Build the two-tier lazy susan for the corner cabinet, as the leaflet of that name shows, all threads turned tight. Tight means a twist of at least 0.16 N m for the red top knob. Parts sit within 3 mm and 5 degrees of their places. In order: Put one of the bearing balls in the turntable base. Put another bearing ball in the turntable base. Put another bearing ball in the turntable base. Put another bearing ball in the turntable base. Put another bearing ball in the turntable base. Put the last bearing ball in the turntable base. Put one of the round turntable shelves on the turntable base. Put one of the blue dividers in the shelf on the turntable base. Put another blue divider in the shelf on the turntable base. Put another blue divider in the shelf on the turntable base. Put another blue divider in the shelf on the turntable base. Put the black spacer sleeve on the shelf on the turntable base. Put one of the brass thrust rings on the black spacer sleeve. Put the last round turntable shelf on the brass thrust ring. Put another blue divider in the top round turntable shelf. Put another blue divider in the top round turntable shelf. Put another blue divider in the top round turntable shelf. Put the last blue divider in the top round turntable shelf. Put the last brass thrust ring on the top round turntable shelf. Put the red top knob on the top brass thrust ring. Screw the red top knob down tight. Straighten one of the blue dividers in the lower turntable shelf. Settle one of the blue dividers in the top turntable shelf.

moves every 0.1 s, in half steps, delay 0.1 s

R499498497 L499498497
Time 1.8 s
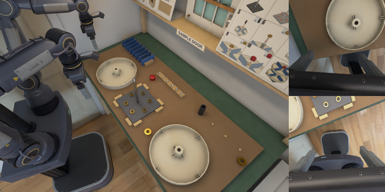C554 R429631358500600500532500405110e388569292 L415647460500600500532500405110e344574429

E502492
E507475
E512460
E512460
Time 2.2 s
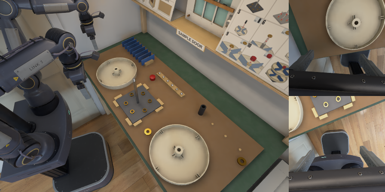C554 R430631358500600500532500405110e388569292 L415647460500600500532500405110e344574429

hold
hold
hold
hold
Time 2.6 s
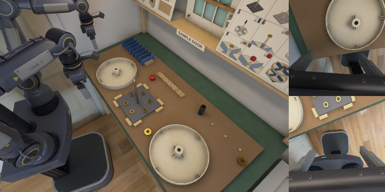C554 R430631358500600500532500405110e388569292 L415647460500600500532500405110e344574429

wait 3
E498507
E491527
E483552
E478565
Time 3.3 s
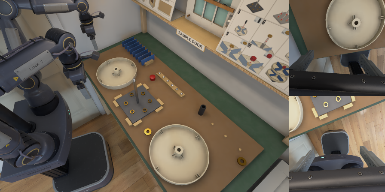C554 R430631358500600500532500405110e388569292 L415647460500600500532500405110e344574429

E481556
hold
hold
hold
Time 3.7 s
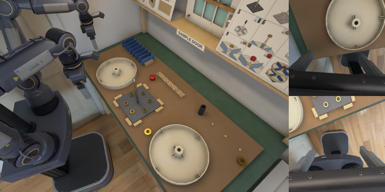C554 R430631358500600500532500405110e388569292 L415647460500600500532500405110e344574429

hold
hold
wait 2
B502498502
B509493507
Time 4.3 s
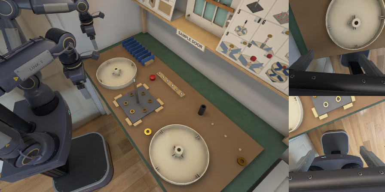C554 R430631359500600500533500405110e389569292 L415647460500600500532500405110e344574429

B519485515
B530477523
B538470530
B544466534
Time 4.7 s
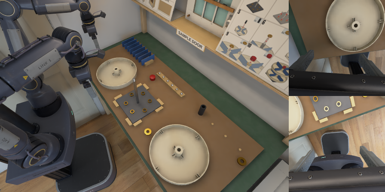C554 R440631359500600500538500407110e406569290 L420647460500600500537500407110e353574425

R498500499 B548464538
B550463540
B549463539
B546465536
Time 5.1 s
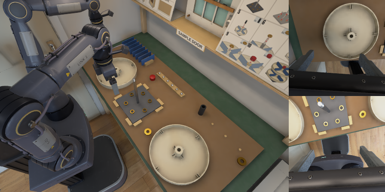C554 R463631364500600500548500412110e437569291 L431647461500600500548500412110e369574418

B542468533
B535473528
B527479521
B517487514
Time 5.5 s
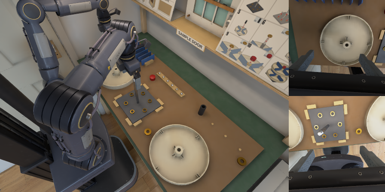C554 R481631369500600500556500417110e460569294 L440647463500600500556500417110e381574415

B506495506
hold
hold
L500500500
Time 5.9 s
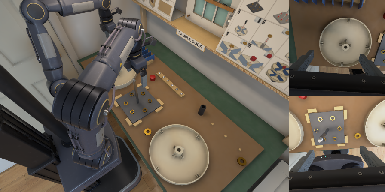C554 R483631370500600500558500418110e462569294 L441647463500600500557500418110e381574414

hold
hold
hold
hold
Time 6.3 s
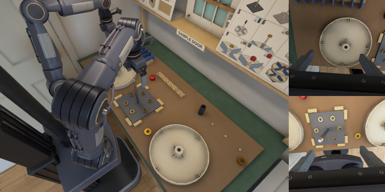C554 R484631370500600500557500418110e463569295 L441647464500600500557500418110e382574414

R513510492500498500460 L515508493500502500460
R532524486500496500460 L533518487500502500460
R555540480500496500460 L556532478500504500460
R571552474500494500500 L574542473500506500460
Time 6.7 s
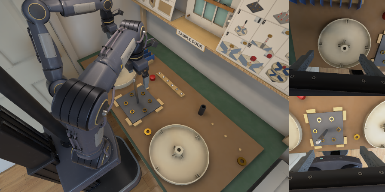C554 R488635368500600500559500419110e464569295 L446650462500600500556500417101e386575417

R579558470500492500500 L585546469500506500460
R583562467501492498460 L590550468501506498460
R582560469501492498460 L588550468501506498466
R583560467501492498460 L588550468500506500500
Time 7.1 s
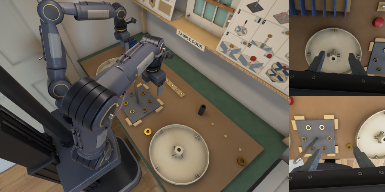C554 R506648363500600500563500423064e469571297 L465661456500600500552500415043e401580421

R585560469500492500473 L588550468500506500500
R582560469500492500500 L588550468501506498500
R579558470501494498500 L588550468501506498500
R573554472501494498500 L586550470501506498500
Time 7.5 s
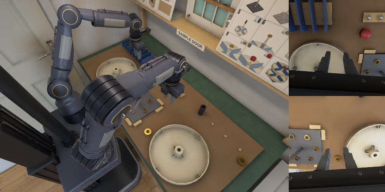C554 R525662356499600500568500427030e478575301 L485672450499600500548500413031e418588423

R555542480 L586550470501508498500
R535526488501496498500 L585548471500508500500
R515510493 L583548472500506500500
L575548472501506498500
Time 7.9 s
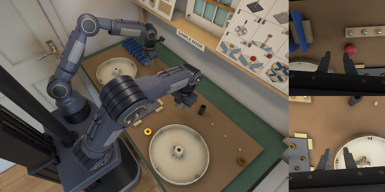C554 R536670352500600500571500429030e483578303 L504683443499600500544500410031e435601422

R498496499 L547542481
L521534490
L506518499
hold
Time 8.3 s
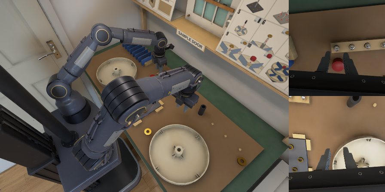C554 R536670352500600501571500429030e483578303 L514693440500600500542501409031e442608421

hold
hold
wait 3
R496498499 L496496499
hold
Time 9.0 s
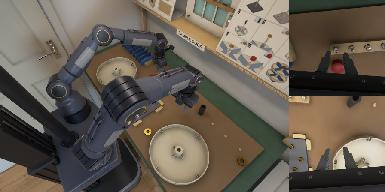C554 R536670352500600500571500429030e483578303 L514692440500600500542500409031e442608421

hold
hold
L500512500
L501526503498500499500
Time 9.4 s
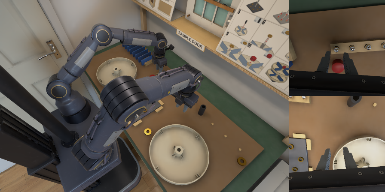C554 R536670352500600501571500429030e483578303 L514693440500600500542500409031e442608421

L499532504
L501528503
L499516502
hold
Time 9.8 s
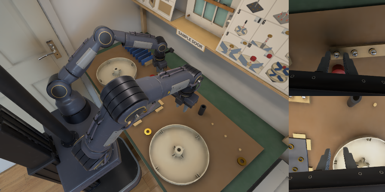C554 R536670352500600500571500429030e483578303 L514699441500600500542500409031e443611422

hold
L498498499500500500469
hold
hold
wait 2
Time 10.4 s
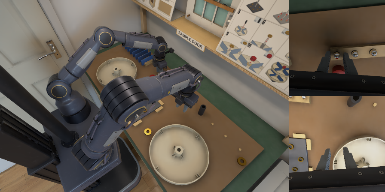C554 R536670352500600500571500429030e483578303 L514699441500600500542500409017e443611422

hold
hold
hold
L497480498
L491464496
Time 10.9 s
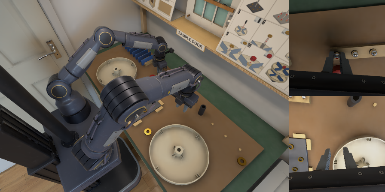C554 R536670352500600500571500429030e483578303 L514698441500600500542500409014e443611422

L465456481
L437460464501502498500
L417468455501502496500
L409480452499502497500
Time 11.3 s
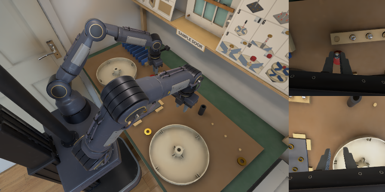C554 R536670352500600501571500429030e483578303 L503690434502600500541500409014e432596420

L407486448498502499500
L408486446499504497500
L405484447
L405484447501502498500
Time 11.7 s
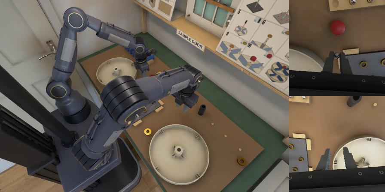C554 R536670352500600500571500429030e483578303 L483687423505600500539499408014e416583416

L407486448501502498500
L407486445498504499500
L410488440498504499500
L421492431499502497500
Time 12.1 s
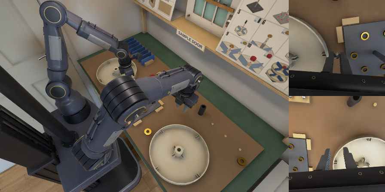C554 R536670352500600500571500429030e483578303 L463684411507600500537498407014e399574411

L443500417499502497500
L467508404499504497500
L498518401501504496500
L521526405
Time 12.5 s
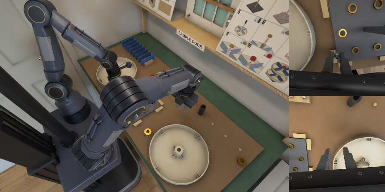C554 R536670352500600500571500429030e483578304 L456686391510600501535498406014e397572405

L526540428499502497500e577512480
L520550453e575518483
L508546478
L502530494500502500512
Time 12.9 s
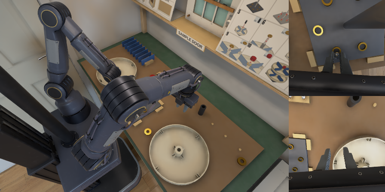C554 R536670352500600500571500429030e483578304 L460696380510599501534497406014e412574401

L497514501
hold
L497500501
hold
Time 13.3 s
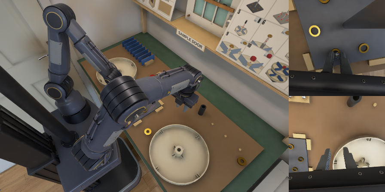C554 R536670352500600501571500429030e483578303 L460697380510599501533497406026e413575400

hold
hold
hold
L498496499
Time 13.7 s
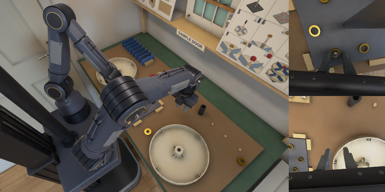C554 R536670352500600501571500429030e483578303 L460697380510599501533497406026e414575400

L500480500
L495464507500500500504
L476462532
L458472561499502502500
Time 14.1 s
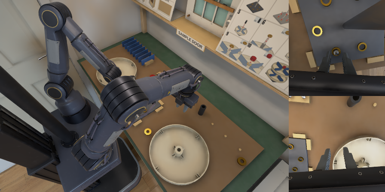C554 R536670352500600501571500429030e483578303 L458691383510599501533498406026e406573403

L464484584501506503500
L489494594499508504500
L533498586499506504500
L570500570502506504500
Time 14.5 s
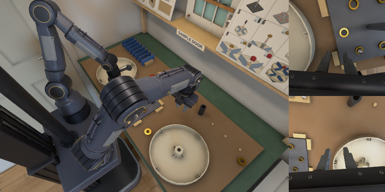C554 R536670352500600500571500429030e483578303 L457689402508600499529497404030e399574411

L591500558502506504500
L597498550501506503500
L596498547501506503500
L596498544501506503500
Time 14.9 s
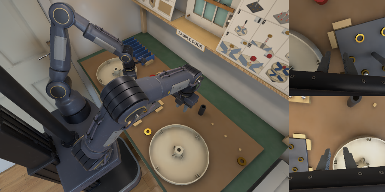C554 R536670352500600501571500429030e483578303 L480689415504600499524498403030e413582416

L601498543501504503500
L603498542502504501500
L599498539502506501500
L600496538502506501500
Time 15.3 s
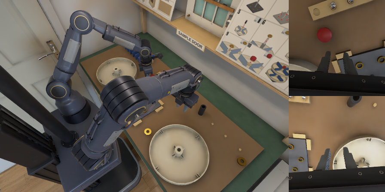C554 R536670352500600501571500429030e483578303 L502689425501600499520499402030e429593419

L602496536502506501500
L591500531502504501500
L561510520
L534520511501502498500
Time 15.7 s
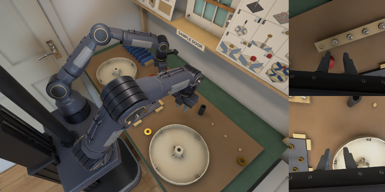C554 R536670352500600501571500429030e483578303 L519691430500600500517500402030e444608418

L511514505
hold
hold
hold
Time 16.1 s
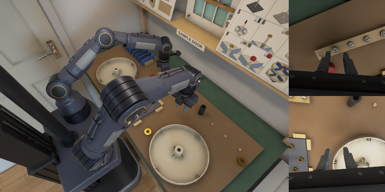C554 R536670352500600501571500429030e483578303 L520692431500600500517500401030e446610418

L501512503
L501526506
L501532506500498500500
L499526504
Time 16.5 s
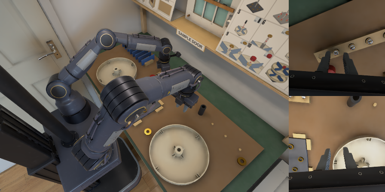C554 R536670352500600500571500429030e483578303 L520697432500600500517500402030e447613418

L499514502
hold
hold
L498498499500500500470
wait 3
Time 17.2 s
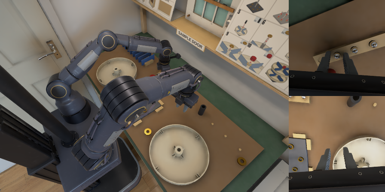C554 R536670352500600501571500429030e483578303 L521699432500600500518500402030e447614418

hold
hold
hold
hold
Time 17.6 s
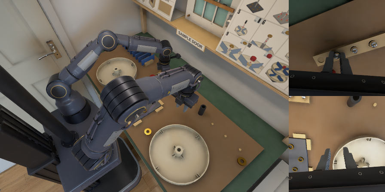C554 R536670352500600501571500429030e483578303 L521699432500600500518500402014e447614418

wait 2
L496482499
L491466496500502500500
L469456486500510500500
L443458473498520499500
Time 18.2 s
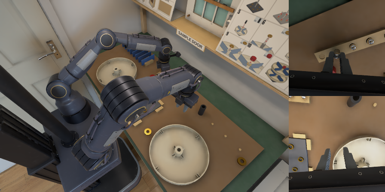C554 R536670352500600500571500429030e483578303 L518693431500600500514500401014e444609418

L425464465498528496500
L412474459498532496500e424434518
L406478457497532498500e423440517
L406480457497532498500
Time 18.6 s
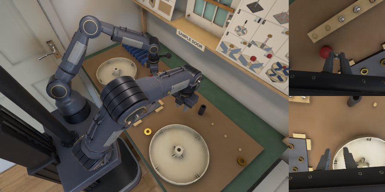C554 R536670352500600500571500429030e483578303 L498686421503600498489498401014e428594421

L407480455497532498500
L408482454497532498500
L410486450496534495500
L417496445496536495500
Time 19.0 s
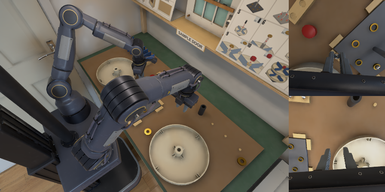C554 R536670352500600500571500429030e483578303 L481683412506600495468498405014e411583421

L429514434497536498500
L448530430496532499500
L467548446497522501500
L484554470498512499500
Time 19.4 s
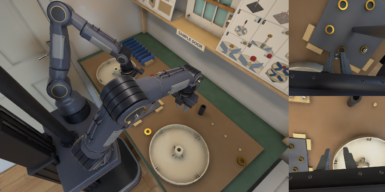C554 R536670352500600500571500429030e483578304 L469690399506600492447496415014e408581419

L492546487
L497530498500502500512
L498514499500500500500
hold
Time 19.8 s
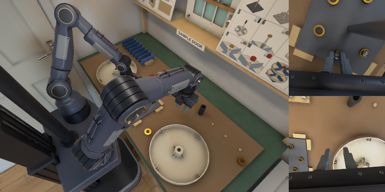C554 R536670352500600500571500429030e483578303 L469697397506599491445496417014e413584420

hold
hold
hold
hold
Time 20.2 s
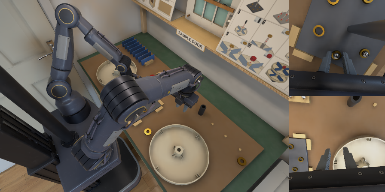C554 R536670352500600500571500429030e483578303 L469697397506599491445496417026e413584420

hold
L497478501
L501460506500498500504
L514462529502488501500
L531472553503476502500
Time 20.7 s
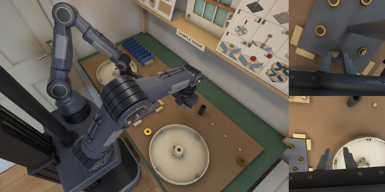C554 R536670352500600501571500429030e483578303 L469692398506599491446496416026e409582420

L552484562503468502500
L567494554502464504500
L585496542502462504500
L596498530503462502500
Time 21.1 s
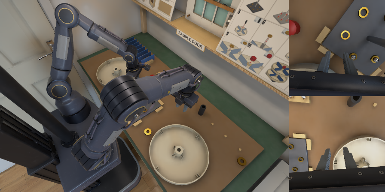C554 R536670352500600500571500429030e483578303 L485689412505600495472496404030e418586421

L599498525503462502500
L602498524502462504500
L602498524502462504500
L601498523505462503500
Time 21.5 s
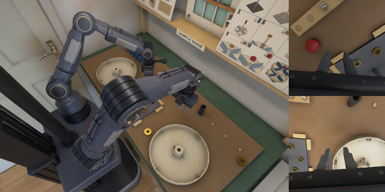C554 R536670352500600501571500429030e483578303 L504689417503600497497497400030e435597417

L598498524503464502500
L587500521503468502500
L560510515502478501500
L529520508501488498500
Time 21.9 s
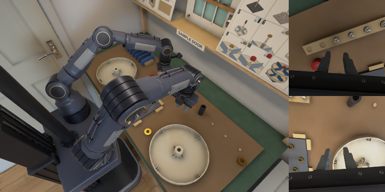C554 R536670352500600501571500429030e483578303 L525690422499600499524500403030e450612412

L509514504
L502502501501500498500
hold
hold
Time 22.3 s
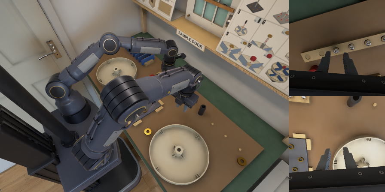C554 R536670352500600501571500429030e483578303 L527692423500600500526500403030e451614412

L499512502
L498526503
L498530503
L499526502
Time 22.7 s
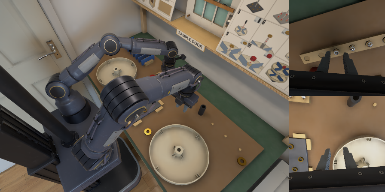C554 R536670352500600501571500429030e483578303 L527696423500600500525500403030e452616412

L497516501
hold
hold
L497498501500500500470
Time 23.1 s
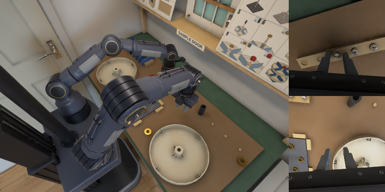C554 R536670352500600501571500429030e483578303 L527699423500600500525500403030e452617412

hold
hold
hold
hold
hold
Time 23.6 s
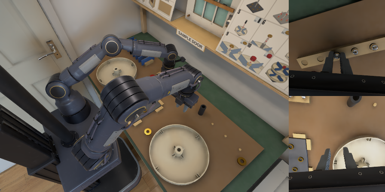C554 R536670352500600501571500429030e483578303 L527699423500600500525500403015e452617412

hold
hold
R501504516 L497482498
R503514534 L491466496
R509524557 L468460483497496501500
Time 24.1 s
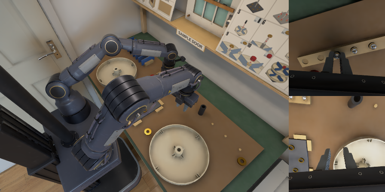C554 R537671356500600501571500429030e485579306 L526696423500600500525500403014e451615412

R515532573 L439464468496494502500e456438511
R516536586 L421474456496492502500
R516538589 L412488451495492504500
R516538589 L410492448492492504500
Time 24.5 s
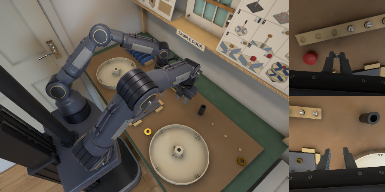C554 R541680376500600500571500429030e491588321 L509691412498600496531497405014e440600413

R518540590500500500500 L408494446492490504500
R517538585 L409494449495490504500
R514538575 L412498452495492504500
R509536550 L431516460495494504500
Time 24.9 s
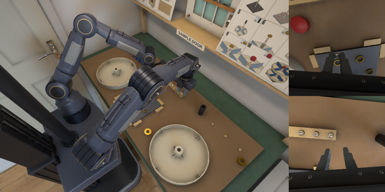C554 R544688392499600500570500429030e496602336 L492690403497600493537494407014e428588412

R504530522 L455536474496496502500
R501516506 L477538487
L492528494499500502512
R498498499 L498512499
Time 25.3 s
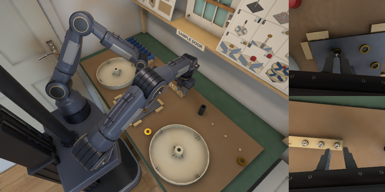C554 R545692395500600500570500429030e497606339 L486697399496599491539493408014e428589413

hold
hold
hold
hold
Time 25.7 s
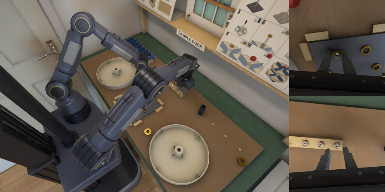C554 R545692395500600500571500429030e497606339 L486698399495599490539493408026e429589413

hold
R500512500 L498482499
R502524501 L493466503499500497536
R502528501 L485462514498508492500
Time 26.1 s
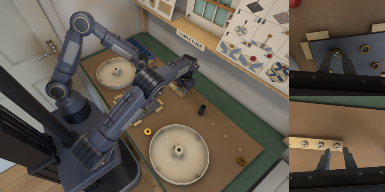C554 R545695396500600500571500429030e498607340 L486694400496599490539493408026e426587413

R502526501500500500470 L473468528497518486500
R500516500 L466478539498524482500
L461490543498528479500
L457494545496530478500
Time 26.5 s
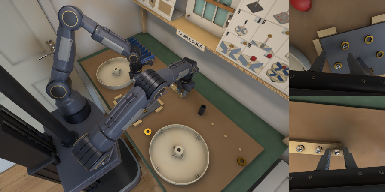C554 R546699396500600500571500429023e499609341 L479690407507599488521487403062e413583418

L458494544496528478500
L459494545496528478500
L459494545498528479500
L457494545498528479500
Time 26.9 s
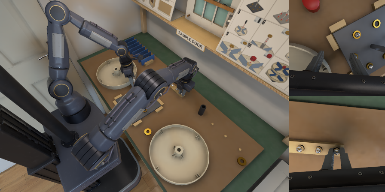C554 R546699396500600500571500429014e499609341 L469688419522596482495483402062e397582425

L457494545496528478500
L458494544496528478500
L458494544496530478500
L456494543496530478500
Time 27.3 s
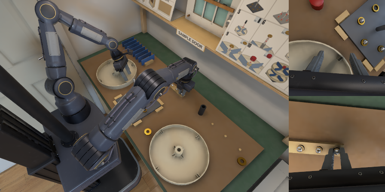C554 R546699396500600500571500429014e499609341 L461687427532591474474482405062e383583429

L456492543498528479500
L456492543498528479500
L456494543496530478500e451528525
L456494543496530478500e454532529
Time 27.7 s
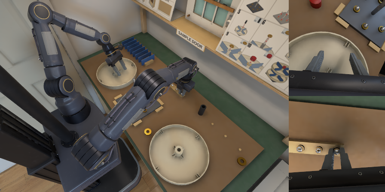C554 R545699396500600500571500429014e499610341 L451686437540584464452486414062e372587433

L456492543496528478500
L456492543498528479500
L454494541498530479500
L459494538498528479500
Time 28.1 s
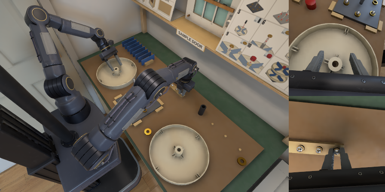C554 R545699396500600500571500429014e499609341 L442685447544576453432493427062e363594438

L463498533496524481500
L476508517497516486500
L489516505500510493500
L498512499
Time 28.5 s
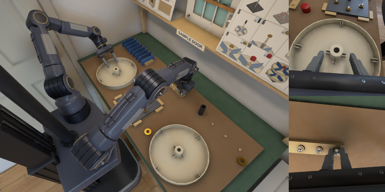C554 R545699396500600500571500429014e499609341 L436686451545571446423500436062e359600442

L499502497500500500500
L499498497
hold
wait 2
L501498496
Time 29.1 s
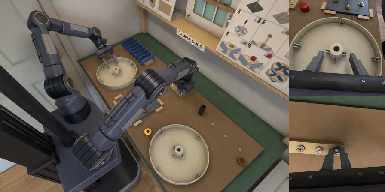C554 R545699396500600500571500429014e499609341 L436687452545571445423500436062e359601442

R501500496 L503498495
hold
L499498497
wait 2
R499482497
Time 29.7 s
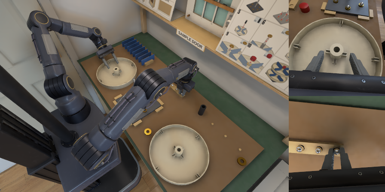C554 R546699396500600500571500429014e499609340 L437687451545571445423500436062e360601443

R493466495
R467460487501500498500
R437466479
R417476472501498498500
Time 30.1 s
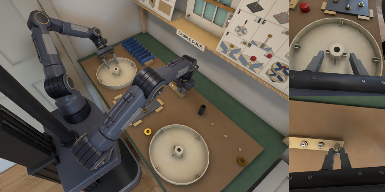C554 R541693394500600500570500429014e495600337 L437687451545571445423500436062e360601442

R408490468503496499500
R408496461503498499500
R409496452503498499500
R416496442503498499500
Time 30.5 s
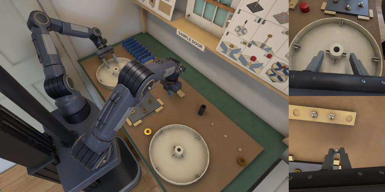C554 R521691387502600502572500430014e485587328 L436687451545571445423500436062e360601443

R424496431503496499500
R431498421503496499500
R437498418503498499500
R435498421501498498500
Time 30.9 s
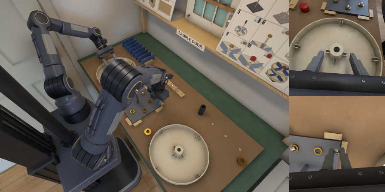C554 R506690372503600505573501432014e478577315 L436687451545571445423500436062e360601443

R428498428501496498500
R415496454503496499500
R406496481503496499500
R406496510503496499500
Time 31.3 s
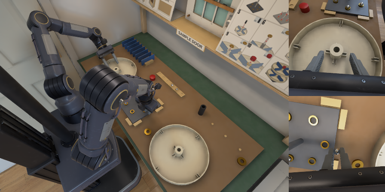C554 R489690360504600507575502434014e469572306 L437687451545571445423500436062e360601443

R412500532503498499500
R433518534503498499500
R454536524
R478538511
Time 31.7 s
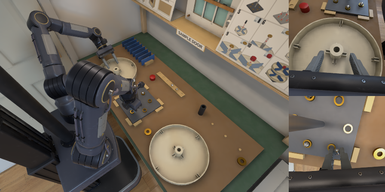C554 R472692366505599509576502435014e464572315 L436687451545571445423500436062e360601443

R494528501502500501512
hold
R501502496
R499500497
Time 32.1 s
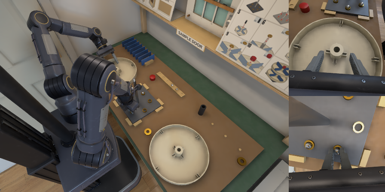C554 R470697366504599510576503436014e464573319 L437687451545571445423500436062e360601443

hold
hold
hold
hold
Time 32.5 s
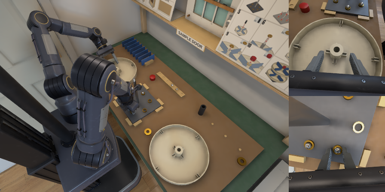C554 R470697367504599510576503436026e464573319 L437687451545571445423500436062e360601443

hold
R499480497
R503462492500500500504
R519460465500498500500
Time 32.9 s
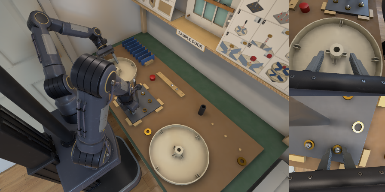C554 R470695366504599510576503435026e464572315 L437687451545571445423500436062e360601443

R542470439497496501500
R568484437496494502500
R584494456496492502500
R592498498497494501500
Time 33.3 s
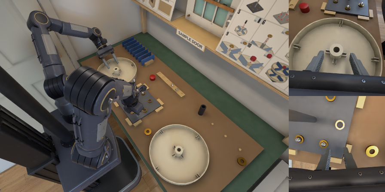C554 R484689355503600508579503439030e469571302 L437687451545571446423500436062e360601443

R592498536496494499500
R586500562496494499500
R582500568497494501500
R580498570497494501500
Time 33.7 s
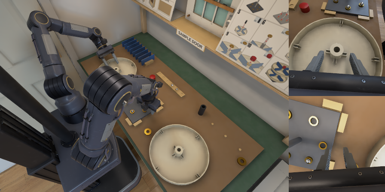C554 R501689365502600505581501442030e478577312 L437687451545571446423500436062e360601443

R581498573497496501500
R579498576497496501500
R576498577498494499500
R576498577498494499500
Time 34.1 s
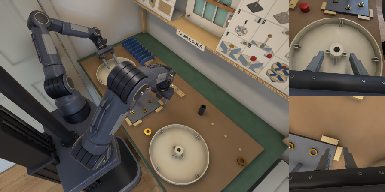C554 R518689382500600502584501445030e487587326 L437687451545571446423500436062e360601443

R573498577500496500500
R570498578499496502500
R564500569498494499500
R545510548
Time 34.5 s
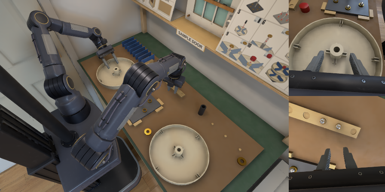C554 R535689400499600500586500449030e494602340 L437687451545571446423500436062e360601442

R525520524501498498500
R510514507
hold
hold
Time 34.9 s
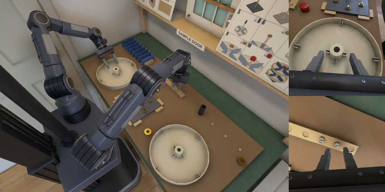C554 R539692404500600500587500450030e496608343 L437687451545571446423500436062e360601442

hold
R502512501
R503526502
R503530502
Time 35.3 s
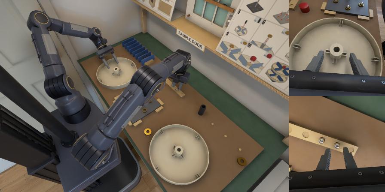C554 R539694404500600500587500450030e496610344 L436687451545571445423500436062e360601442

R502526501500502500500
R500514500
R501504498
hold
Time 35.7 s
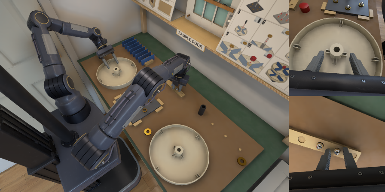C554 R539699405500600500586500449030e497612345 L437687451545571445423500436062e360601442

R499498497500500500470
hold
hold
hold
hold
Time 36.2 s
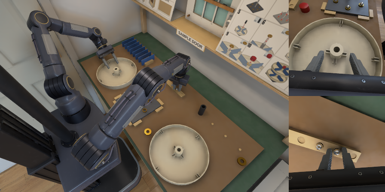C554 R539699405500600500586500449014e497612345 L437687451545571445423500436062e360601442

hold
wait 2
R498482496
R496466492500498500500
R477462477503490499500
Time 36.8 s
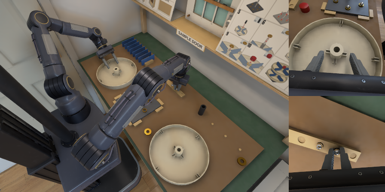C554 R539697405500600500586500449014e496610344 L437687451545571445423500436062e360601442

R456468458503480499500
R440478442504472501500
R432490434503468502500
R428496428503468502500
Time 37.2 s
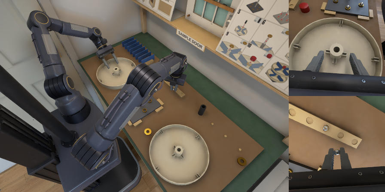C554 R529691395500600503593501464014e492595332 L436687451545571445423500436062e360601442

R428496428503468502500
R426496427503466502500
R425498429504466501500
R423498435504468501500
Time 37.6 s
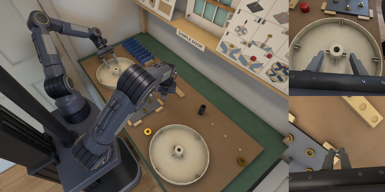C554 R514691380498600505599502489014e488584318 L436687451545571445423500436062e360601443

R420496443503468502500
R414494455505466503500
R411496470505468503500
R435516485501478503500
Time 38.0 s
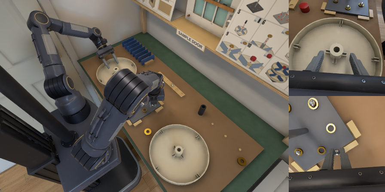C554 R496690369496600509599503514014e482578308 L436687451545571445423500436062e360601443

R463536494499488502500
R487538501502494501500
R497526498502498501512
R499514497
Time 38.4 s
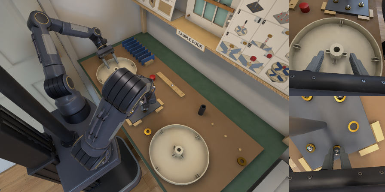C554 R489697369494599508597504523014e484580312 L437687451545571445423500436062e360601443

hold
hold
hold
hold
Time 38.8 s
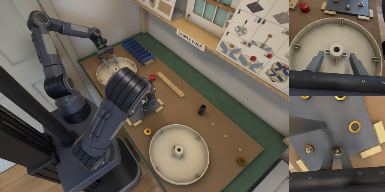C554 R489698369494599508597504523026e484580312 L437687451545571445423500436062e360601443

hold
hold
R499482497
R504468498500502500504
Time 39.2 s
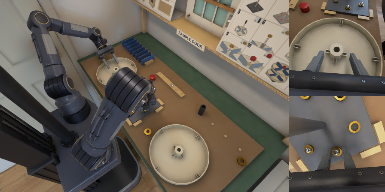C554 R489696369494599508597504523026e484580312 L437687451545571445423500436062e360601443

R523462499498510499500
R545468502498518499500
R563480511498524499500
R571492527497530498500
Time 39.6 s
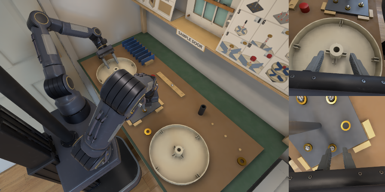C554 R496690370495600508599504513030e483579309 L436687451545571445423500436062e360601443

R569496545496534499500
R560498561496534499500
R554498569497534498500
R553498571497532498500
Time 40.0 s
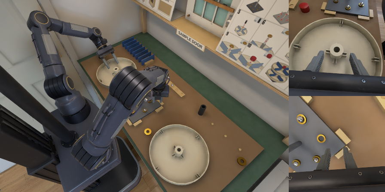C554 R510689381497600505599503488030e487585321 L437687451545571446423500436062e360601443

R554498573496534499500
R553498575496534499500
R554498573497534498500
R554498573498532499500
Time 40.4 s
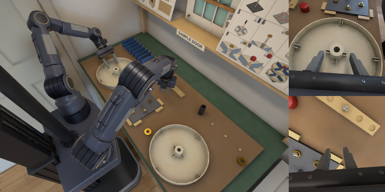C554 R523689400499600502592501460030e490596336 L437687451545571446423500436062e360601443

R551500567498532499500
R542502558498528499500
R527510538498518499500
R515518517
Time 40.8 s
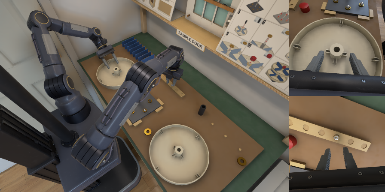C554 R531690412499600500583500444030e492609349 L437687451545571446423500436062e360601442

R506514502501502498500
R501504498
hold
hold
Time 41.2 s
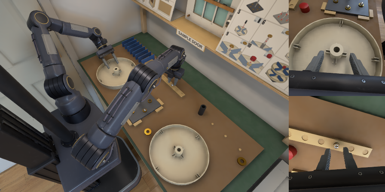C554 R532692413500600500582500442030e492611349 L436687451545571445423500436062e360601442

R500512500
R502526501
R503530502
R503524502
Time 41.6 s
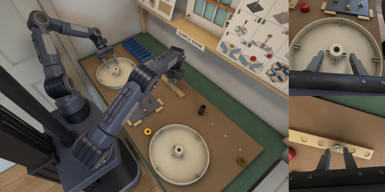C554 R533697414500600500582500442030e493614351 L437687451545571445423500436062e360601442

R500514500
R499504497
hold
R499498497500500500470
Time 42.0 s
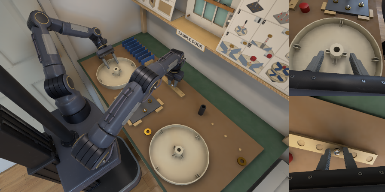C554 R533699414500600500582500442030e493615351 L437687451545571445423500436062e360601442

hold
hold
hold
hold
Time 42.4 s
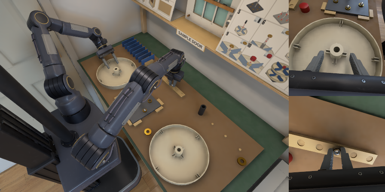C554 R533699414500600500582500442014e493615351 L437687451545571445423500436062e360601442

hold
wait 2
R498482496
R493466493
R473460476502502501500
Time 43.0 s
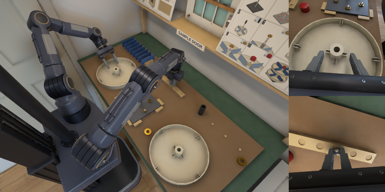C554 R533696414500600500582500442014e492613350 L437687451545571445423500436062e360601442

R449466455499506504500
R430474440498508506500
R423488435498508506500
R420494433500510507500
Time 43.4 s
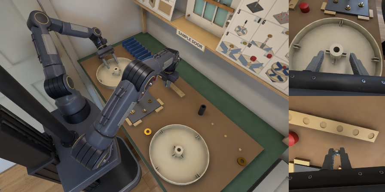C554 R517691401496600500578503437014e488597341 L436687451545571445423500436062e360601442

R418494432499510509500
R418494432497508508500
R422498437498508506500
R436516449498506506500
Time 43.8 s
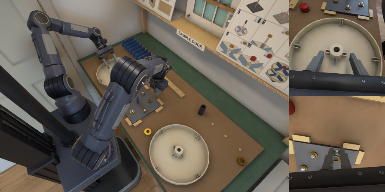C554 R502690389492600499574506433014e482585330 L437687451545571445423500436062e360601443

R459536464499504504500
R481538482
R496528492500502500512
R501514496500500500500
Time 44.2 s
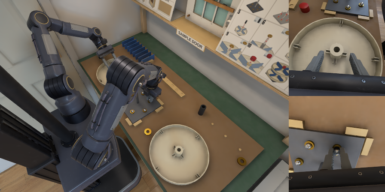C554 R496698384490599499572506431014e482586330 L437687451545571445423500436062e360601443

hold
hold
hold
hold
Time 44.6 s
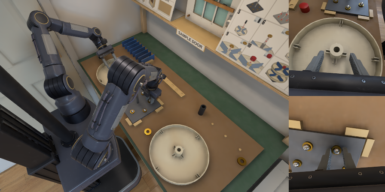C554 R497698384490599499572507431026e482586331 L437687451545571445423500436062e360601443

hold
hold
hold
R499482497 L503504492
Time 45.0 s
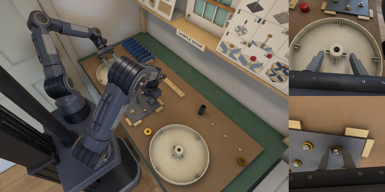C554 R497698384490599499572507431026e482586331 L437687451545571445423500436062e360601443

R505464496503500499528 L510512485
R522458489508494496500 L515522479
R544464479513486492500 L517526475
R564474471518480491500 L515520479
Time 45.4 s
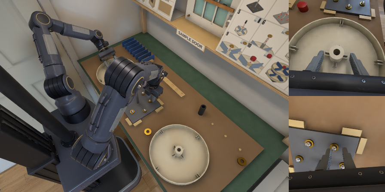C554 R502690382493600504576508435026e482582323 L439691448545571445423500436062e361603445

R575482469522478489500 L510514485500502500460
R576486467523476487500 L504508491500502500460
R576486467523476487500 L501502496500500500460
R576486467523476487500
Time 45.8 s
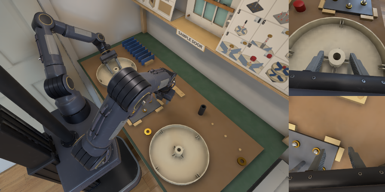C554 R518687376499598520587511452054e487581310 L441694446545570445422500437062e362604446

R576486467523476487500
R577486466525476485500 L498498499502500501460
R574484466523478487500 L499498497502500501462
R573484468523478487500
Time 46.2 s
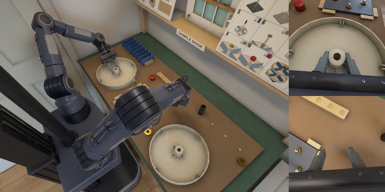C554 R535684369503593538595509470054e493584296 L441694446545571445423500437038e362604446

R573486468523476487500 L499498497500500500500
R574486466523476487500
R572488467523476487500
R574488466525476488500
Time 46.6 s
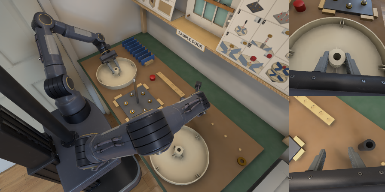C554 R554681361503583556600503491054e500592284 L441694446545571445423500437038e362604446

R570490468525476493500
R566492471525478495500
R560498473524480497500
R537508484516486499500
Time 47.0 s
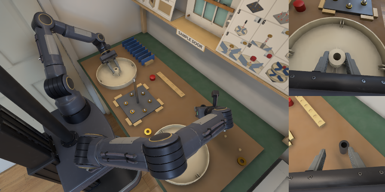C554 R567680356496573569600500506054e509606276 L441694446545571445423500437038e362604446

R516516499
R502512504
hold
hold
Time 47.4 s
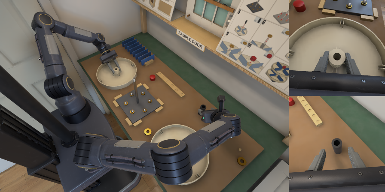C554 R569682356494571570600500508054e511610276 L441694446545571445423500437038e362604446

hold
hold
L497498501
hold
L497498501
L497498501
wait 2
L498480499
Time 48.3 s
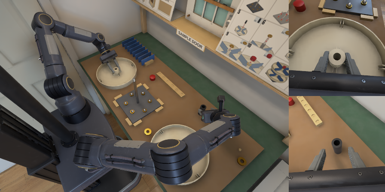C554 R569682356494571570600500508054e511610276 L441694446545571445423500437038e362604446

L499458497
R498498499 L502428489
L505406482498500499500
L513396470497500498500
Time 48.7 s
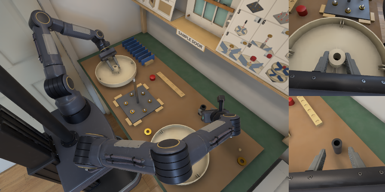C554 R569682356494571570600500508054e511609276 L441683445545571445423500437038e361595439

L518400459
L520402453498500496500
L520402450496500495500
L522406450495500497500
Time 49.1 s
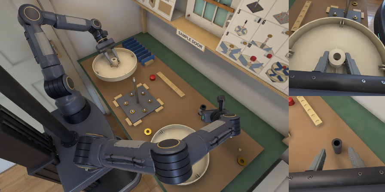C554 R569682356494571570600500508054e511610276 L446661436546569444423500436038e362584426

L526408445495500497500
L530414438496500495500
L534422433496500495500
L539430425
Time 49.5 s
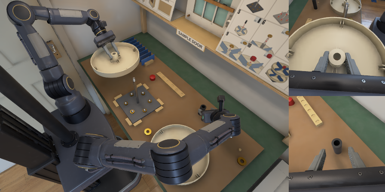C554 R569682356494571570600500508054e511610276 L452642424548566442423500436038e364576413

L546440420495500497500
L548454416
L552464414495500497500
L554476411496502495500
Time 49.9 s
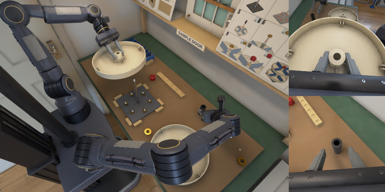C554 R569682356494571570600500508054e511610276 L464630404549563441423500436038e366573408

L556486412496500495500
L553498415495500497500e522522556
L550508420e532526563
L531520451498500496500
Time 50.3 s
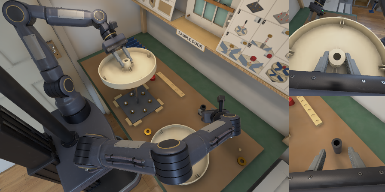C554 R569682356494571570600500508054e511610276 L475630387550561439423500436038e371577418

L512526479
L501518496
L499506502
hold
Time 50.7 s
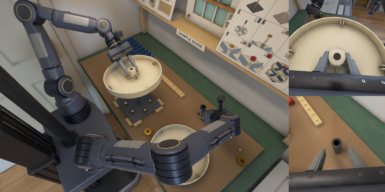C554 R569682356494571570600500508054e511610276 L479634382551560439423500436038e373578421

hold
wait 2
L497498501
L497504501
L496508502497500501500
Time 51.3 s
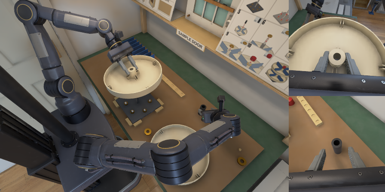C554 R569682356494571570600500508054e511610276 L479634382551560439423500436038e373579421

L496508502
L496508502
L496508499
L496508499
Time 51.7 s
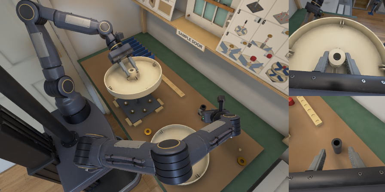C554 R569682356494571570600500508054e511610276 L479637383551560438423499436038e374580423

L497508501
L497508501
L497508501
L496506499500500500500
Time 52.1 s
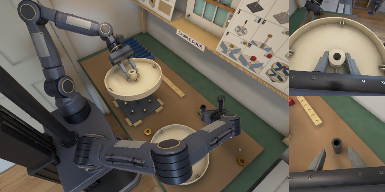C554 R569682356494571570600500508054e511610276 L479639383551560438423499436038e374580424

L499504497507500505500
L501504496512500508500
L500504493514500512500
L501502496512500511500
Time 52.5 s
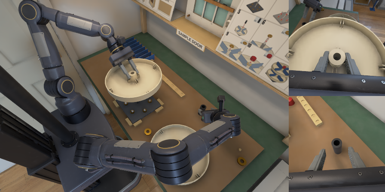C554 R569682356494571570600500508054e511610276 L479641382548566442423500436038e377579423

L499500497508500506500
hold
hold
L497512501
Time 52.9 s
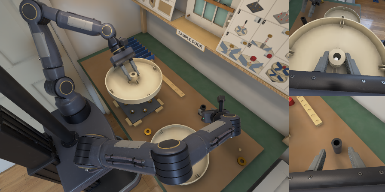C554 R569682356494571570600500508054e511610276 L480642381545570445423500436038e378579422

L497532501
L497552501
L497566501
L496572499
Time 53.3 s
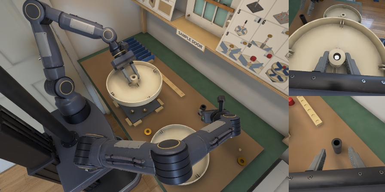C554 R569682356494571570600500508054e511610276 L480651382546570445423500436038e382582427

L496572499
L496572499
L496574499
L497572501
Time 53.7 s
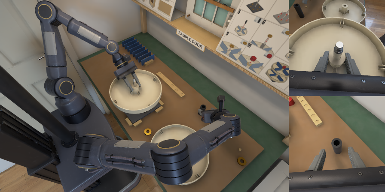C554 R569682356494571570600500508054e511610276 L480670381546570445423500436038e389588435

L497570501
L496562499
L496546499
L497532501
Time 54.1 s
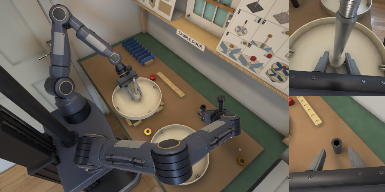C554 R569682356494571570600500508054e511610276 L480684381546570445423500436038e396596441

L497520501500500500518
L497508501
hold
hold
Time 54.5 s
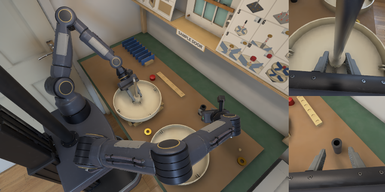C554 R569682356494571570600500508054e511610276 L480687381546570445423500436053e398598442

hold
hold
L489486509
L480470522500500500468
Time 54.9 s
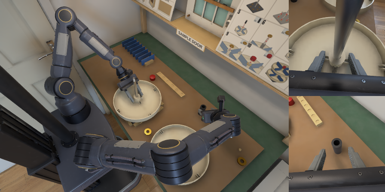C554 R569682356494571570600500508054e511610276 L478685383546570445423500436056e396597442

L470454543
L470448557501496503500
L483464564502484508500
L503486563501472513500
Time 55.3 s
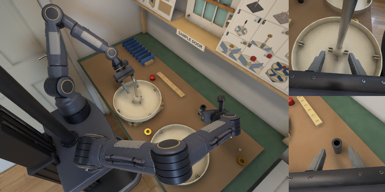C554 R569682356494571570600500508054e511610276 L474677395547573450429497430038e383591438

L515498563503468514500
L518502566503466514500
L518504569503464514500
L517506567503466514500
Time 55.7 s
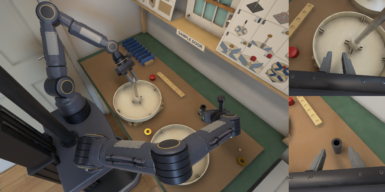C554 R569682356494571570600500508054e511610276 L478677410550578463450491414024e384587433

L517504567504466515500
L517504567504466515500
L518504566503466514500
L517506567501466516500
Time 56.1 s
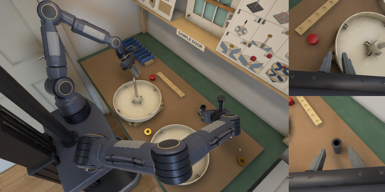C554 R569682356494571570600500508054e511610276 L482678423549584476471489405024e389584430

L515504566501466516500
L515504566503466514500
L514504568504464515500
L515504566504466515500
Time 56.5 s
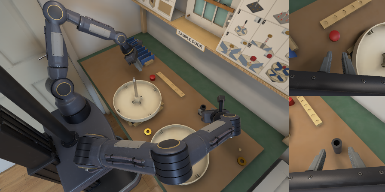C554 R569682356494571570600500508054e511610276 L485680438543589489498489401024e396584428

L513504565503466514500
L513504565503466514500
L513502565503466514500
L513502565503466514500
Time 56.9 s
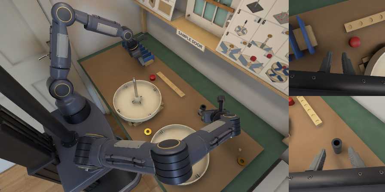C554 R569682356494571570600500508054e511610276 L489681454533594502528492404024e405586427

L513504565504466515500
L513504562504468515500
L511504561503468514500
L510508553501470513500
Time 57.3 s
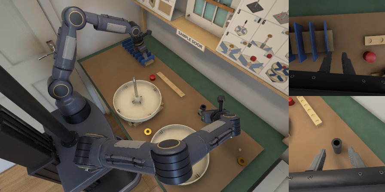C554 R569682356494571570600500508054e511609276 L492682466522597509549497413024e416591427

L508516537502480508500
L505520521502492504500
L499514509
hold
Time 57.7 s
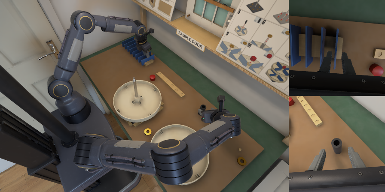C554 R569682356494571570600500508054e511609276 L493686472517598512557500418024e422595428

L498500499
hold
L500502500
L501516503
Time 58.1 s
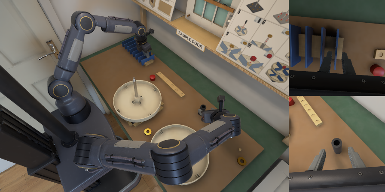C554 R569682356494571570600500508054e511609276 L494686472517598512557500418024e422595428

L504530505
L504536508
L504534508
L502520504
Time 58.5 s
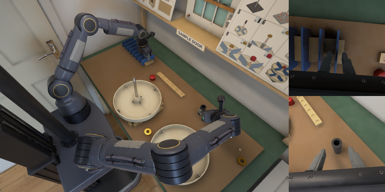C554 R569682356494571570600500508054e511610276 L495693473517598512557500418024e425599430

hold
hold
L497498501500498500476
L497498501
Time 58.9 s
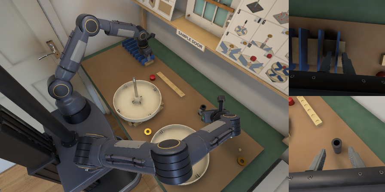C554 R569682356494571570600500508054e511609276 L495694473517598512557500418024e425600430

hold
hold
hold
hold
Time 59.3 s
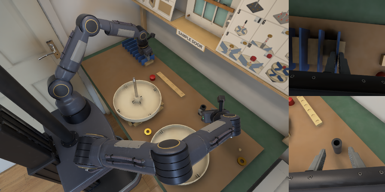C554 R569682356494571570600500508054e511609276 L495694473517598512557500418004e426600430

hold
hold
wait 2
L498480499
L496458495
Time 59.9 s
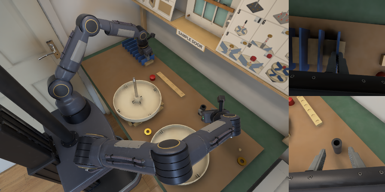C554 R569682356494571570600500508054e511610276 L495694473517598512557500418004e425599430

L483442479
L467438456503500502500
L453452431507500505500
L443474417508500506500
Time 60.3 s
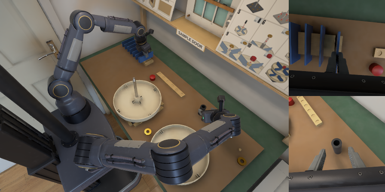C554 R569682356494571570600500508054e511609275 L491682467516598514557502418004e418588423

L439482409508500506500
L436482410509500508500
L436482410509500508500
L438482411507500507500
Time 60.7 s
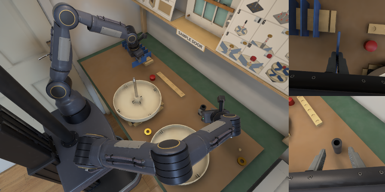C554 R569682356494571570600500508054e511610276 L478678447511597521557511419004e408577411

L437482408507500507500
L438484411508500506500
L438484411508500506500
L437482408507500507500
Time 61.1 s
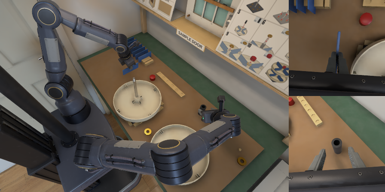C554 R569682356494571570600500508054e511610276 L463674425507596527556519420004e396571402

L441482409509500508500
L447484408509500508500
L457486400509500508500
L471488395509500508500
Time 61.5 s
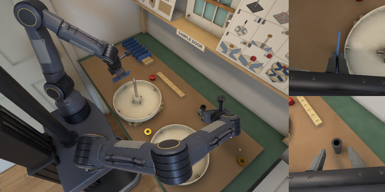C554 R569682356494571570600500508054e511610276 L453671407502594533555527421004e390568396

L492492395510500507500
L512494394510500507500
L533498396509500508500
L546506408509500508500
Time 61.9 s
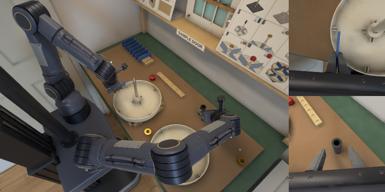C554 R569682356494571570600500508054e511610276 L453669384497591541553536423004e401569386

L551522423508500506500
L543538445506500502500
L525544471
L507540493
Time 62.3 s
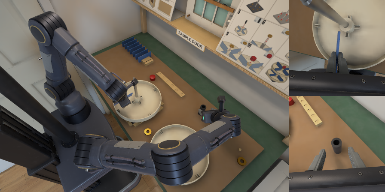C554 R569682356494571570600500508054e511610276 L464675369493588546552543426004e417574373

L499522502
hold
hold
L497500501
L497504501
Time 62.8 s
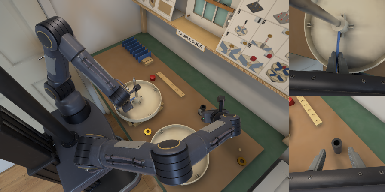C554 R569682356494571570600500508054e511610276 L464679369494589546552542426004e418574372

L499508502
L499510502
L497510501
L496510502
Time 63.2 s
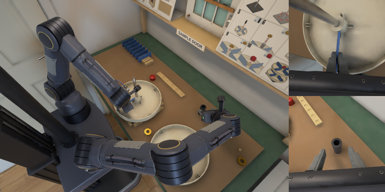C554 R569682356494571570600500508054e511610276 L464681369494589546552542426004e420575372

L497510501
L497506501492500494500
L497502501482500488500
L495500504479500485500
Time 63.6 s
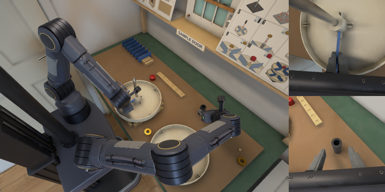C554 R569682356494571570600500508054e511610276 L464683369497592540554535423004e418574374

L495500504480500486500
L495500504480500486500
L495500504480500486500
L494500505482502488500
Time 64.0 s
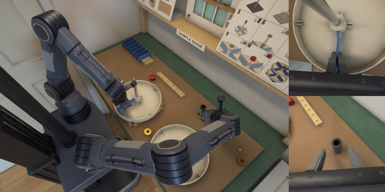C554 R569682356494571570600500508054e511610276 L463683370507596526556517419004e411571382

L494500505482502488500
L494500505482500488500
L495500504484500489500
L496504502
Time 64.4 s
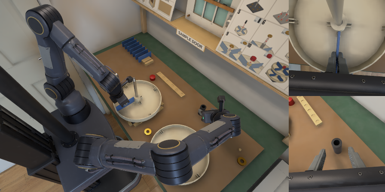C554 R569682356494571570600500508054e511610276 L463684371516598513557501418004e405570388

L497508501
L497510501500500500500
L497510501
L497510501
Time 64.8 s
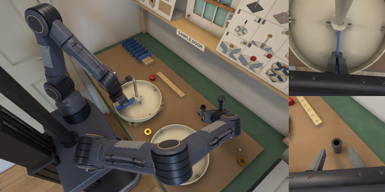C554 R569682356494571570600500508054e511610276 L463685371517598512557500418004e406570388

L497508501500500500514
hold
hold
hold
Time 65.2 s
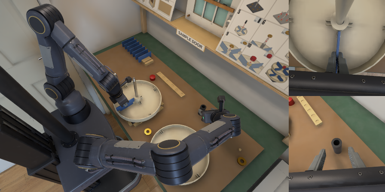C554 R569682356494571570600500508054e511610276 L463687371517598512557500418006e407570388

hold
hold
hold
hold
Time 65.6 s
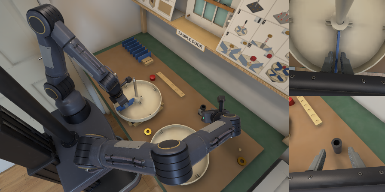C554 R569682356494571570600500508054e511610276 L463687371517598512557500418018e407570388

hold
hold
L496500502
hold
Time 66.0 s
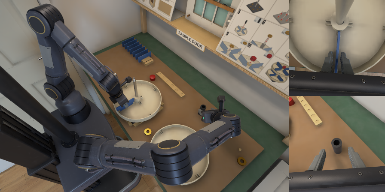C554 R569682356494571570600500508054e511610276 L463687371517598512557500418018e407570388

hold
hold
L497480501
L495460504500500500506
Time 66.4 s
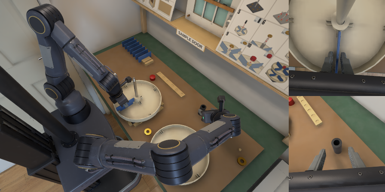C554 R569682356494571570600500508054e511610276 L463684372517598512557500418018e406570388

L484446523
L474442548
L471454577
L475472597
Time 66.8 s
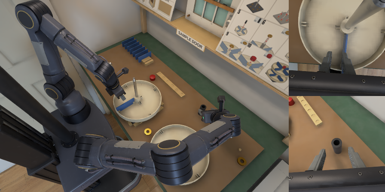C554 R569682356494571570600500508054e511610276 L459675381517598512557500418024e391569396

L487486607
L503494609
L519502606
L531508604
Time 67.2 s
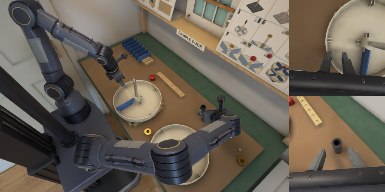C554 R569682356494571570600500508054e511610276 L459673404517598511557500418024e386570402

L536512603
L539512602
L539512602
L537510601
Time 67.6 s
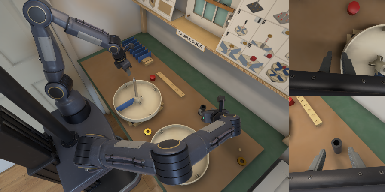C554 R569682356494571570600500508054e511610276 L467676427516598511557500418024e395572407

L537510601
L537512601
L539512602
L537512601
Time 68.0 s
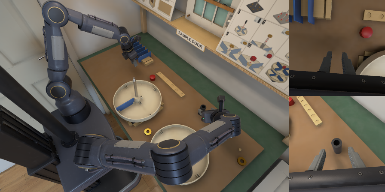C554 R569682356494571570600500508054e511610276 L476679449516598511557500418024e406579416

L536510600
L537510598
L536512595
L532514588
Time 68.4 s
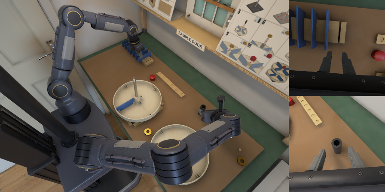C554 R569682356494571570600500508054e511609276 L484681471516598511557500418024e415589426

L521520561
L511522530
L505514511
hold
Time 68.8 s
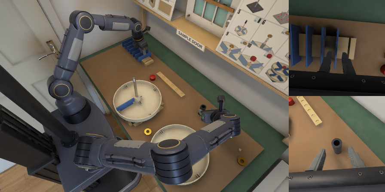C554 R569682356494571570600500508054e511609275 L488686480516598511557500418024e420596431

L498500499
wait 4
L498498499
hold
hold
L502514501
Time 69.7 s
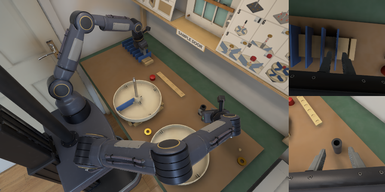C554 R569682356494571570600500508054e511610276 L488686480517598512557500418024e420596431

L504532505
L505538506
L505532506499500497500
L501518503
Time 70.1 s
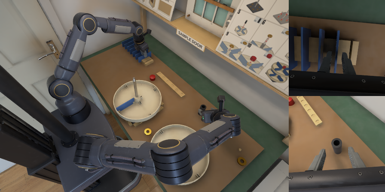C554 R569682356494571570600500508054e511610276 L489693481517598511557500418024e422600433

hold
hold
L498498499500500500476
hold
hold
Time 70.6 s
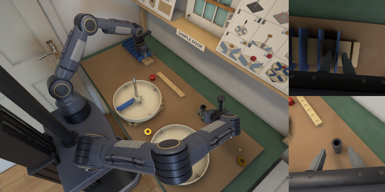C554 R569682356494571570600500508054e511609276 L489694481517598511557499418024e422601433

hold
hold
hold
hold
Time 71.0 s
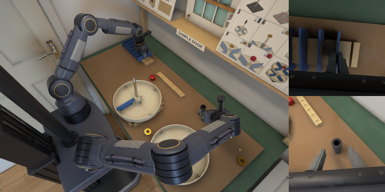C554 R569682356494571570600500508054e511609276 L489694481517598511557500418004e422601433

hold
L498480499
L498460496
L496444485497506501500
L493442468494516501500
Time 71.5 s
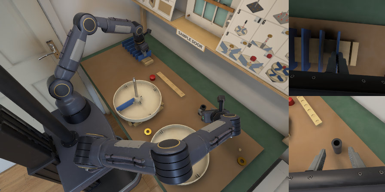C554 R569682356494571570600500508054e511609276 L489687480517598510555499417004e421597432

L487458452492526502500
L484478438489534502500
L483488433489536502500
L482490431489536502500
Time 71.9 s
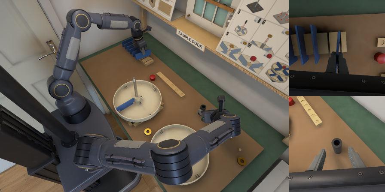C554 R569682356494571570600500508054e511610276 L487681470517598501538494408004e415592430

L482490431489536502500
L482490431487536501500
L482490431489536502500
L480490433488536504500
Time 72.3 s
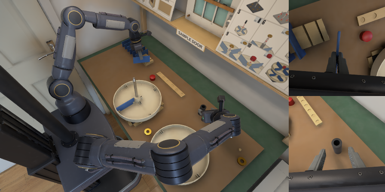C554 R569682356494571570600500508054e511610276 L484679455515598489512487402004e410589429

L482488431489536502500
L480488433487536501500
L480488433489536502500
L480488433489536502500
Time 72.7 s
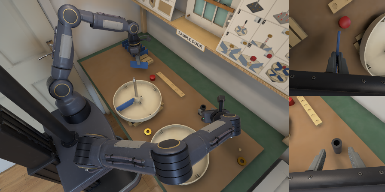C554 R569682356494571570600500508054e511610276 L480677438508597476482478404004e408587428

L480488433489536502500
L479490435488536504500
L480488433488536504500
L480488433489536502500
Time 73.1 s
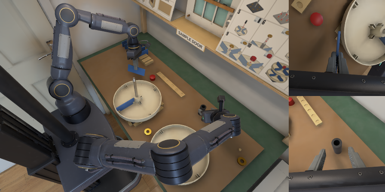C554 R569682356494571570600500508054e511610276 L476675425499595468460470413004e407586427

L479488435489536502500
L479488435487536501500
L479488435487536501500
L480492438489534502500
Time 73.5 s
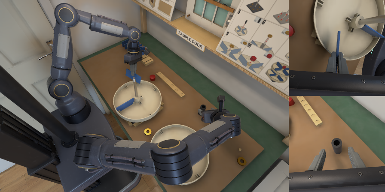C554 R569682356494571570600500508054e511610276 L473672411488592461439463430004e408586426

L483508447491530503500
L485526458492524502500
L490536476494514501500
L496536492
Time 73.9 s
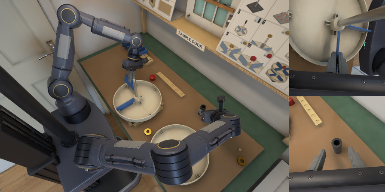C554 R569682356494571570600500508054e511610276 L470675400479589459426458447004e412588427

L497522501
L497506501
L497498501501500498500
hold
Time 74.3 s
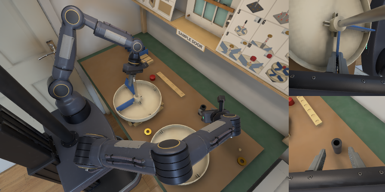C554 R569682356494571570600500508054e511610276 L469679400478588459426458448004e413589427

hold
L500504500
L502508501
L500510500
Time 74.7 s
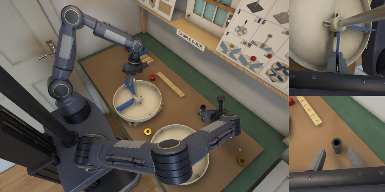C554 R569682356494571570600500508054e511610276 L470680400478589459426458448004e414590428

L497510501
L497510501
L497508501502500497500
L497504501508500488500
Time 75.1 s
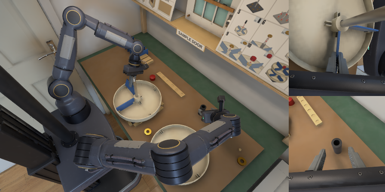C554 R569682356494571570600500508054e511610276 L470683400479589459426458448004e415590428

L497500498512500482500
L495498497514500480500
L492500497514500480500
L492500497512500482500
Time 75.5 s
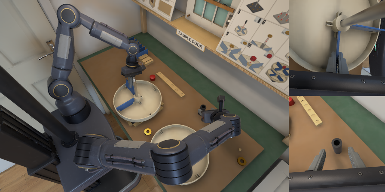C554 R569682356494571570600500508054e511610276 L469683400490594467421473445004e408585425

L492500497512500482500
L492500497512500482500
L492498497512500482500
L493498495512500482500
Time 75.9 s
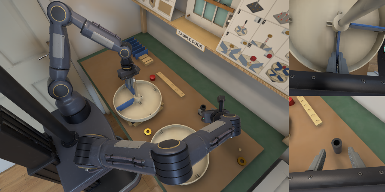C554 R569682356494571570600500508054e511610276 L468683399505597478419492443004e402580421

L495500497510500485500
L496504499506500492500
L497508501
L497512501
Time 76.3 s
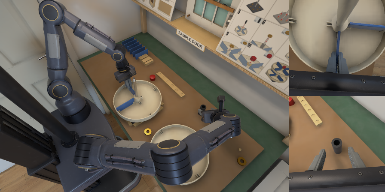C554 R569682356494571570600500508054e511610276 L468684399512598483418500442004e399579419

L496512499
L496510499500500500514
L497506501
hold
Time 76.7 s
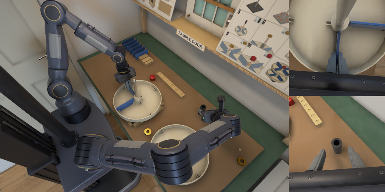C554 R569682356494571570600500508054e511610276 L467687398512598483418500442004e401579420

hold
hold
hold
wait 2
L497482501
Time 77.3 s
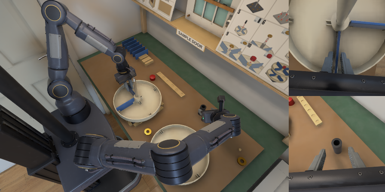C554 R569682356494571570600500508054e511610276 L468687398512598483418500442018e401579420

L498462503500500500506
L500448514500492500500
L502444528500484500500
L507452546500474500500
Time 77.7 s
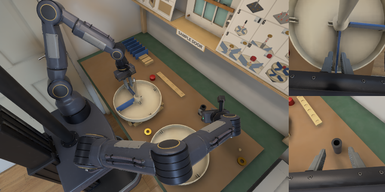C554 R569682356494571570600500508054e511610276 L468678401513598484421500439024e394577417

L508468562500468500500
L510480567500466500500
L510486567500464500500
L510490570500464500500
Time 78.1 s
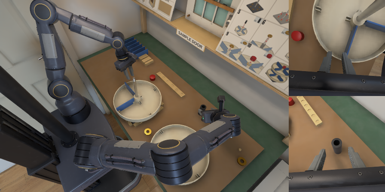C554 R569682356494571570600500508054e511610276 L470672414516598487437500422024e392576417

L510494570500464500500
L510500570500464500500
L510504570501464498500
L510508570501464498500
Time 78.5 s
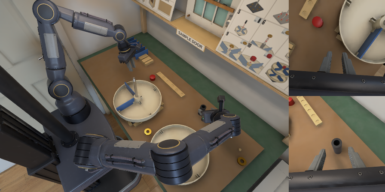C554 R569682356494571570600500508054e511610276 L473671429519598491461500408024e394578420

L511512573500464500500
L511514573500464500500
L509514572500464500500
L509512572500464500500
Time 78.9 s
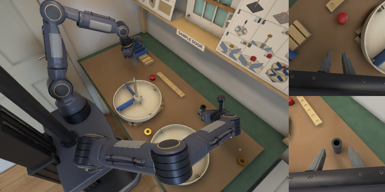C554 R569682356494571570600500508054e511610276 L475674445521598497487500401024e398581423

L511512573502464501500
L510512570503466499500
L510512570501466498500
L509512572501464498500
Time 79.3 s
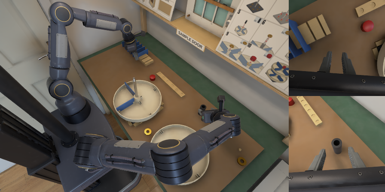C554 R569682356494571570600500508054e511610276 L478677461520598503514500401024e404585427

L509514572500464500500
L509514572500464500500
L509514572500464500500
L508512566501466498500
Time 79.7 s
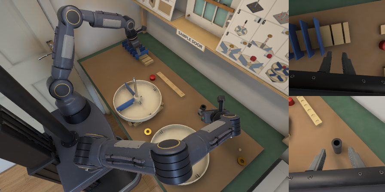C554 R569682356494571570600500508054e511610276 L480680477519598508541500409024e411592431

L506514558501470498500
L506520538500480500500
L504524519500492500500
L500516507
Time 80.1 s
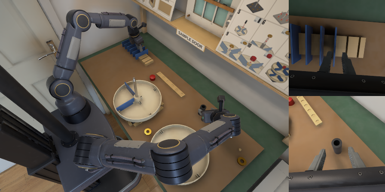C554 R569682356494571570600500508054e511609276 L482684488517598511557499418024e416598435

hold
hold
hold
L502514504
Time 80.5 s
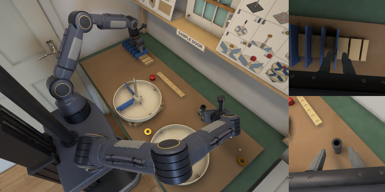C554 R569682356494571570600500508054e511609276 L482686488517598511557499418024e416598435

L505532506502500501500
L505538506
L505532506
L501518503
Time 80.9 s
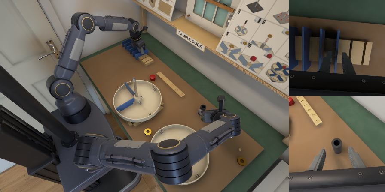C554 R569682356494571570600500508054e511610276 L483692489516598512557500418024e419602437

hold
L498498499
L498498499501500498476
hold
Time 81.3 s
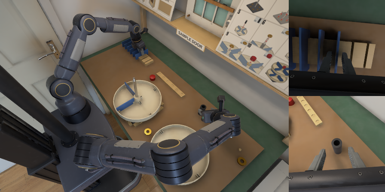C554 R569682356494571570600500508054e511609276 L484694490517598512557500418024e419602437

hold
hold
hold
hold
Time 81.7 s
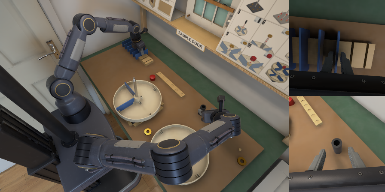C554 R569682356494571570600500508054e511609276 L484694490517598512557500418005e419602437

hold
hold
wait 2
L498480499
L499462497
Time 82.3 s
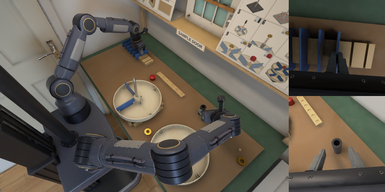C554 R569682356494571570600500508054e511610276 L484693490517598512557500418004e419602437

L501444484501494503500
L504440466501486503500
L508454440503478507500
L510472419503470509500
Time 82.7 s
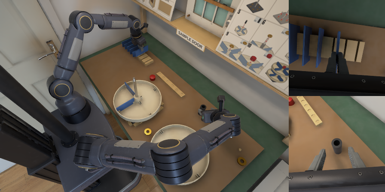C554 R569682356494571570600500508054e511609276 L485682482513598515565503424004e419594430

L512482411503466509500
L513484407503464509500
L513484407503464509500
L512484409503464509500
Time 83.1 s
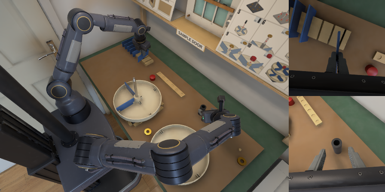C554 R569682356494571570600500508054e511610276 L489678460500598520584511446004e425588416

L511486410503466509500
L510484408503466509500
L510484408503464509500e529500454
L512484409503464509500
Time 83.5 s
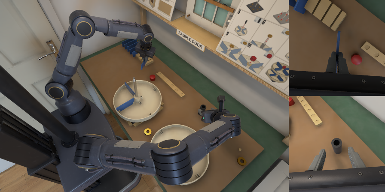C554 R569682356494571570600500508054e511609276 L492675443489597521593517467004e430586405

L512484409503466509500
L512484409503466509500
L510484408503466509500
L509486406503466509500
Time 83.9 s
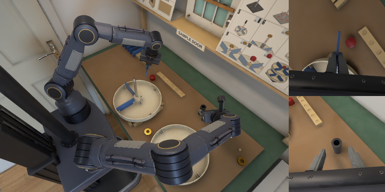C554 R569682356494571570600500508054e511609276 L495672423477595519597525492004e437588394

L504488406503464509500
L502490409503464509500
L499492407502466508500
L494494406500466507500
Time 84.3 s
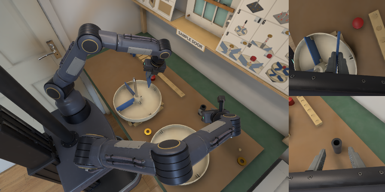C554 R569682356494571570600500508054e511609276 L496670402466593514593532518004e442591384

L491498404499466509500
L489500403496464509500
L487502406494466508500
L485506409495466507500
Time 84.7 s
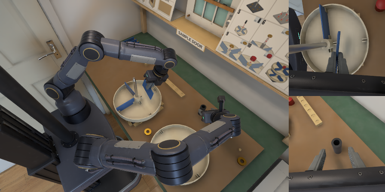C554 R569682356494571570600500508054e511609276 L495670381457590502583538541004e444593377

L483522423497472508500
L485538444498480506500
L492542473499490502500
L496536492498496499500
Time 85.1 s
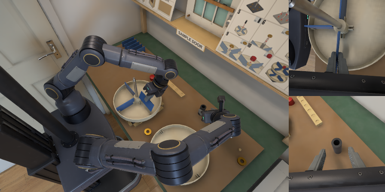C554 R569682356494571570600500508054e511609276 L493678368454589494574542553004e446595373

L497520501
hold
L497500501
hold
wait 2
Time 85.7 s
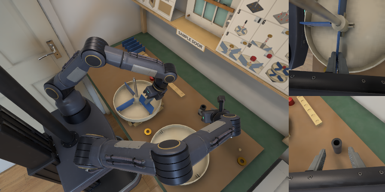C554 R569682356494571570600500508054e511609276 L493679368454589493574542553004e447596373

L498498503
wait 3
L494500501502500501500
L493504503
L495508504
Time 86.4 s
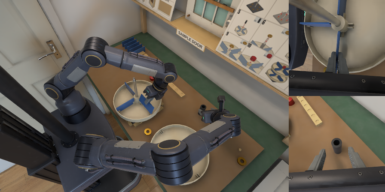C554 R569682356494571570600500508054e511609276 L492680368454589494574542553004e447596373

L496510502
L497510501
L497510501
L497506501503500495500
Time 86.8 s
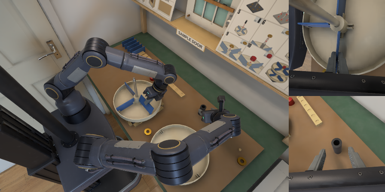C554 R569682356494571570600500508054e511609276 L492682369454588494573542553004e448597373

L496502499509500487500
L494498498514500480500
L492500497515500479500
L492500497514500480500
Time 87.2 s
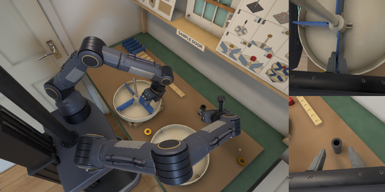C554 R569682356494571570600500508054e511609276 L492683368465594502578528556004e442591369

L494500498512500482500
L492500497512500482500
L492498497512500482500
L492498497512500482500
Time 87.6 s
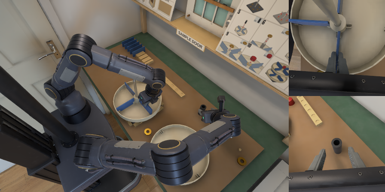C554 R569682356494571570600500508054e511610276 L491683368477597510580513558004e435586364

L492498497512500482500
L494502498509500487500
L496506499
L497510501
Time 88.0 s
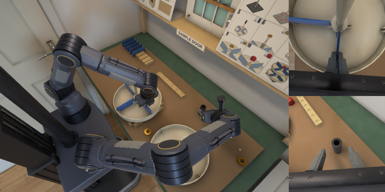C554 R569682356494571570600500508054e511610276 L490684367488598518581500558004e431584360

L497510501
L498510499
L498508499500500500514
L497504501
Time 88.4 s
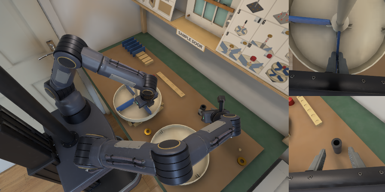C554 R569682356494571570600500508054e511610276 L490686367487598518581500559004e432585360

hold
hold
hold
hold
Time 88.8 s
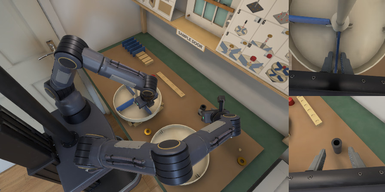C554 R569682356494571570600500508054e511609276 L490686367487598518581500559018e432585360

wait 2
L497480501
L501460503500502500506
L517446517500510500500
L536444537500518500500
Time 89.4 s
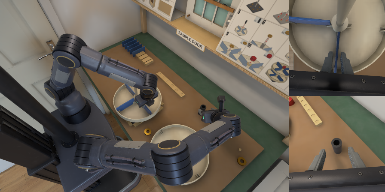C554 R569682356494571570600500508054e511609276 L491681368487598518582500557018e431583361

L546456561500526500500
L546470581498534499500
L530484591500538500500
L513492601500538500500
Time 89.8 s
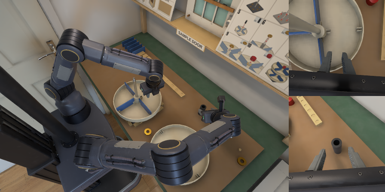C554 R569682356494571570600500508054e511610276 L500673382492598519592500538024e433583371

L496500601501536498500
L481504608501536498500
L473508606500536500500
L472508604500536500500
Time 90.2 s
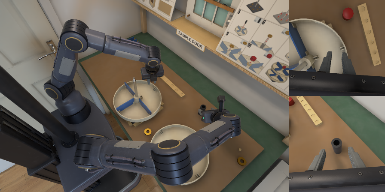C554 R569682356494571570600500508054e511609276 L499673405497598521599500511024e430581384

L472508604500536500500
L472510604500536500500
L473510606500534500500
L473508606500534500500
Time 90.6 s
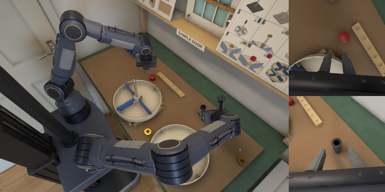C554 R569682356494571570600500508054e511610276 L493676428503598521599500484024e425580398

L472508607500536500500
L472508607500536500500
L472508604501536498500
L472508604501536498500
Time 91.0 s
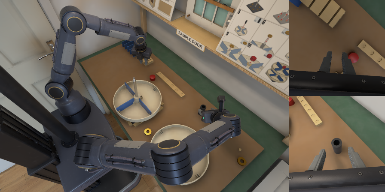C554 R569682356494571570600500508054e511610276 L488678451508598519591500459024e420582411

L471510606500536500500
L473510603500534500500
L473510603500534500500
L474508601500536500500
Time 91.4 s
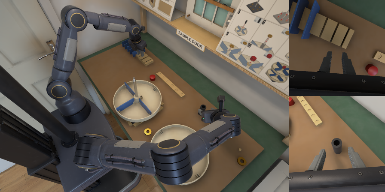C554 R569682356494571570600500508054e511609276 L482680474513598516577500436024e416589425

L474508601500536500500
L476512591500532500500
L484520562501520498500
L491524530501510498500
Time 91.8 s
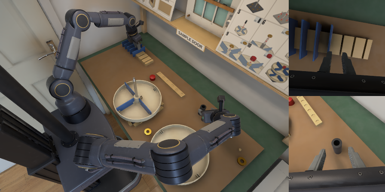C554 R569682356494571570600500508054e511609276 L477683494516598512559500420024e414598437

L497514508
hold
hold
L498498499
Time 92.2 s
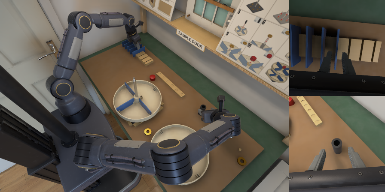C554 R569682356494571570600500508054e511609276 L476686497517598512557500418024e414600438

hold
hold
hold
L499498497
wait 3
L501516503
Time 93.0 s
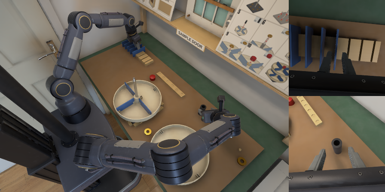C554 R569682356494571570600500508054e511609276 L477685496517598512557500418024e414600438

L503534507
L504540508500502500500
L504534505
L502518504
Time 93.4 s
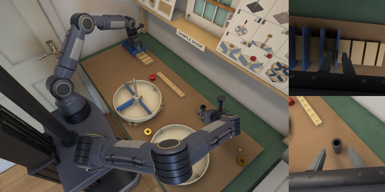C554 R569682356494571570600500508054e511609276 L478692498517598512557500418024e417604440

hold
L498498499
L498498499500500500476
L498498499
hold
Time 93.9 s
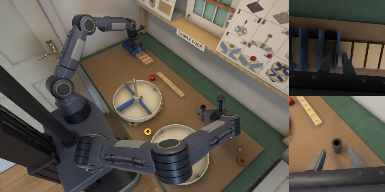C554 R569682356494571570600500508054e511609276 L478694498517598512557500418024e417605440

hold
hold
hold
hold
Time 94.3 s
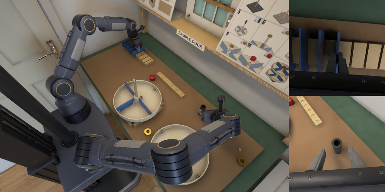C554 R569682356494571570600500508054e511609276 L478694498517598512557500418004e417605440

hold
L498478499
L498460496
L499446487500508500500
L503448475497516501500
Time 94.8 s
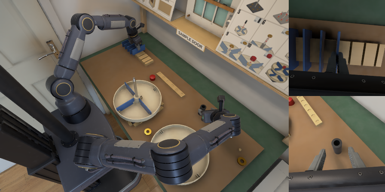C554 R569682356494571570600500508054e511609276 L478687497517598511555500416004e415602439

L507462466496526502500
L507480458494534501500
L506492456494536501500
L506494453494536501500
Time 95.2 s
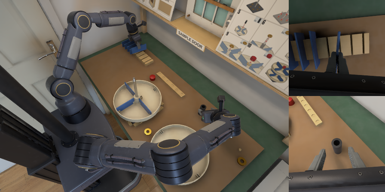C554 R569682356494571570600500508054e511609276 L480682489518598504534497406004e413599437

L507494451494538501500
L507494451494536501500
L504496452494536501500
L505494450493538503500
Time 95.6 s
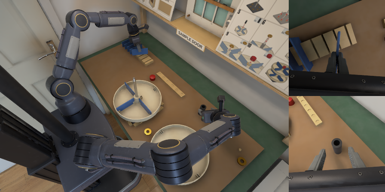C554 R569682356494571570600500508054e511609276 L482681478517598495507494400004e412597437

L506494453493536503500
L507494451493538500500
L506494453493538500500
L504494452494536501500
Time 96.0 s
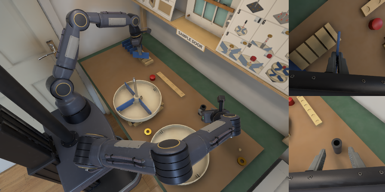C554 R569682356494571570600500508054e511609276 L484680467513598485475488404004e413597436

L506494453494536501500
L506492453494536501500
L504494452494536501500
L503494453494536501500
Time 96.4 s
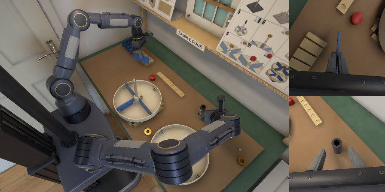C554 R569682356494571570600500508054e511609276 L485679458508598479454485413004e414597436

L504494452493538503500
L506494453493538503500
L506492453494538501500
L503492453494536501500
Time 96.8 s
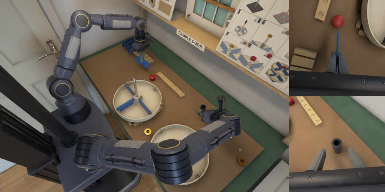C554 R569682356494571570600500508054e511609276 L487677446498596473429480433004e417598435

L502494455494536501500
L503494456496536502500
L505494455498538503500
L503494456501536506500
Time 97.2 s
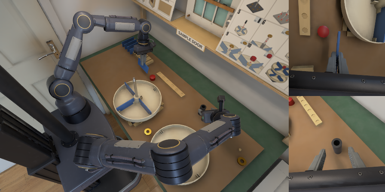C554 R569682356494571570600500508054e511609276 L488676438490596472415477453004e421599433

L502494458501536506500
L502492458501536506500
L502494458501536506500
L503494456501538506500
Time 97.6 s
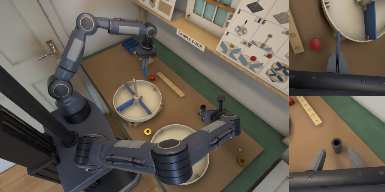C554 R569682356494571570600500508054e511609276 L489675427477595479406473481004e427599429

L502494458501536506500
L502494458501536506500
L503494461500536507500
L504492459500538507500
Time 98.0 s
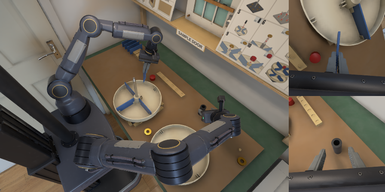C554 R569682356494571570600500508054e511609276 L491674420469594486405469504004e432600424

L504494459501538506500
L504494459502536504500
L504494459499536504500
L504494459499536504500
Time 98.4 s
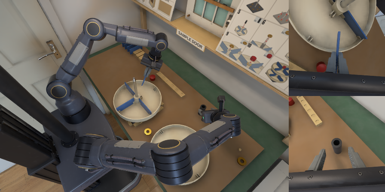C554 R569682356494571570600500508054e511609276 L492673409462592497412465533004e438601418

L504492462501536506500
L504492462501538506500
L506494460501536506500
L506494460501536506500
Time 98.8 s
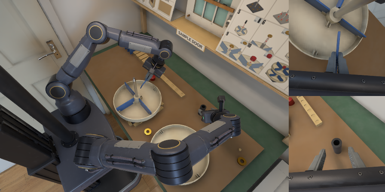C554 R569682356494571570600500508054e511609276 L494672400459591509427461556004e443602412

L504494462501536506500
L506496463501534506500
L505512467499530504500
L503530475501524503500
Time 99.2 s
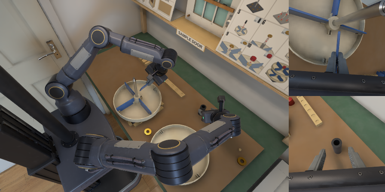C554 R569682356494571570600500508054e511609276 L496672394458589519442458570004e447603405

L499538487500514500500
L498536496500504500500
L497520501
hold
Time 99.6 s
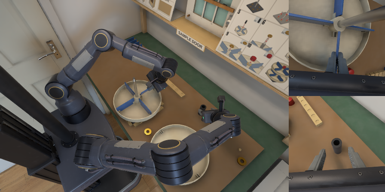C554 R569682356494571570600500508054e511609276 L496680392459588522447457573004e449606404

hold
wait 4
L496498502
hold
hold
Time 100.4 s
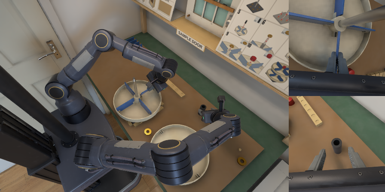C554 R569682356494571570600500508054e511609276 L496679392459589521447458573004e449605405

hold
L496502499
L495506497499500502500
L495508497
L496510499
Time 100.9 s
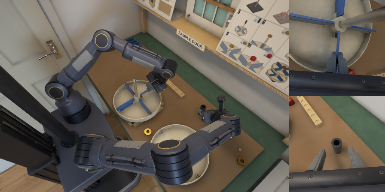C554 R569682356494571570600500508054e511609276 L496681391458588521447457574004e449606404

L496510502
L497510501
L497508501496500495500
L496502502488502489500
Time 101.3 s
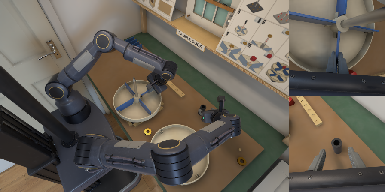C554 R569682356494571570600500508054e511609276 L496683391459589520447459574004e449607405

L493498503480502486500
L493500503479500485500e473492547
L495500504480500486500
L495500504480500486500
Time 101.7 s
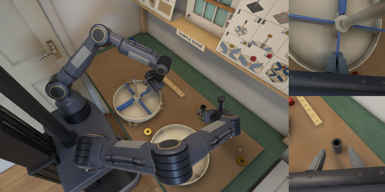C554 R569682356494571570600500508054e511609276 L495683392469595507444476579004e443604414

L494500505482500488500
L494500505482498488500
L494500505482498488500
L494498505482500488500
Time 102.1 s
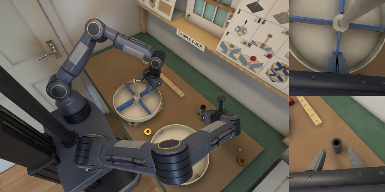C554 R569682356494571570600500508054e511609276 L494684393480598492442495581004e436602422

L495500504487500491500
L496506502
L497510501498500499500
L497512501
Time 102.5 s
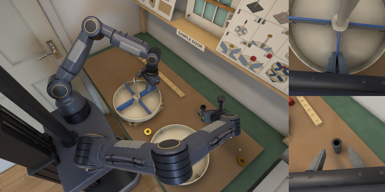C554 R569682356494571570600500508054e511609276 L494685394483598488442500581004e434602425

L497510501
L497510501500500500514
hold
hold
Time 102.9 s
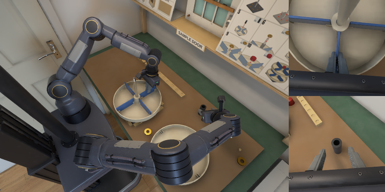C554 R569682356494571570600500508054e511609276 L494687394483598488442500581004e434603425

hold
hold
hold
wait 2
R496506509 L497480501
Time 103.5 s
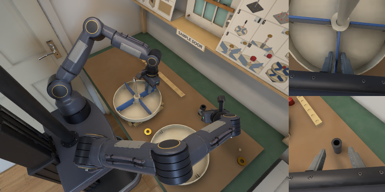C554 R569682356494571570600500508054e511609276 L494687394483598488442500581018e434603425

R496516519 L498460503501498498506
R497526529 L498448511501490498500
R496530534501500498500 L494448520500482500500
R496526531 L493460532500472500500
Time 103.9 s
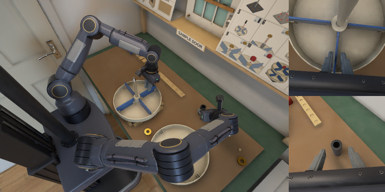C554 R569687361494571570600500508054e514613278 L494679395484598488438500578018e430599425

R497518522500500500460 L490474539500464500500
R498508511500500500460 L489482544500462500500
R498502503500500500460 L490486542498462499500
L490490542500462500500
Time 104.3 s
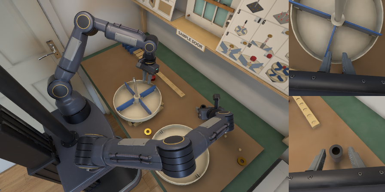C554 R569690365494571571600500508054e515615280 L493673404488598484420500560024e424596428

L489494544500462500500
L489496544500462500500
L488500545500462500500
R497498501501500498460 L489502548500462500500
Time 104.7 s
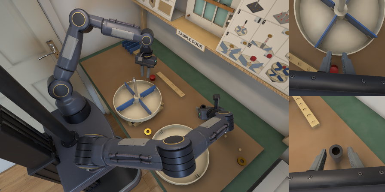C554 R569691365494571571600500508036e515615280 L491672413493598481406500534024e418594430

R497498501501500498471 L488504545500464500500
R498498499500500500500 L488504545500462500500
L490504546500462500500
R497498501 L488504545500462500500
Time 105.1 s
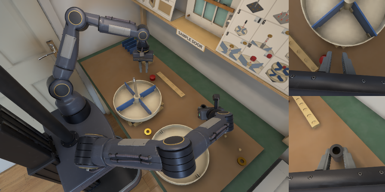C554 R569691365494570571600500508027e515615280 L489673423499598479400500505024e414593432

L489504548500462500500
L489504548500462500500
L490504546501462498500
L487504547501462498500
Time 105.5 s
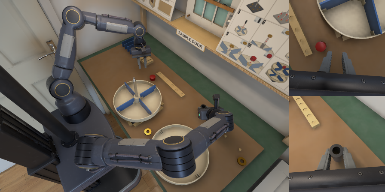C554 R568691365494570571600500508027e515615280 L487674434505598480403500477024e410592433

L487504547500462500500
L490504546500462500500
L489504548500462500500
L487504547500464500500
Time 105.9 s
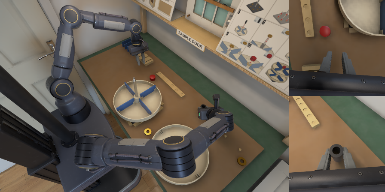C554 R568691365494570571600500508027e515615280 L485676444511598482414500450024e407592434

L488504545500464500500
L490504546500462500500
L489502548500462500500
L488502550500460500500
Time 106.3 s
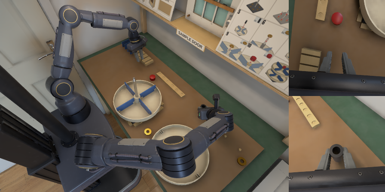C554 R568691365494570571600500508027e515615280 L483677454515598485431500427024e405592435

L487504547500462500500
L487504547502462501500
L489504548503462499500
L489504548501462498500
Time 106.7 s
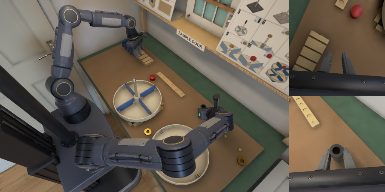C554 R568691365494570571600500508027e515615280 L480678465518598491455500411024e405592435

L487504547500464500500
L487504547500464500500
L487504547500462500500
L487504547500462500500
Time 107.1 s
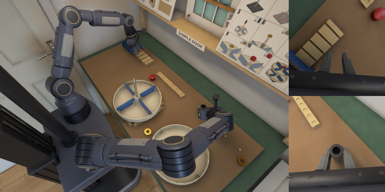C554 R568691365494570571600500508027e515615280 L478679476520598496482500402024e405594436

L486504549500462500500
L487504547500462500500
L487504547500462500500
L487504547503462499500
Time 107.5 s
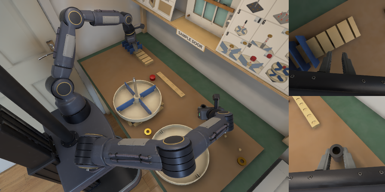C554 R568690365494570571600500508027e515615280 L475680486520598502511499401024e407596438

L487504547503462499500
L486504549500462500500
L487504547500464500500
L488506545500464500500
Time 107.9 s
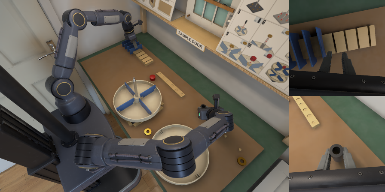C554 R568691365494570571600500508027e515615280 L472681497519598508539500408024e409599439

L489508536500466500500
L492516526500478500500
L494520515503490499500
L497514508
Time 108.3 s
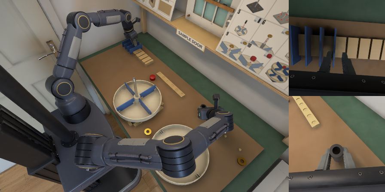C554 R568691365494570571600500508027e515615280 L471684504517598511557500418024e412602441

L499504502500500500500
L498498499
hold
hold
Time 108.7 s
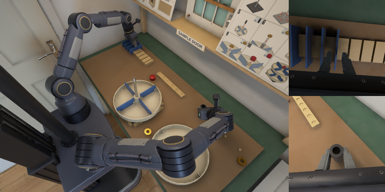C554 R568690365494570571600500508027e515615280 L471686505517598512557500418024e412603442

hold
L499498497
hold
L499500497
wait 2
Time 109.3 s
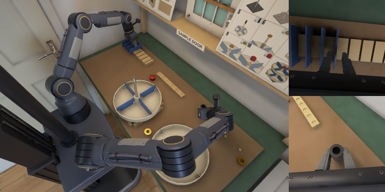C554 R568690365494570571600500508027e515615280 L471686505517598512557500418024e412603441

hold
R498480499
R496460499
R483438500500498500500
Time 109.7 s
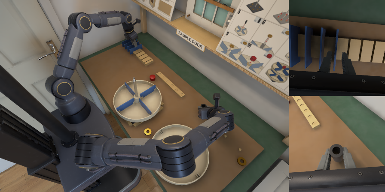C554 R568685365494571571600500508027e514613280 L471686505517598512557500418024e412603441

R466424503502496501500
R442426506503492499500
R423438510504488501500
R413442510504486501500
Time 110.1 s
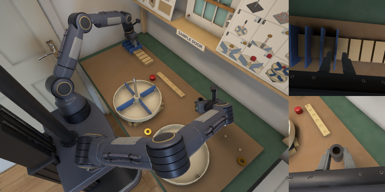C554 R557672366491569572599500514027e507602277 L471686505517598512557500418024e412603441

R410442511503486502500 L498498499
R409442512503488502500
R410442511503488502500
R411442509504486501500
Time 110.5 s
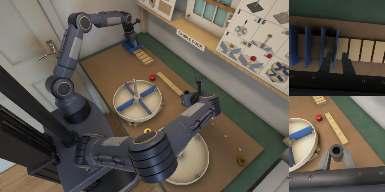C554 R538660369483567572597500522027e497591274 L471686505517598512557500418024e412603441

R410442511506486502500
R410442511506488502500
R410442511503488502500
R410444511503486502500
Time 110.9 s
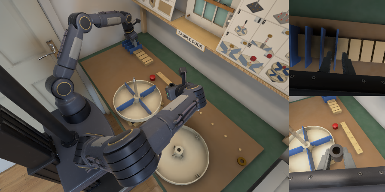C554 R519647371476565572595500531027e485583272 L471686505517598512557500418024e412603441

R409444515504486501500
R409446520504486501500
R408448521504486501500
R410452525503488502500
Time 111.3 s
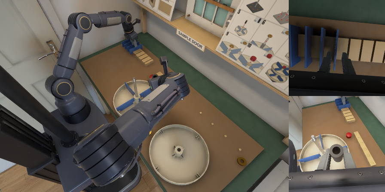C554 R499636375468563571591499541027e474577272 L471686505517598512557500418024e412603441

R412456529503488502500
R415462531505488503500
R425472528505488503500
R453496519
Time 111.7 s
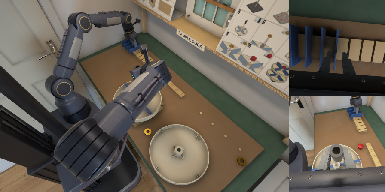C554 R479628382460560569587500550027e469574273 L471686505517598512557500418024e412603441

R481518506
R497518498
hold
hold
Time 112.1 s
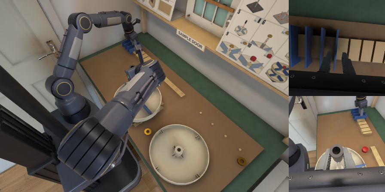C554 R478631383460560570587500550027e470575273 L471686505517598512557500418024e412603442

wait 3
R499502497
R502508497
R502510497499500497500
R501510496
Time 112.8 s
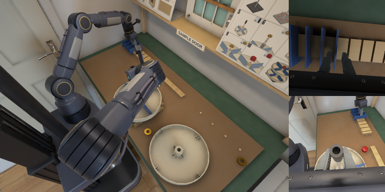C554 R479632383460560570587500549027e471575273 L471686505517598512557500418024e412603441

R498510496
R499510497
R499510497
R499510497
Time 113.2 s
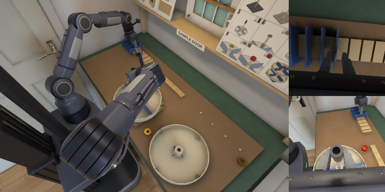C554 R479635383461560569587499549027e472575273 L471686505517598512557500418024e412603441

R499510497
R499510497
R497508498
R496506499496500499500
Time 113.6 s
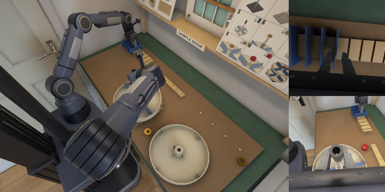C554 R479637382461560569587499549027e473576273 L471686505517598512557500418024e412603441

R495504504489500495500
R495504507485500490500
R495504504485500490500
R498504503490500493500
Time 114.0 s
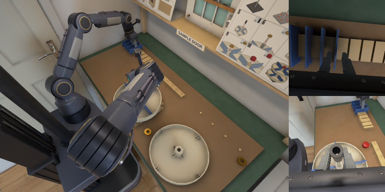C554 R478638384464568564587500550027e474576276 L471686505517598512557500418024e412603441

hold
hold
R499500497
R499516497
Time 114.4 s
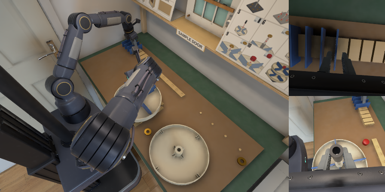C554 R478639384465570562587500550027e475576276 L471686505517598512557500418024e412603441

R499536497
R499560497
R501576498
R501582498
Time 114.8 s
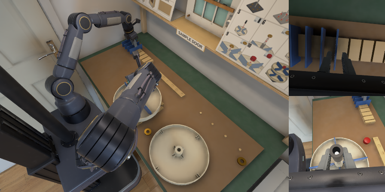C554 R478649384465570562587499550027e481578278 L471686505517598512557500418024e412603442

R501580498
R499572497498500499500
R499560497
R499542497
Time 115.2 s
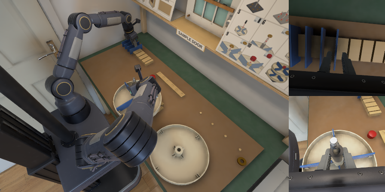C554 R478668384465571561587500550027e491584282 L471686505517598512557500418024e412603441

R499524497500500500521
R499510497
hold
hold
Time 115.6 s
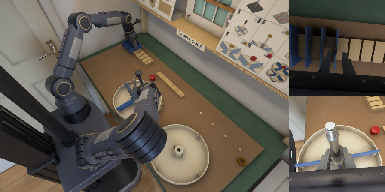C554 R478671384465571562587500550036e493586283 L471686505517598512557500418024e412603441

hold
hold
hold
hold
R505486489
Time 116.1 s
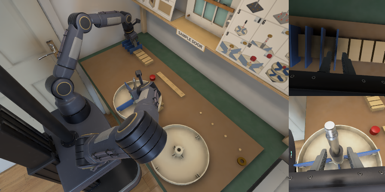C554 R478671384465571561587500550048e493586283 L471686505517598512557500418024e412603441

R513472475
R521456456
R525452442498502499510
R520478436487504494500
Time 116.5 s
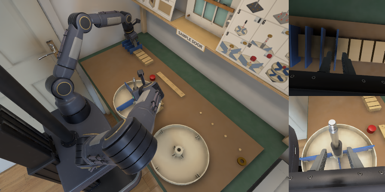C554 R483663375466571561587500549048e484581275 L471686505517598512557500418024e412603441

R511514435476506489500
R505534433469506486500
R503542432467506485500
R505544433470508484500
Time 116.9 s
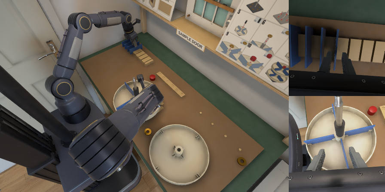C554 R485669361476586546589501545058e472575274 L471686505517598512557500418024e412603442

R508544435470508484500
R511544437467506485500
R515548440466506486500
R517550444467508487500
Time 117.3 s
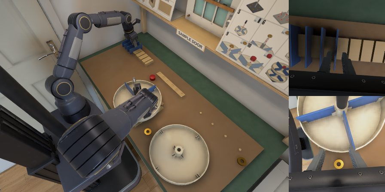C554 R488679348489596525592500540058e471574275 L471686505517598512557500418024e412603442

R519550448469508486500
R521550452469508486500
R518548459472506488500
R514540473483504493500
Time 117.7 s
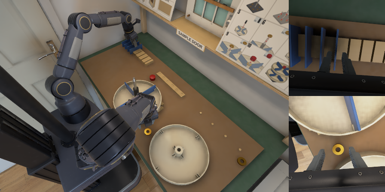C554 R492690338499600503594500535058e479577281 L471686505517598512557500418024e412603441

R506532487492502497500
R502518494
hold
hold
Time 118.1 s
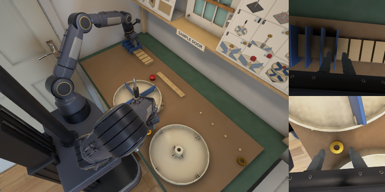C554 R493695336500600500594500534058e483578284 L471686505517598512557500418024e412603441

hold
R499514497
R499530497
R498534499
R498528499
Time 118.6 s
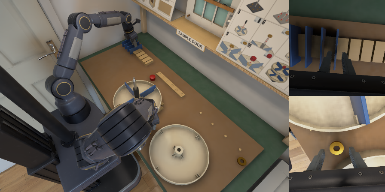C554 R493699336500600500594500534058e487581286 L471686505517598512557500418024e412603441

R499516497
hold
hold
R498498499500500500460
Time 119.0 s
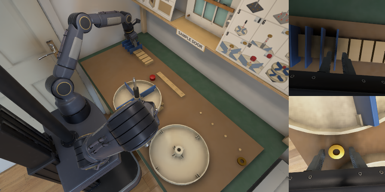C554 R493702336500600500594500534058e489582288 L471686505517598512557500418024e412603441

R498500499500500500460
R498500499500500500460
hold
hold
R498498499500500500460
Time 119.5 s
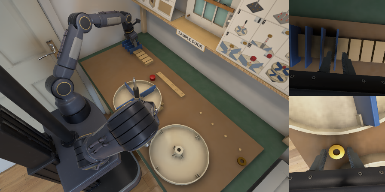C554 R493702336500600500594500534037e489582288 L471686505517598512557500418024e412603441

R498498499500500500490
R498498499500500500490
R499498497500500500490
hold
R500500500
hold
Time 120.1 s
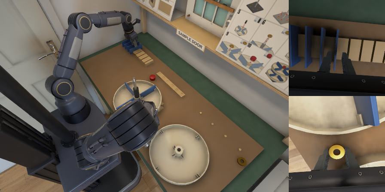C554 R493702336500600500594500534037e489582288 L471686505517598512557500418024e412603441

hold
hold
hold
R498480499
R497460501
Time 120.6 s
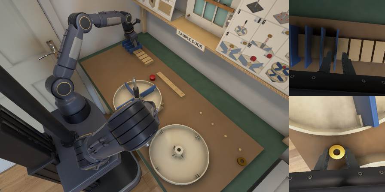C554 R493699336500600500594500534037e488581287 L471686505517598512557500418024e412603441

R494438513503502499500
R488418531504502501500
R484410547504502501500
R481412555503504502500
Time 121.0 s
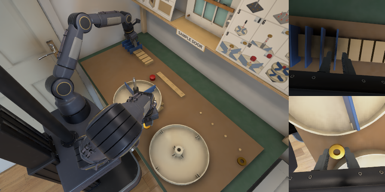C554 R491685342500600502595499533037e478576282 L471686505517598512557500418024e412603441

R482412558505504503500
R480412557506504502500
R480414557506504502500
R480414557506502502500
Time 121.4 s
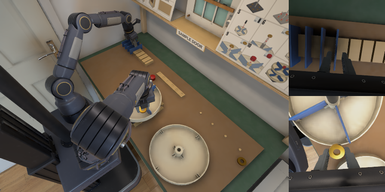C554 R487665355499600506596500530037e473574282 L471686505517598512557500418024e412603441

R482412558506502502500
R482412558506504502500e516504519
R480416561505504503500e522508528
R480426564505504503500
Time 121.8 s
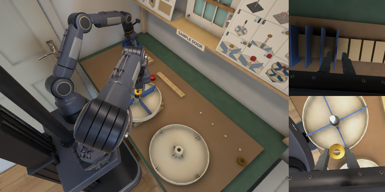C554 R483646368497599510596500527037e475574286 L471686505517598512557500418024e412603441

R476446573506504502500
R474472577
R484504547503502499500
R494524513
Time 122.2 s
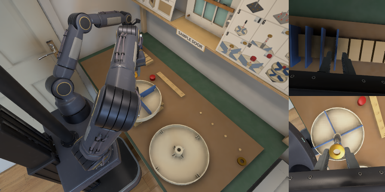C554 R479641383497599512597500525037e480576297 L471686505517598512557500418024e412603441

R498520496
hold
hold
hold
hold
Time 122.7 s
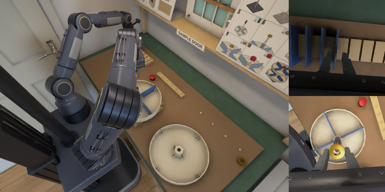C554 R478643383497599513597500525037e480576297 L471686505517598512557500418024e412603441

hold
R501500496
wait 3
R499500497
R501504498
R501508498
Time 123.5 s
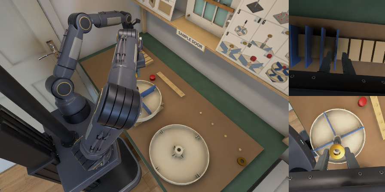C554 R479643383497599513597500525037e481576297 L471686505517598512557500418024e412603441

R499510497
R499512494
R499510494
R499510497
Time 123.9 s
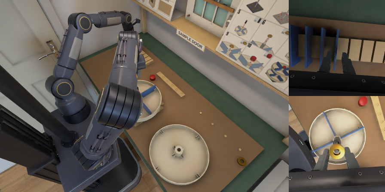C554 R479646382497599513597500525037e481577297 L471686505517598512557500418024e412603441

R499510497
R499510497
R499508497
R499508497
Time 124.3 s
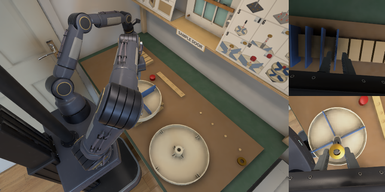C554 R479648383497599513597500525037e481577298 L471686505517598512557500418024e412603441

R498506499494500498500
R498504499486500495500
R500506500482500495500
R498504499483500496500
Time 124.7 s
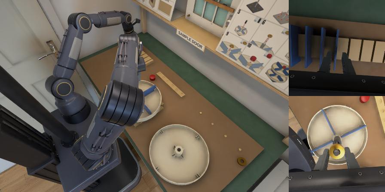C554 R479650383499600504597500525037e483578303 L471686505517598512557500418024e412603441

R499502497
R499500497498500499500
hold
hold
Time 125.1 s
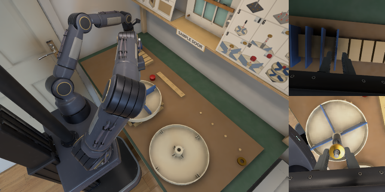C554 R479650383500600500597500525037e483578305 L471686505517598512557500418024e412603441

R499510497
R499524497
R499542497
R499550497
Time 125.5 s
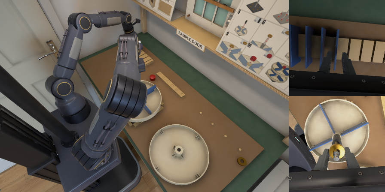C554 R479656383500600500597500525037e484579306 L471686505517598512557500418024e412603441

R499546497
R499534497
R499522497500500500500
R499514497500500500515
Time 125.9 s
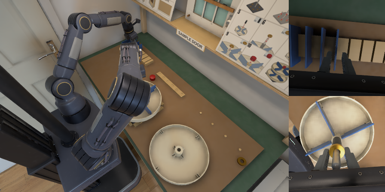C554 R479664383500600500597500525037e486581308 L471686505517598512557500418024e412603441

hold
hold
hold
hold
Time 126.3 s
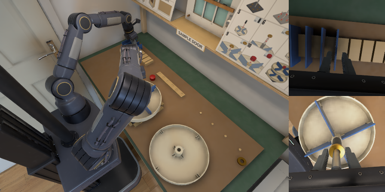C554 R479665383500600500597500525052e486581309 L471686505517598512557500418024e412603441

hold
hold
R498500499
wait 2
R499498497
R499496497
R499482497
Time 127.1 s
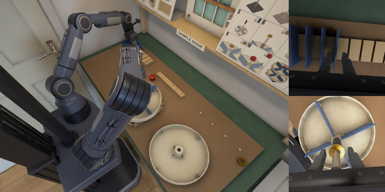C554 R479665383500600500597500525052e486581309 L471686505517598512557500418024e412603441

R499462497
R498436496
R499414497500500500510e490490486
R502404494e490490486
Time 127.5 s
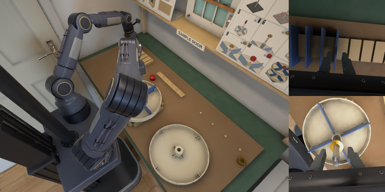C554 R479652383500600500597500525052e484579306 L471686505517598512557500418024e412603441

R507412486500504500500
R522458461500516500500
R539510437500528500500
R549536422500536500500
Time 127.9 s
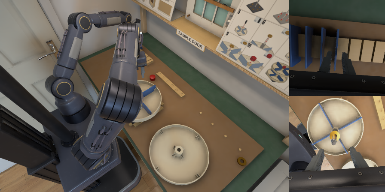C554 R485644373500600500599500510062e480576297 L471686505517598512557500418024e412603441

R550542420500536500500
R549542422500536500500
R550542420500536500500
R549542422498534499500
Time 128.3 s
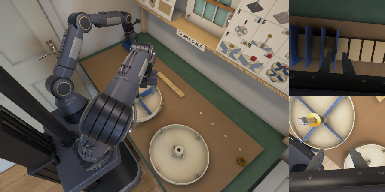C554 R495652359500600500599500486062e475574285 L471686505517598512557500418024e412603442

R549542422498534499500
R549542422500536500500
R549542422500536500500
R549544422500534500500
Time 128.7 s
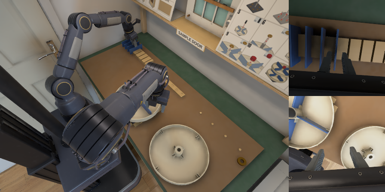C554 R506662342500600500592500461062e470573279 L471686505517598512557500418024e412603442

R550544420500536500500
R549542422498536499500
R550542420498536499500
R549542422501534498500
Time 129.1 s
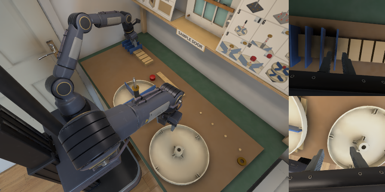C554 R518671325499600500578500437062e470574277 L471686505517598512557500418024e412603442

R549542422501536498500
R547540428498534499500
R543540435498530499500
R526536459500518500500
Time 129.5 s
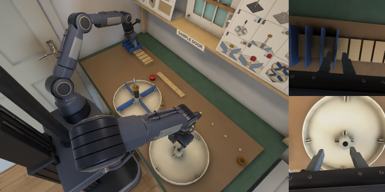C554 R528681310500600500560500420062e475576276 L471686505517598512557500418024e412603442

R509530480500508500500
R502516494
R499504497
R498500499
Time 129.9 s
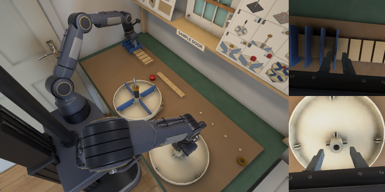C554 R530685307500600500557500418062e477577276 L471686505517598512557500418024e412603442

hold
hold
hold
R497498501
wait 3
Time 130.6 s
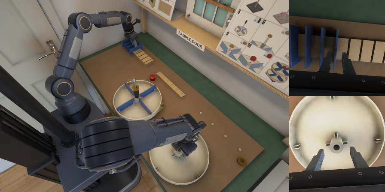C554 R530685308500600500557500418062e477577276 L471686505517598512557500418024e412603441

R500510500
R499522502
R497534501
R500538500e527516499
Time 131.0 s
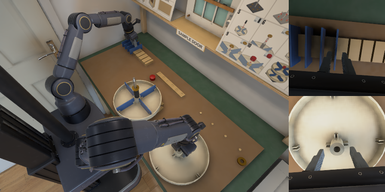C554 R530691308500600500557500418062e480578277 L471686505517598512557500418024e412603441

R501532498501502498500
R498522499
R497510501
R498504499
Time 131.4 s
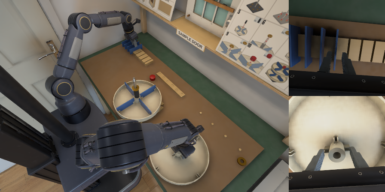C554 R530695308500600500557500418062e484581277 L471686505517598512557500418024e412603441

hold
R498498499500500500460
R498498499500500500460
R498498499500500500460
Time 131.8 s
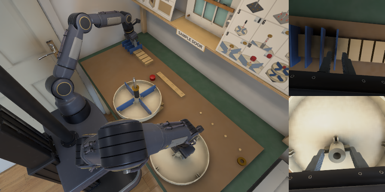C554 R530695308500600500557500418058e484581277 L471686505517598512557500418024e412603441

R498498499500500500460
R498498499500500500460
R498498499500500500490
R498498499500500500490
R498498499500500500490
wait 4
R498480499
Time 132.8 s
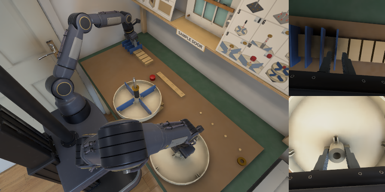C554 R530695308500600500557500418037e484581277 L471686505517598512557500418024e412603441

R497460501
R493434510
R485412519
R475406536502500501500
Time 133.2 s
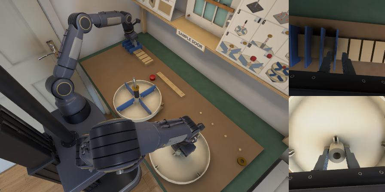C554 R529685309500600500557500417037e476576276 L471686504517598512557500418024e412603441

R465414551503500502500
R461418556503500502500
R460416558504500501500
R458416558504500501500
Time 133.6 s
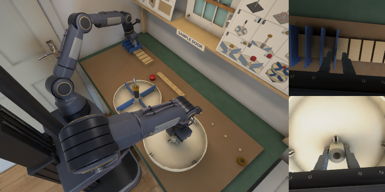C554 R522667320498600502556503417037e466573275 L471686505517598512557500418024e412603441

R458420558503500502500
R458426561503500502500
R456430564505498503500
R452432569
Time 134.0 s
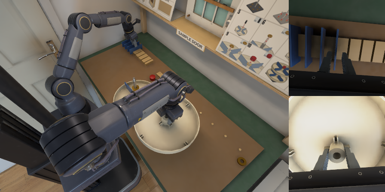C554 R512650334497600504556505417037e463572275 L471686505517598512557500418024e412603441

R450438572504500501500
R447448577506500502500
R444454581505500503500
R444462581503500502500
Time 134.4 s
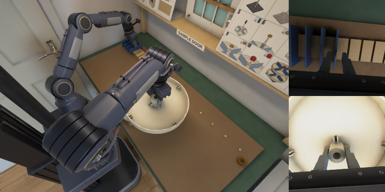C554 R501638350495600507556509418037e466572278 L471686505517598512557500418024e412603441

R442468584503500502500
R442478584505500503500
R439484585505500503500
R443492580506498502500e535510555
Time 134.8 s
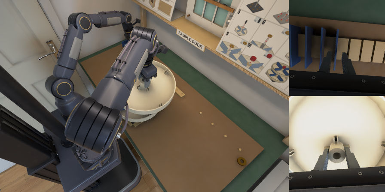C554 R488632369493599510556512418037e473573289 L471686505517598512557500418024e412603441

R447500573
R467514548503500502500
R485524519
R496516502
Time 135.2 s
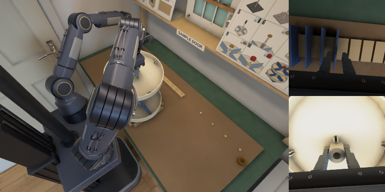C554 R479634382492599512556514418037e477575297 L471686505517598512557500418024e412603441

hold
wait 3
R501496496
hold
R501498496
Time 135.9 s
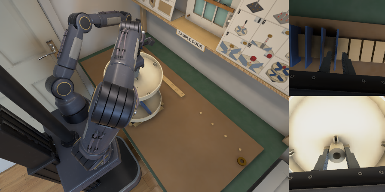C554 R479636382492599512556514418037e478575297 L471686505517598512557500418024e412603441

hold
hold
hold
R498498496
R496502495
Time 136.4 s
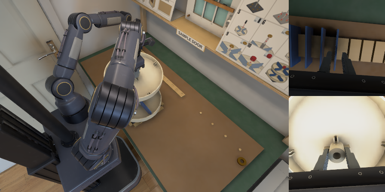C554 R479636382492599512556514418037e478575297 L471686505517598512557500418024e412603441

R498506496
R499508494
R501508496
R499508497
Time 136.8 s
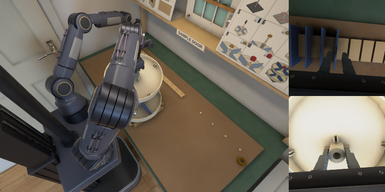C554 R479639382492599512556514418037e478575296 L471686505517598512557500418024e412603441

R499508497
R499508497
R499508497
R499506497
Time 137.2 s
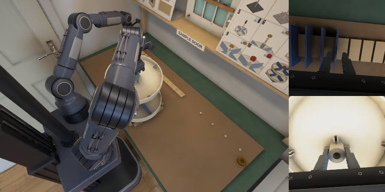C554 R479641382492599512556514418037e478575297 L471686505517598512557500418024e412603441

R498506496499500497500
R496504499493500495500
R496502502488500492500
R496502502485500490500
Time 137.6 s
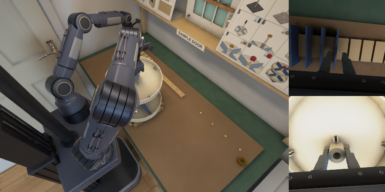C554 R479643382496600507556508418037e478575300 L471686505517598512557500418024e412603441

R494500501487500491500
R497498501492500494500
R499498497
hold
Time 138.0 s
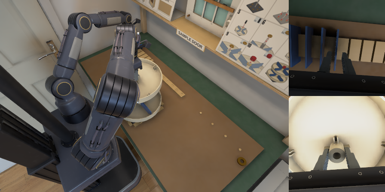C554 R479643383500600500556500417037e479576304 L471686505517598512557500418024e412603441

hold
R499514497
R499534497
R499546497
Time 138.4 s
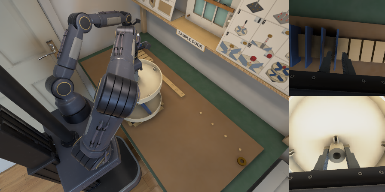C554 R479649383500600501556500417037e479576305 L471686505517598512557500418024e412603441

R498548496
R498536496
R499522497500500500518
R499510497
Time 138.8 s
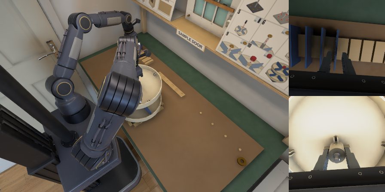C554 R478656383500600501556500417037e481577306 L471686505517598512557500418024e412603441

hold
hold
hold
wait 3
R499480497 L502514501
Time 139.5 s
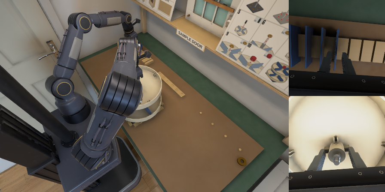C554 R479656383500600501556500417055e481577307 L471686505517598512557500418024e412603441

R499456497 L504530505
R499428497 L504536505
R506414492500500500503 L504532505501500498476
R538444473501504498500 L502518501
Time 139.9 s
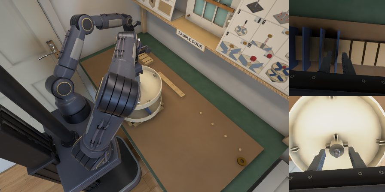C554 R479643382500600501556500417055e478575304 L472693506517598512557500418024e414607444

R570488451502508497500
R588516439502510497500
R589524438503512495500
R592530437502512494500
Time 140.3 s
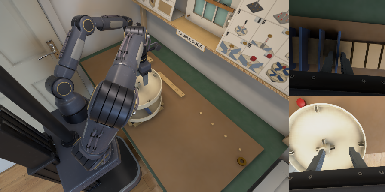C554 R497644371503600503550501414058e477575294 L472694506517598512557500418005e414608444

R586530438502510494500e508506467
R588532436502510494500
R586532438502510494500
R586532438502510494500
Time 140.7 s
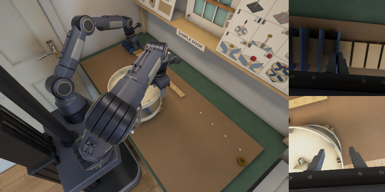C554 R516651358507600504543500410058e478576287 L472694506517598512557500418004e414608444

R585534437502510494500
R582536437502512494500
R583538436502512494500
R582536437501510496500
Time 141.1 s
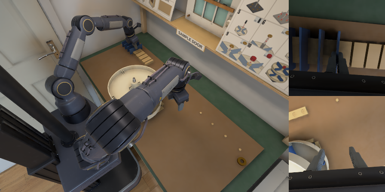C554 R533658347511599504537500407058e481577284 L472694506517598512557500418004e414608444

R582538437501510496500
R582538437502510494500
R579538438502510494500
R580540436500510493500
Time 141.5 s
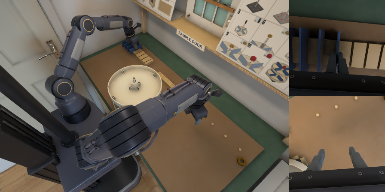C554 R553668332515599504529500404058e487581283 L472694506517598512557500418004e414607444

R583540436500510493500
R583538436502510494500
R580538436502512494500e546542490
R580538436502512494500e547546489
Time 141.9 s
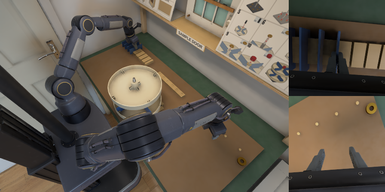C554 R570675320518598504522499402058e496589282 L472694506517598512557500418004e414608444

R582540437502510494500
R581538439500510493500
R582540437500510493500
R577536441502510494500
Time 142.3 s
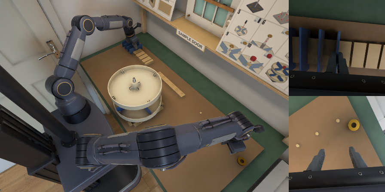C554 R590685305523597503513499401058e506600280 L472694506517598512557500418004e414607444

R570536444502510494500
R547534464501506496500
R524530483
R508516496
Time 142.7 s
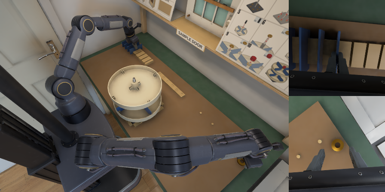C554 R601693297525597502509500400058e513611280 L472694506517598512557500418004e414607444

hold
R497498501
hold
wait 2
R497498501
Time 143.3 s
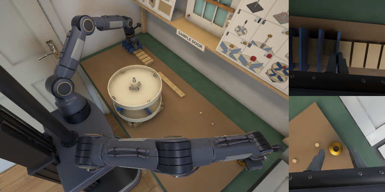C554 R602694296526597502509500400058e514612280 L472694506517598512557500418004e414607444

R496496502
hold
R497498501
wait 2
L500482500
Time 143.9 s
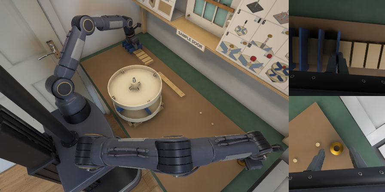C554 R602694297526597502509500400058e514611280 L472694506517598512557500418004e414607444

L499462497
L497438483502500501500
L496424463503500502500
L493428439505500503500
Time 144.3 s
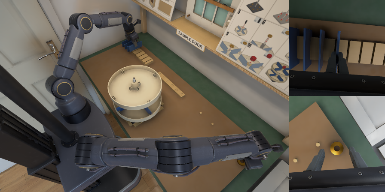C554 R602694297526597502509500400058e514611280 L472682502517598514557502418004e412600439

R498498499 L491444421505500506500
L491450411505500506500
L492450409507500505500
L493448408507500505500
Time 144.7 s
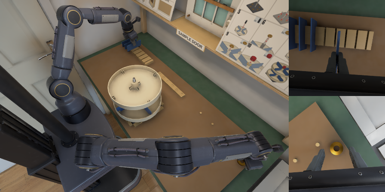C554 R602694297526597502509500400058e514612280 L471670484513597518557508418004e406585426

L492450409505500506500
L493450408505500506500
L491452411505500506500
L490452408507500505500
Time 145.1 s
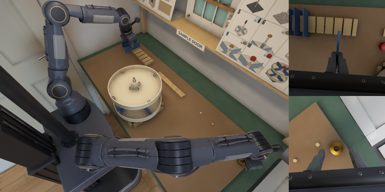C554 R602694297526597502509500400058e514612280 L470660464509597523556514419004e400576415

L491454407507500505500
L493458408507500505500
L491460407505500506500
L491464404505500506500
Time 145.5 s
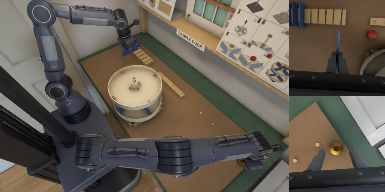C554 R602694297526597502509500400058e514612280 L469650443506596529556521420004e393572406

L493468405508500506500
L490470401508500506500
L490474401507500505500
L490478401507500505500
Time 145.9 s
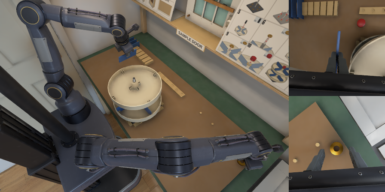C554 R602694297526597502509500400058e514612280 L468644422502594534555528421004e390570401

L490480398505500506500
L490484398505500506500
L490488398507500505500
L489490400507500505500
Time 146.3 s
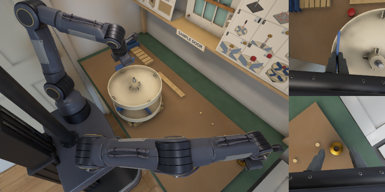C554 R602694297526597502509500400058e514612280 L466641400498592539554534423004e393569396

L490490398507500505500
L490492398507500505500
L489496400507500505500
L490512416505500503500
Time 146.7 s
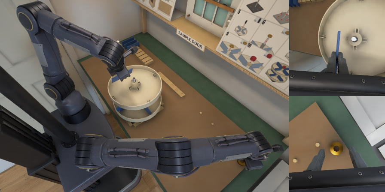C554 R602694297526597502509500400058e514612280 L465639378495589544552540425004e400569388

L493530437505500503500
L495538465
L496534488
L496520502
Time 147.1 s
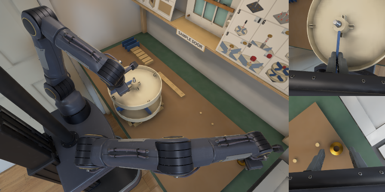C554 R602694297526597502509500400058e514612280 L464646369494588547552543426004e406569382

hold
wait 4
L496500502
hold
hold
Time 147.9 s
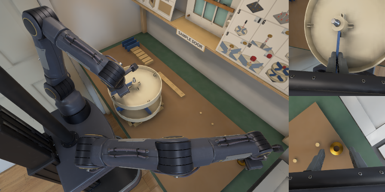C554 R602694297526597502509500400058e514612280 L464647369494588546552542426004e406569383

hold
L497500501
L496506502
L496510502
L497510501
L497510501
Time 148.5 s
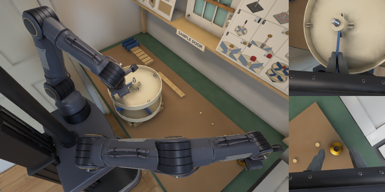C554 R602694297526597502509500400058e514612280 L464649369494588546552543426004e406570382

L497510501
L497508501493500495500
L496502502485500490500
L495500504480500486500
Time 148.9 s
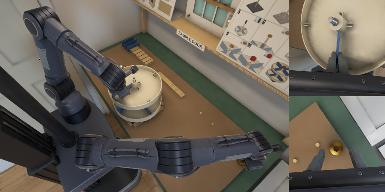C554 R602694297526597502509500400058e514612280 L464651369496590543552539424004e404569384

L495500504479500485500
L495500504480500486500
L494500505482500488500
L494500505482500488500
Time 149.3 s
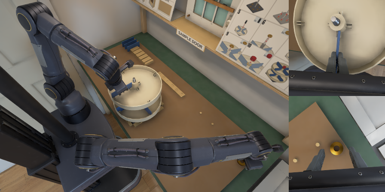C554 R602694297526597502509500400058e514612280 L463651370507596528556519420004e395568391

L494498505482500488500
L494498505482500488500
L494498505482500488500
L495502504487500491500
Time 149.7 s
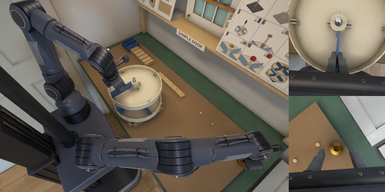C554 R602694297526597502509500400058e514612280 L463651371516598514557503418004e387568396

L496508502
L496510499
L496510499
L496510502
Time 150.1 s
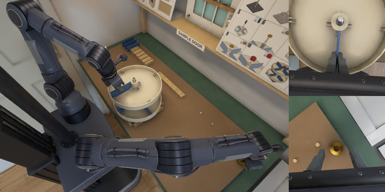C554 R602694297526597502509500400058e514612280 L463653371517598512557500418004e386568396

L496510502498500499514
hold
hold
hold
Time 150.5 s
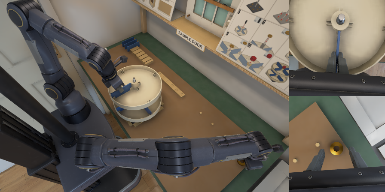C554 R602694297526597502509500400058e514612280 L462655372518598512557500418014e386568396

hold
hold
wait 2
L497480501
L497460505500500500506
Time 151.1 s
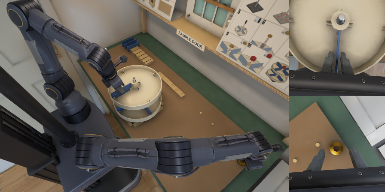C554 R602694297526597502509500400058e514612280 L462653372518598512557500418018e386568397

L497448525
L498446552
L500456580
L500474599
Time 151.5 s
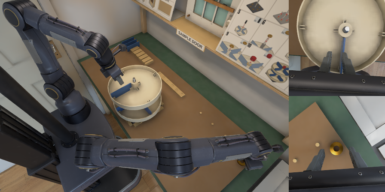C554 R602694297526597502509500400058e514612280 L463642385518598512557499418024e379569399

L499488607
L501496608
L501506608
L500514609
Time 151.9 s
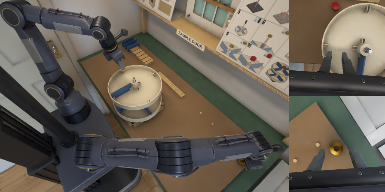C554 R602694297526597502509500400058e514612280 L463642405517598511557499418024e376570402

L499522607
L499530604
L500536602
L500538602
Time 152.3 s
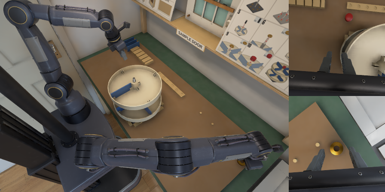C554 R602694297526597502509500400058e514612280 L463648428517598511557499418024e379570404

L500540602
L498540601
L500538599
L501538598
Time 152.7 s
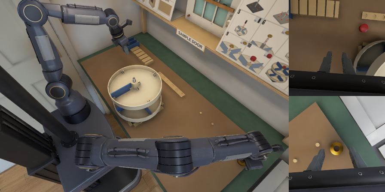C554 R602694297526597502509500400058e514612280 L464657450517598511557499418024e388572409

L501540600
L501540598
L500540599
L501538598
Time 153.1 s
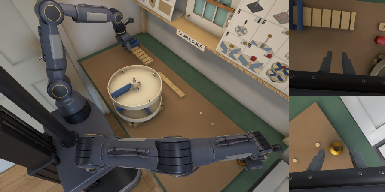C554 R602694297526597502509500400058e514612280 L464666472517598511557499418024e398578419

L501538598
L500540602
L500538599
L501538598
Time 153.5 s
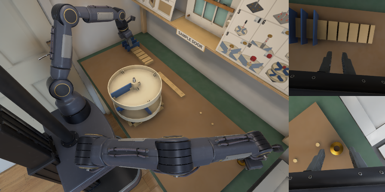C554 R602694297526597502509500400058e514612280 L465676497517598511557499418024e407590432

L500538592
L500538585
L501536559
L502532528
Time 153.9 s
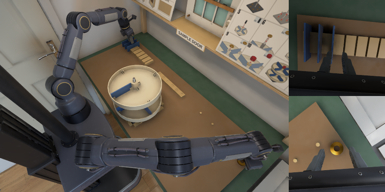C554 R602694297526597502509500400058e514612280 L465684512517598511557499418024e412604442

L502518508
L499504502502500501500
hold
hold
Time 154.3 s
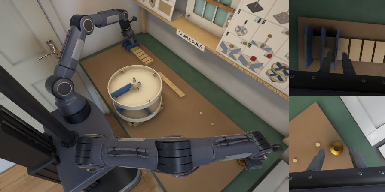C554 R602694297526597502509500400058e514612280 L465686513517598512557500418024e413606443

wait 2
L499498497
hold
L499498497
hold
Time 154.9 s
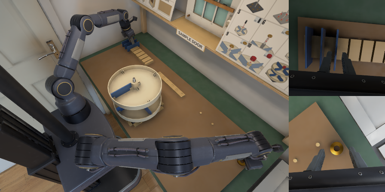C554 R602694297526597502509500400058e514612280 L465686513517598512557500418024e413606443

hold
hold
L499516502
L501532506
L503538507
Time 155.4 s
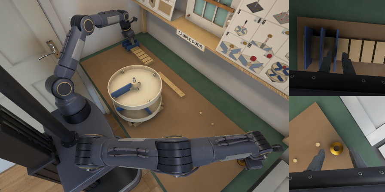C554 R602694297526597502509500400058e514612280 L466689513517598512557500418024e414608444

L503534507
L501520503
hold
L498498499
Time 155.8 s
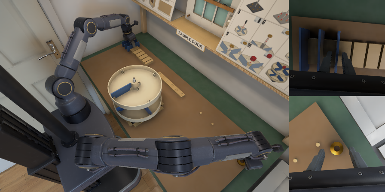C554 R602694297526597502509500400058e514612280 L466694514517598512557500418024e415611445

L498498499501500498476
hold
hold
hold
hold
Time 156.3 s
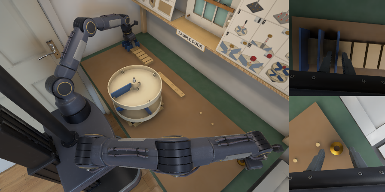C554 R602694297526597502509500400058e514612280 L467694514517598512557500418009e415611445

hold
hold
hold
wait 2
L497480501
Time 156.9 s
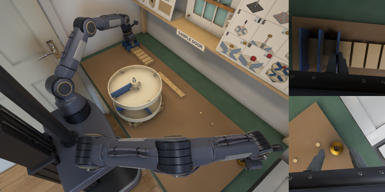C554 R602694297526597502509500400058e514612280 L466694514517598512557500418004e415611445

L498458496
L503438478497506501500
L512428455494514501500
L521432427493522500500
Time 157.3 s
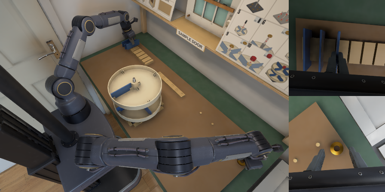C554 R602694297526597502509500400058e514612280 L467684511518598510555499416004e413605442

L526446406491528499500
L528456400490530500500
L528456396490532500500
L527456397490530500500
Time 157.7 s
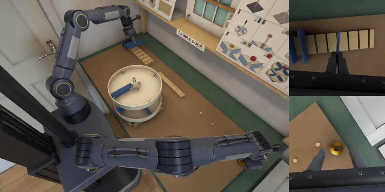C554 R602694297526597502509500400058e514612280 L473673492519598501536494407004e410594434

L527454397490530500500
L526454399490532500500
L525456401490532500500
L526454399490530500500
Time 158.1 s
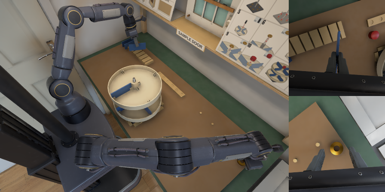C554 R602694297526597502509500400058e514612280 L480663470517598490513487402004e409588428

L526454399490530500500
L526454399490530500500
L524458402490530500500
L525456401490530500500
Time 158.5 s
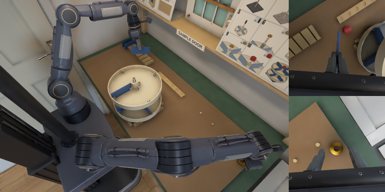C554 R602694297526597502509500400058e514612280 L486654448513597479491481402004e410584423

L526454399490530500500
L525456401490530500500
L525456401490532500500
L522458401490530500500
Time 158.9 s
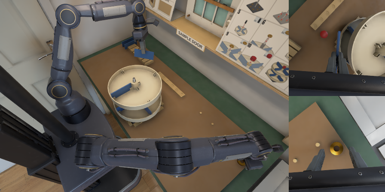C554 R602694297526597502509500400058e514612280 L493644426507595470469474409004e414583418

L520458400490530500500
L514466398490532500500
L508474394490532500500
L498484390490532500500
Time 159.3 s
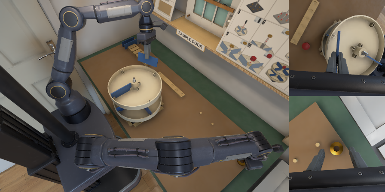C554 R602694297526597502509500400058e514612280 L497636400497592462446467423004e421584413

L490494391491532503500
L483504391491534506500
L478514395493532507500
L477532414495526504500
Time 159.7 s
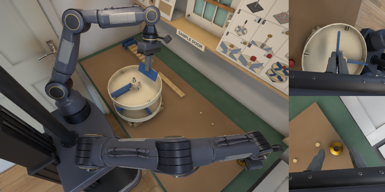C554 R602694297526597502509500400058e514612280 L496636379486590459432461438004e426584407

L479548435495520504500
L486548468496510502500
L494540491
L496524502
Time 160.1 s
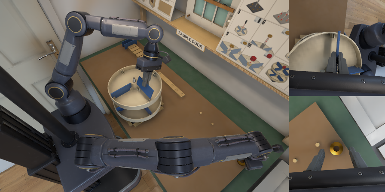C554 R602694297526597502509500400058e514612280 L493645367478588459426457448004e428585406

hold
hold
hold
hold
hold
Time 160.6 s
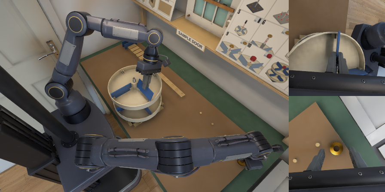C554 R602694297526597502509500400058e514612280 L493647368479588459426458448004e428586407

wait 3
L496500502500502500500
L493504503502502501500
L492508504
L495510504
L496510502
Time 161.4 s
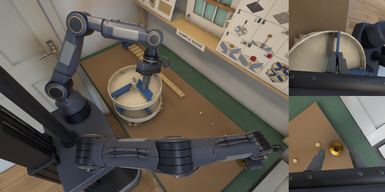C554 R602694297526597502509500400058e514612280 L492649368478589459426457448004e428586407

L497510501
L497506501505500493500
L496502499510500485500
L494500498515500479500
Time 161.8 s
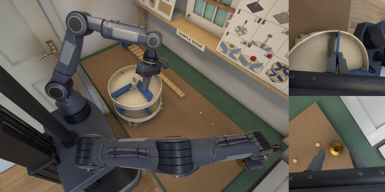C554 R602694297526597502509500400058e514612280 L492651368484592464423466446004e426584406

L492498497512500479500
L491498499511500481500
L492500497512500482500
L492500497514500480500
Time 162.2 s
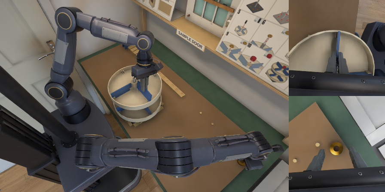C554 R602694297526597502509500400058e514612280 L491651367498596473419483444004e419579405

L492498497512502482500
L492498497512502482500
L492498497512500482500
L494502498509500487500
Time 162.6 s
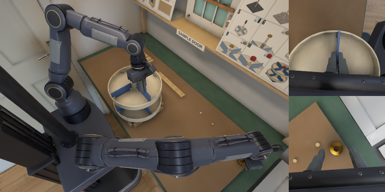C554 R602694297526597502509500400058e514612280 L490651367511598482418499443004e412575402

L496506499
L497510501
L497510501
L496510499
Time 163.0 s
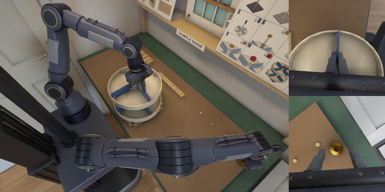C554 R602694297526597502509500400058e514612280 L490653367512598483418500443004e411575402

L496508499498500499514
L497504501
L497500501500500500500
hold
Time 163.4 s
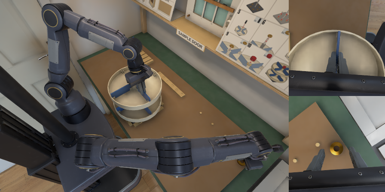C554 R602694297526597502509500400058e514612280 L490654367512598482418500443004e411575402

hold
hold
hold
hold
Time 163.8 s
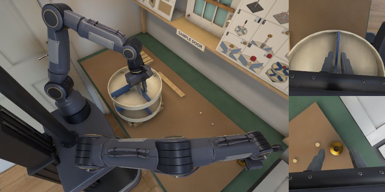C554 R602694297526597502509500400058e514612280 L490654366512598483418500443018e412575402

hold
hold
L497480501
L497460505500498500506
L492448529500492500500
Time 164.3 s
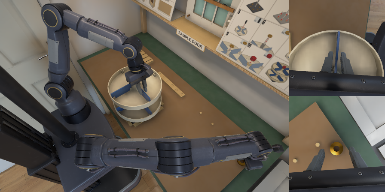C554 R602694297526597502509500400058e514612280 L490649367512598483418500442018e410575402

L489444558500484500500
L487454586498476499500
L486470602498472499500
L486482609500470500500
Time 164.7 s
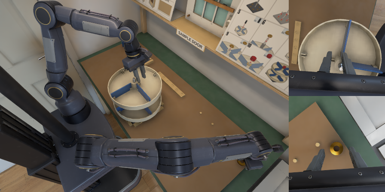C554 R602694297526597502509500400058e514612280 L488641384515598484428500430024e402573406

L484488608500468500500
L483494610501468498500
L481500608501470498500
L480506610500470500500
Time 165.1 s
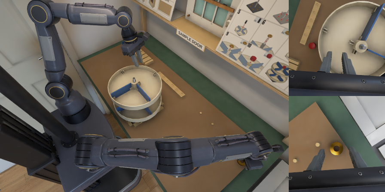C554 R602694297526597502509500400058e514612280 L484640407519597488446500416024e395573409

L478514609500468500500
L479520605501468498500
L478524606501468498500
L477530603499470497500
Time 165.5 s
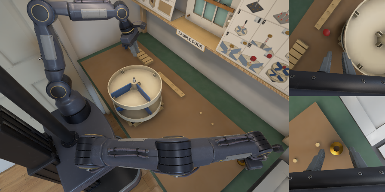C554 R602694297526597502509500400058e514612280 L479645434522597494471500404024e393574412

L476538602501470498500
L475540599501470498500
L475540599501470498500
L475542599501472498500
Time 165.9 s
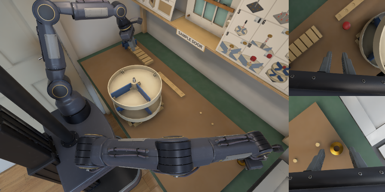C554 R602694297526597502509500400058e514612280 L475653453524597498491500400024e394576417

L475542599500472500500
L475542599500470500500
L475542599501470498500
L476540598501470498500
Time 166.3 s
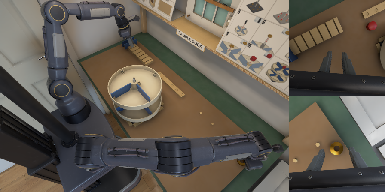C554 R602694297526597502509500400058e514612280 L470662475524597503513500401024e398582424

L475542599501470498500
L475542599501470498500
L475542599501470498500
L476540598501472498500
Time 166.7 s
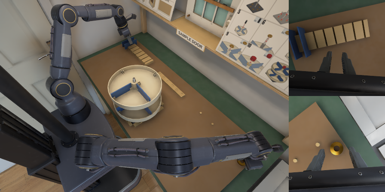C554 R602694297526597502509500400058e514612280 L465672497523597509535500406024e404590434

L475542599501470498500
L478540592501472498500
L479540583501474498500
L485538557501482498500
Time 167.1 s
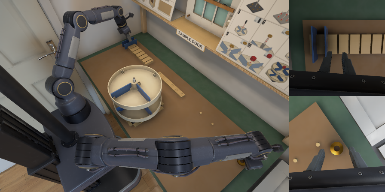C554 R602694297526597502509500400058e514612280 L460681517522597513554500416024e408604444

L492532529
L499516509
L499504502500498500500
L498498499
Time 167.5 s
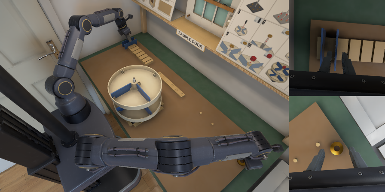C554 R602694297526597502509500400058e514612280 L459686521521597514557500418024e409609446

hold
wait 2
L499498497
hold
hold
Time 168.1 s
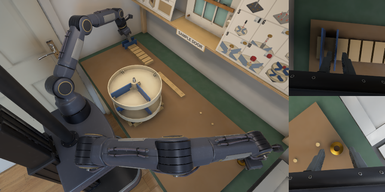C554 R602694297526597502509500400058e514612280 L459685521521597514557500418024e410608446

hold
L501516503
L504532505
L505540506
L504534508503500499500
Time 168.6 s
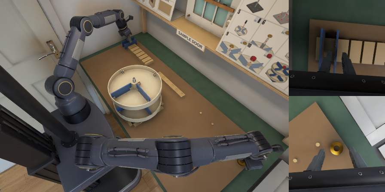C554 R602694297526597502509500400058e514612280 L460690522521597514557500418024e411612448

L502520504
hold
hold
L498498499500500500476
hold
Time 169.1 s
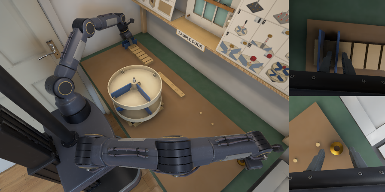C554 R602694297526597502509500400058e514612280 L461694523521596515557501418024e411614448

hold
hold
hold
hold
hold
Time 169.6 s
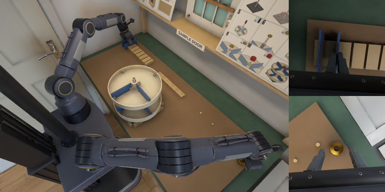C554 R602694297526597502509500400058e514612280 L461694523521597515557500418004e411614448

hold
L497480498
L499458494
L503436478502500501500
L509428455503500502500
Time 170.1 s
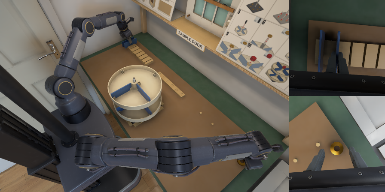C554 R602694297526597502509500400058e514612280 L461688522521596516557501418004e411609446

L516436431505500503500
L522448411507500505500
L524458402507500507500
L523458399507500507500
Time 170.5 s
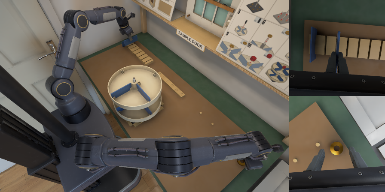C554 R602694297526597502509500400058e514612280 L466675503518596521557507418004e410592433

L523458399507500505500
L523458404507500505500
L524458405507500505500
L524458402507500507500
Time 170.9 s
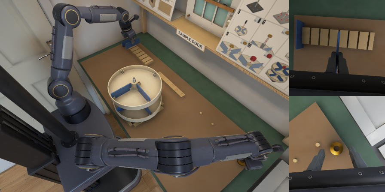C554 R602694297526597502509500400058e514612280 L472666482514595526557514419004e408581419

L523458404507500507500
L524460405507500505500
L524458402507500505500e500478447
L521458405507500505500
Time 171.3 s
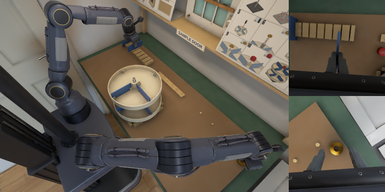C554 R602694297526597502509500400058e514612280 L478657461510594532556521420004e407575407

L524458402508500506500
L521460405507500507500
L524460402507500505500
L524462405507500505500
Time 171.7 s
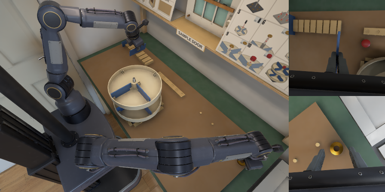C554 R602694297526597502509500400058e514612280 L483649442506593536555527421004e407572397

L525464401508500506500
L525468401508500506500
L524474398507500505500
L524478398507500505500
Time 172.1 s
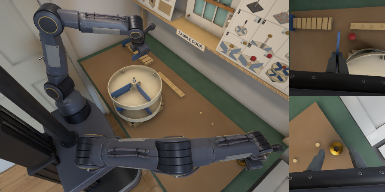C554 R602694297526597502509500400058e514612280 L489641421503591542554534423004e411572387

L524484398508500506500
L523492399508500506500
L520512414507500505500
L515530435
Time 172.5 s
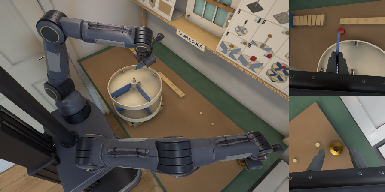C554 R602694297526597502509500400058e514612280 L496640396499588548552542425004e419575376

L507538466502500501500
L498536489
L497522501
hold
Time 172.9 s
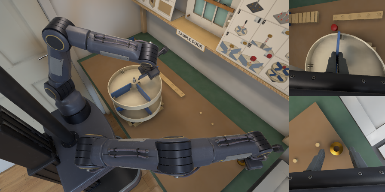C554 R602694297526597502509500400058e514612280 L497647392498587549552543426004e422576373

L497500501
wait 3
L496498502
L495498504
hold
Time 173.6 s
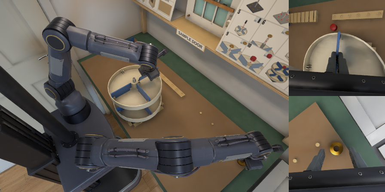C554 R602694297526597502509500400058e514612280 L497647392498587549552542426004e422576374

hold
hold
L497500501
L496504499
L494508498499500502500
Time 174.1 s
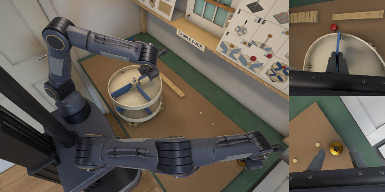C554 R602694297526597502509500400058e514612280 L497648392498587549552542426004e422576374

L496510499
L497510501
L496510499
L496508499499500497500
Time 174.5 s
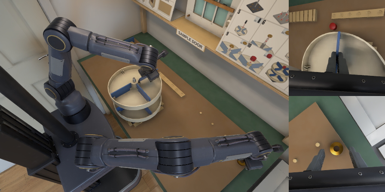C554 R602694297526597502509500400058e514612280 L496650392497588548552543426004e423577373

L497504501491500492500
L496500502482500488500
L494500505479500485500
L494500505480500486500
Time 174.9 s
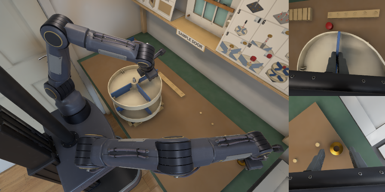C554 R602694297526597502509500400058e514612280 L496651392506593537555528421004e419574378

L495500504480500486500
L494500505482500488500
L494500505482500488500
L494498505482500488500
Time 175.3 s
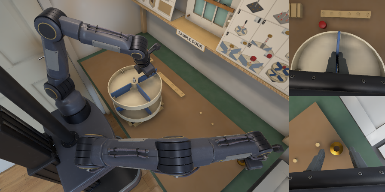C554 R602694297526597502509500400058e514612280 L496651393514596525556513418004e412572385

L494498505482500488500
L494500505484500489500
L495504504490500493500
L497508501
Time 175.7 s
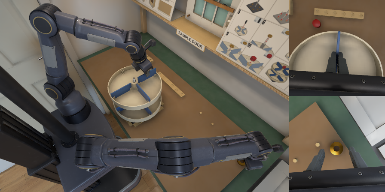C554 R602694297526597502509500400058e514612280 L495652394521597515557500418004e408571390

L498510499
L497510501
L496510502501500498514
L496508502
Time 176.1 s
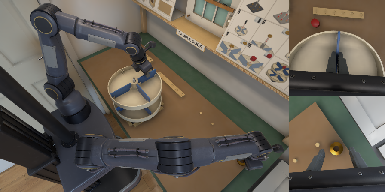C554 R602694297526597502509500400058e514612280 L495654394522597515557500418004e408571389

hold
hold
hold
hold
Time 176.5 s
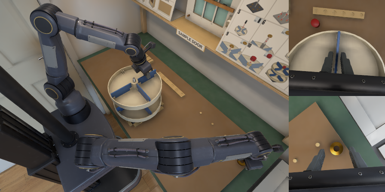C554 R602694297526597502509500400058e514612280 L495655394522596515557500418018e408571389

hold
hold
hold
L497480501
L497460505500500500506
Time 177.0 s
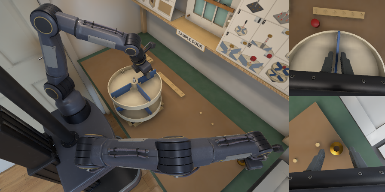C554 R602694297526597502509500400058e514612280 L495653394522596515557500418018e408571389

L490446525
L482442551
L473456578501500498500
L467474594
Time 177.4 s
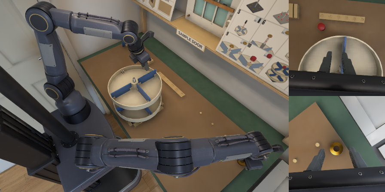C554 R602694297526597502509500400058e514612280 L492643404522596515557500418024e402570393

L466486603501500498500
L466496603
L466506603502500497500
L465514604
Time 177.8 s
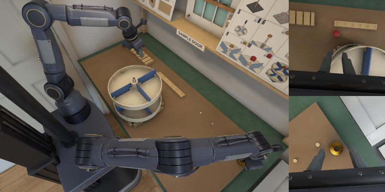C554 R602694297526597502509500400058e514612280 L485642426524596516557500418024e396570400

L467524601
L467530597501498498500
L466536598502498497500
L467538597
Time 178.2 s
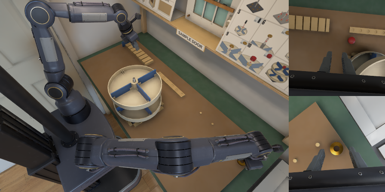C554 R602694297526597502509500400058e514612280 L477649451525595517557500418024e395572406

L467538597
L469538595501500498500
L470538593502500497500
L467540597
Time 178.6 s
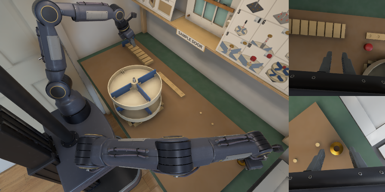C554 R602694297526597502509500400058e514612280 L471657469526595518557500418024e398575413

L467540597
L470538593502500497500
L470538593e523532545
L468538592
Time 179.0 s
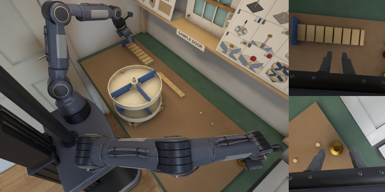C554 R602694297526597502509500400058e514612280 L465666490527594518557499418024e402581423

L469540595503500499500
L469540595504500498500
L469540595
L470538593502500497500
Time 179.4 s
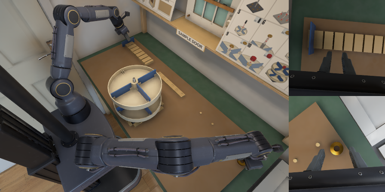C554 R602694297526597502509500400058e514612280 L458675511528594520557500418024e405592435

L469538591
L473538581
L484536555
L495530525
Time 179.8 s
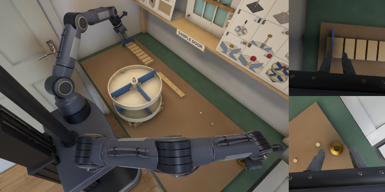C554 R602694297526597502509500400058e514611280 L453684528529594520557500418024e406607447

L499516509
hold
hold
hold
hold
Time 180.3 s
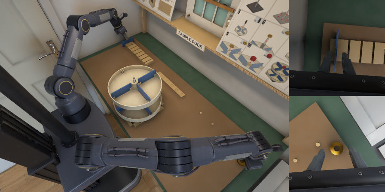C554 R602694297526597502509500400058e514611280 L453686529529594520557500418024e406609448

hold
L499498497501500498500
hold
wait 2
L502516501
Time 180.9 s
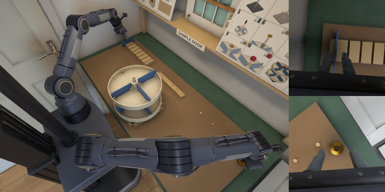C554 R602694297526597502509500400058e514611280 L453686529530593521557500418024e406608448

L505532506
L508538510
L508532510
L504518505
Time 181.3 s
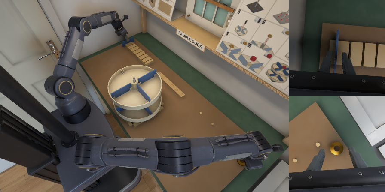C554 R602694297526597502509500400058e514612280 L455693531530593521557500418024e408614450

L500504500500500500500
hold
L499498497500500500476
hold
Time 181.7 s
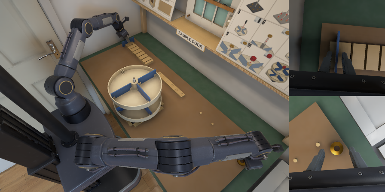C554 R602694297526597502509500400058e514611280 L455694531529593520557500418024e408615450

hold
hold
hold
hold
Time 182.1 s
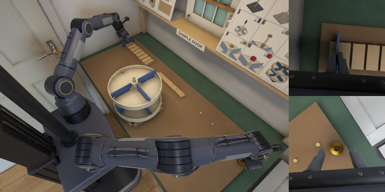C554 R602694297526597502509500400058e514611280 L455694531529593521557500418004e408615450

hold
hold
L498480499
L498460496
L499438480503506499500
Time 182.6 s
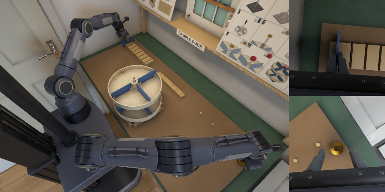C554 R602694297526597502509500400058e514611280 L455691531529593521557500418004e407613450

L501430460503514499500
L503434432506522499500
L504452410509530501500
L505456401510534500500
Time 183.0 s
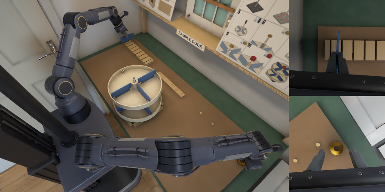C554 R602694297526597502509500400058e514611280 L456678520532592520546503411004e402596440

L503458400509534501500
L505458401509534501500
L506458400510534500500
L504458399508534498500
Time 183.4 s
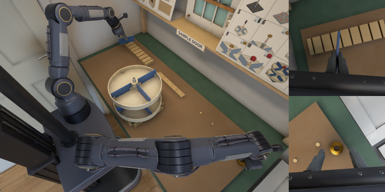C554 R602694297526597502509500400058e514612280 L458669498537591519522511403004e392583428

L504458399508534498500
L505458401509534501500
L505458401509534501500
L505458401510534500500
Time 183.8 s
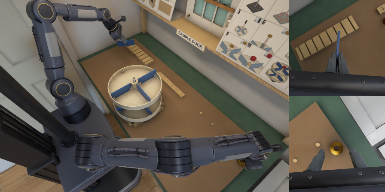C554 R602694297526597502509500400058e514612280 L460660476541590515496519402004e382575416

L506458400510534500500
L505460401507534500500
L504458399507534500500
L503458400510534500500
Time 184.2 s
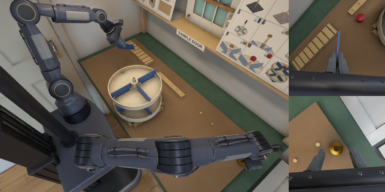C554 R602694297526597502509500400058e514612280 L462650452545589510469526409004e372572406

L503460397510534500500
L504466399510534500500
L505468394508534498500
L505474394507534497500
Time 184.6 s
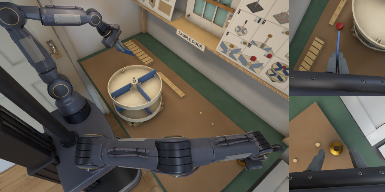C554 R602694297526597502509500400058e514612280 L463643432547588506449533420004e363571400

L505478394508536496500
L506484390507536493500
L504492396505534493500
L502512412503528495500
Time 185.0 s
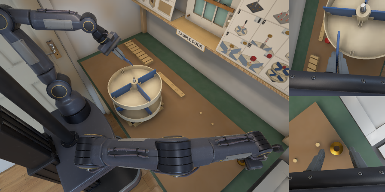C554 R602694297526597502509500400058e514612280 L465639406551586497430540441004e358572398

L501532435503520495500
L499540466501512496500
L498536489
L497520501
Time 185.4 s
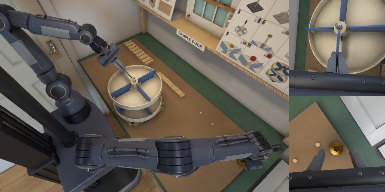C554 R602694297526597502509500400058e514612280 L465647397553584493426543449004e360572399

hold
hold
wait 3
L498500503
hold
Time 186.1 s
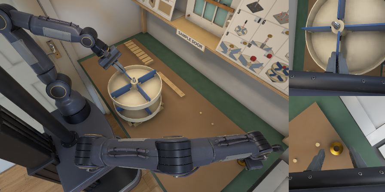C554 R602694297526597502509500400058e514612280 L465647397553585493426542448004e360572399

hold
hold
L497500498
L495504497
L495508497
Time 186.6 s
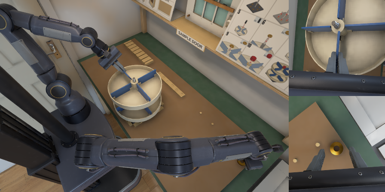C554 R602694297526597502509500400058e514612280 L465648397553585493426542448004e360572399

L497510498
L497510501
L497510501
L497508501495500507500
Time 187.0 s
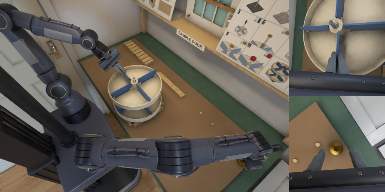C554 R602694297526597502509500400058e514612280 L465650397553585493426542448004e361572400

L499502502490500515500
L501500503486500520500
L501500503486500520500
L501502503486500520500
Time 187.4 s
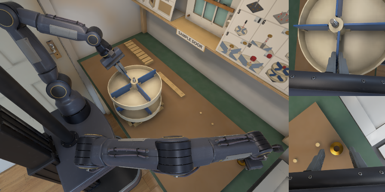C554 R602694297526597502509500400058e514612280 L466651397541590485421527445004e368571403

L501502503488500518500
L501500503488500518500
L501500503488500518500
L501500503488502518500
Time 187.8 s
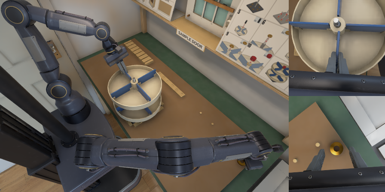C554 R602694297526597502509500400058e514612280 L467651398527593475419508443004e376571406

L503500502488502518500
L502504501492500512500
L497508501
L496508502
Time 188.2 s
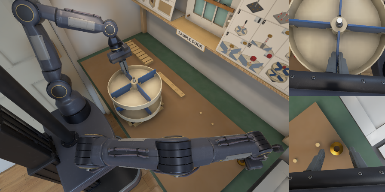C554 R602694297526597502509500400058e514612280 L467652398521593471418500443004e381572409

L496510502
L497512501
L497508501500502500514
L497504501
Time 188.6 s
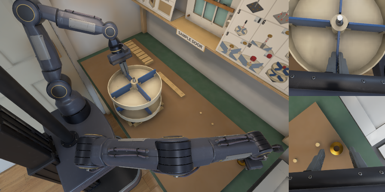C554 R602694297526597502509500400058e514612280 L467655398520593471418500443004e382572409

L497500501500500500500
hold
hold
hold
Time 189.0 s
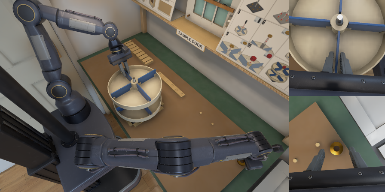C554 R602694297526597502509500400058e514612280 L467655398520593471418500443018e382572409

hold
hold
R502512501 L497480501
R505526503 L499462504500500500540
R506532502500502500500 L512458528503496502540
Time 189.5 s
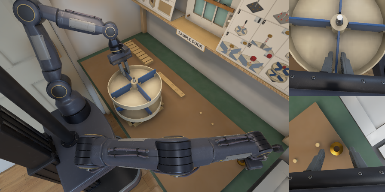C554 R602697297526597502509500400058e515614281 L468651399520593471418500443018e381572409

R506528502501502498460 L528464558507490505540
R503516502501500498460 L539484580507486507540
R499504502500500500460 L545502594509482508540
R497498501500500500460 L550516597509480508533
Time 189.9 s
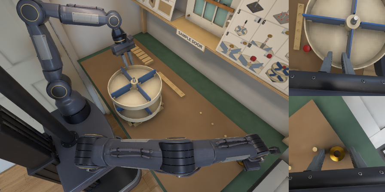C554 R604701297526596503508500400047e516617281 L475647412518595476423499436036e390574412

R497498501500500500460 L551526591510480510500
L554542581513480509500
L556556570513476509500
L554572552512474511500
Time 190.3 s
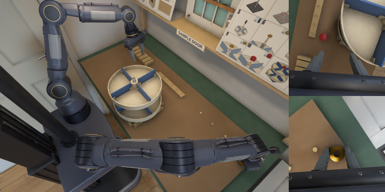C554 R604701297526597502508500400036e516617281 L488656433513598488436499423062e407580418

L550584530511476512500
L543594508511478512500
L537598492509478511500e582542486
L532596478508480510500
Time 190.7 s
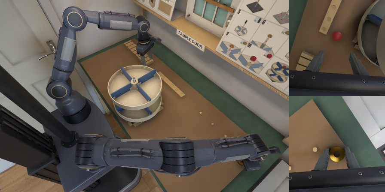C554 R604701297526597502508500400036e516616281 L497673437506600496448499414062e425589418

L524588475506484509500
L512570482505490506500
L503544492
R496496499 L498520496
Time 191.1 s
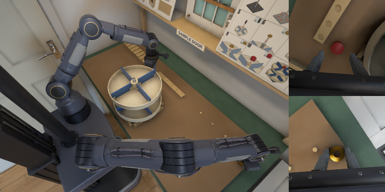C554 R604701297526597502508500400036e516616281 L502690433499600500457500410062e435596416

hold
L497498501
hold
R497494501
R496480502
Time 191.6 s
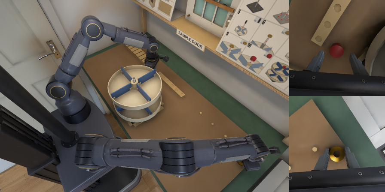C554 R603701297526597502508500400036e516616281 L502692432500600500457500410062e435596416

R492462504
R472446520499502497500
R449440535
R432442550499504497500e456428504
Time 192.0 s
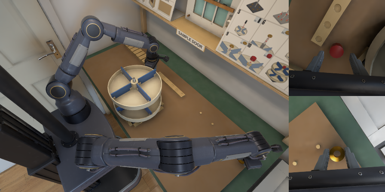C554 R598691301527596502507500400036e511606282 L502692432500600500457500410062e435596416

R423454556
R418458560501506498500
R418458560501506498500
R417458557499504497500
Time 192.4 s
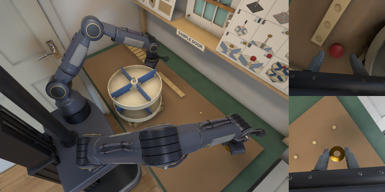C554 R583683312529596501503500400036e499591283 L502692433500600500457500410062e435596416

R417458557499504497500
R418456560498506499500
R419456558500506500500
R418458560501504498500
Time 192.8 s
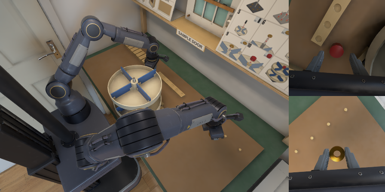C554 R564673326531595500499500400036e488581286 L502692433500600500457500410062e435596416

R419458558501504498500
R419458558499506497500
R417458557499506497500
R416458559499504497500
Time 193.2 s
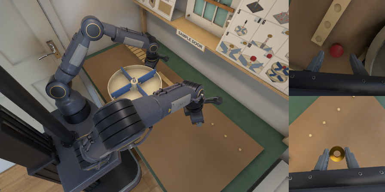C554 R546664338533594499495500400036e478576287 L502692433500600500457500410062e435596416

R418458560501504498500
R419460558501504498500
R420460556499504497500
R416462559499506497500e492496512
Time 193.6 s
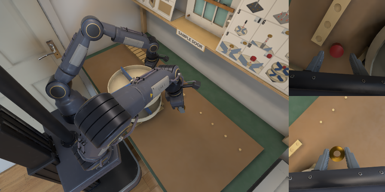C554 R531657350535594498492501400036e473573288 L502692433500600500457500410062e435596416

R417464557
R417464554500504500500
R415464556501506498500
R415466556499506497500
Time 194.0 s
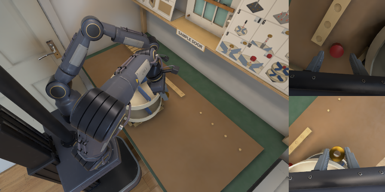C554 R512649362536593496489501401036e471572292 L502692433500600500457500410062e435596416

R413466556499504497500
R414468555499504497500
R415470553499504497500
R415474553501504498500
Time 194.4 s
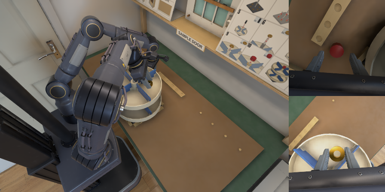C554 R494642374538592495485500401036e470572302 L502692433500600500457500410062e435596416

R421480548501504498500
R448500530500504500500
R475520515500502500500
R493518503
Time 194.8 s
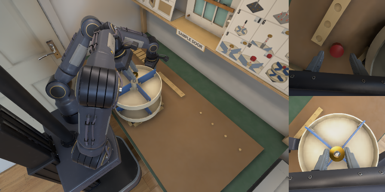C554 R480640383539592494482501402036e468572310 L502692433500600500457500410062e435596416

R498506499
hold
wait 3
R499498497
hold
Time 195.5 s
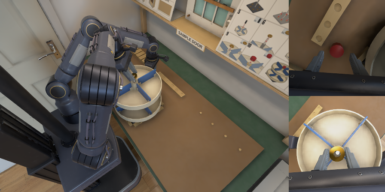C554 R480642383539592494482501402036e468572310 L502692433500600500457500410062e435596416

R499500497
hold
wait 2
R498502496
R498508496
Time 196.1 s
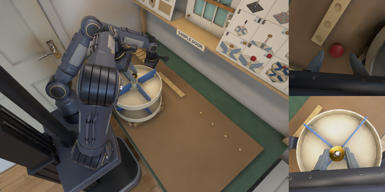C554 R480642383539592494482501402036e468572310 L502692433500600500457500410062e435596416

R498510499
R497510501
R496510499
R497510498
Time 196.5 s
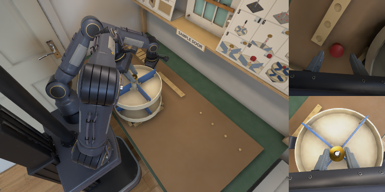C554 R480645383539592494482501402036e468572311 L502692433500600500457500410062e435596416

R497510498
R498510499
R498510499
R499508497
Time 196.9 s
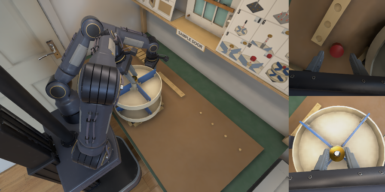C554 R480647383539592494482501402036e469573312 L502692433500600500457500410062e435596416

R499506497501500503500
R501506498500500510500
R501506498501500516500
R501504498505500518500
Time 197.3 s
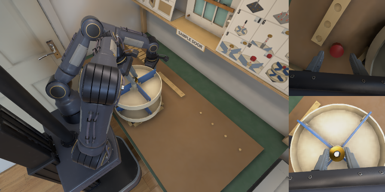C554 R480649383534594494482500402036e470573311 L502692433500600500457500410062e435596416

R498504499504500515500
hold
hold
hold
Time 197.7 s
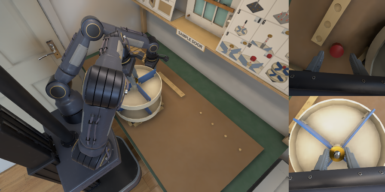C554 R480650383526596496482500402036e471573310 L502692433500600500457500410062e435596416

hold
hold
R498498499500500500515
hold
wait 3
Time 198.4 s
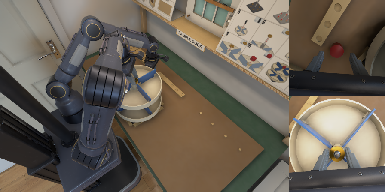C554 R480650383526596496482500402051e471573310 L502692433500600500457500410062e435596416

hold
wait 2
R498482496 L498508499500504500500
R501462496 L499520497500508500500
R514448487501500503500e505498479 L499532497500512500500
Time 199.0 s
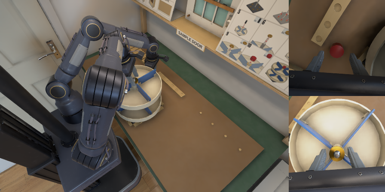C554 R480647382526596496482500402051e471573308 L502693433500600500455500411062e436597416

R532446478502500504500 L498538499500516500500
R559464460503500507500 L498532499500514500500
R575488447502500508500 L498520499501508498460
R583500443500500510500 L499510497499504497460
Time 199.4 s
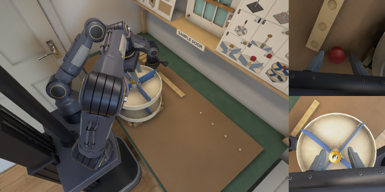C554 R490639377522598497482501402051e472572299 L502701433500600500447500415062e438600418

R586502443500500510500 L498504499500502500460
R583502446502500508500
R583500443503500509500 L498498499500500500500
R583500443502500511500 L498496499500500500460
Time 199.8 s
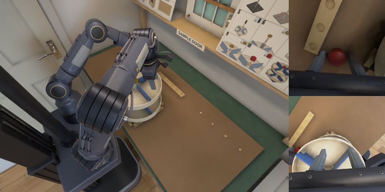C554 R509639365514599498482500402051e474573292 L502702433500600500446500416041e438600418

R587500441500500510500 L498498499500500500490
R585502444502500508500 L498498499500500500490
R582502445502500508500 L497498501500500500490
R578500447502500508500
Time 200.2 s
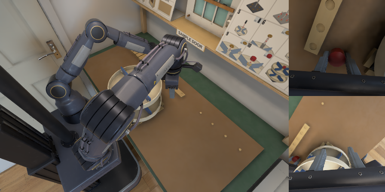C554 R528640352506600499482501402051e478575290 L502702433500600500446500416039e438600418

R573500451502500508500
R555500463501500506500
R534500475499500504500
R514498487
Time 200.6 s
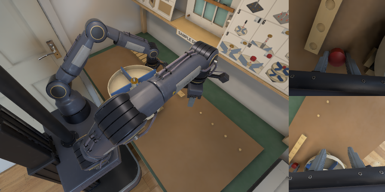C554 R542640343500600500482500402051e484578290 L502702433500600500446500416039e438600418

hold
hold
R497498501
hold
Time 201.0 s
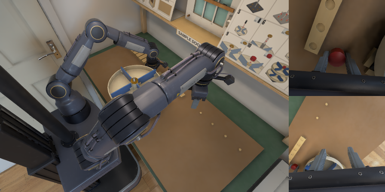C554 R543640342500600500482500402051e484578290 L502702433500600500446500416039e438600418

hold
R497498501
R496498502
hold
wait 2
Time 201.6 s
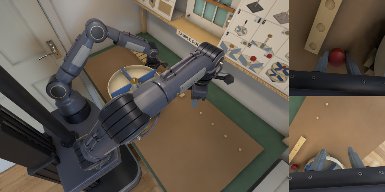C554 R543640343500600500482500402051e484578291 L502702433500600500446500416039e438600418

L498480499
L500456500
L506428502500494500500
L514406505500486500500
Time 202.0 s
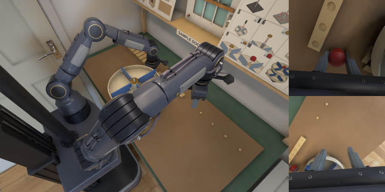C554 R543640343500600500482500402051e484578291 L503693433500600500447500415039e435597417

L519396504500480500500
L520394499500476500500
L511392484500474500500
L499396470500472500500
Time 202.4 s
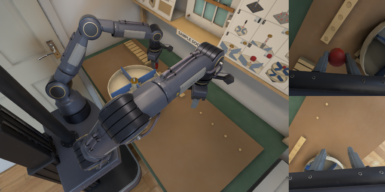C554 R543640343500600500482500402051e484578291 L507670432500600500463500407039e433592412

L484404453500470500500
L470416438500470500500
L457430424500472500500
L450446417500474500500
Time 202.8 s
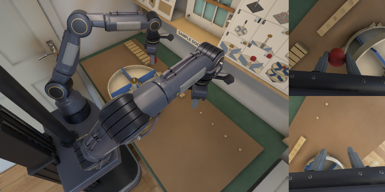C554 R543640343500600500482500402051e484578291 L502651419500600500484500401039e425582405

L445458414499476502500
L442464411499476502500
L439468412499478502500
L441470413500478500500
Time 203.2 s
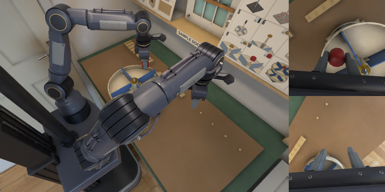C554 R543640343500600500482500402051e484578291 L488643398500600500504500400039e412574398

L441470413500478500500
L447478422499480502500
L461498447497486501500
L479518474
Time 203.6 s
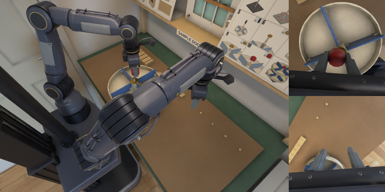C554 R543640342500600500482500402051e484578291 L479640383500600500517500401039e403570394

L491518492500498500500
hold
hold
hold
L498500499
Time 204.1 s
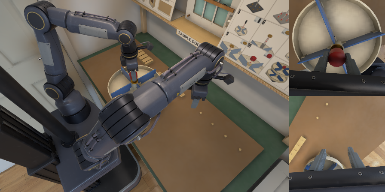C554 R543640343500600500482500402051e484578291 L479642383500600500517500401039e402570394

L498506499
L497508501
L497508501
L497510501
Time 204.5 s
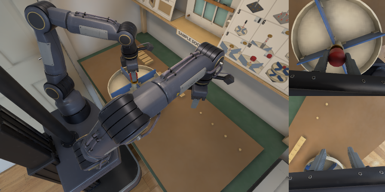C554 R543640343500600500482500402051e484578291 L479644383500600500517500401039e403570394

L497510501
L497510501
L497508501
L497506501
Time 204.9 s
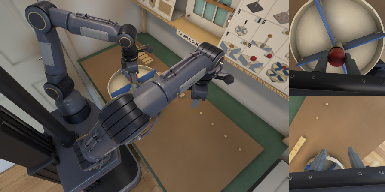C554 R543640343500600500482500402051e484578291 L479646383500600500517500401039e403570394

L497498501
hold
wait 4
L498498499498528499500
L498498499498560499500
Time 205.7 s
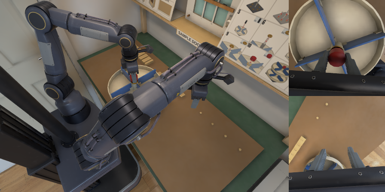C554 R543640342500600500482500402051e484578291 L479646383500600500509500400039e403570394

L498498499500584500500
L497498501500596500500
L497498501498602499500
L497498501498604499500
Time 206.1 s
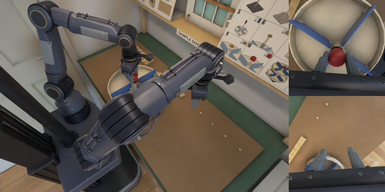C554 R543640342500600500482500402051e484578291 L479646383500600500435500424039e404571398

L497498501500606500500
L499498502500604500500
L499498502500606500500
L499498502500606500500
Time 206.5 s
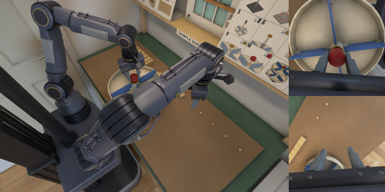C554 R543640342500600500482500402051e484578291 L479646383500600500402500483039e404572402

L499498502500604500500
L499500502500606500500
L499500502500604500500
L499500502500604500500
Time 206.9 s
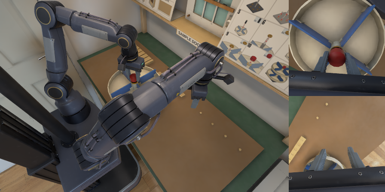C554 R543640343500600500482500402051e484578291 L479646383500600500418500558039e405574406

L500500500500604500500
L502500501500604500500
L502500501500590500500
L502498501501570498500e503504507
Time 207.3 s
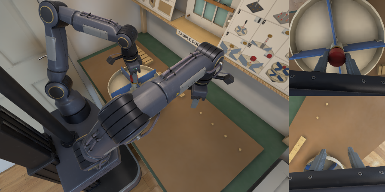C554 R543640343500600500482500402051e484579291 L478646383500600500478500598039e406576410

L502498501501542498500
hold
hold
hold
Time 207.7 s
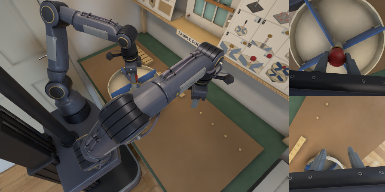C554 R543640343500600500482500402051e484579291 L478646383500600500497500600039e406576410

L498498499500500500500
hold
hold
hold
L498498499500500500500
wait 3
L497498501500500500517
hold
hold
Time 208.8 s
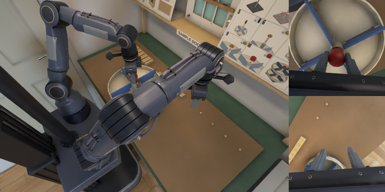C554 R543640343500600500482500402051e484578291 L479646383500600500497500600048e406576410

hold
L498500499500492500500
L498500499500466500500
L500500500501438498500
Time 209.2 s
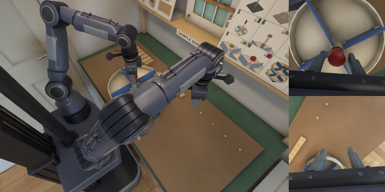C554 R543640343500600500482500402051e484578291 L479646383499600500486500599056e406576410

L500498500501416498500
L497498501500400500500
L497498501500392500500
L497498501500392500500
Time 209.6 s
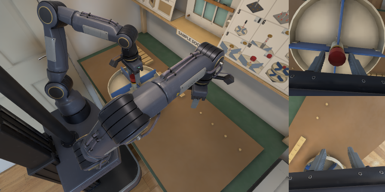C554 R543640343500600500482500402051e484578291 L479646383500600500424500566056e405574406

L498498499500394500500
L498500499500392500500
L498500499500392500500
L497498501500394500500
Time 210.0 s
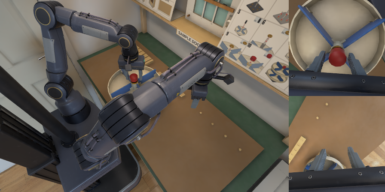C554 R543640343500600500482500402051e484579291 L479647383500600500400500492056e405573402

L497498501500392500500
L496498499500394500500
L496500499500394500500
L497500501500394500500
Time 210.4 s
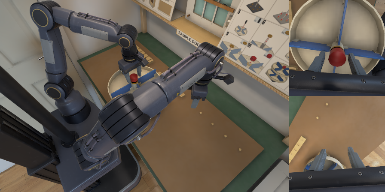C554 R543640343500600500482500402051e484579291 L479646383500600500437500422056e404571399

L497498501500392500500
L498498499500392500500
L498498499500396500500
L497500501500394500500
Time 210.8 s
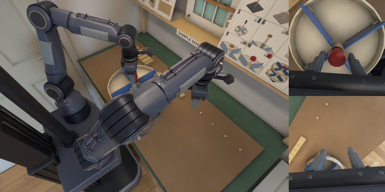C554 R543640343500600500482500402051e484579291 L479646383500600500512500401056e403570395

L497500501500392500500
L497498501500392500500e501496474
L498498499500394500500
L497498498500396500500
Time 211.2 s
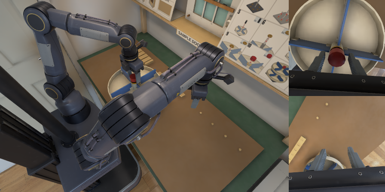C554 R543640343500600500482500402051e484579291 L479646383500600500580500440056e403569390

L497500501500392500500
L497500501500394500500
L497498501500394500500
L497498501500394500500
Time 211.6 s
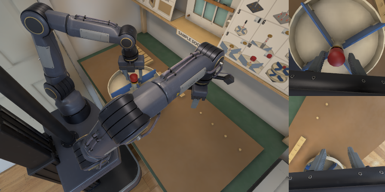C554 R543640343500600500482500402051e484579291 L479646383500600500599500517056e403569385

L497498501500394500500
L497498501501396498500
L498498499501410498500
L497500501500432500500
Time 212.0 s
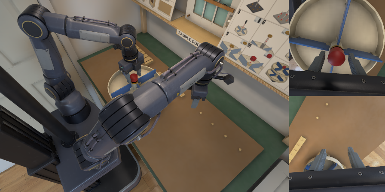C554 R543640342500600500482500402051e484579291 L479646383500600500555500583056e403569381

L497500501500464500500
L497500501500488500500
hold
L497498501500500500460
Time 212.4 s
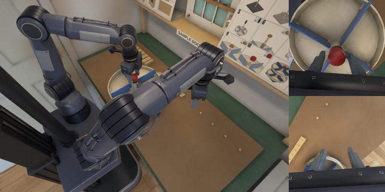C554 R543640343500600500482500402051e484579291 L479646383500600500546500589056e403569379

L497498501500502500460
L497498501500502500460
hold
L496500499500500500460
L497500501499500497490
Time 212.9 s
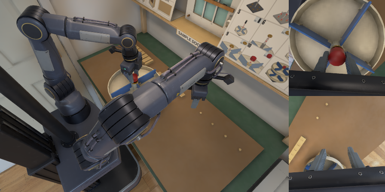C554 R543640342500600500482500402051e484579291 L479646383500600500547500588039e403569379

L497500501500506500490
L497500501500532500490
L497500501501560498500
L497500501500584500500
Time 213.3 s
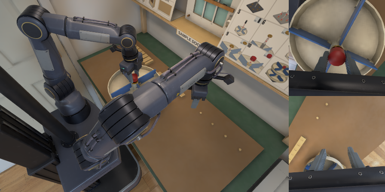C554 R543640342500600500482500402051e484579291 L479646383500600500566500575039e403569381

L497500501500600500500
L499500502499606497500
L499500502498606499500
L499500502500608500500
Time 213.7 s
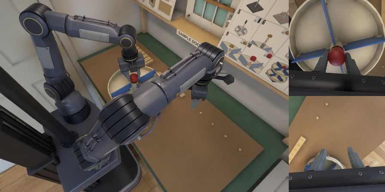C554 R543640342500600500482500402051e484579291 L479646383500600500600500508039e403569387

L499500502501606498500
L501500503499606497500
L501500503500606500500
L501500503501608498500
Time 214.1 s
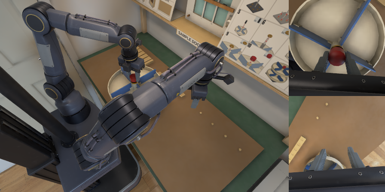C554 R543640342500600500482500402051e484579291 L478646383499600500568500427039e403570391

L502500501499606497500
L502500501498608499500e504502512
L502500501498606499500
L502500501498606499500
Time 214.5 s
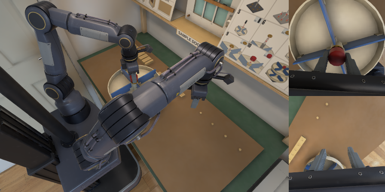C554 R543640343500600500482500402051e484578291 L478647383499600500494500400039e403570395

L502500501498608499500
L503500499498606499500
L501500498498606499500
L501500498498608499500
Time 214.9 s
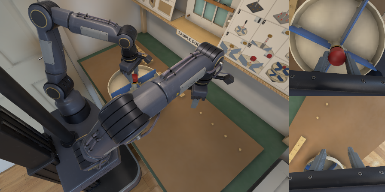C554 R543640343500600500482500402051e484579291 L478647383500600500431500428039e404571399

L501500498498606499500
L501500498498608499500
L499500497498610499500
L499500497500608500500
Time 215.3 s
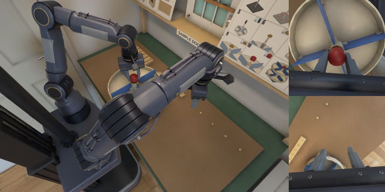C554 R543640343500600500482500402051e484578291 L479647383500600500400500509039e404573403

L499500497500608500500
L499500497500608500500
L498500499500610500500
L498500499500608500500
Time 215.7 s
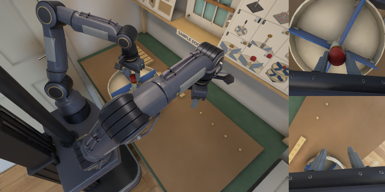C554 R543640343500600500482500402051e484578291 L479647383500600500430500572039e405574407

L498500499500604500500
L498500499500592500500
L498500499500570500500
L497500501500538500500
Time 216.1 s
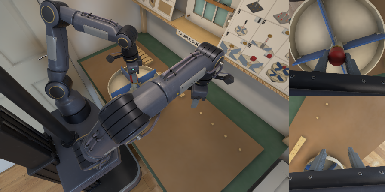C554 R543640343500600500482500402051e484578291 L479647383500600500490500599039e406576411

hold
hold
L497500501500500500517
hold
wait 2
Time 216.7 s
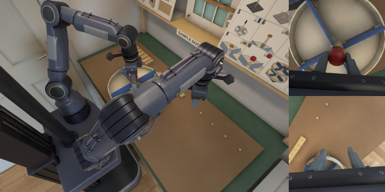C554 R543640343500600500482500402051e484578291 L479647383500600500496500600041e406576411

hold
hold
hold
L496498499
L494498498
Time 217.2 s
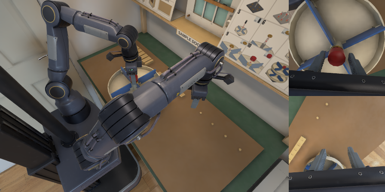C554 R543640343500600500482500402051e484578291 L479647383500600500496500600056e406576411

L494498498500482500500
L496498499500454500500
L497500501500426500500
L498500499500406500500
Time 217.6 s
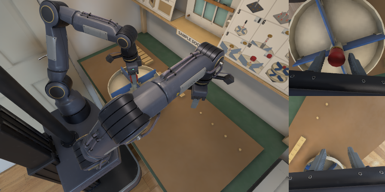C554 R543640343500600500482500402051e484578291 L478647383500600500456500590056e406575409

L498498499500398500500
L498498499500394500500
L497498501500392500500
L497498501500392500500e493490475
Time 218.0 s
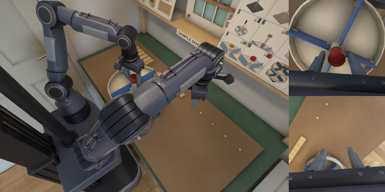C554 R543640343500600500482500402051e484578291 L478647383500600500409500541056e405574406

L496498499500392500500
L497498498500392500500
L497500501500394500500
L497500501500394500500
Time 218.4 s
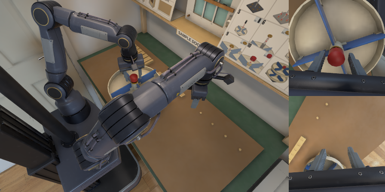C554 R543640343500600500482500402051e484578291 L478647383500600500408500462056e404572401

L497498501500394500500
L498498499500392500500
L498498499500392500500
L497500501500396500500
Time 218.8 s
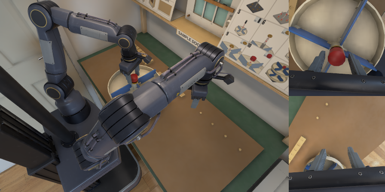C554 R543640343500600500482500402051e484578291 L478647383500600500472500404056e403571397

L497498501500392500500
L497498501500390500500
L498498499500392500500
L497500501500396500500
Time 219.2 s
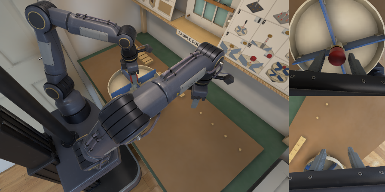C554 R543640343500600500482500402051e484578291 L478647383500600500542500409056e403570393

L497500501500394500500
L497500501500392500500
L498498499500394500500
L497498501500394500500
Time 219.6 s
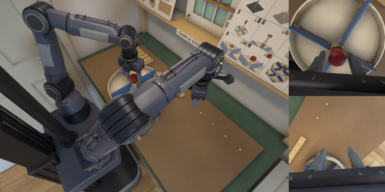C554 R543640343500600500482500402051e484578291 L479647383500600500595500468056e403569389

L496500499500394500500
L496500499500392500500e499498470
L498498499500392500500
L498498499500394500500
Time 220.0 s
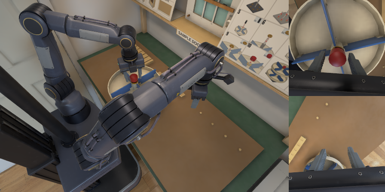C554 R543640342500600500482500402051e484579291 L478647383500600500589500545056e402569384

L497500501500402500500
L497500501501416498500
L497498501501446498500
L497498501500478500500
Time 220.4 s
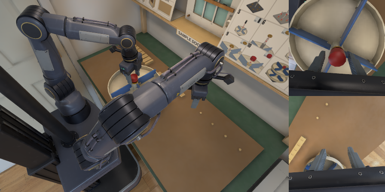C554 R543640342500600500482500402051e484579291 L479647383500600500548500588056e402568379

hold
L497498501500500500460
L496498499500500500460
L496500499500500500460
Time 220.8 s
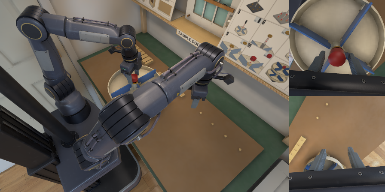C554 R543640343500600500482500402051e484579291 L478647383500600500546500589056e402569379

L497500501
L497498501500500500460
L497498498500500500460
hold
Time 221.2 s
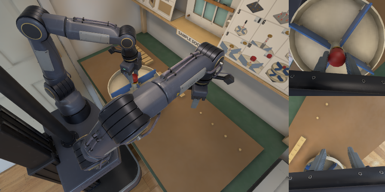C554 R543640343500600500482500402051e484579291 L478647383500600500546500589039e402569379

L497498498498518499500
L497498498500548500500
L497498498500576500500
L497498498498594499500
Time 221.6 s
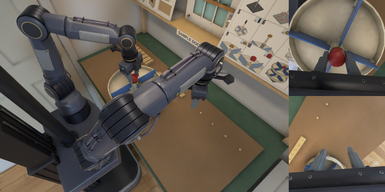C554 R543640343500600500482500402051e484579291 L479647383500600500571500570039e402569382

L497498498500604500500
L497498498500610500500
L497498498498610499500
L495498497498610499500
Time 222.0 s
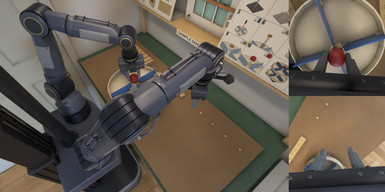C554 R543640343500600500482500402051e484579291 L479647383500600500600500499039e402569387

L495498497500608500500
L494498498500608500500
L494498498498610499500
L494498498500610500500
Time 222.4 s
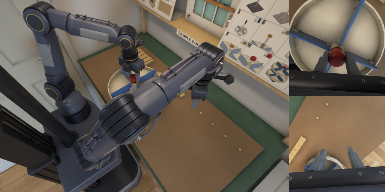C554 R543640342500600500482500402051e484579291 L479647383500600500569500427039e403570392

L494498498500610500500
L494498498499610502500
L494498498500608500500
L493498500500610500500
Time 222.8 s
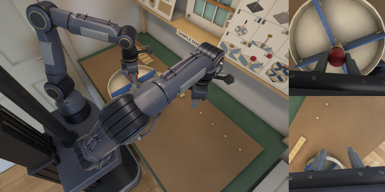C554 R543640342500600500482500402051e484579291 L479647383501600500485500401039e403571396

L493498500499608502500
L493498500500610500500
L493498500500610500500
L494498501500608500500
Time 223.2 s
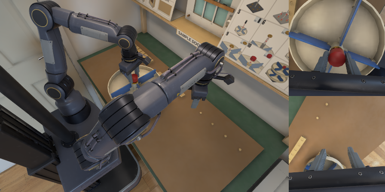C554 R543640342500600500482500402051e484579291 L479647383501600500424500435039e403572400

L494498501500608500500e505504511
L494498501500610500500
L494498501500608500500
L494498501500608500500
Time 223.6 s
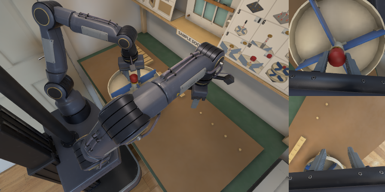C554 R543640342500600500482500402051e484579291 L479647383500600499402500519039e404573403

L494498501500606500500
L496498502500610500500
L496498502501608498500
L496498502501608498500
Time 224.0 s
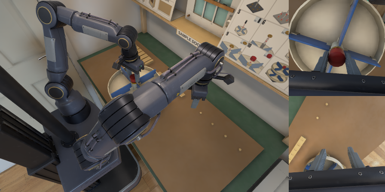C554 R543640342500600500482500402051e484579291 L478647383500600500439500579039e405575407

L497498501500596500500
L497498501500582500500
L497498501500556500500
L497498501500524500500
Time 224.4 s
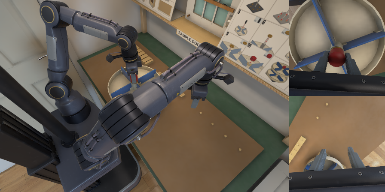C554 R543640343500600500482500402051e484579291 L478647383500600500495500600039e406576410

hold
hold
L497498501500500500517
hold
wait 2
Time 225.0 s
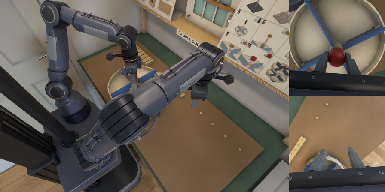C554 R543640343500600500482500402051e484579291 L478647383500600500496500600043e406576411

hold
hold
L497500498500492500500
L497500498500468500500
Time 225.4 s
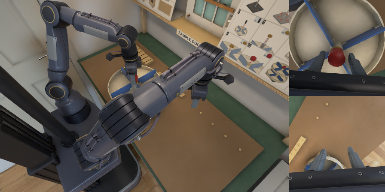C554 R543640343500600500482500402051e484579291 L478647383500600500495500600056e406576411

L497498501501440498500
L497498501501416498500
L497498501500402500500
L498498499500396500500
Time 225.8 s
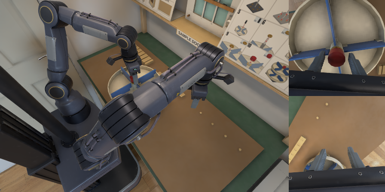C554 R543640343500600500482500402051e484579291 L478647383500600500440500580056e405575408

L498498499498392499500
L497500501500394500500
L497500501500392500500
L497498501500392500500
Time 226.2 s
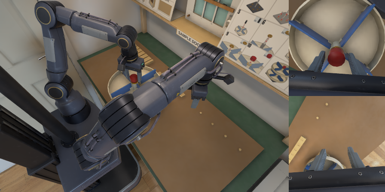C554 R543640343500600500482500402051e484579291 L478647383500600500402500522056e404573404

L497498501500392500500
L498498499500392500500
L498498499500392500500
L497500501500392500500
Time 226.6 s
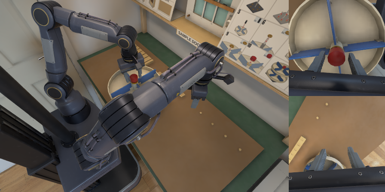C554 R543640343500600500482500402051e484579291 L478647383500600500417500445056e404572400

L497500501500394500500
L496498499500394500500
L497498501500392500500
L497498501500394500500e500494476
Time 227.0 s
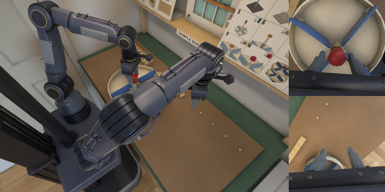C554 R543640343500600500482500402051e484579291 L478647383500600500483500401056e403571396

L498498499500394500500
L497498498500392500500
L497500501500394500500
L497500501500394500500
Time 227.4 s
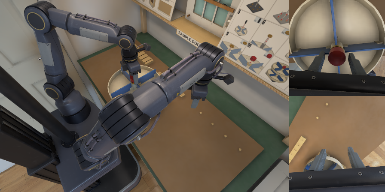C554 R543640342500600500482500402051e484579291 L478647383500600500559500419056e403570392

L497500501500394500500
L497498501500392500500
L498498499500394500500
L498500499500394500500
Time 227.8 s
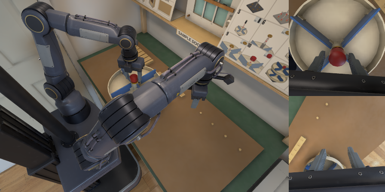C554 R543640343500600500482500402051e484579291 L478647383500600500599500487056e403569387

L497500501500394500500
L496498499500394500500
L496498499501398498500
L497500501501408498500
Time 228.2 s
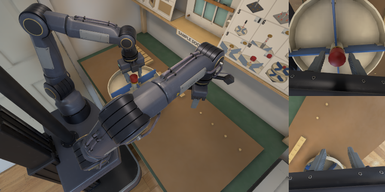C554 R543640343500600500482500402051e484579291 L478647383500600500572500569056e402568382

L497500501500432500500
L497498501500462500500
L497498501500488500500
L497498501
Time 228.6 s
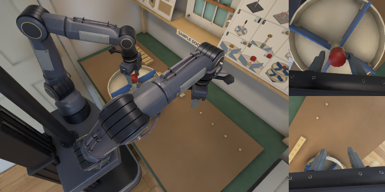C554 R543640342500600500482500402051e484579291 L478647383500600500546500589056e402568380

L497498501500500500460
L497498501500500500460
L497500501500500500460
L497500501500500500460
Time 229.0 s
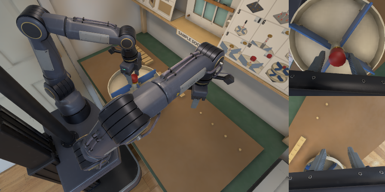C554 R543640343500600500482500402051e484579291 L478647383500600500546500589042e403568380

L497500498500500500461
hold
L497500498498508499500
L497500498498532499500
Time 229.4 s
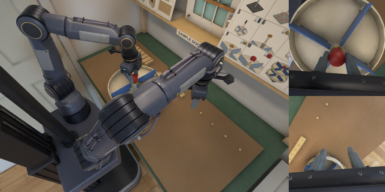C554 R543640343500600500482500402051e484578291 L478647383500600500551500586039e402568380

L496500499500560500500
L496500499500586500500
L497500498500600500500
L497500498500608500500
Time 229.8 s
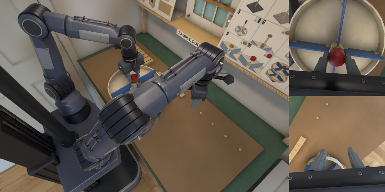C554 R543640343500600500482500402051e484578291 L479647383500600500588500547039e402569385

L497500498500608500500
L497500498500608500500
L496500499500608500500
L494500498500608500500e501502516
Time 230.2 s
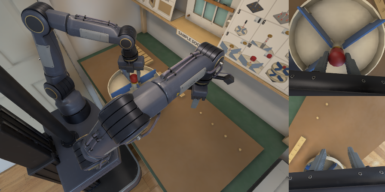C554 R543640343500600500482500402051e484578291 L479647383500600500591500459039e403569390

L494500498500608500500
L494500498500608500500
L494500498500610500500
L494500498500610500500
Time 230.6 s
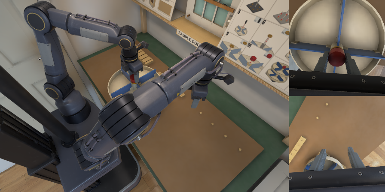C554 R543640342500600500482500402051e484578291 L479647383500600500543500410039e403570393

L494500498499608502500
L494500498499608502500
L493500500500608500500
L493500500500606500500
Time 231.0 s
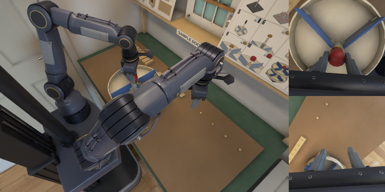C554 R543640342500600500482500402051e484578291 L479647383501600500465500406039e403571397

L493500500500608500500
L494500501500608500500
L494500501500608500500
L494500501500608500500
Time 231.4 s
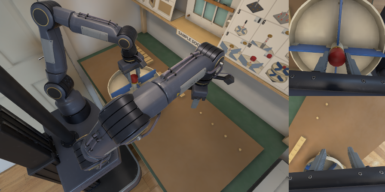C554 R543640342500600500482500402051e484578291 L479647383500600500404500471039e404572402

L494500501500610500500
L494500501500606500500
L494500501500610500500
L494500501500608500500e504506512
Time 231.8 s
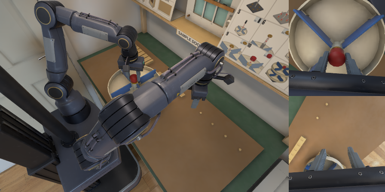C554 R543640342500600500482500402051e484578291 L479647383500600499408500540039e405574406

L496500502500606500500
L496500502500606500500
L497500501501604498500
L497500501501592498500
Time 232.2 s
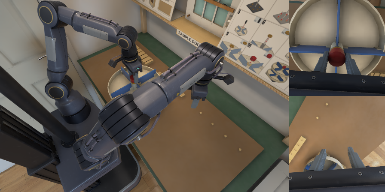C554 R543640342500600500482500402051e484578291 L478647383500600500463500593039e406575409

L497500501500572500500
L497500501500538500500
hold
L497500501500502500500
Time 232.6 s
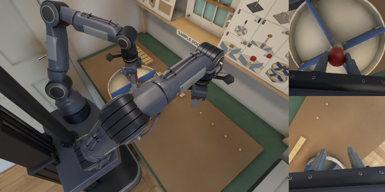C554 R543640343500600500482500402051e484578291 L478647383500600500495500600039e406576411

hold
hold
L497500501500500500517
hold
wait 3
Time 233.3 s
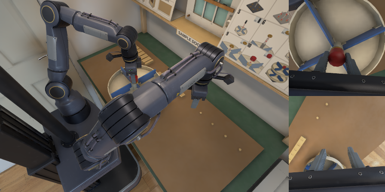C554 R543640343500600500482500402051e484579291 L478647383500600500496500600048e406576411

hold
L497498498500494500500
L497498498500468500500
L497498501500438500500
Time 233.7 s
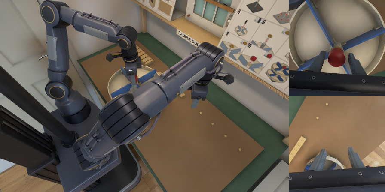C554 R543640343500600500482500402051e484579291 L478648383500600500486500599056e406576410

L497498501500414500500
L498498499500400500500
L498498499500394500500
L497500501501396498500
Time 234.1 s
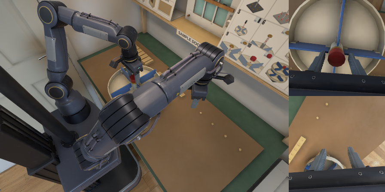C554 R543640343500600500482500402051e484579291 L478647383500600500425500566056e405574407

L497500501501394498500
L497498501500394500500
L498498499500392500500
L498498499500392500500
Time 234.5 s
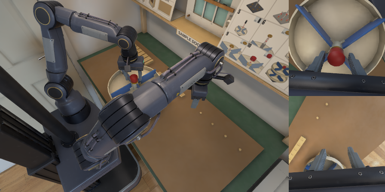C554 R543640343500600500482500402051e484579291 L478648383500600500400500491056e404573403

L497500501500394500500
L497498501500392500500
L496498499500392500500
L497498501500392500500
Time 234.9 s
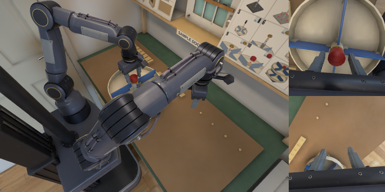C554 R543640343500600500482500402051e484579291 L478647383500600500446500416056e403571399

L497500501500392500500
L498500499500394500500
L497500498500394500500
L497498501500392500500e497494476
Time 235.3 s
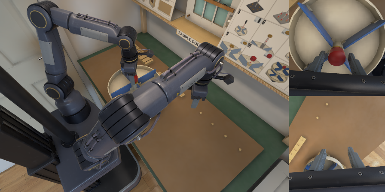C554 R543640343500600500482500402051e484579291 L478648383500600500512500401056e403570395

L497498501498392499500
L498498499500392500500
L497500501500392500500
L497500501500394500500
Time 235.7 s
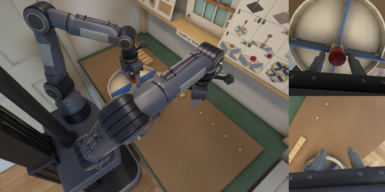C554 R543640343500600500482500402051e484578291 L478648383500600500580500441056e403569391

L497498501500394500500
L498498499500394500500
L497498501500394500500
L496498499500392500500
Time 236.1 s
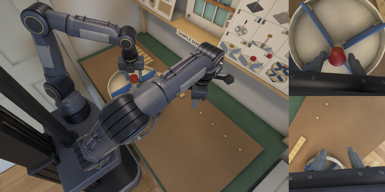C554 R543640343500600500482500402051e484578291 L478648383500600500599500517056e403569386

L496498499500394500500
L497500501500396500500
L497500501500410500500
L498500499500432500500
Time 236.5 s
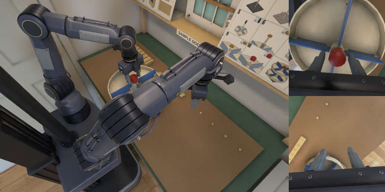C554 R543640342500600500482500402051e484578291 L478648383500600499555501583056e403568381

L498498499500462500500
L497498501501488498500
hold
L497498501500500500460
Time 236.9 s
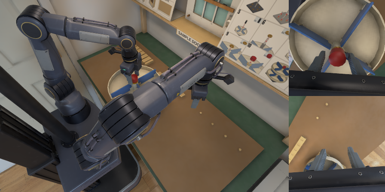C554 R543640343500600500482500402051e484579291 L478648383500600500546500589056e402568380

L497498501500502500460
L497500501500502500460
hold
L497498501500500500460
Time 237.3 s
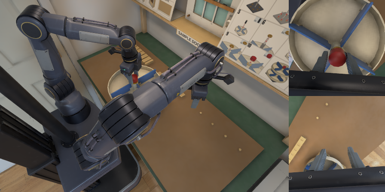C554 R543640343500600500482500402051e484578291 L478648383500600500546500589039e402568380

L497498498500500500490
L497498498500506500490
L497498498500530500490
L497498498500558500500
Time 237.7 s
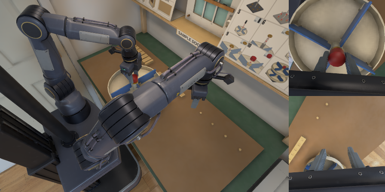C554 R543640343500600500482500402051e484578291 L478648383500600500554500584039e402568381

L497498498500582500500
L497500498500596500500
L497500498500600500500
L497500498500602500500
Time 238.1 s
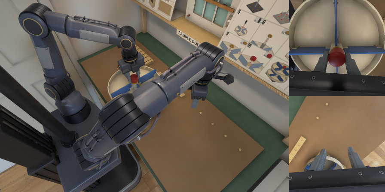C554 R543640343500600500482500402051e484578291 L479648383500600500595500532039e403569386

L497500498500604500500
L497500498500604500500
L494500498500604500500
L494500498500604500500e501502513
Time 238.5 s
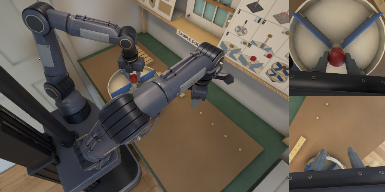C554 R543640343500600500482500402051e484578291 L479648383500600500591500458039e403569390

L494500498500606500500
L494500498500604500500
L494500498500602500500
L494500498500604500500
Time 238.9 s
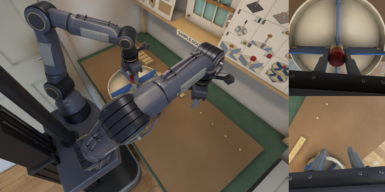C554 R543640342500600500482500402051e484578291 L479648383500600500536500407039e403570394

L494500498500604500500
L494500498500604500500
L493500500500604500500
L493500500500604500500
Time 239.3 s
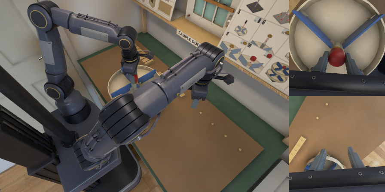C554 R543640342500600500482500402051e484578291 L479648383500600500461500408039e403571398

L493500500500604500500
L494500501500598500500
L494500501500588500500
L494500501500572500500
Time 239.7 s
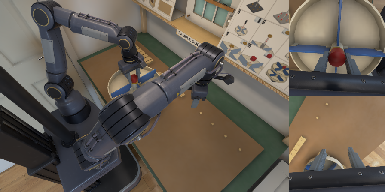C554 R543640342500600500482500402051e484578291 L479648383500600500410500457039e404572401

L494500501500562500500
L494500501500554500500
L494500501500550500500
L494500501500550500500
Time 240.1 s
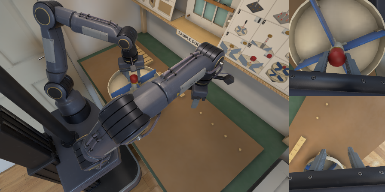C554 R543640342500600500482500402051e484578291 L479648383500600500400500497039e404573403

L494500501500550500500
L494500501500552500500
L496500502500552500500
L496500502500548500500
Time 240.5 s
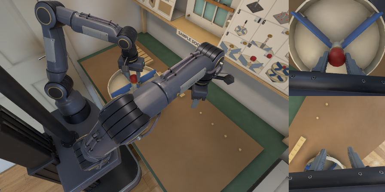C554 R543640342500600500482500402051e484578291 L479648383500600500406500534039e405574405

L496500502500536500500
L497498498500488500500
hold
hold
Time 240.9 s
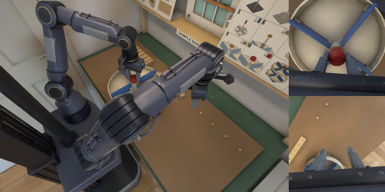C554 R543640343500600500482500402051e484578291 L479648383500600500407500537039e405574405

hold
L497498498500498500500
L497498498500498500517
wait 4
L497500501
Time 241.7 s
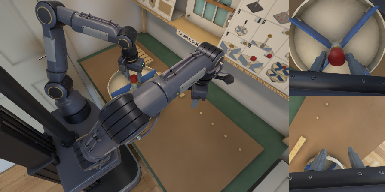C554 R543640342500600500482500402051e484578291 L479648383500600500407500536056e405574405

L497494501
L497476501
L494456505500498500500
L486440520500494500500
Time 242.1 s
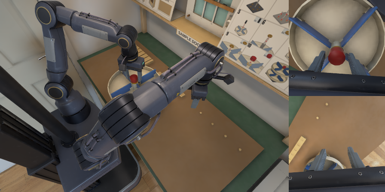C554 R543640343500600500482500402051e484578291 L479644383500600500407500536056e404573405

L476440542500486500500
L462462569500474500500
L451484588500468500500
L450494594500466500500
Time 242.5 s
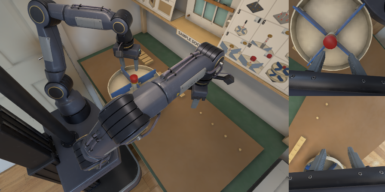C554 R543640342500600500482500402051e484578291 L473635394500600500403500522056e393572407

L450494597500464500500
L449494596500464500500
L451494592500466500500
L452494588502468501500
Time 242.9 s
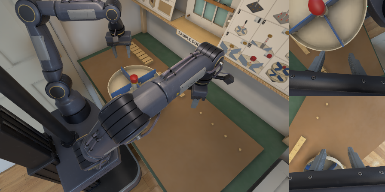C554 R543640343500600500482500402051e484578291 L462634415500600499400500496056e382571408

L458494578502472501500
L468496558502480501500
L480498532500488500500
L491498513
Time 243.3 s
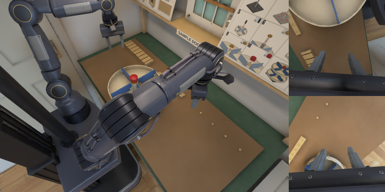C554 R543640343500600500482500402051e484578291 L454633430500600500403500478056e379571408

hold
hold
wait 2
L499498497
hold
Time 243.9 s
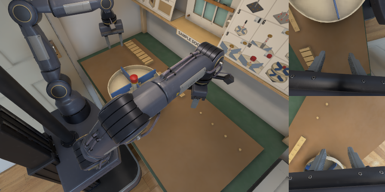C554 R543640343500600500482500402051e484578291 L453633431500600499403500476056e379571408

L498500496
hold
hold
L498508496497498498468
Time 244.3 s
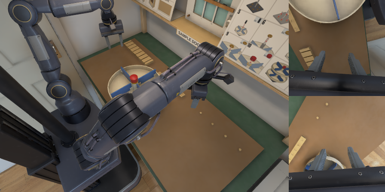C554 R543640343500600500482500402051e484578291 L454633431500600499403500476056e378571408

L498518492489494495500
L499532487481492492500
L499544484475490487500
L498552482473488486500
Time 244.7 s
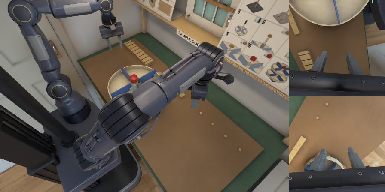C554 R543640343500600500482500402051e484578291 L454638429505599489404502472033e377572408

L498554479470488487500
L500554478469488486500
L499554480469486486500
L498552482470488487500
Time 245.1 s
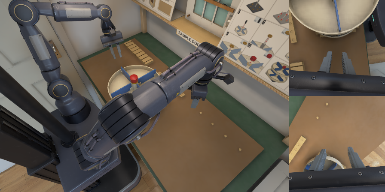C554 R543640343500600500482500402051e484578291 L454650424517593468408504462024e377572410

L499552480471488485500
L499552480470486484500
L499550480469486486500
L498550482469488486500
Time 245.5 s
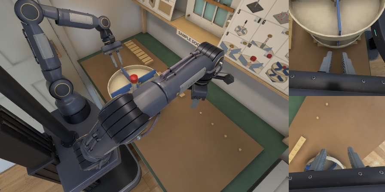C554 R543640343500600500482500402051e484578291 L454662420531581451412504452024e379574414

L498550482469488486500
L500546483473488486500
L501544481475488487500
L504538481480492491500
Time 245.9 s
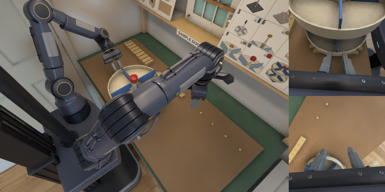C554 R543640343500600500482500402051e484578291 L455674416545563437418501443024e384579423

L506532480487494494500
L511528476493498495500
L514524473498500499500
L518522471
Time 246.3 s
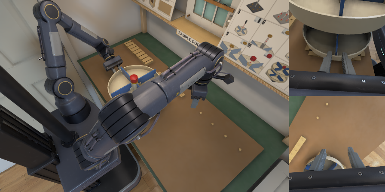C554 R543640343500600500482500402051e484578291 L457680412549557434419500441024e388583429

L519522469
L517522473
L513518477
L506508487
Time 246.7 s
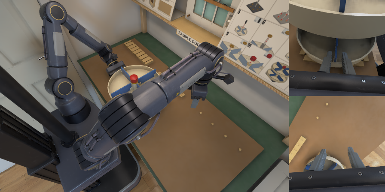C554 R543640343500600500482500402051e484578291 L461685406548557434419500441024e392586432

hold
hold
L498498499500500500477
hold
hold
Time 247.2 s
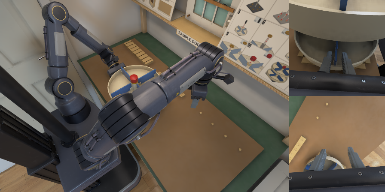C554 R543640343500600500482500402051e484578291 L462686405548558434419500441024e392586432

L498500499
hold
hold
hold
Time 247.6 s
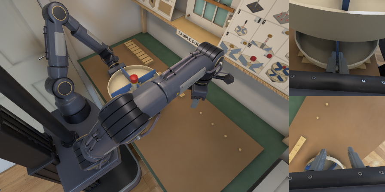C554 R543640343500600500482500402051e484578291 L462686405549558434420500441004e392586432

hold
hold
hold
hold
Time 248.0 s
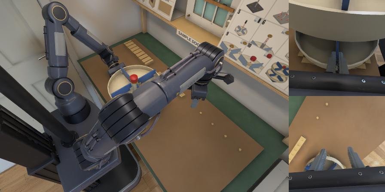C554 R543640343500600500482500402051e484578291 L462686405549558434420500441004e392586432

hold
hold
hold
hold
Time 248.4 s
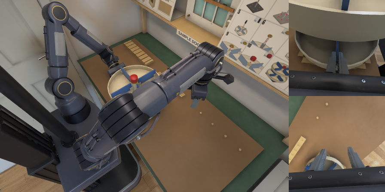C554 R543640343500600500482500402051e484578291 L462686405549558434420500441004e392586432

hold
hold
hold
hold
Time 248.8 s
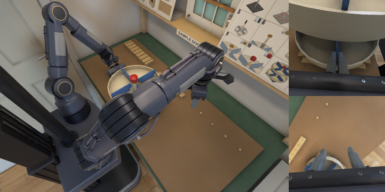C554 R543640343500600500482500402051e484578291 L462686405549558434420500441004e392586432

L503498502500506500500
L507500505500510500500
L505500503500508500500
hold
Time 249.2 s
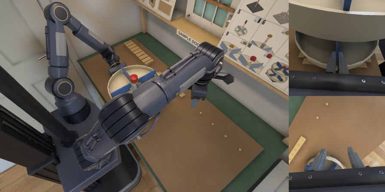C554 R543640343500600500482500402051e484578291 L463686406545557432417500445004e394587433

hold
hold
hold
hold
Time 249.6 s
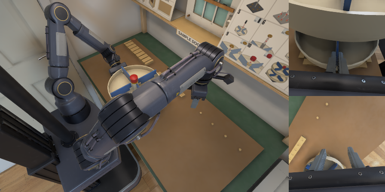C554 R543640343500600500482500402051e484578291 L463686406545557432417500445004e394587433

hold
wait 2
L500500500500502500500
Le511500498
hold
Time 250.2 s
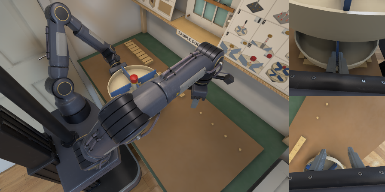C554 R543640343500600500482500402051e484578291 L463686406545557431416500445004e395587433

L500498500500502500516
hold
hold
hold
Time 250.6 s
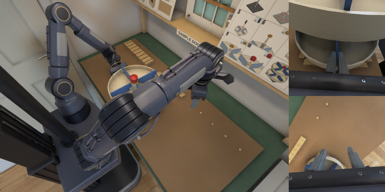C554 R543640343500600500482500402051e484578291 L463686406544557431416500445004e395587433

hold
hold
hold
hold
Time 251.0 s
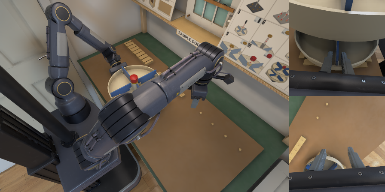C554 R543640343500600500482500402051e484578291 L463686406544557431416500446020e395587433

L490490510
L480476525
L468458546
L461442556502500501504
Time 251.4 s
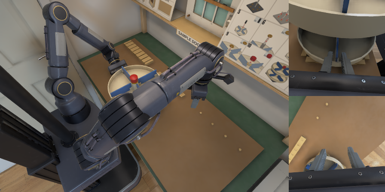C554 R543640343500600500482500402051e484578291 L459681412544557431416500446020e391585430

L472426541512500508500
L487416515523500513500
L498410499529500518500
L502408494530500520500
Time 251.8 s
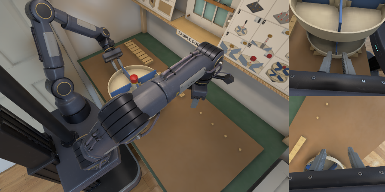C554 R543640343500600500482500402051e484578291 L456661417537573443416500445024e381575417

L505412489530500520500
L509420484531500519500
L515434474531498519500
L522444464531498519500
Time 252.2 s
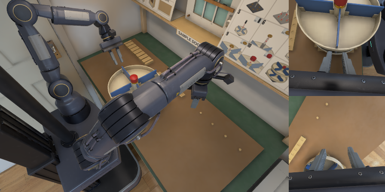C554 R543640343500600500482500402051e484578291 L459645413525589462417500445024e374571407

L528462452530500520500
L533478445528500519500
L530496450523500516500
L523510460516500511500
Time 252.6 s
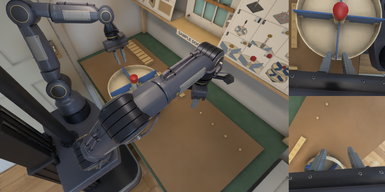C554 R543640343500600500482500402051e484578291 L465641403513597481416500445024e380571407

L513526475
L506536485
L503542492
L502542494
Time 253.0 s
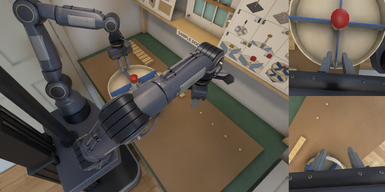C554 R543640343500600500482500402051e484578291 L467648400511598482416500445024e385571408

L502538494
L502532494
L499518494
hold
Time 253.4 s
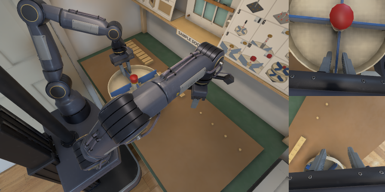C554 R543640343500600500482500402051e484578291 L468655399511598482417500445024e387572409

hold
L498498499500500500476
hold
hold
hold
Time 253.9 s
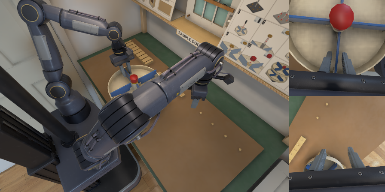C554 R543640343500600500482500402051e484578291 L468655399511598482417500445016e387572409

hold
hold
hold
hold
L492500497500492500500
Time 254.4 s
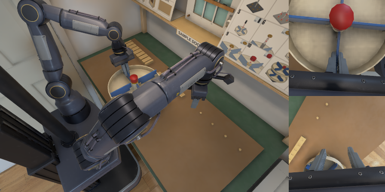C554 R543640343500600500482500402051e484578291 L468655399511598482417500445004e387572409

L489500495500486500500
L492498494501490498500
L497498498
L502500501500506500500
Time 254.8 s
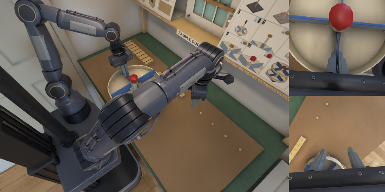C554 R543640343500600500482500402051e484578291 L467655398513598483420501439004e385571408

L504500505499510502500
L504498505500508500500
L500498500501504498516
hold
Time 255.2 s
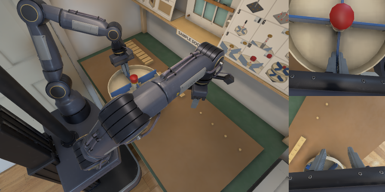C554 R543640343500600500482500402051e484578291 L468655399512598483417500444004e387572409

L498500499500500500500
hold
hold
hold
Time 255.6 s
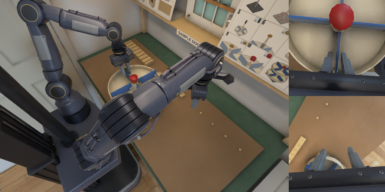C554 R543640343500600500482500402051e484578291 L468655399512598482417500444020e387572409

hold
hold
hold
hold
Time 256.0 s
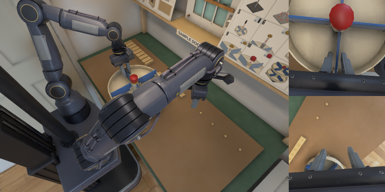C554 R543640343500600500482500402051e484578291 L468655399512598482417500444020e387572409

hold
hold
hold
L498482499
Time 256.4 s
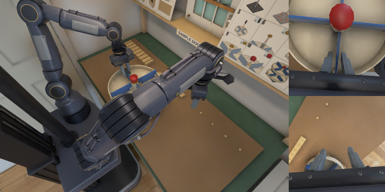C554 R543640343500600500482500402051e484578291 L468655399512598482417500444020e387572409

L496464502500498500500
L492450512500492500500
L487446525500486500500
L480454542500476500500
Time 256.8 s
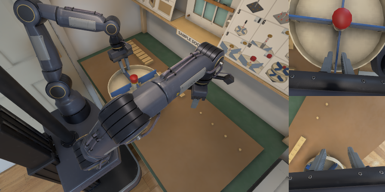C554 R543640343500600500482500402051e484578291 L467646401513598483420500439020e383571407

L477466555500470500500
L475474561500466500500
L474474562500466500500
L472474561500466500500
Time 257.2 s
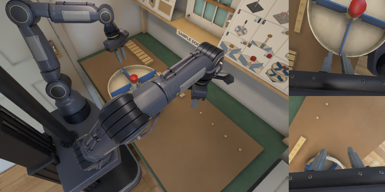C554 R543640343500600500482500402051e484578291 L462639414517598487438500422020e376571406

L474476560500466500500
L475476558500466500500
L478476553502470501500
L483482539502478501500
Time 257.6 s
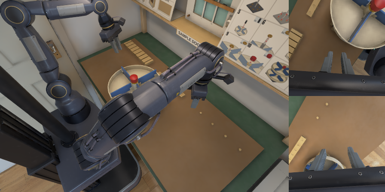C554 R543640343500600500482500402051e484578291 L456633428519598492461500408020e372571405

L489490524500486500500
L494494513
L498496503500498500500
hold
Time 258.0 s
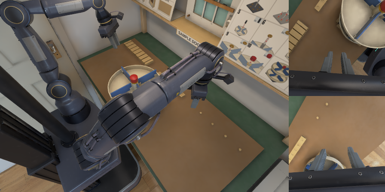C554 R543640343500600500482500402051e484578291 L455632431520598492465500406020e371571405

hold
hold
hold
hold
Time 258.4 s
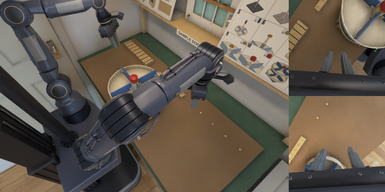C554 R543640343500600500482500402051e484578291 L455632430520598492465500406020e371571405

hold
hold
hold
hold
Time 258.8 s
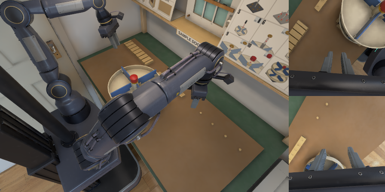C554 R543640343500600500482500402051e484578291 L455632430520598492465500406020e372571405

done
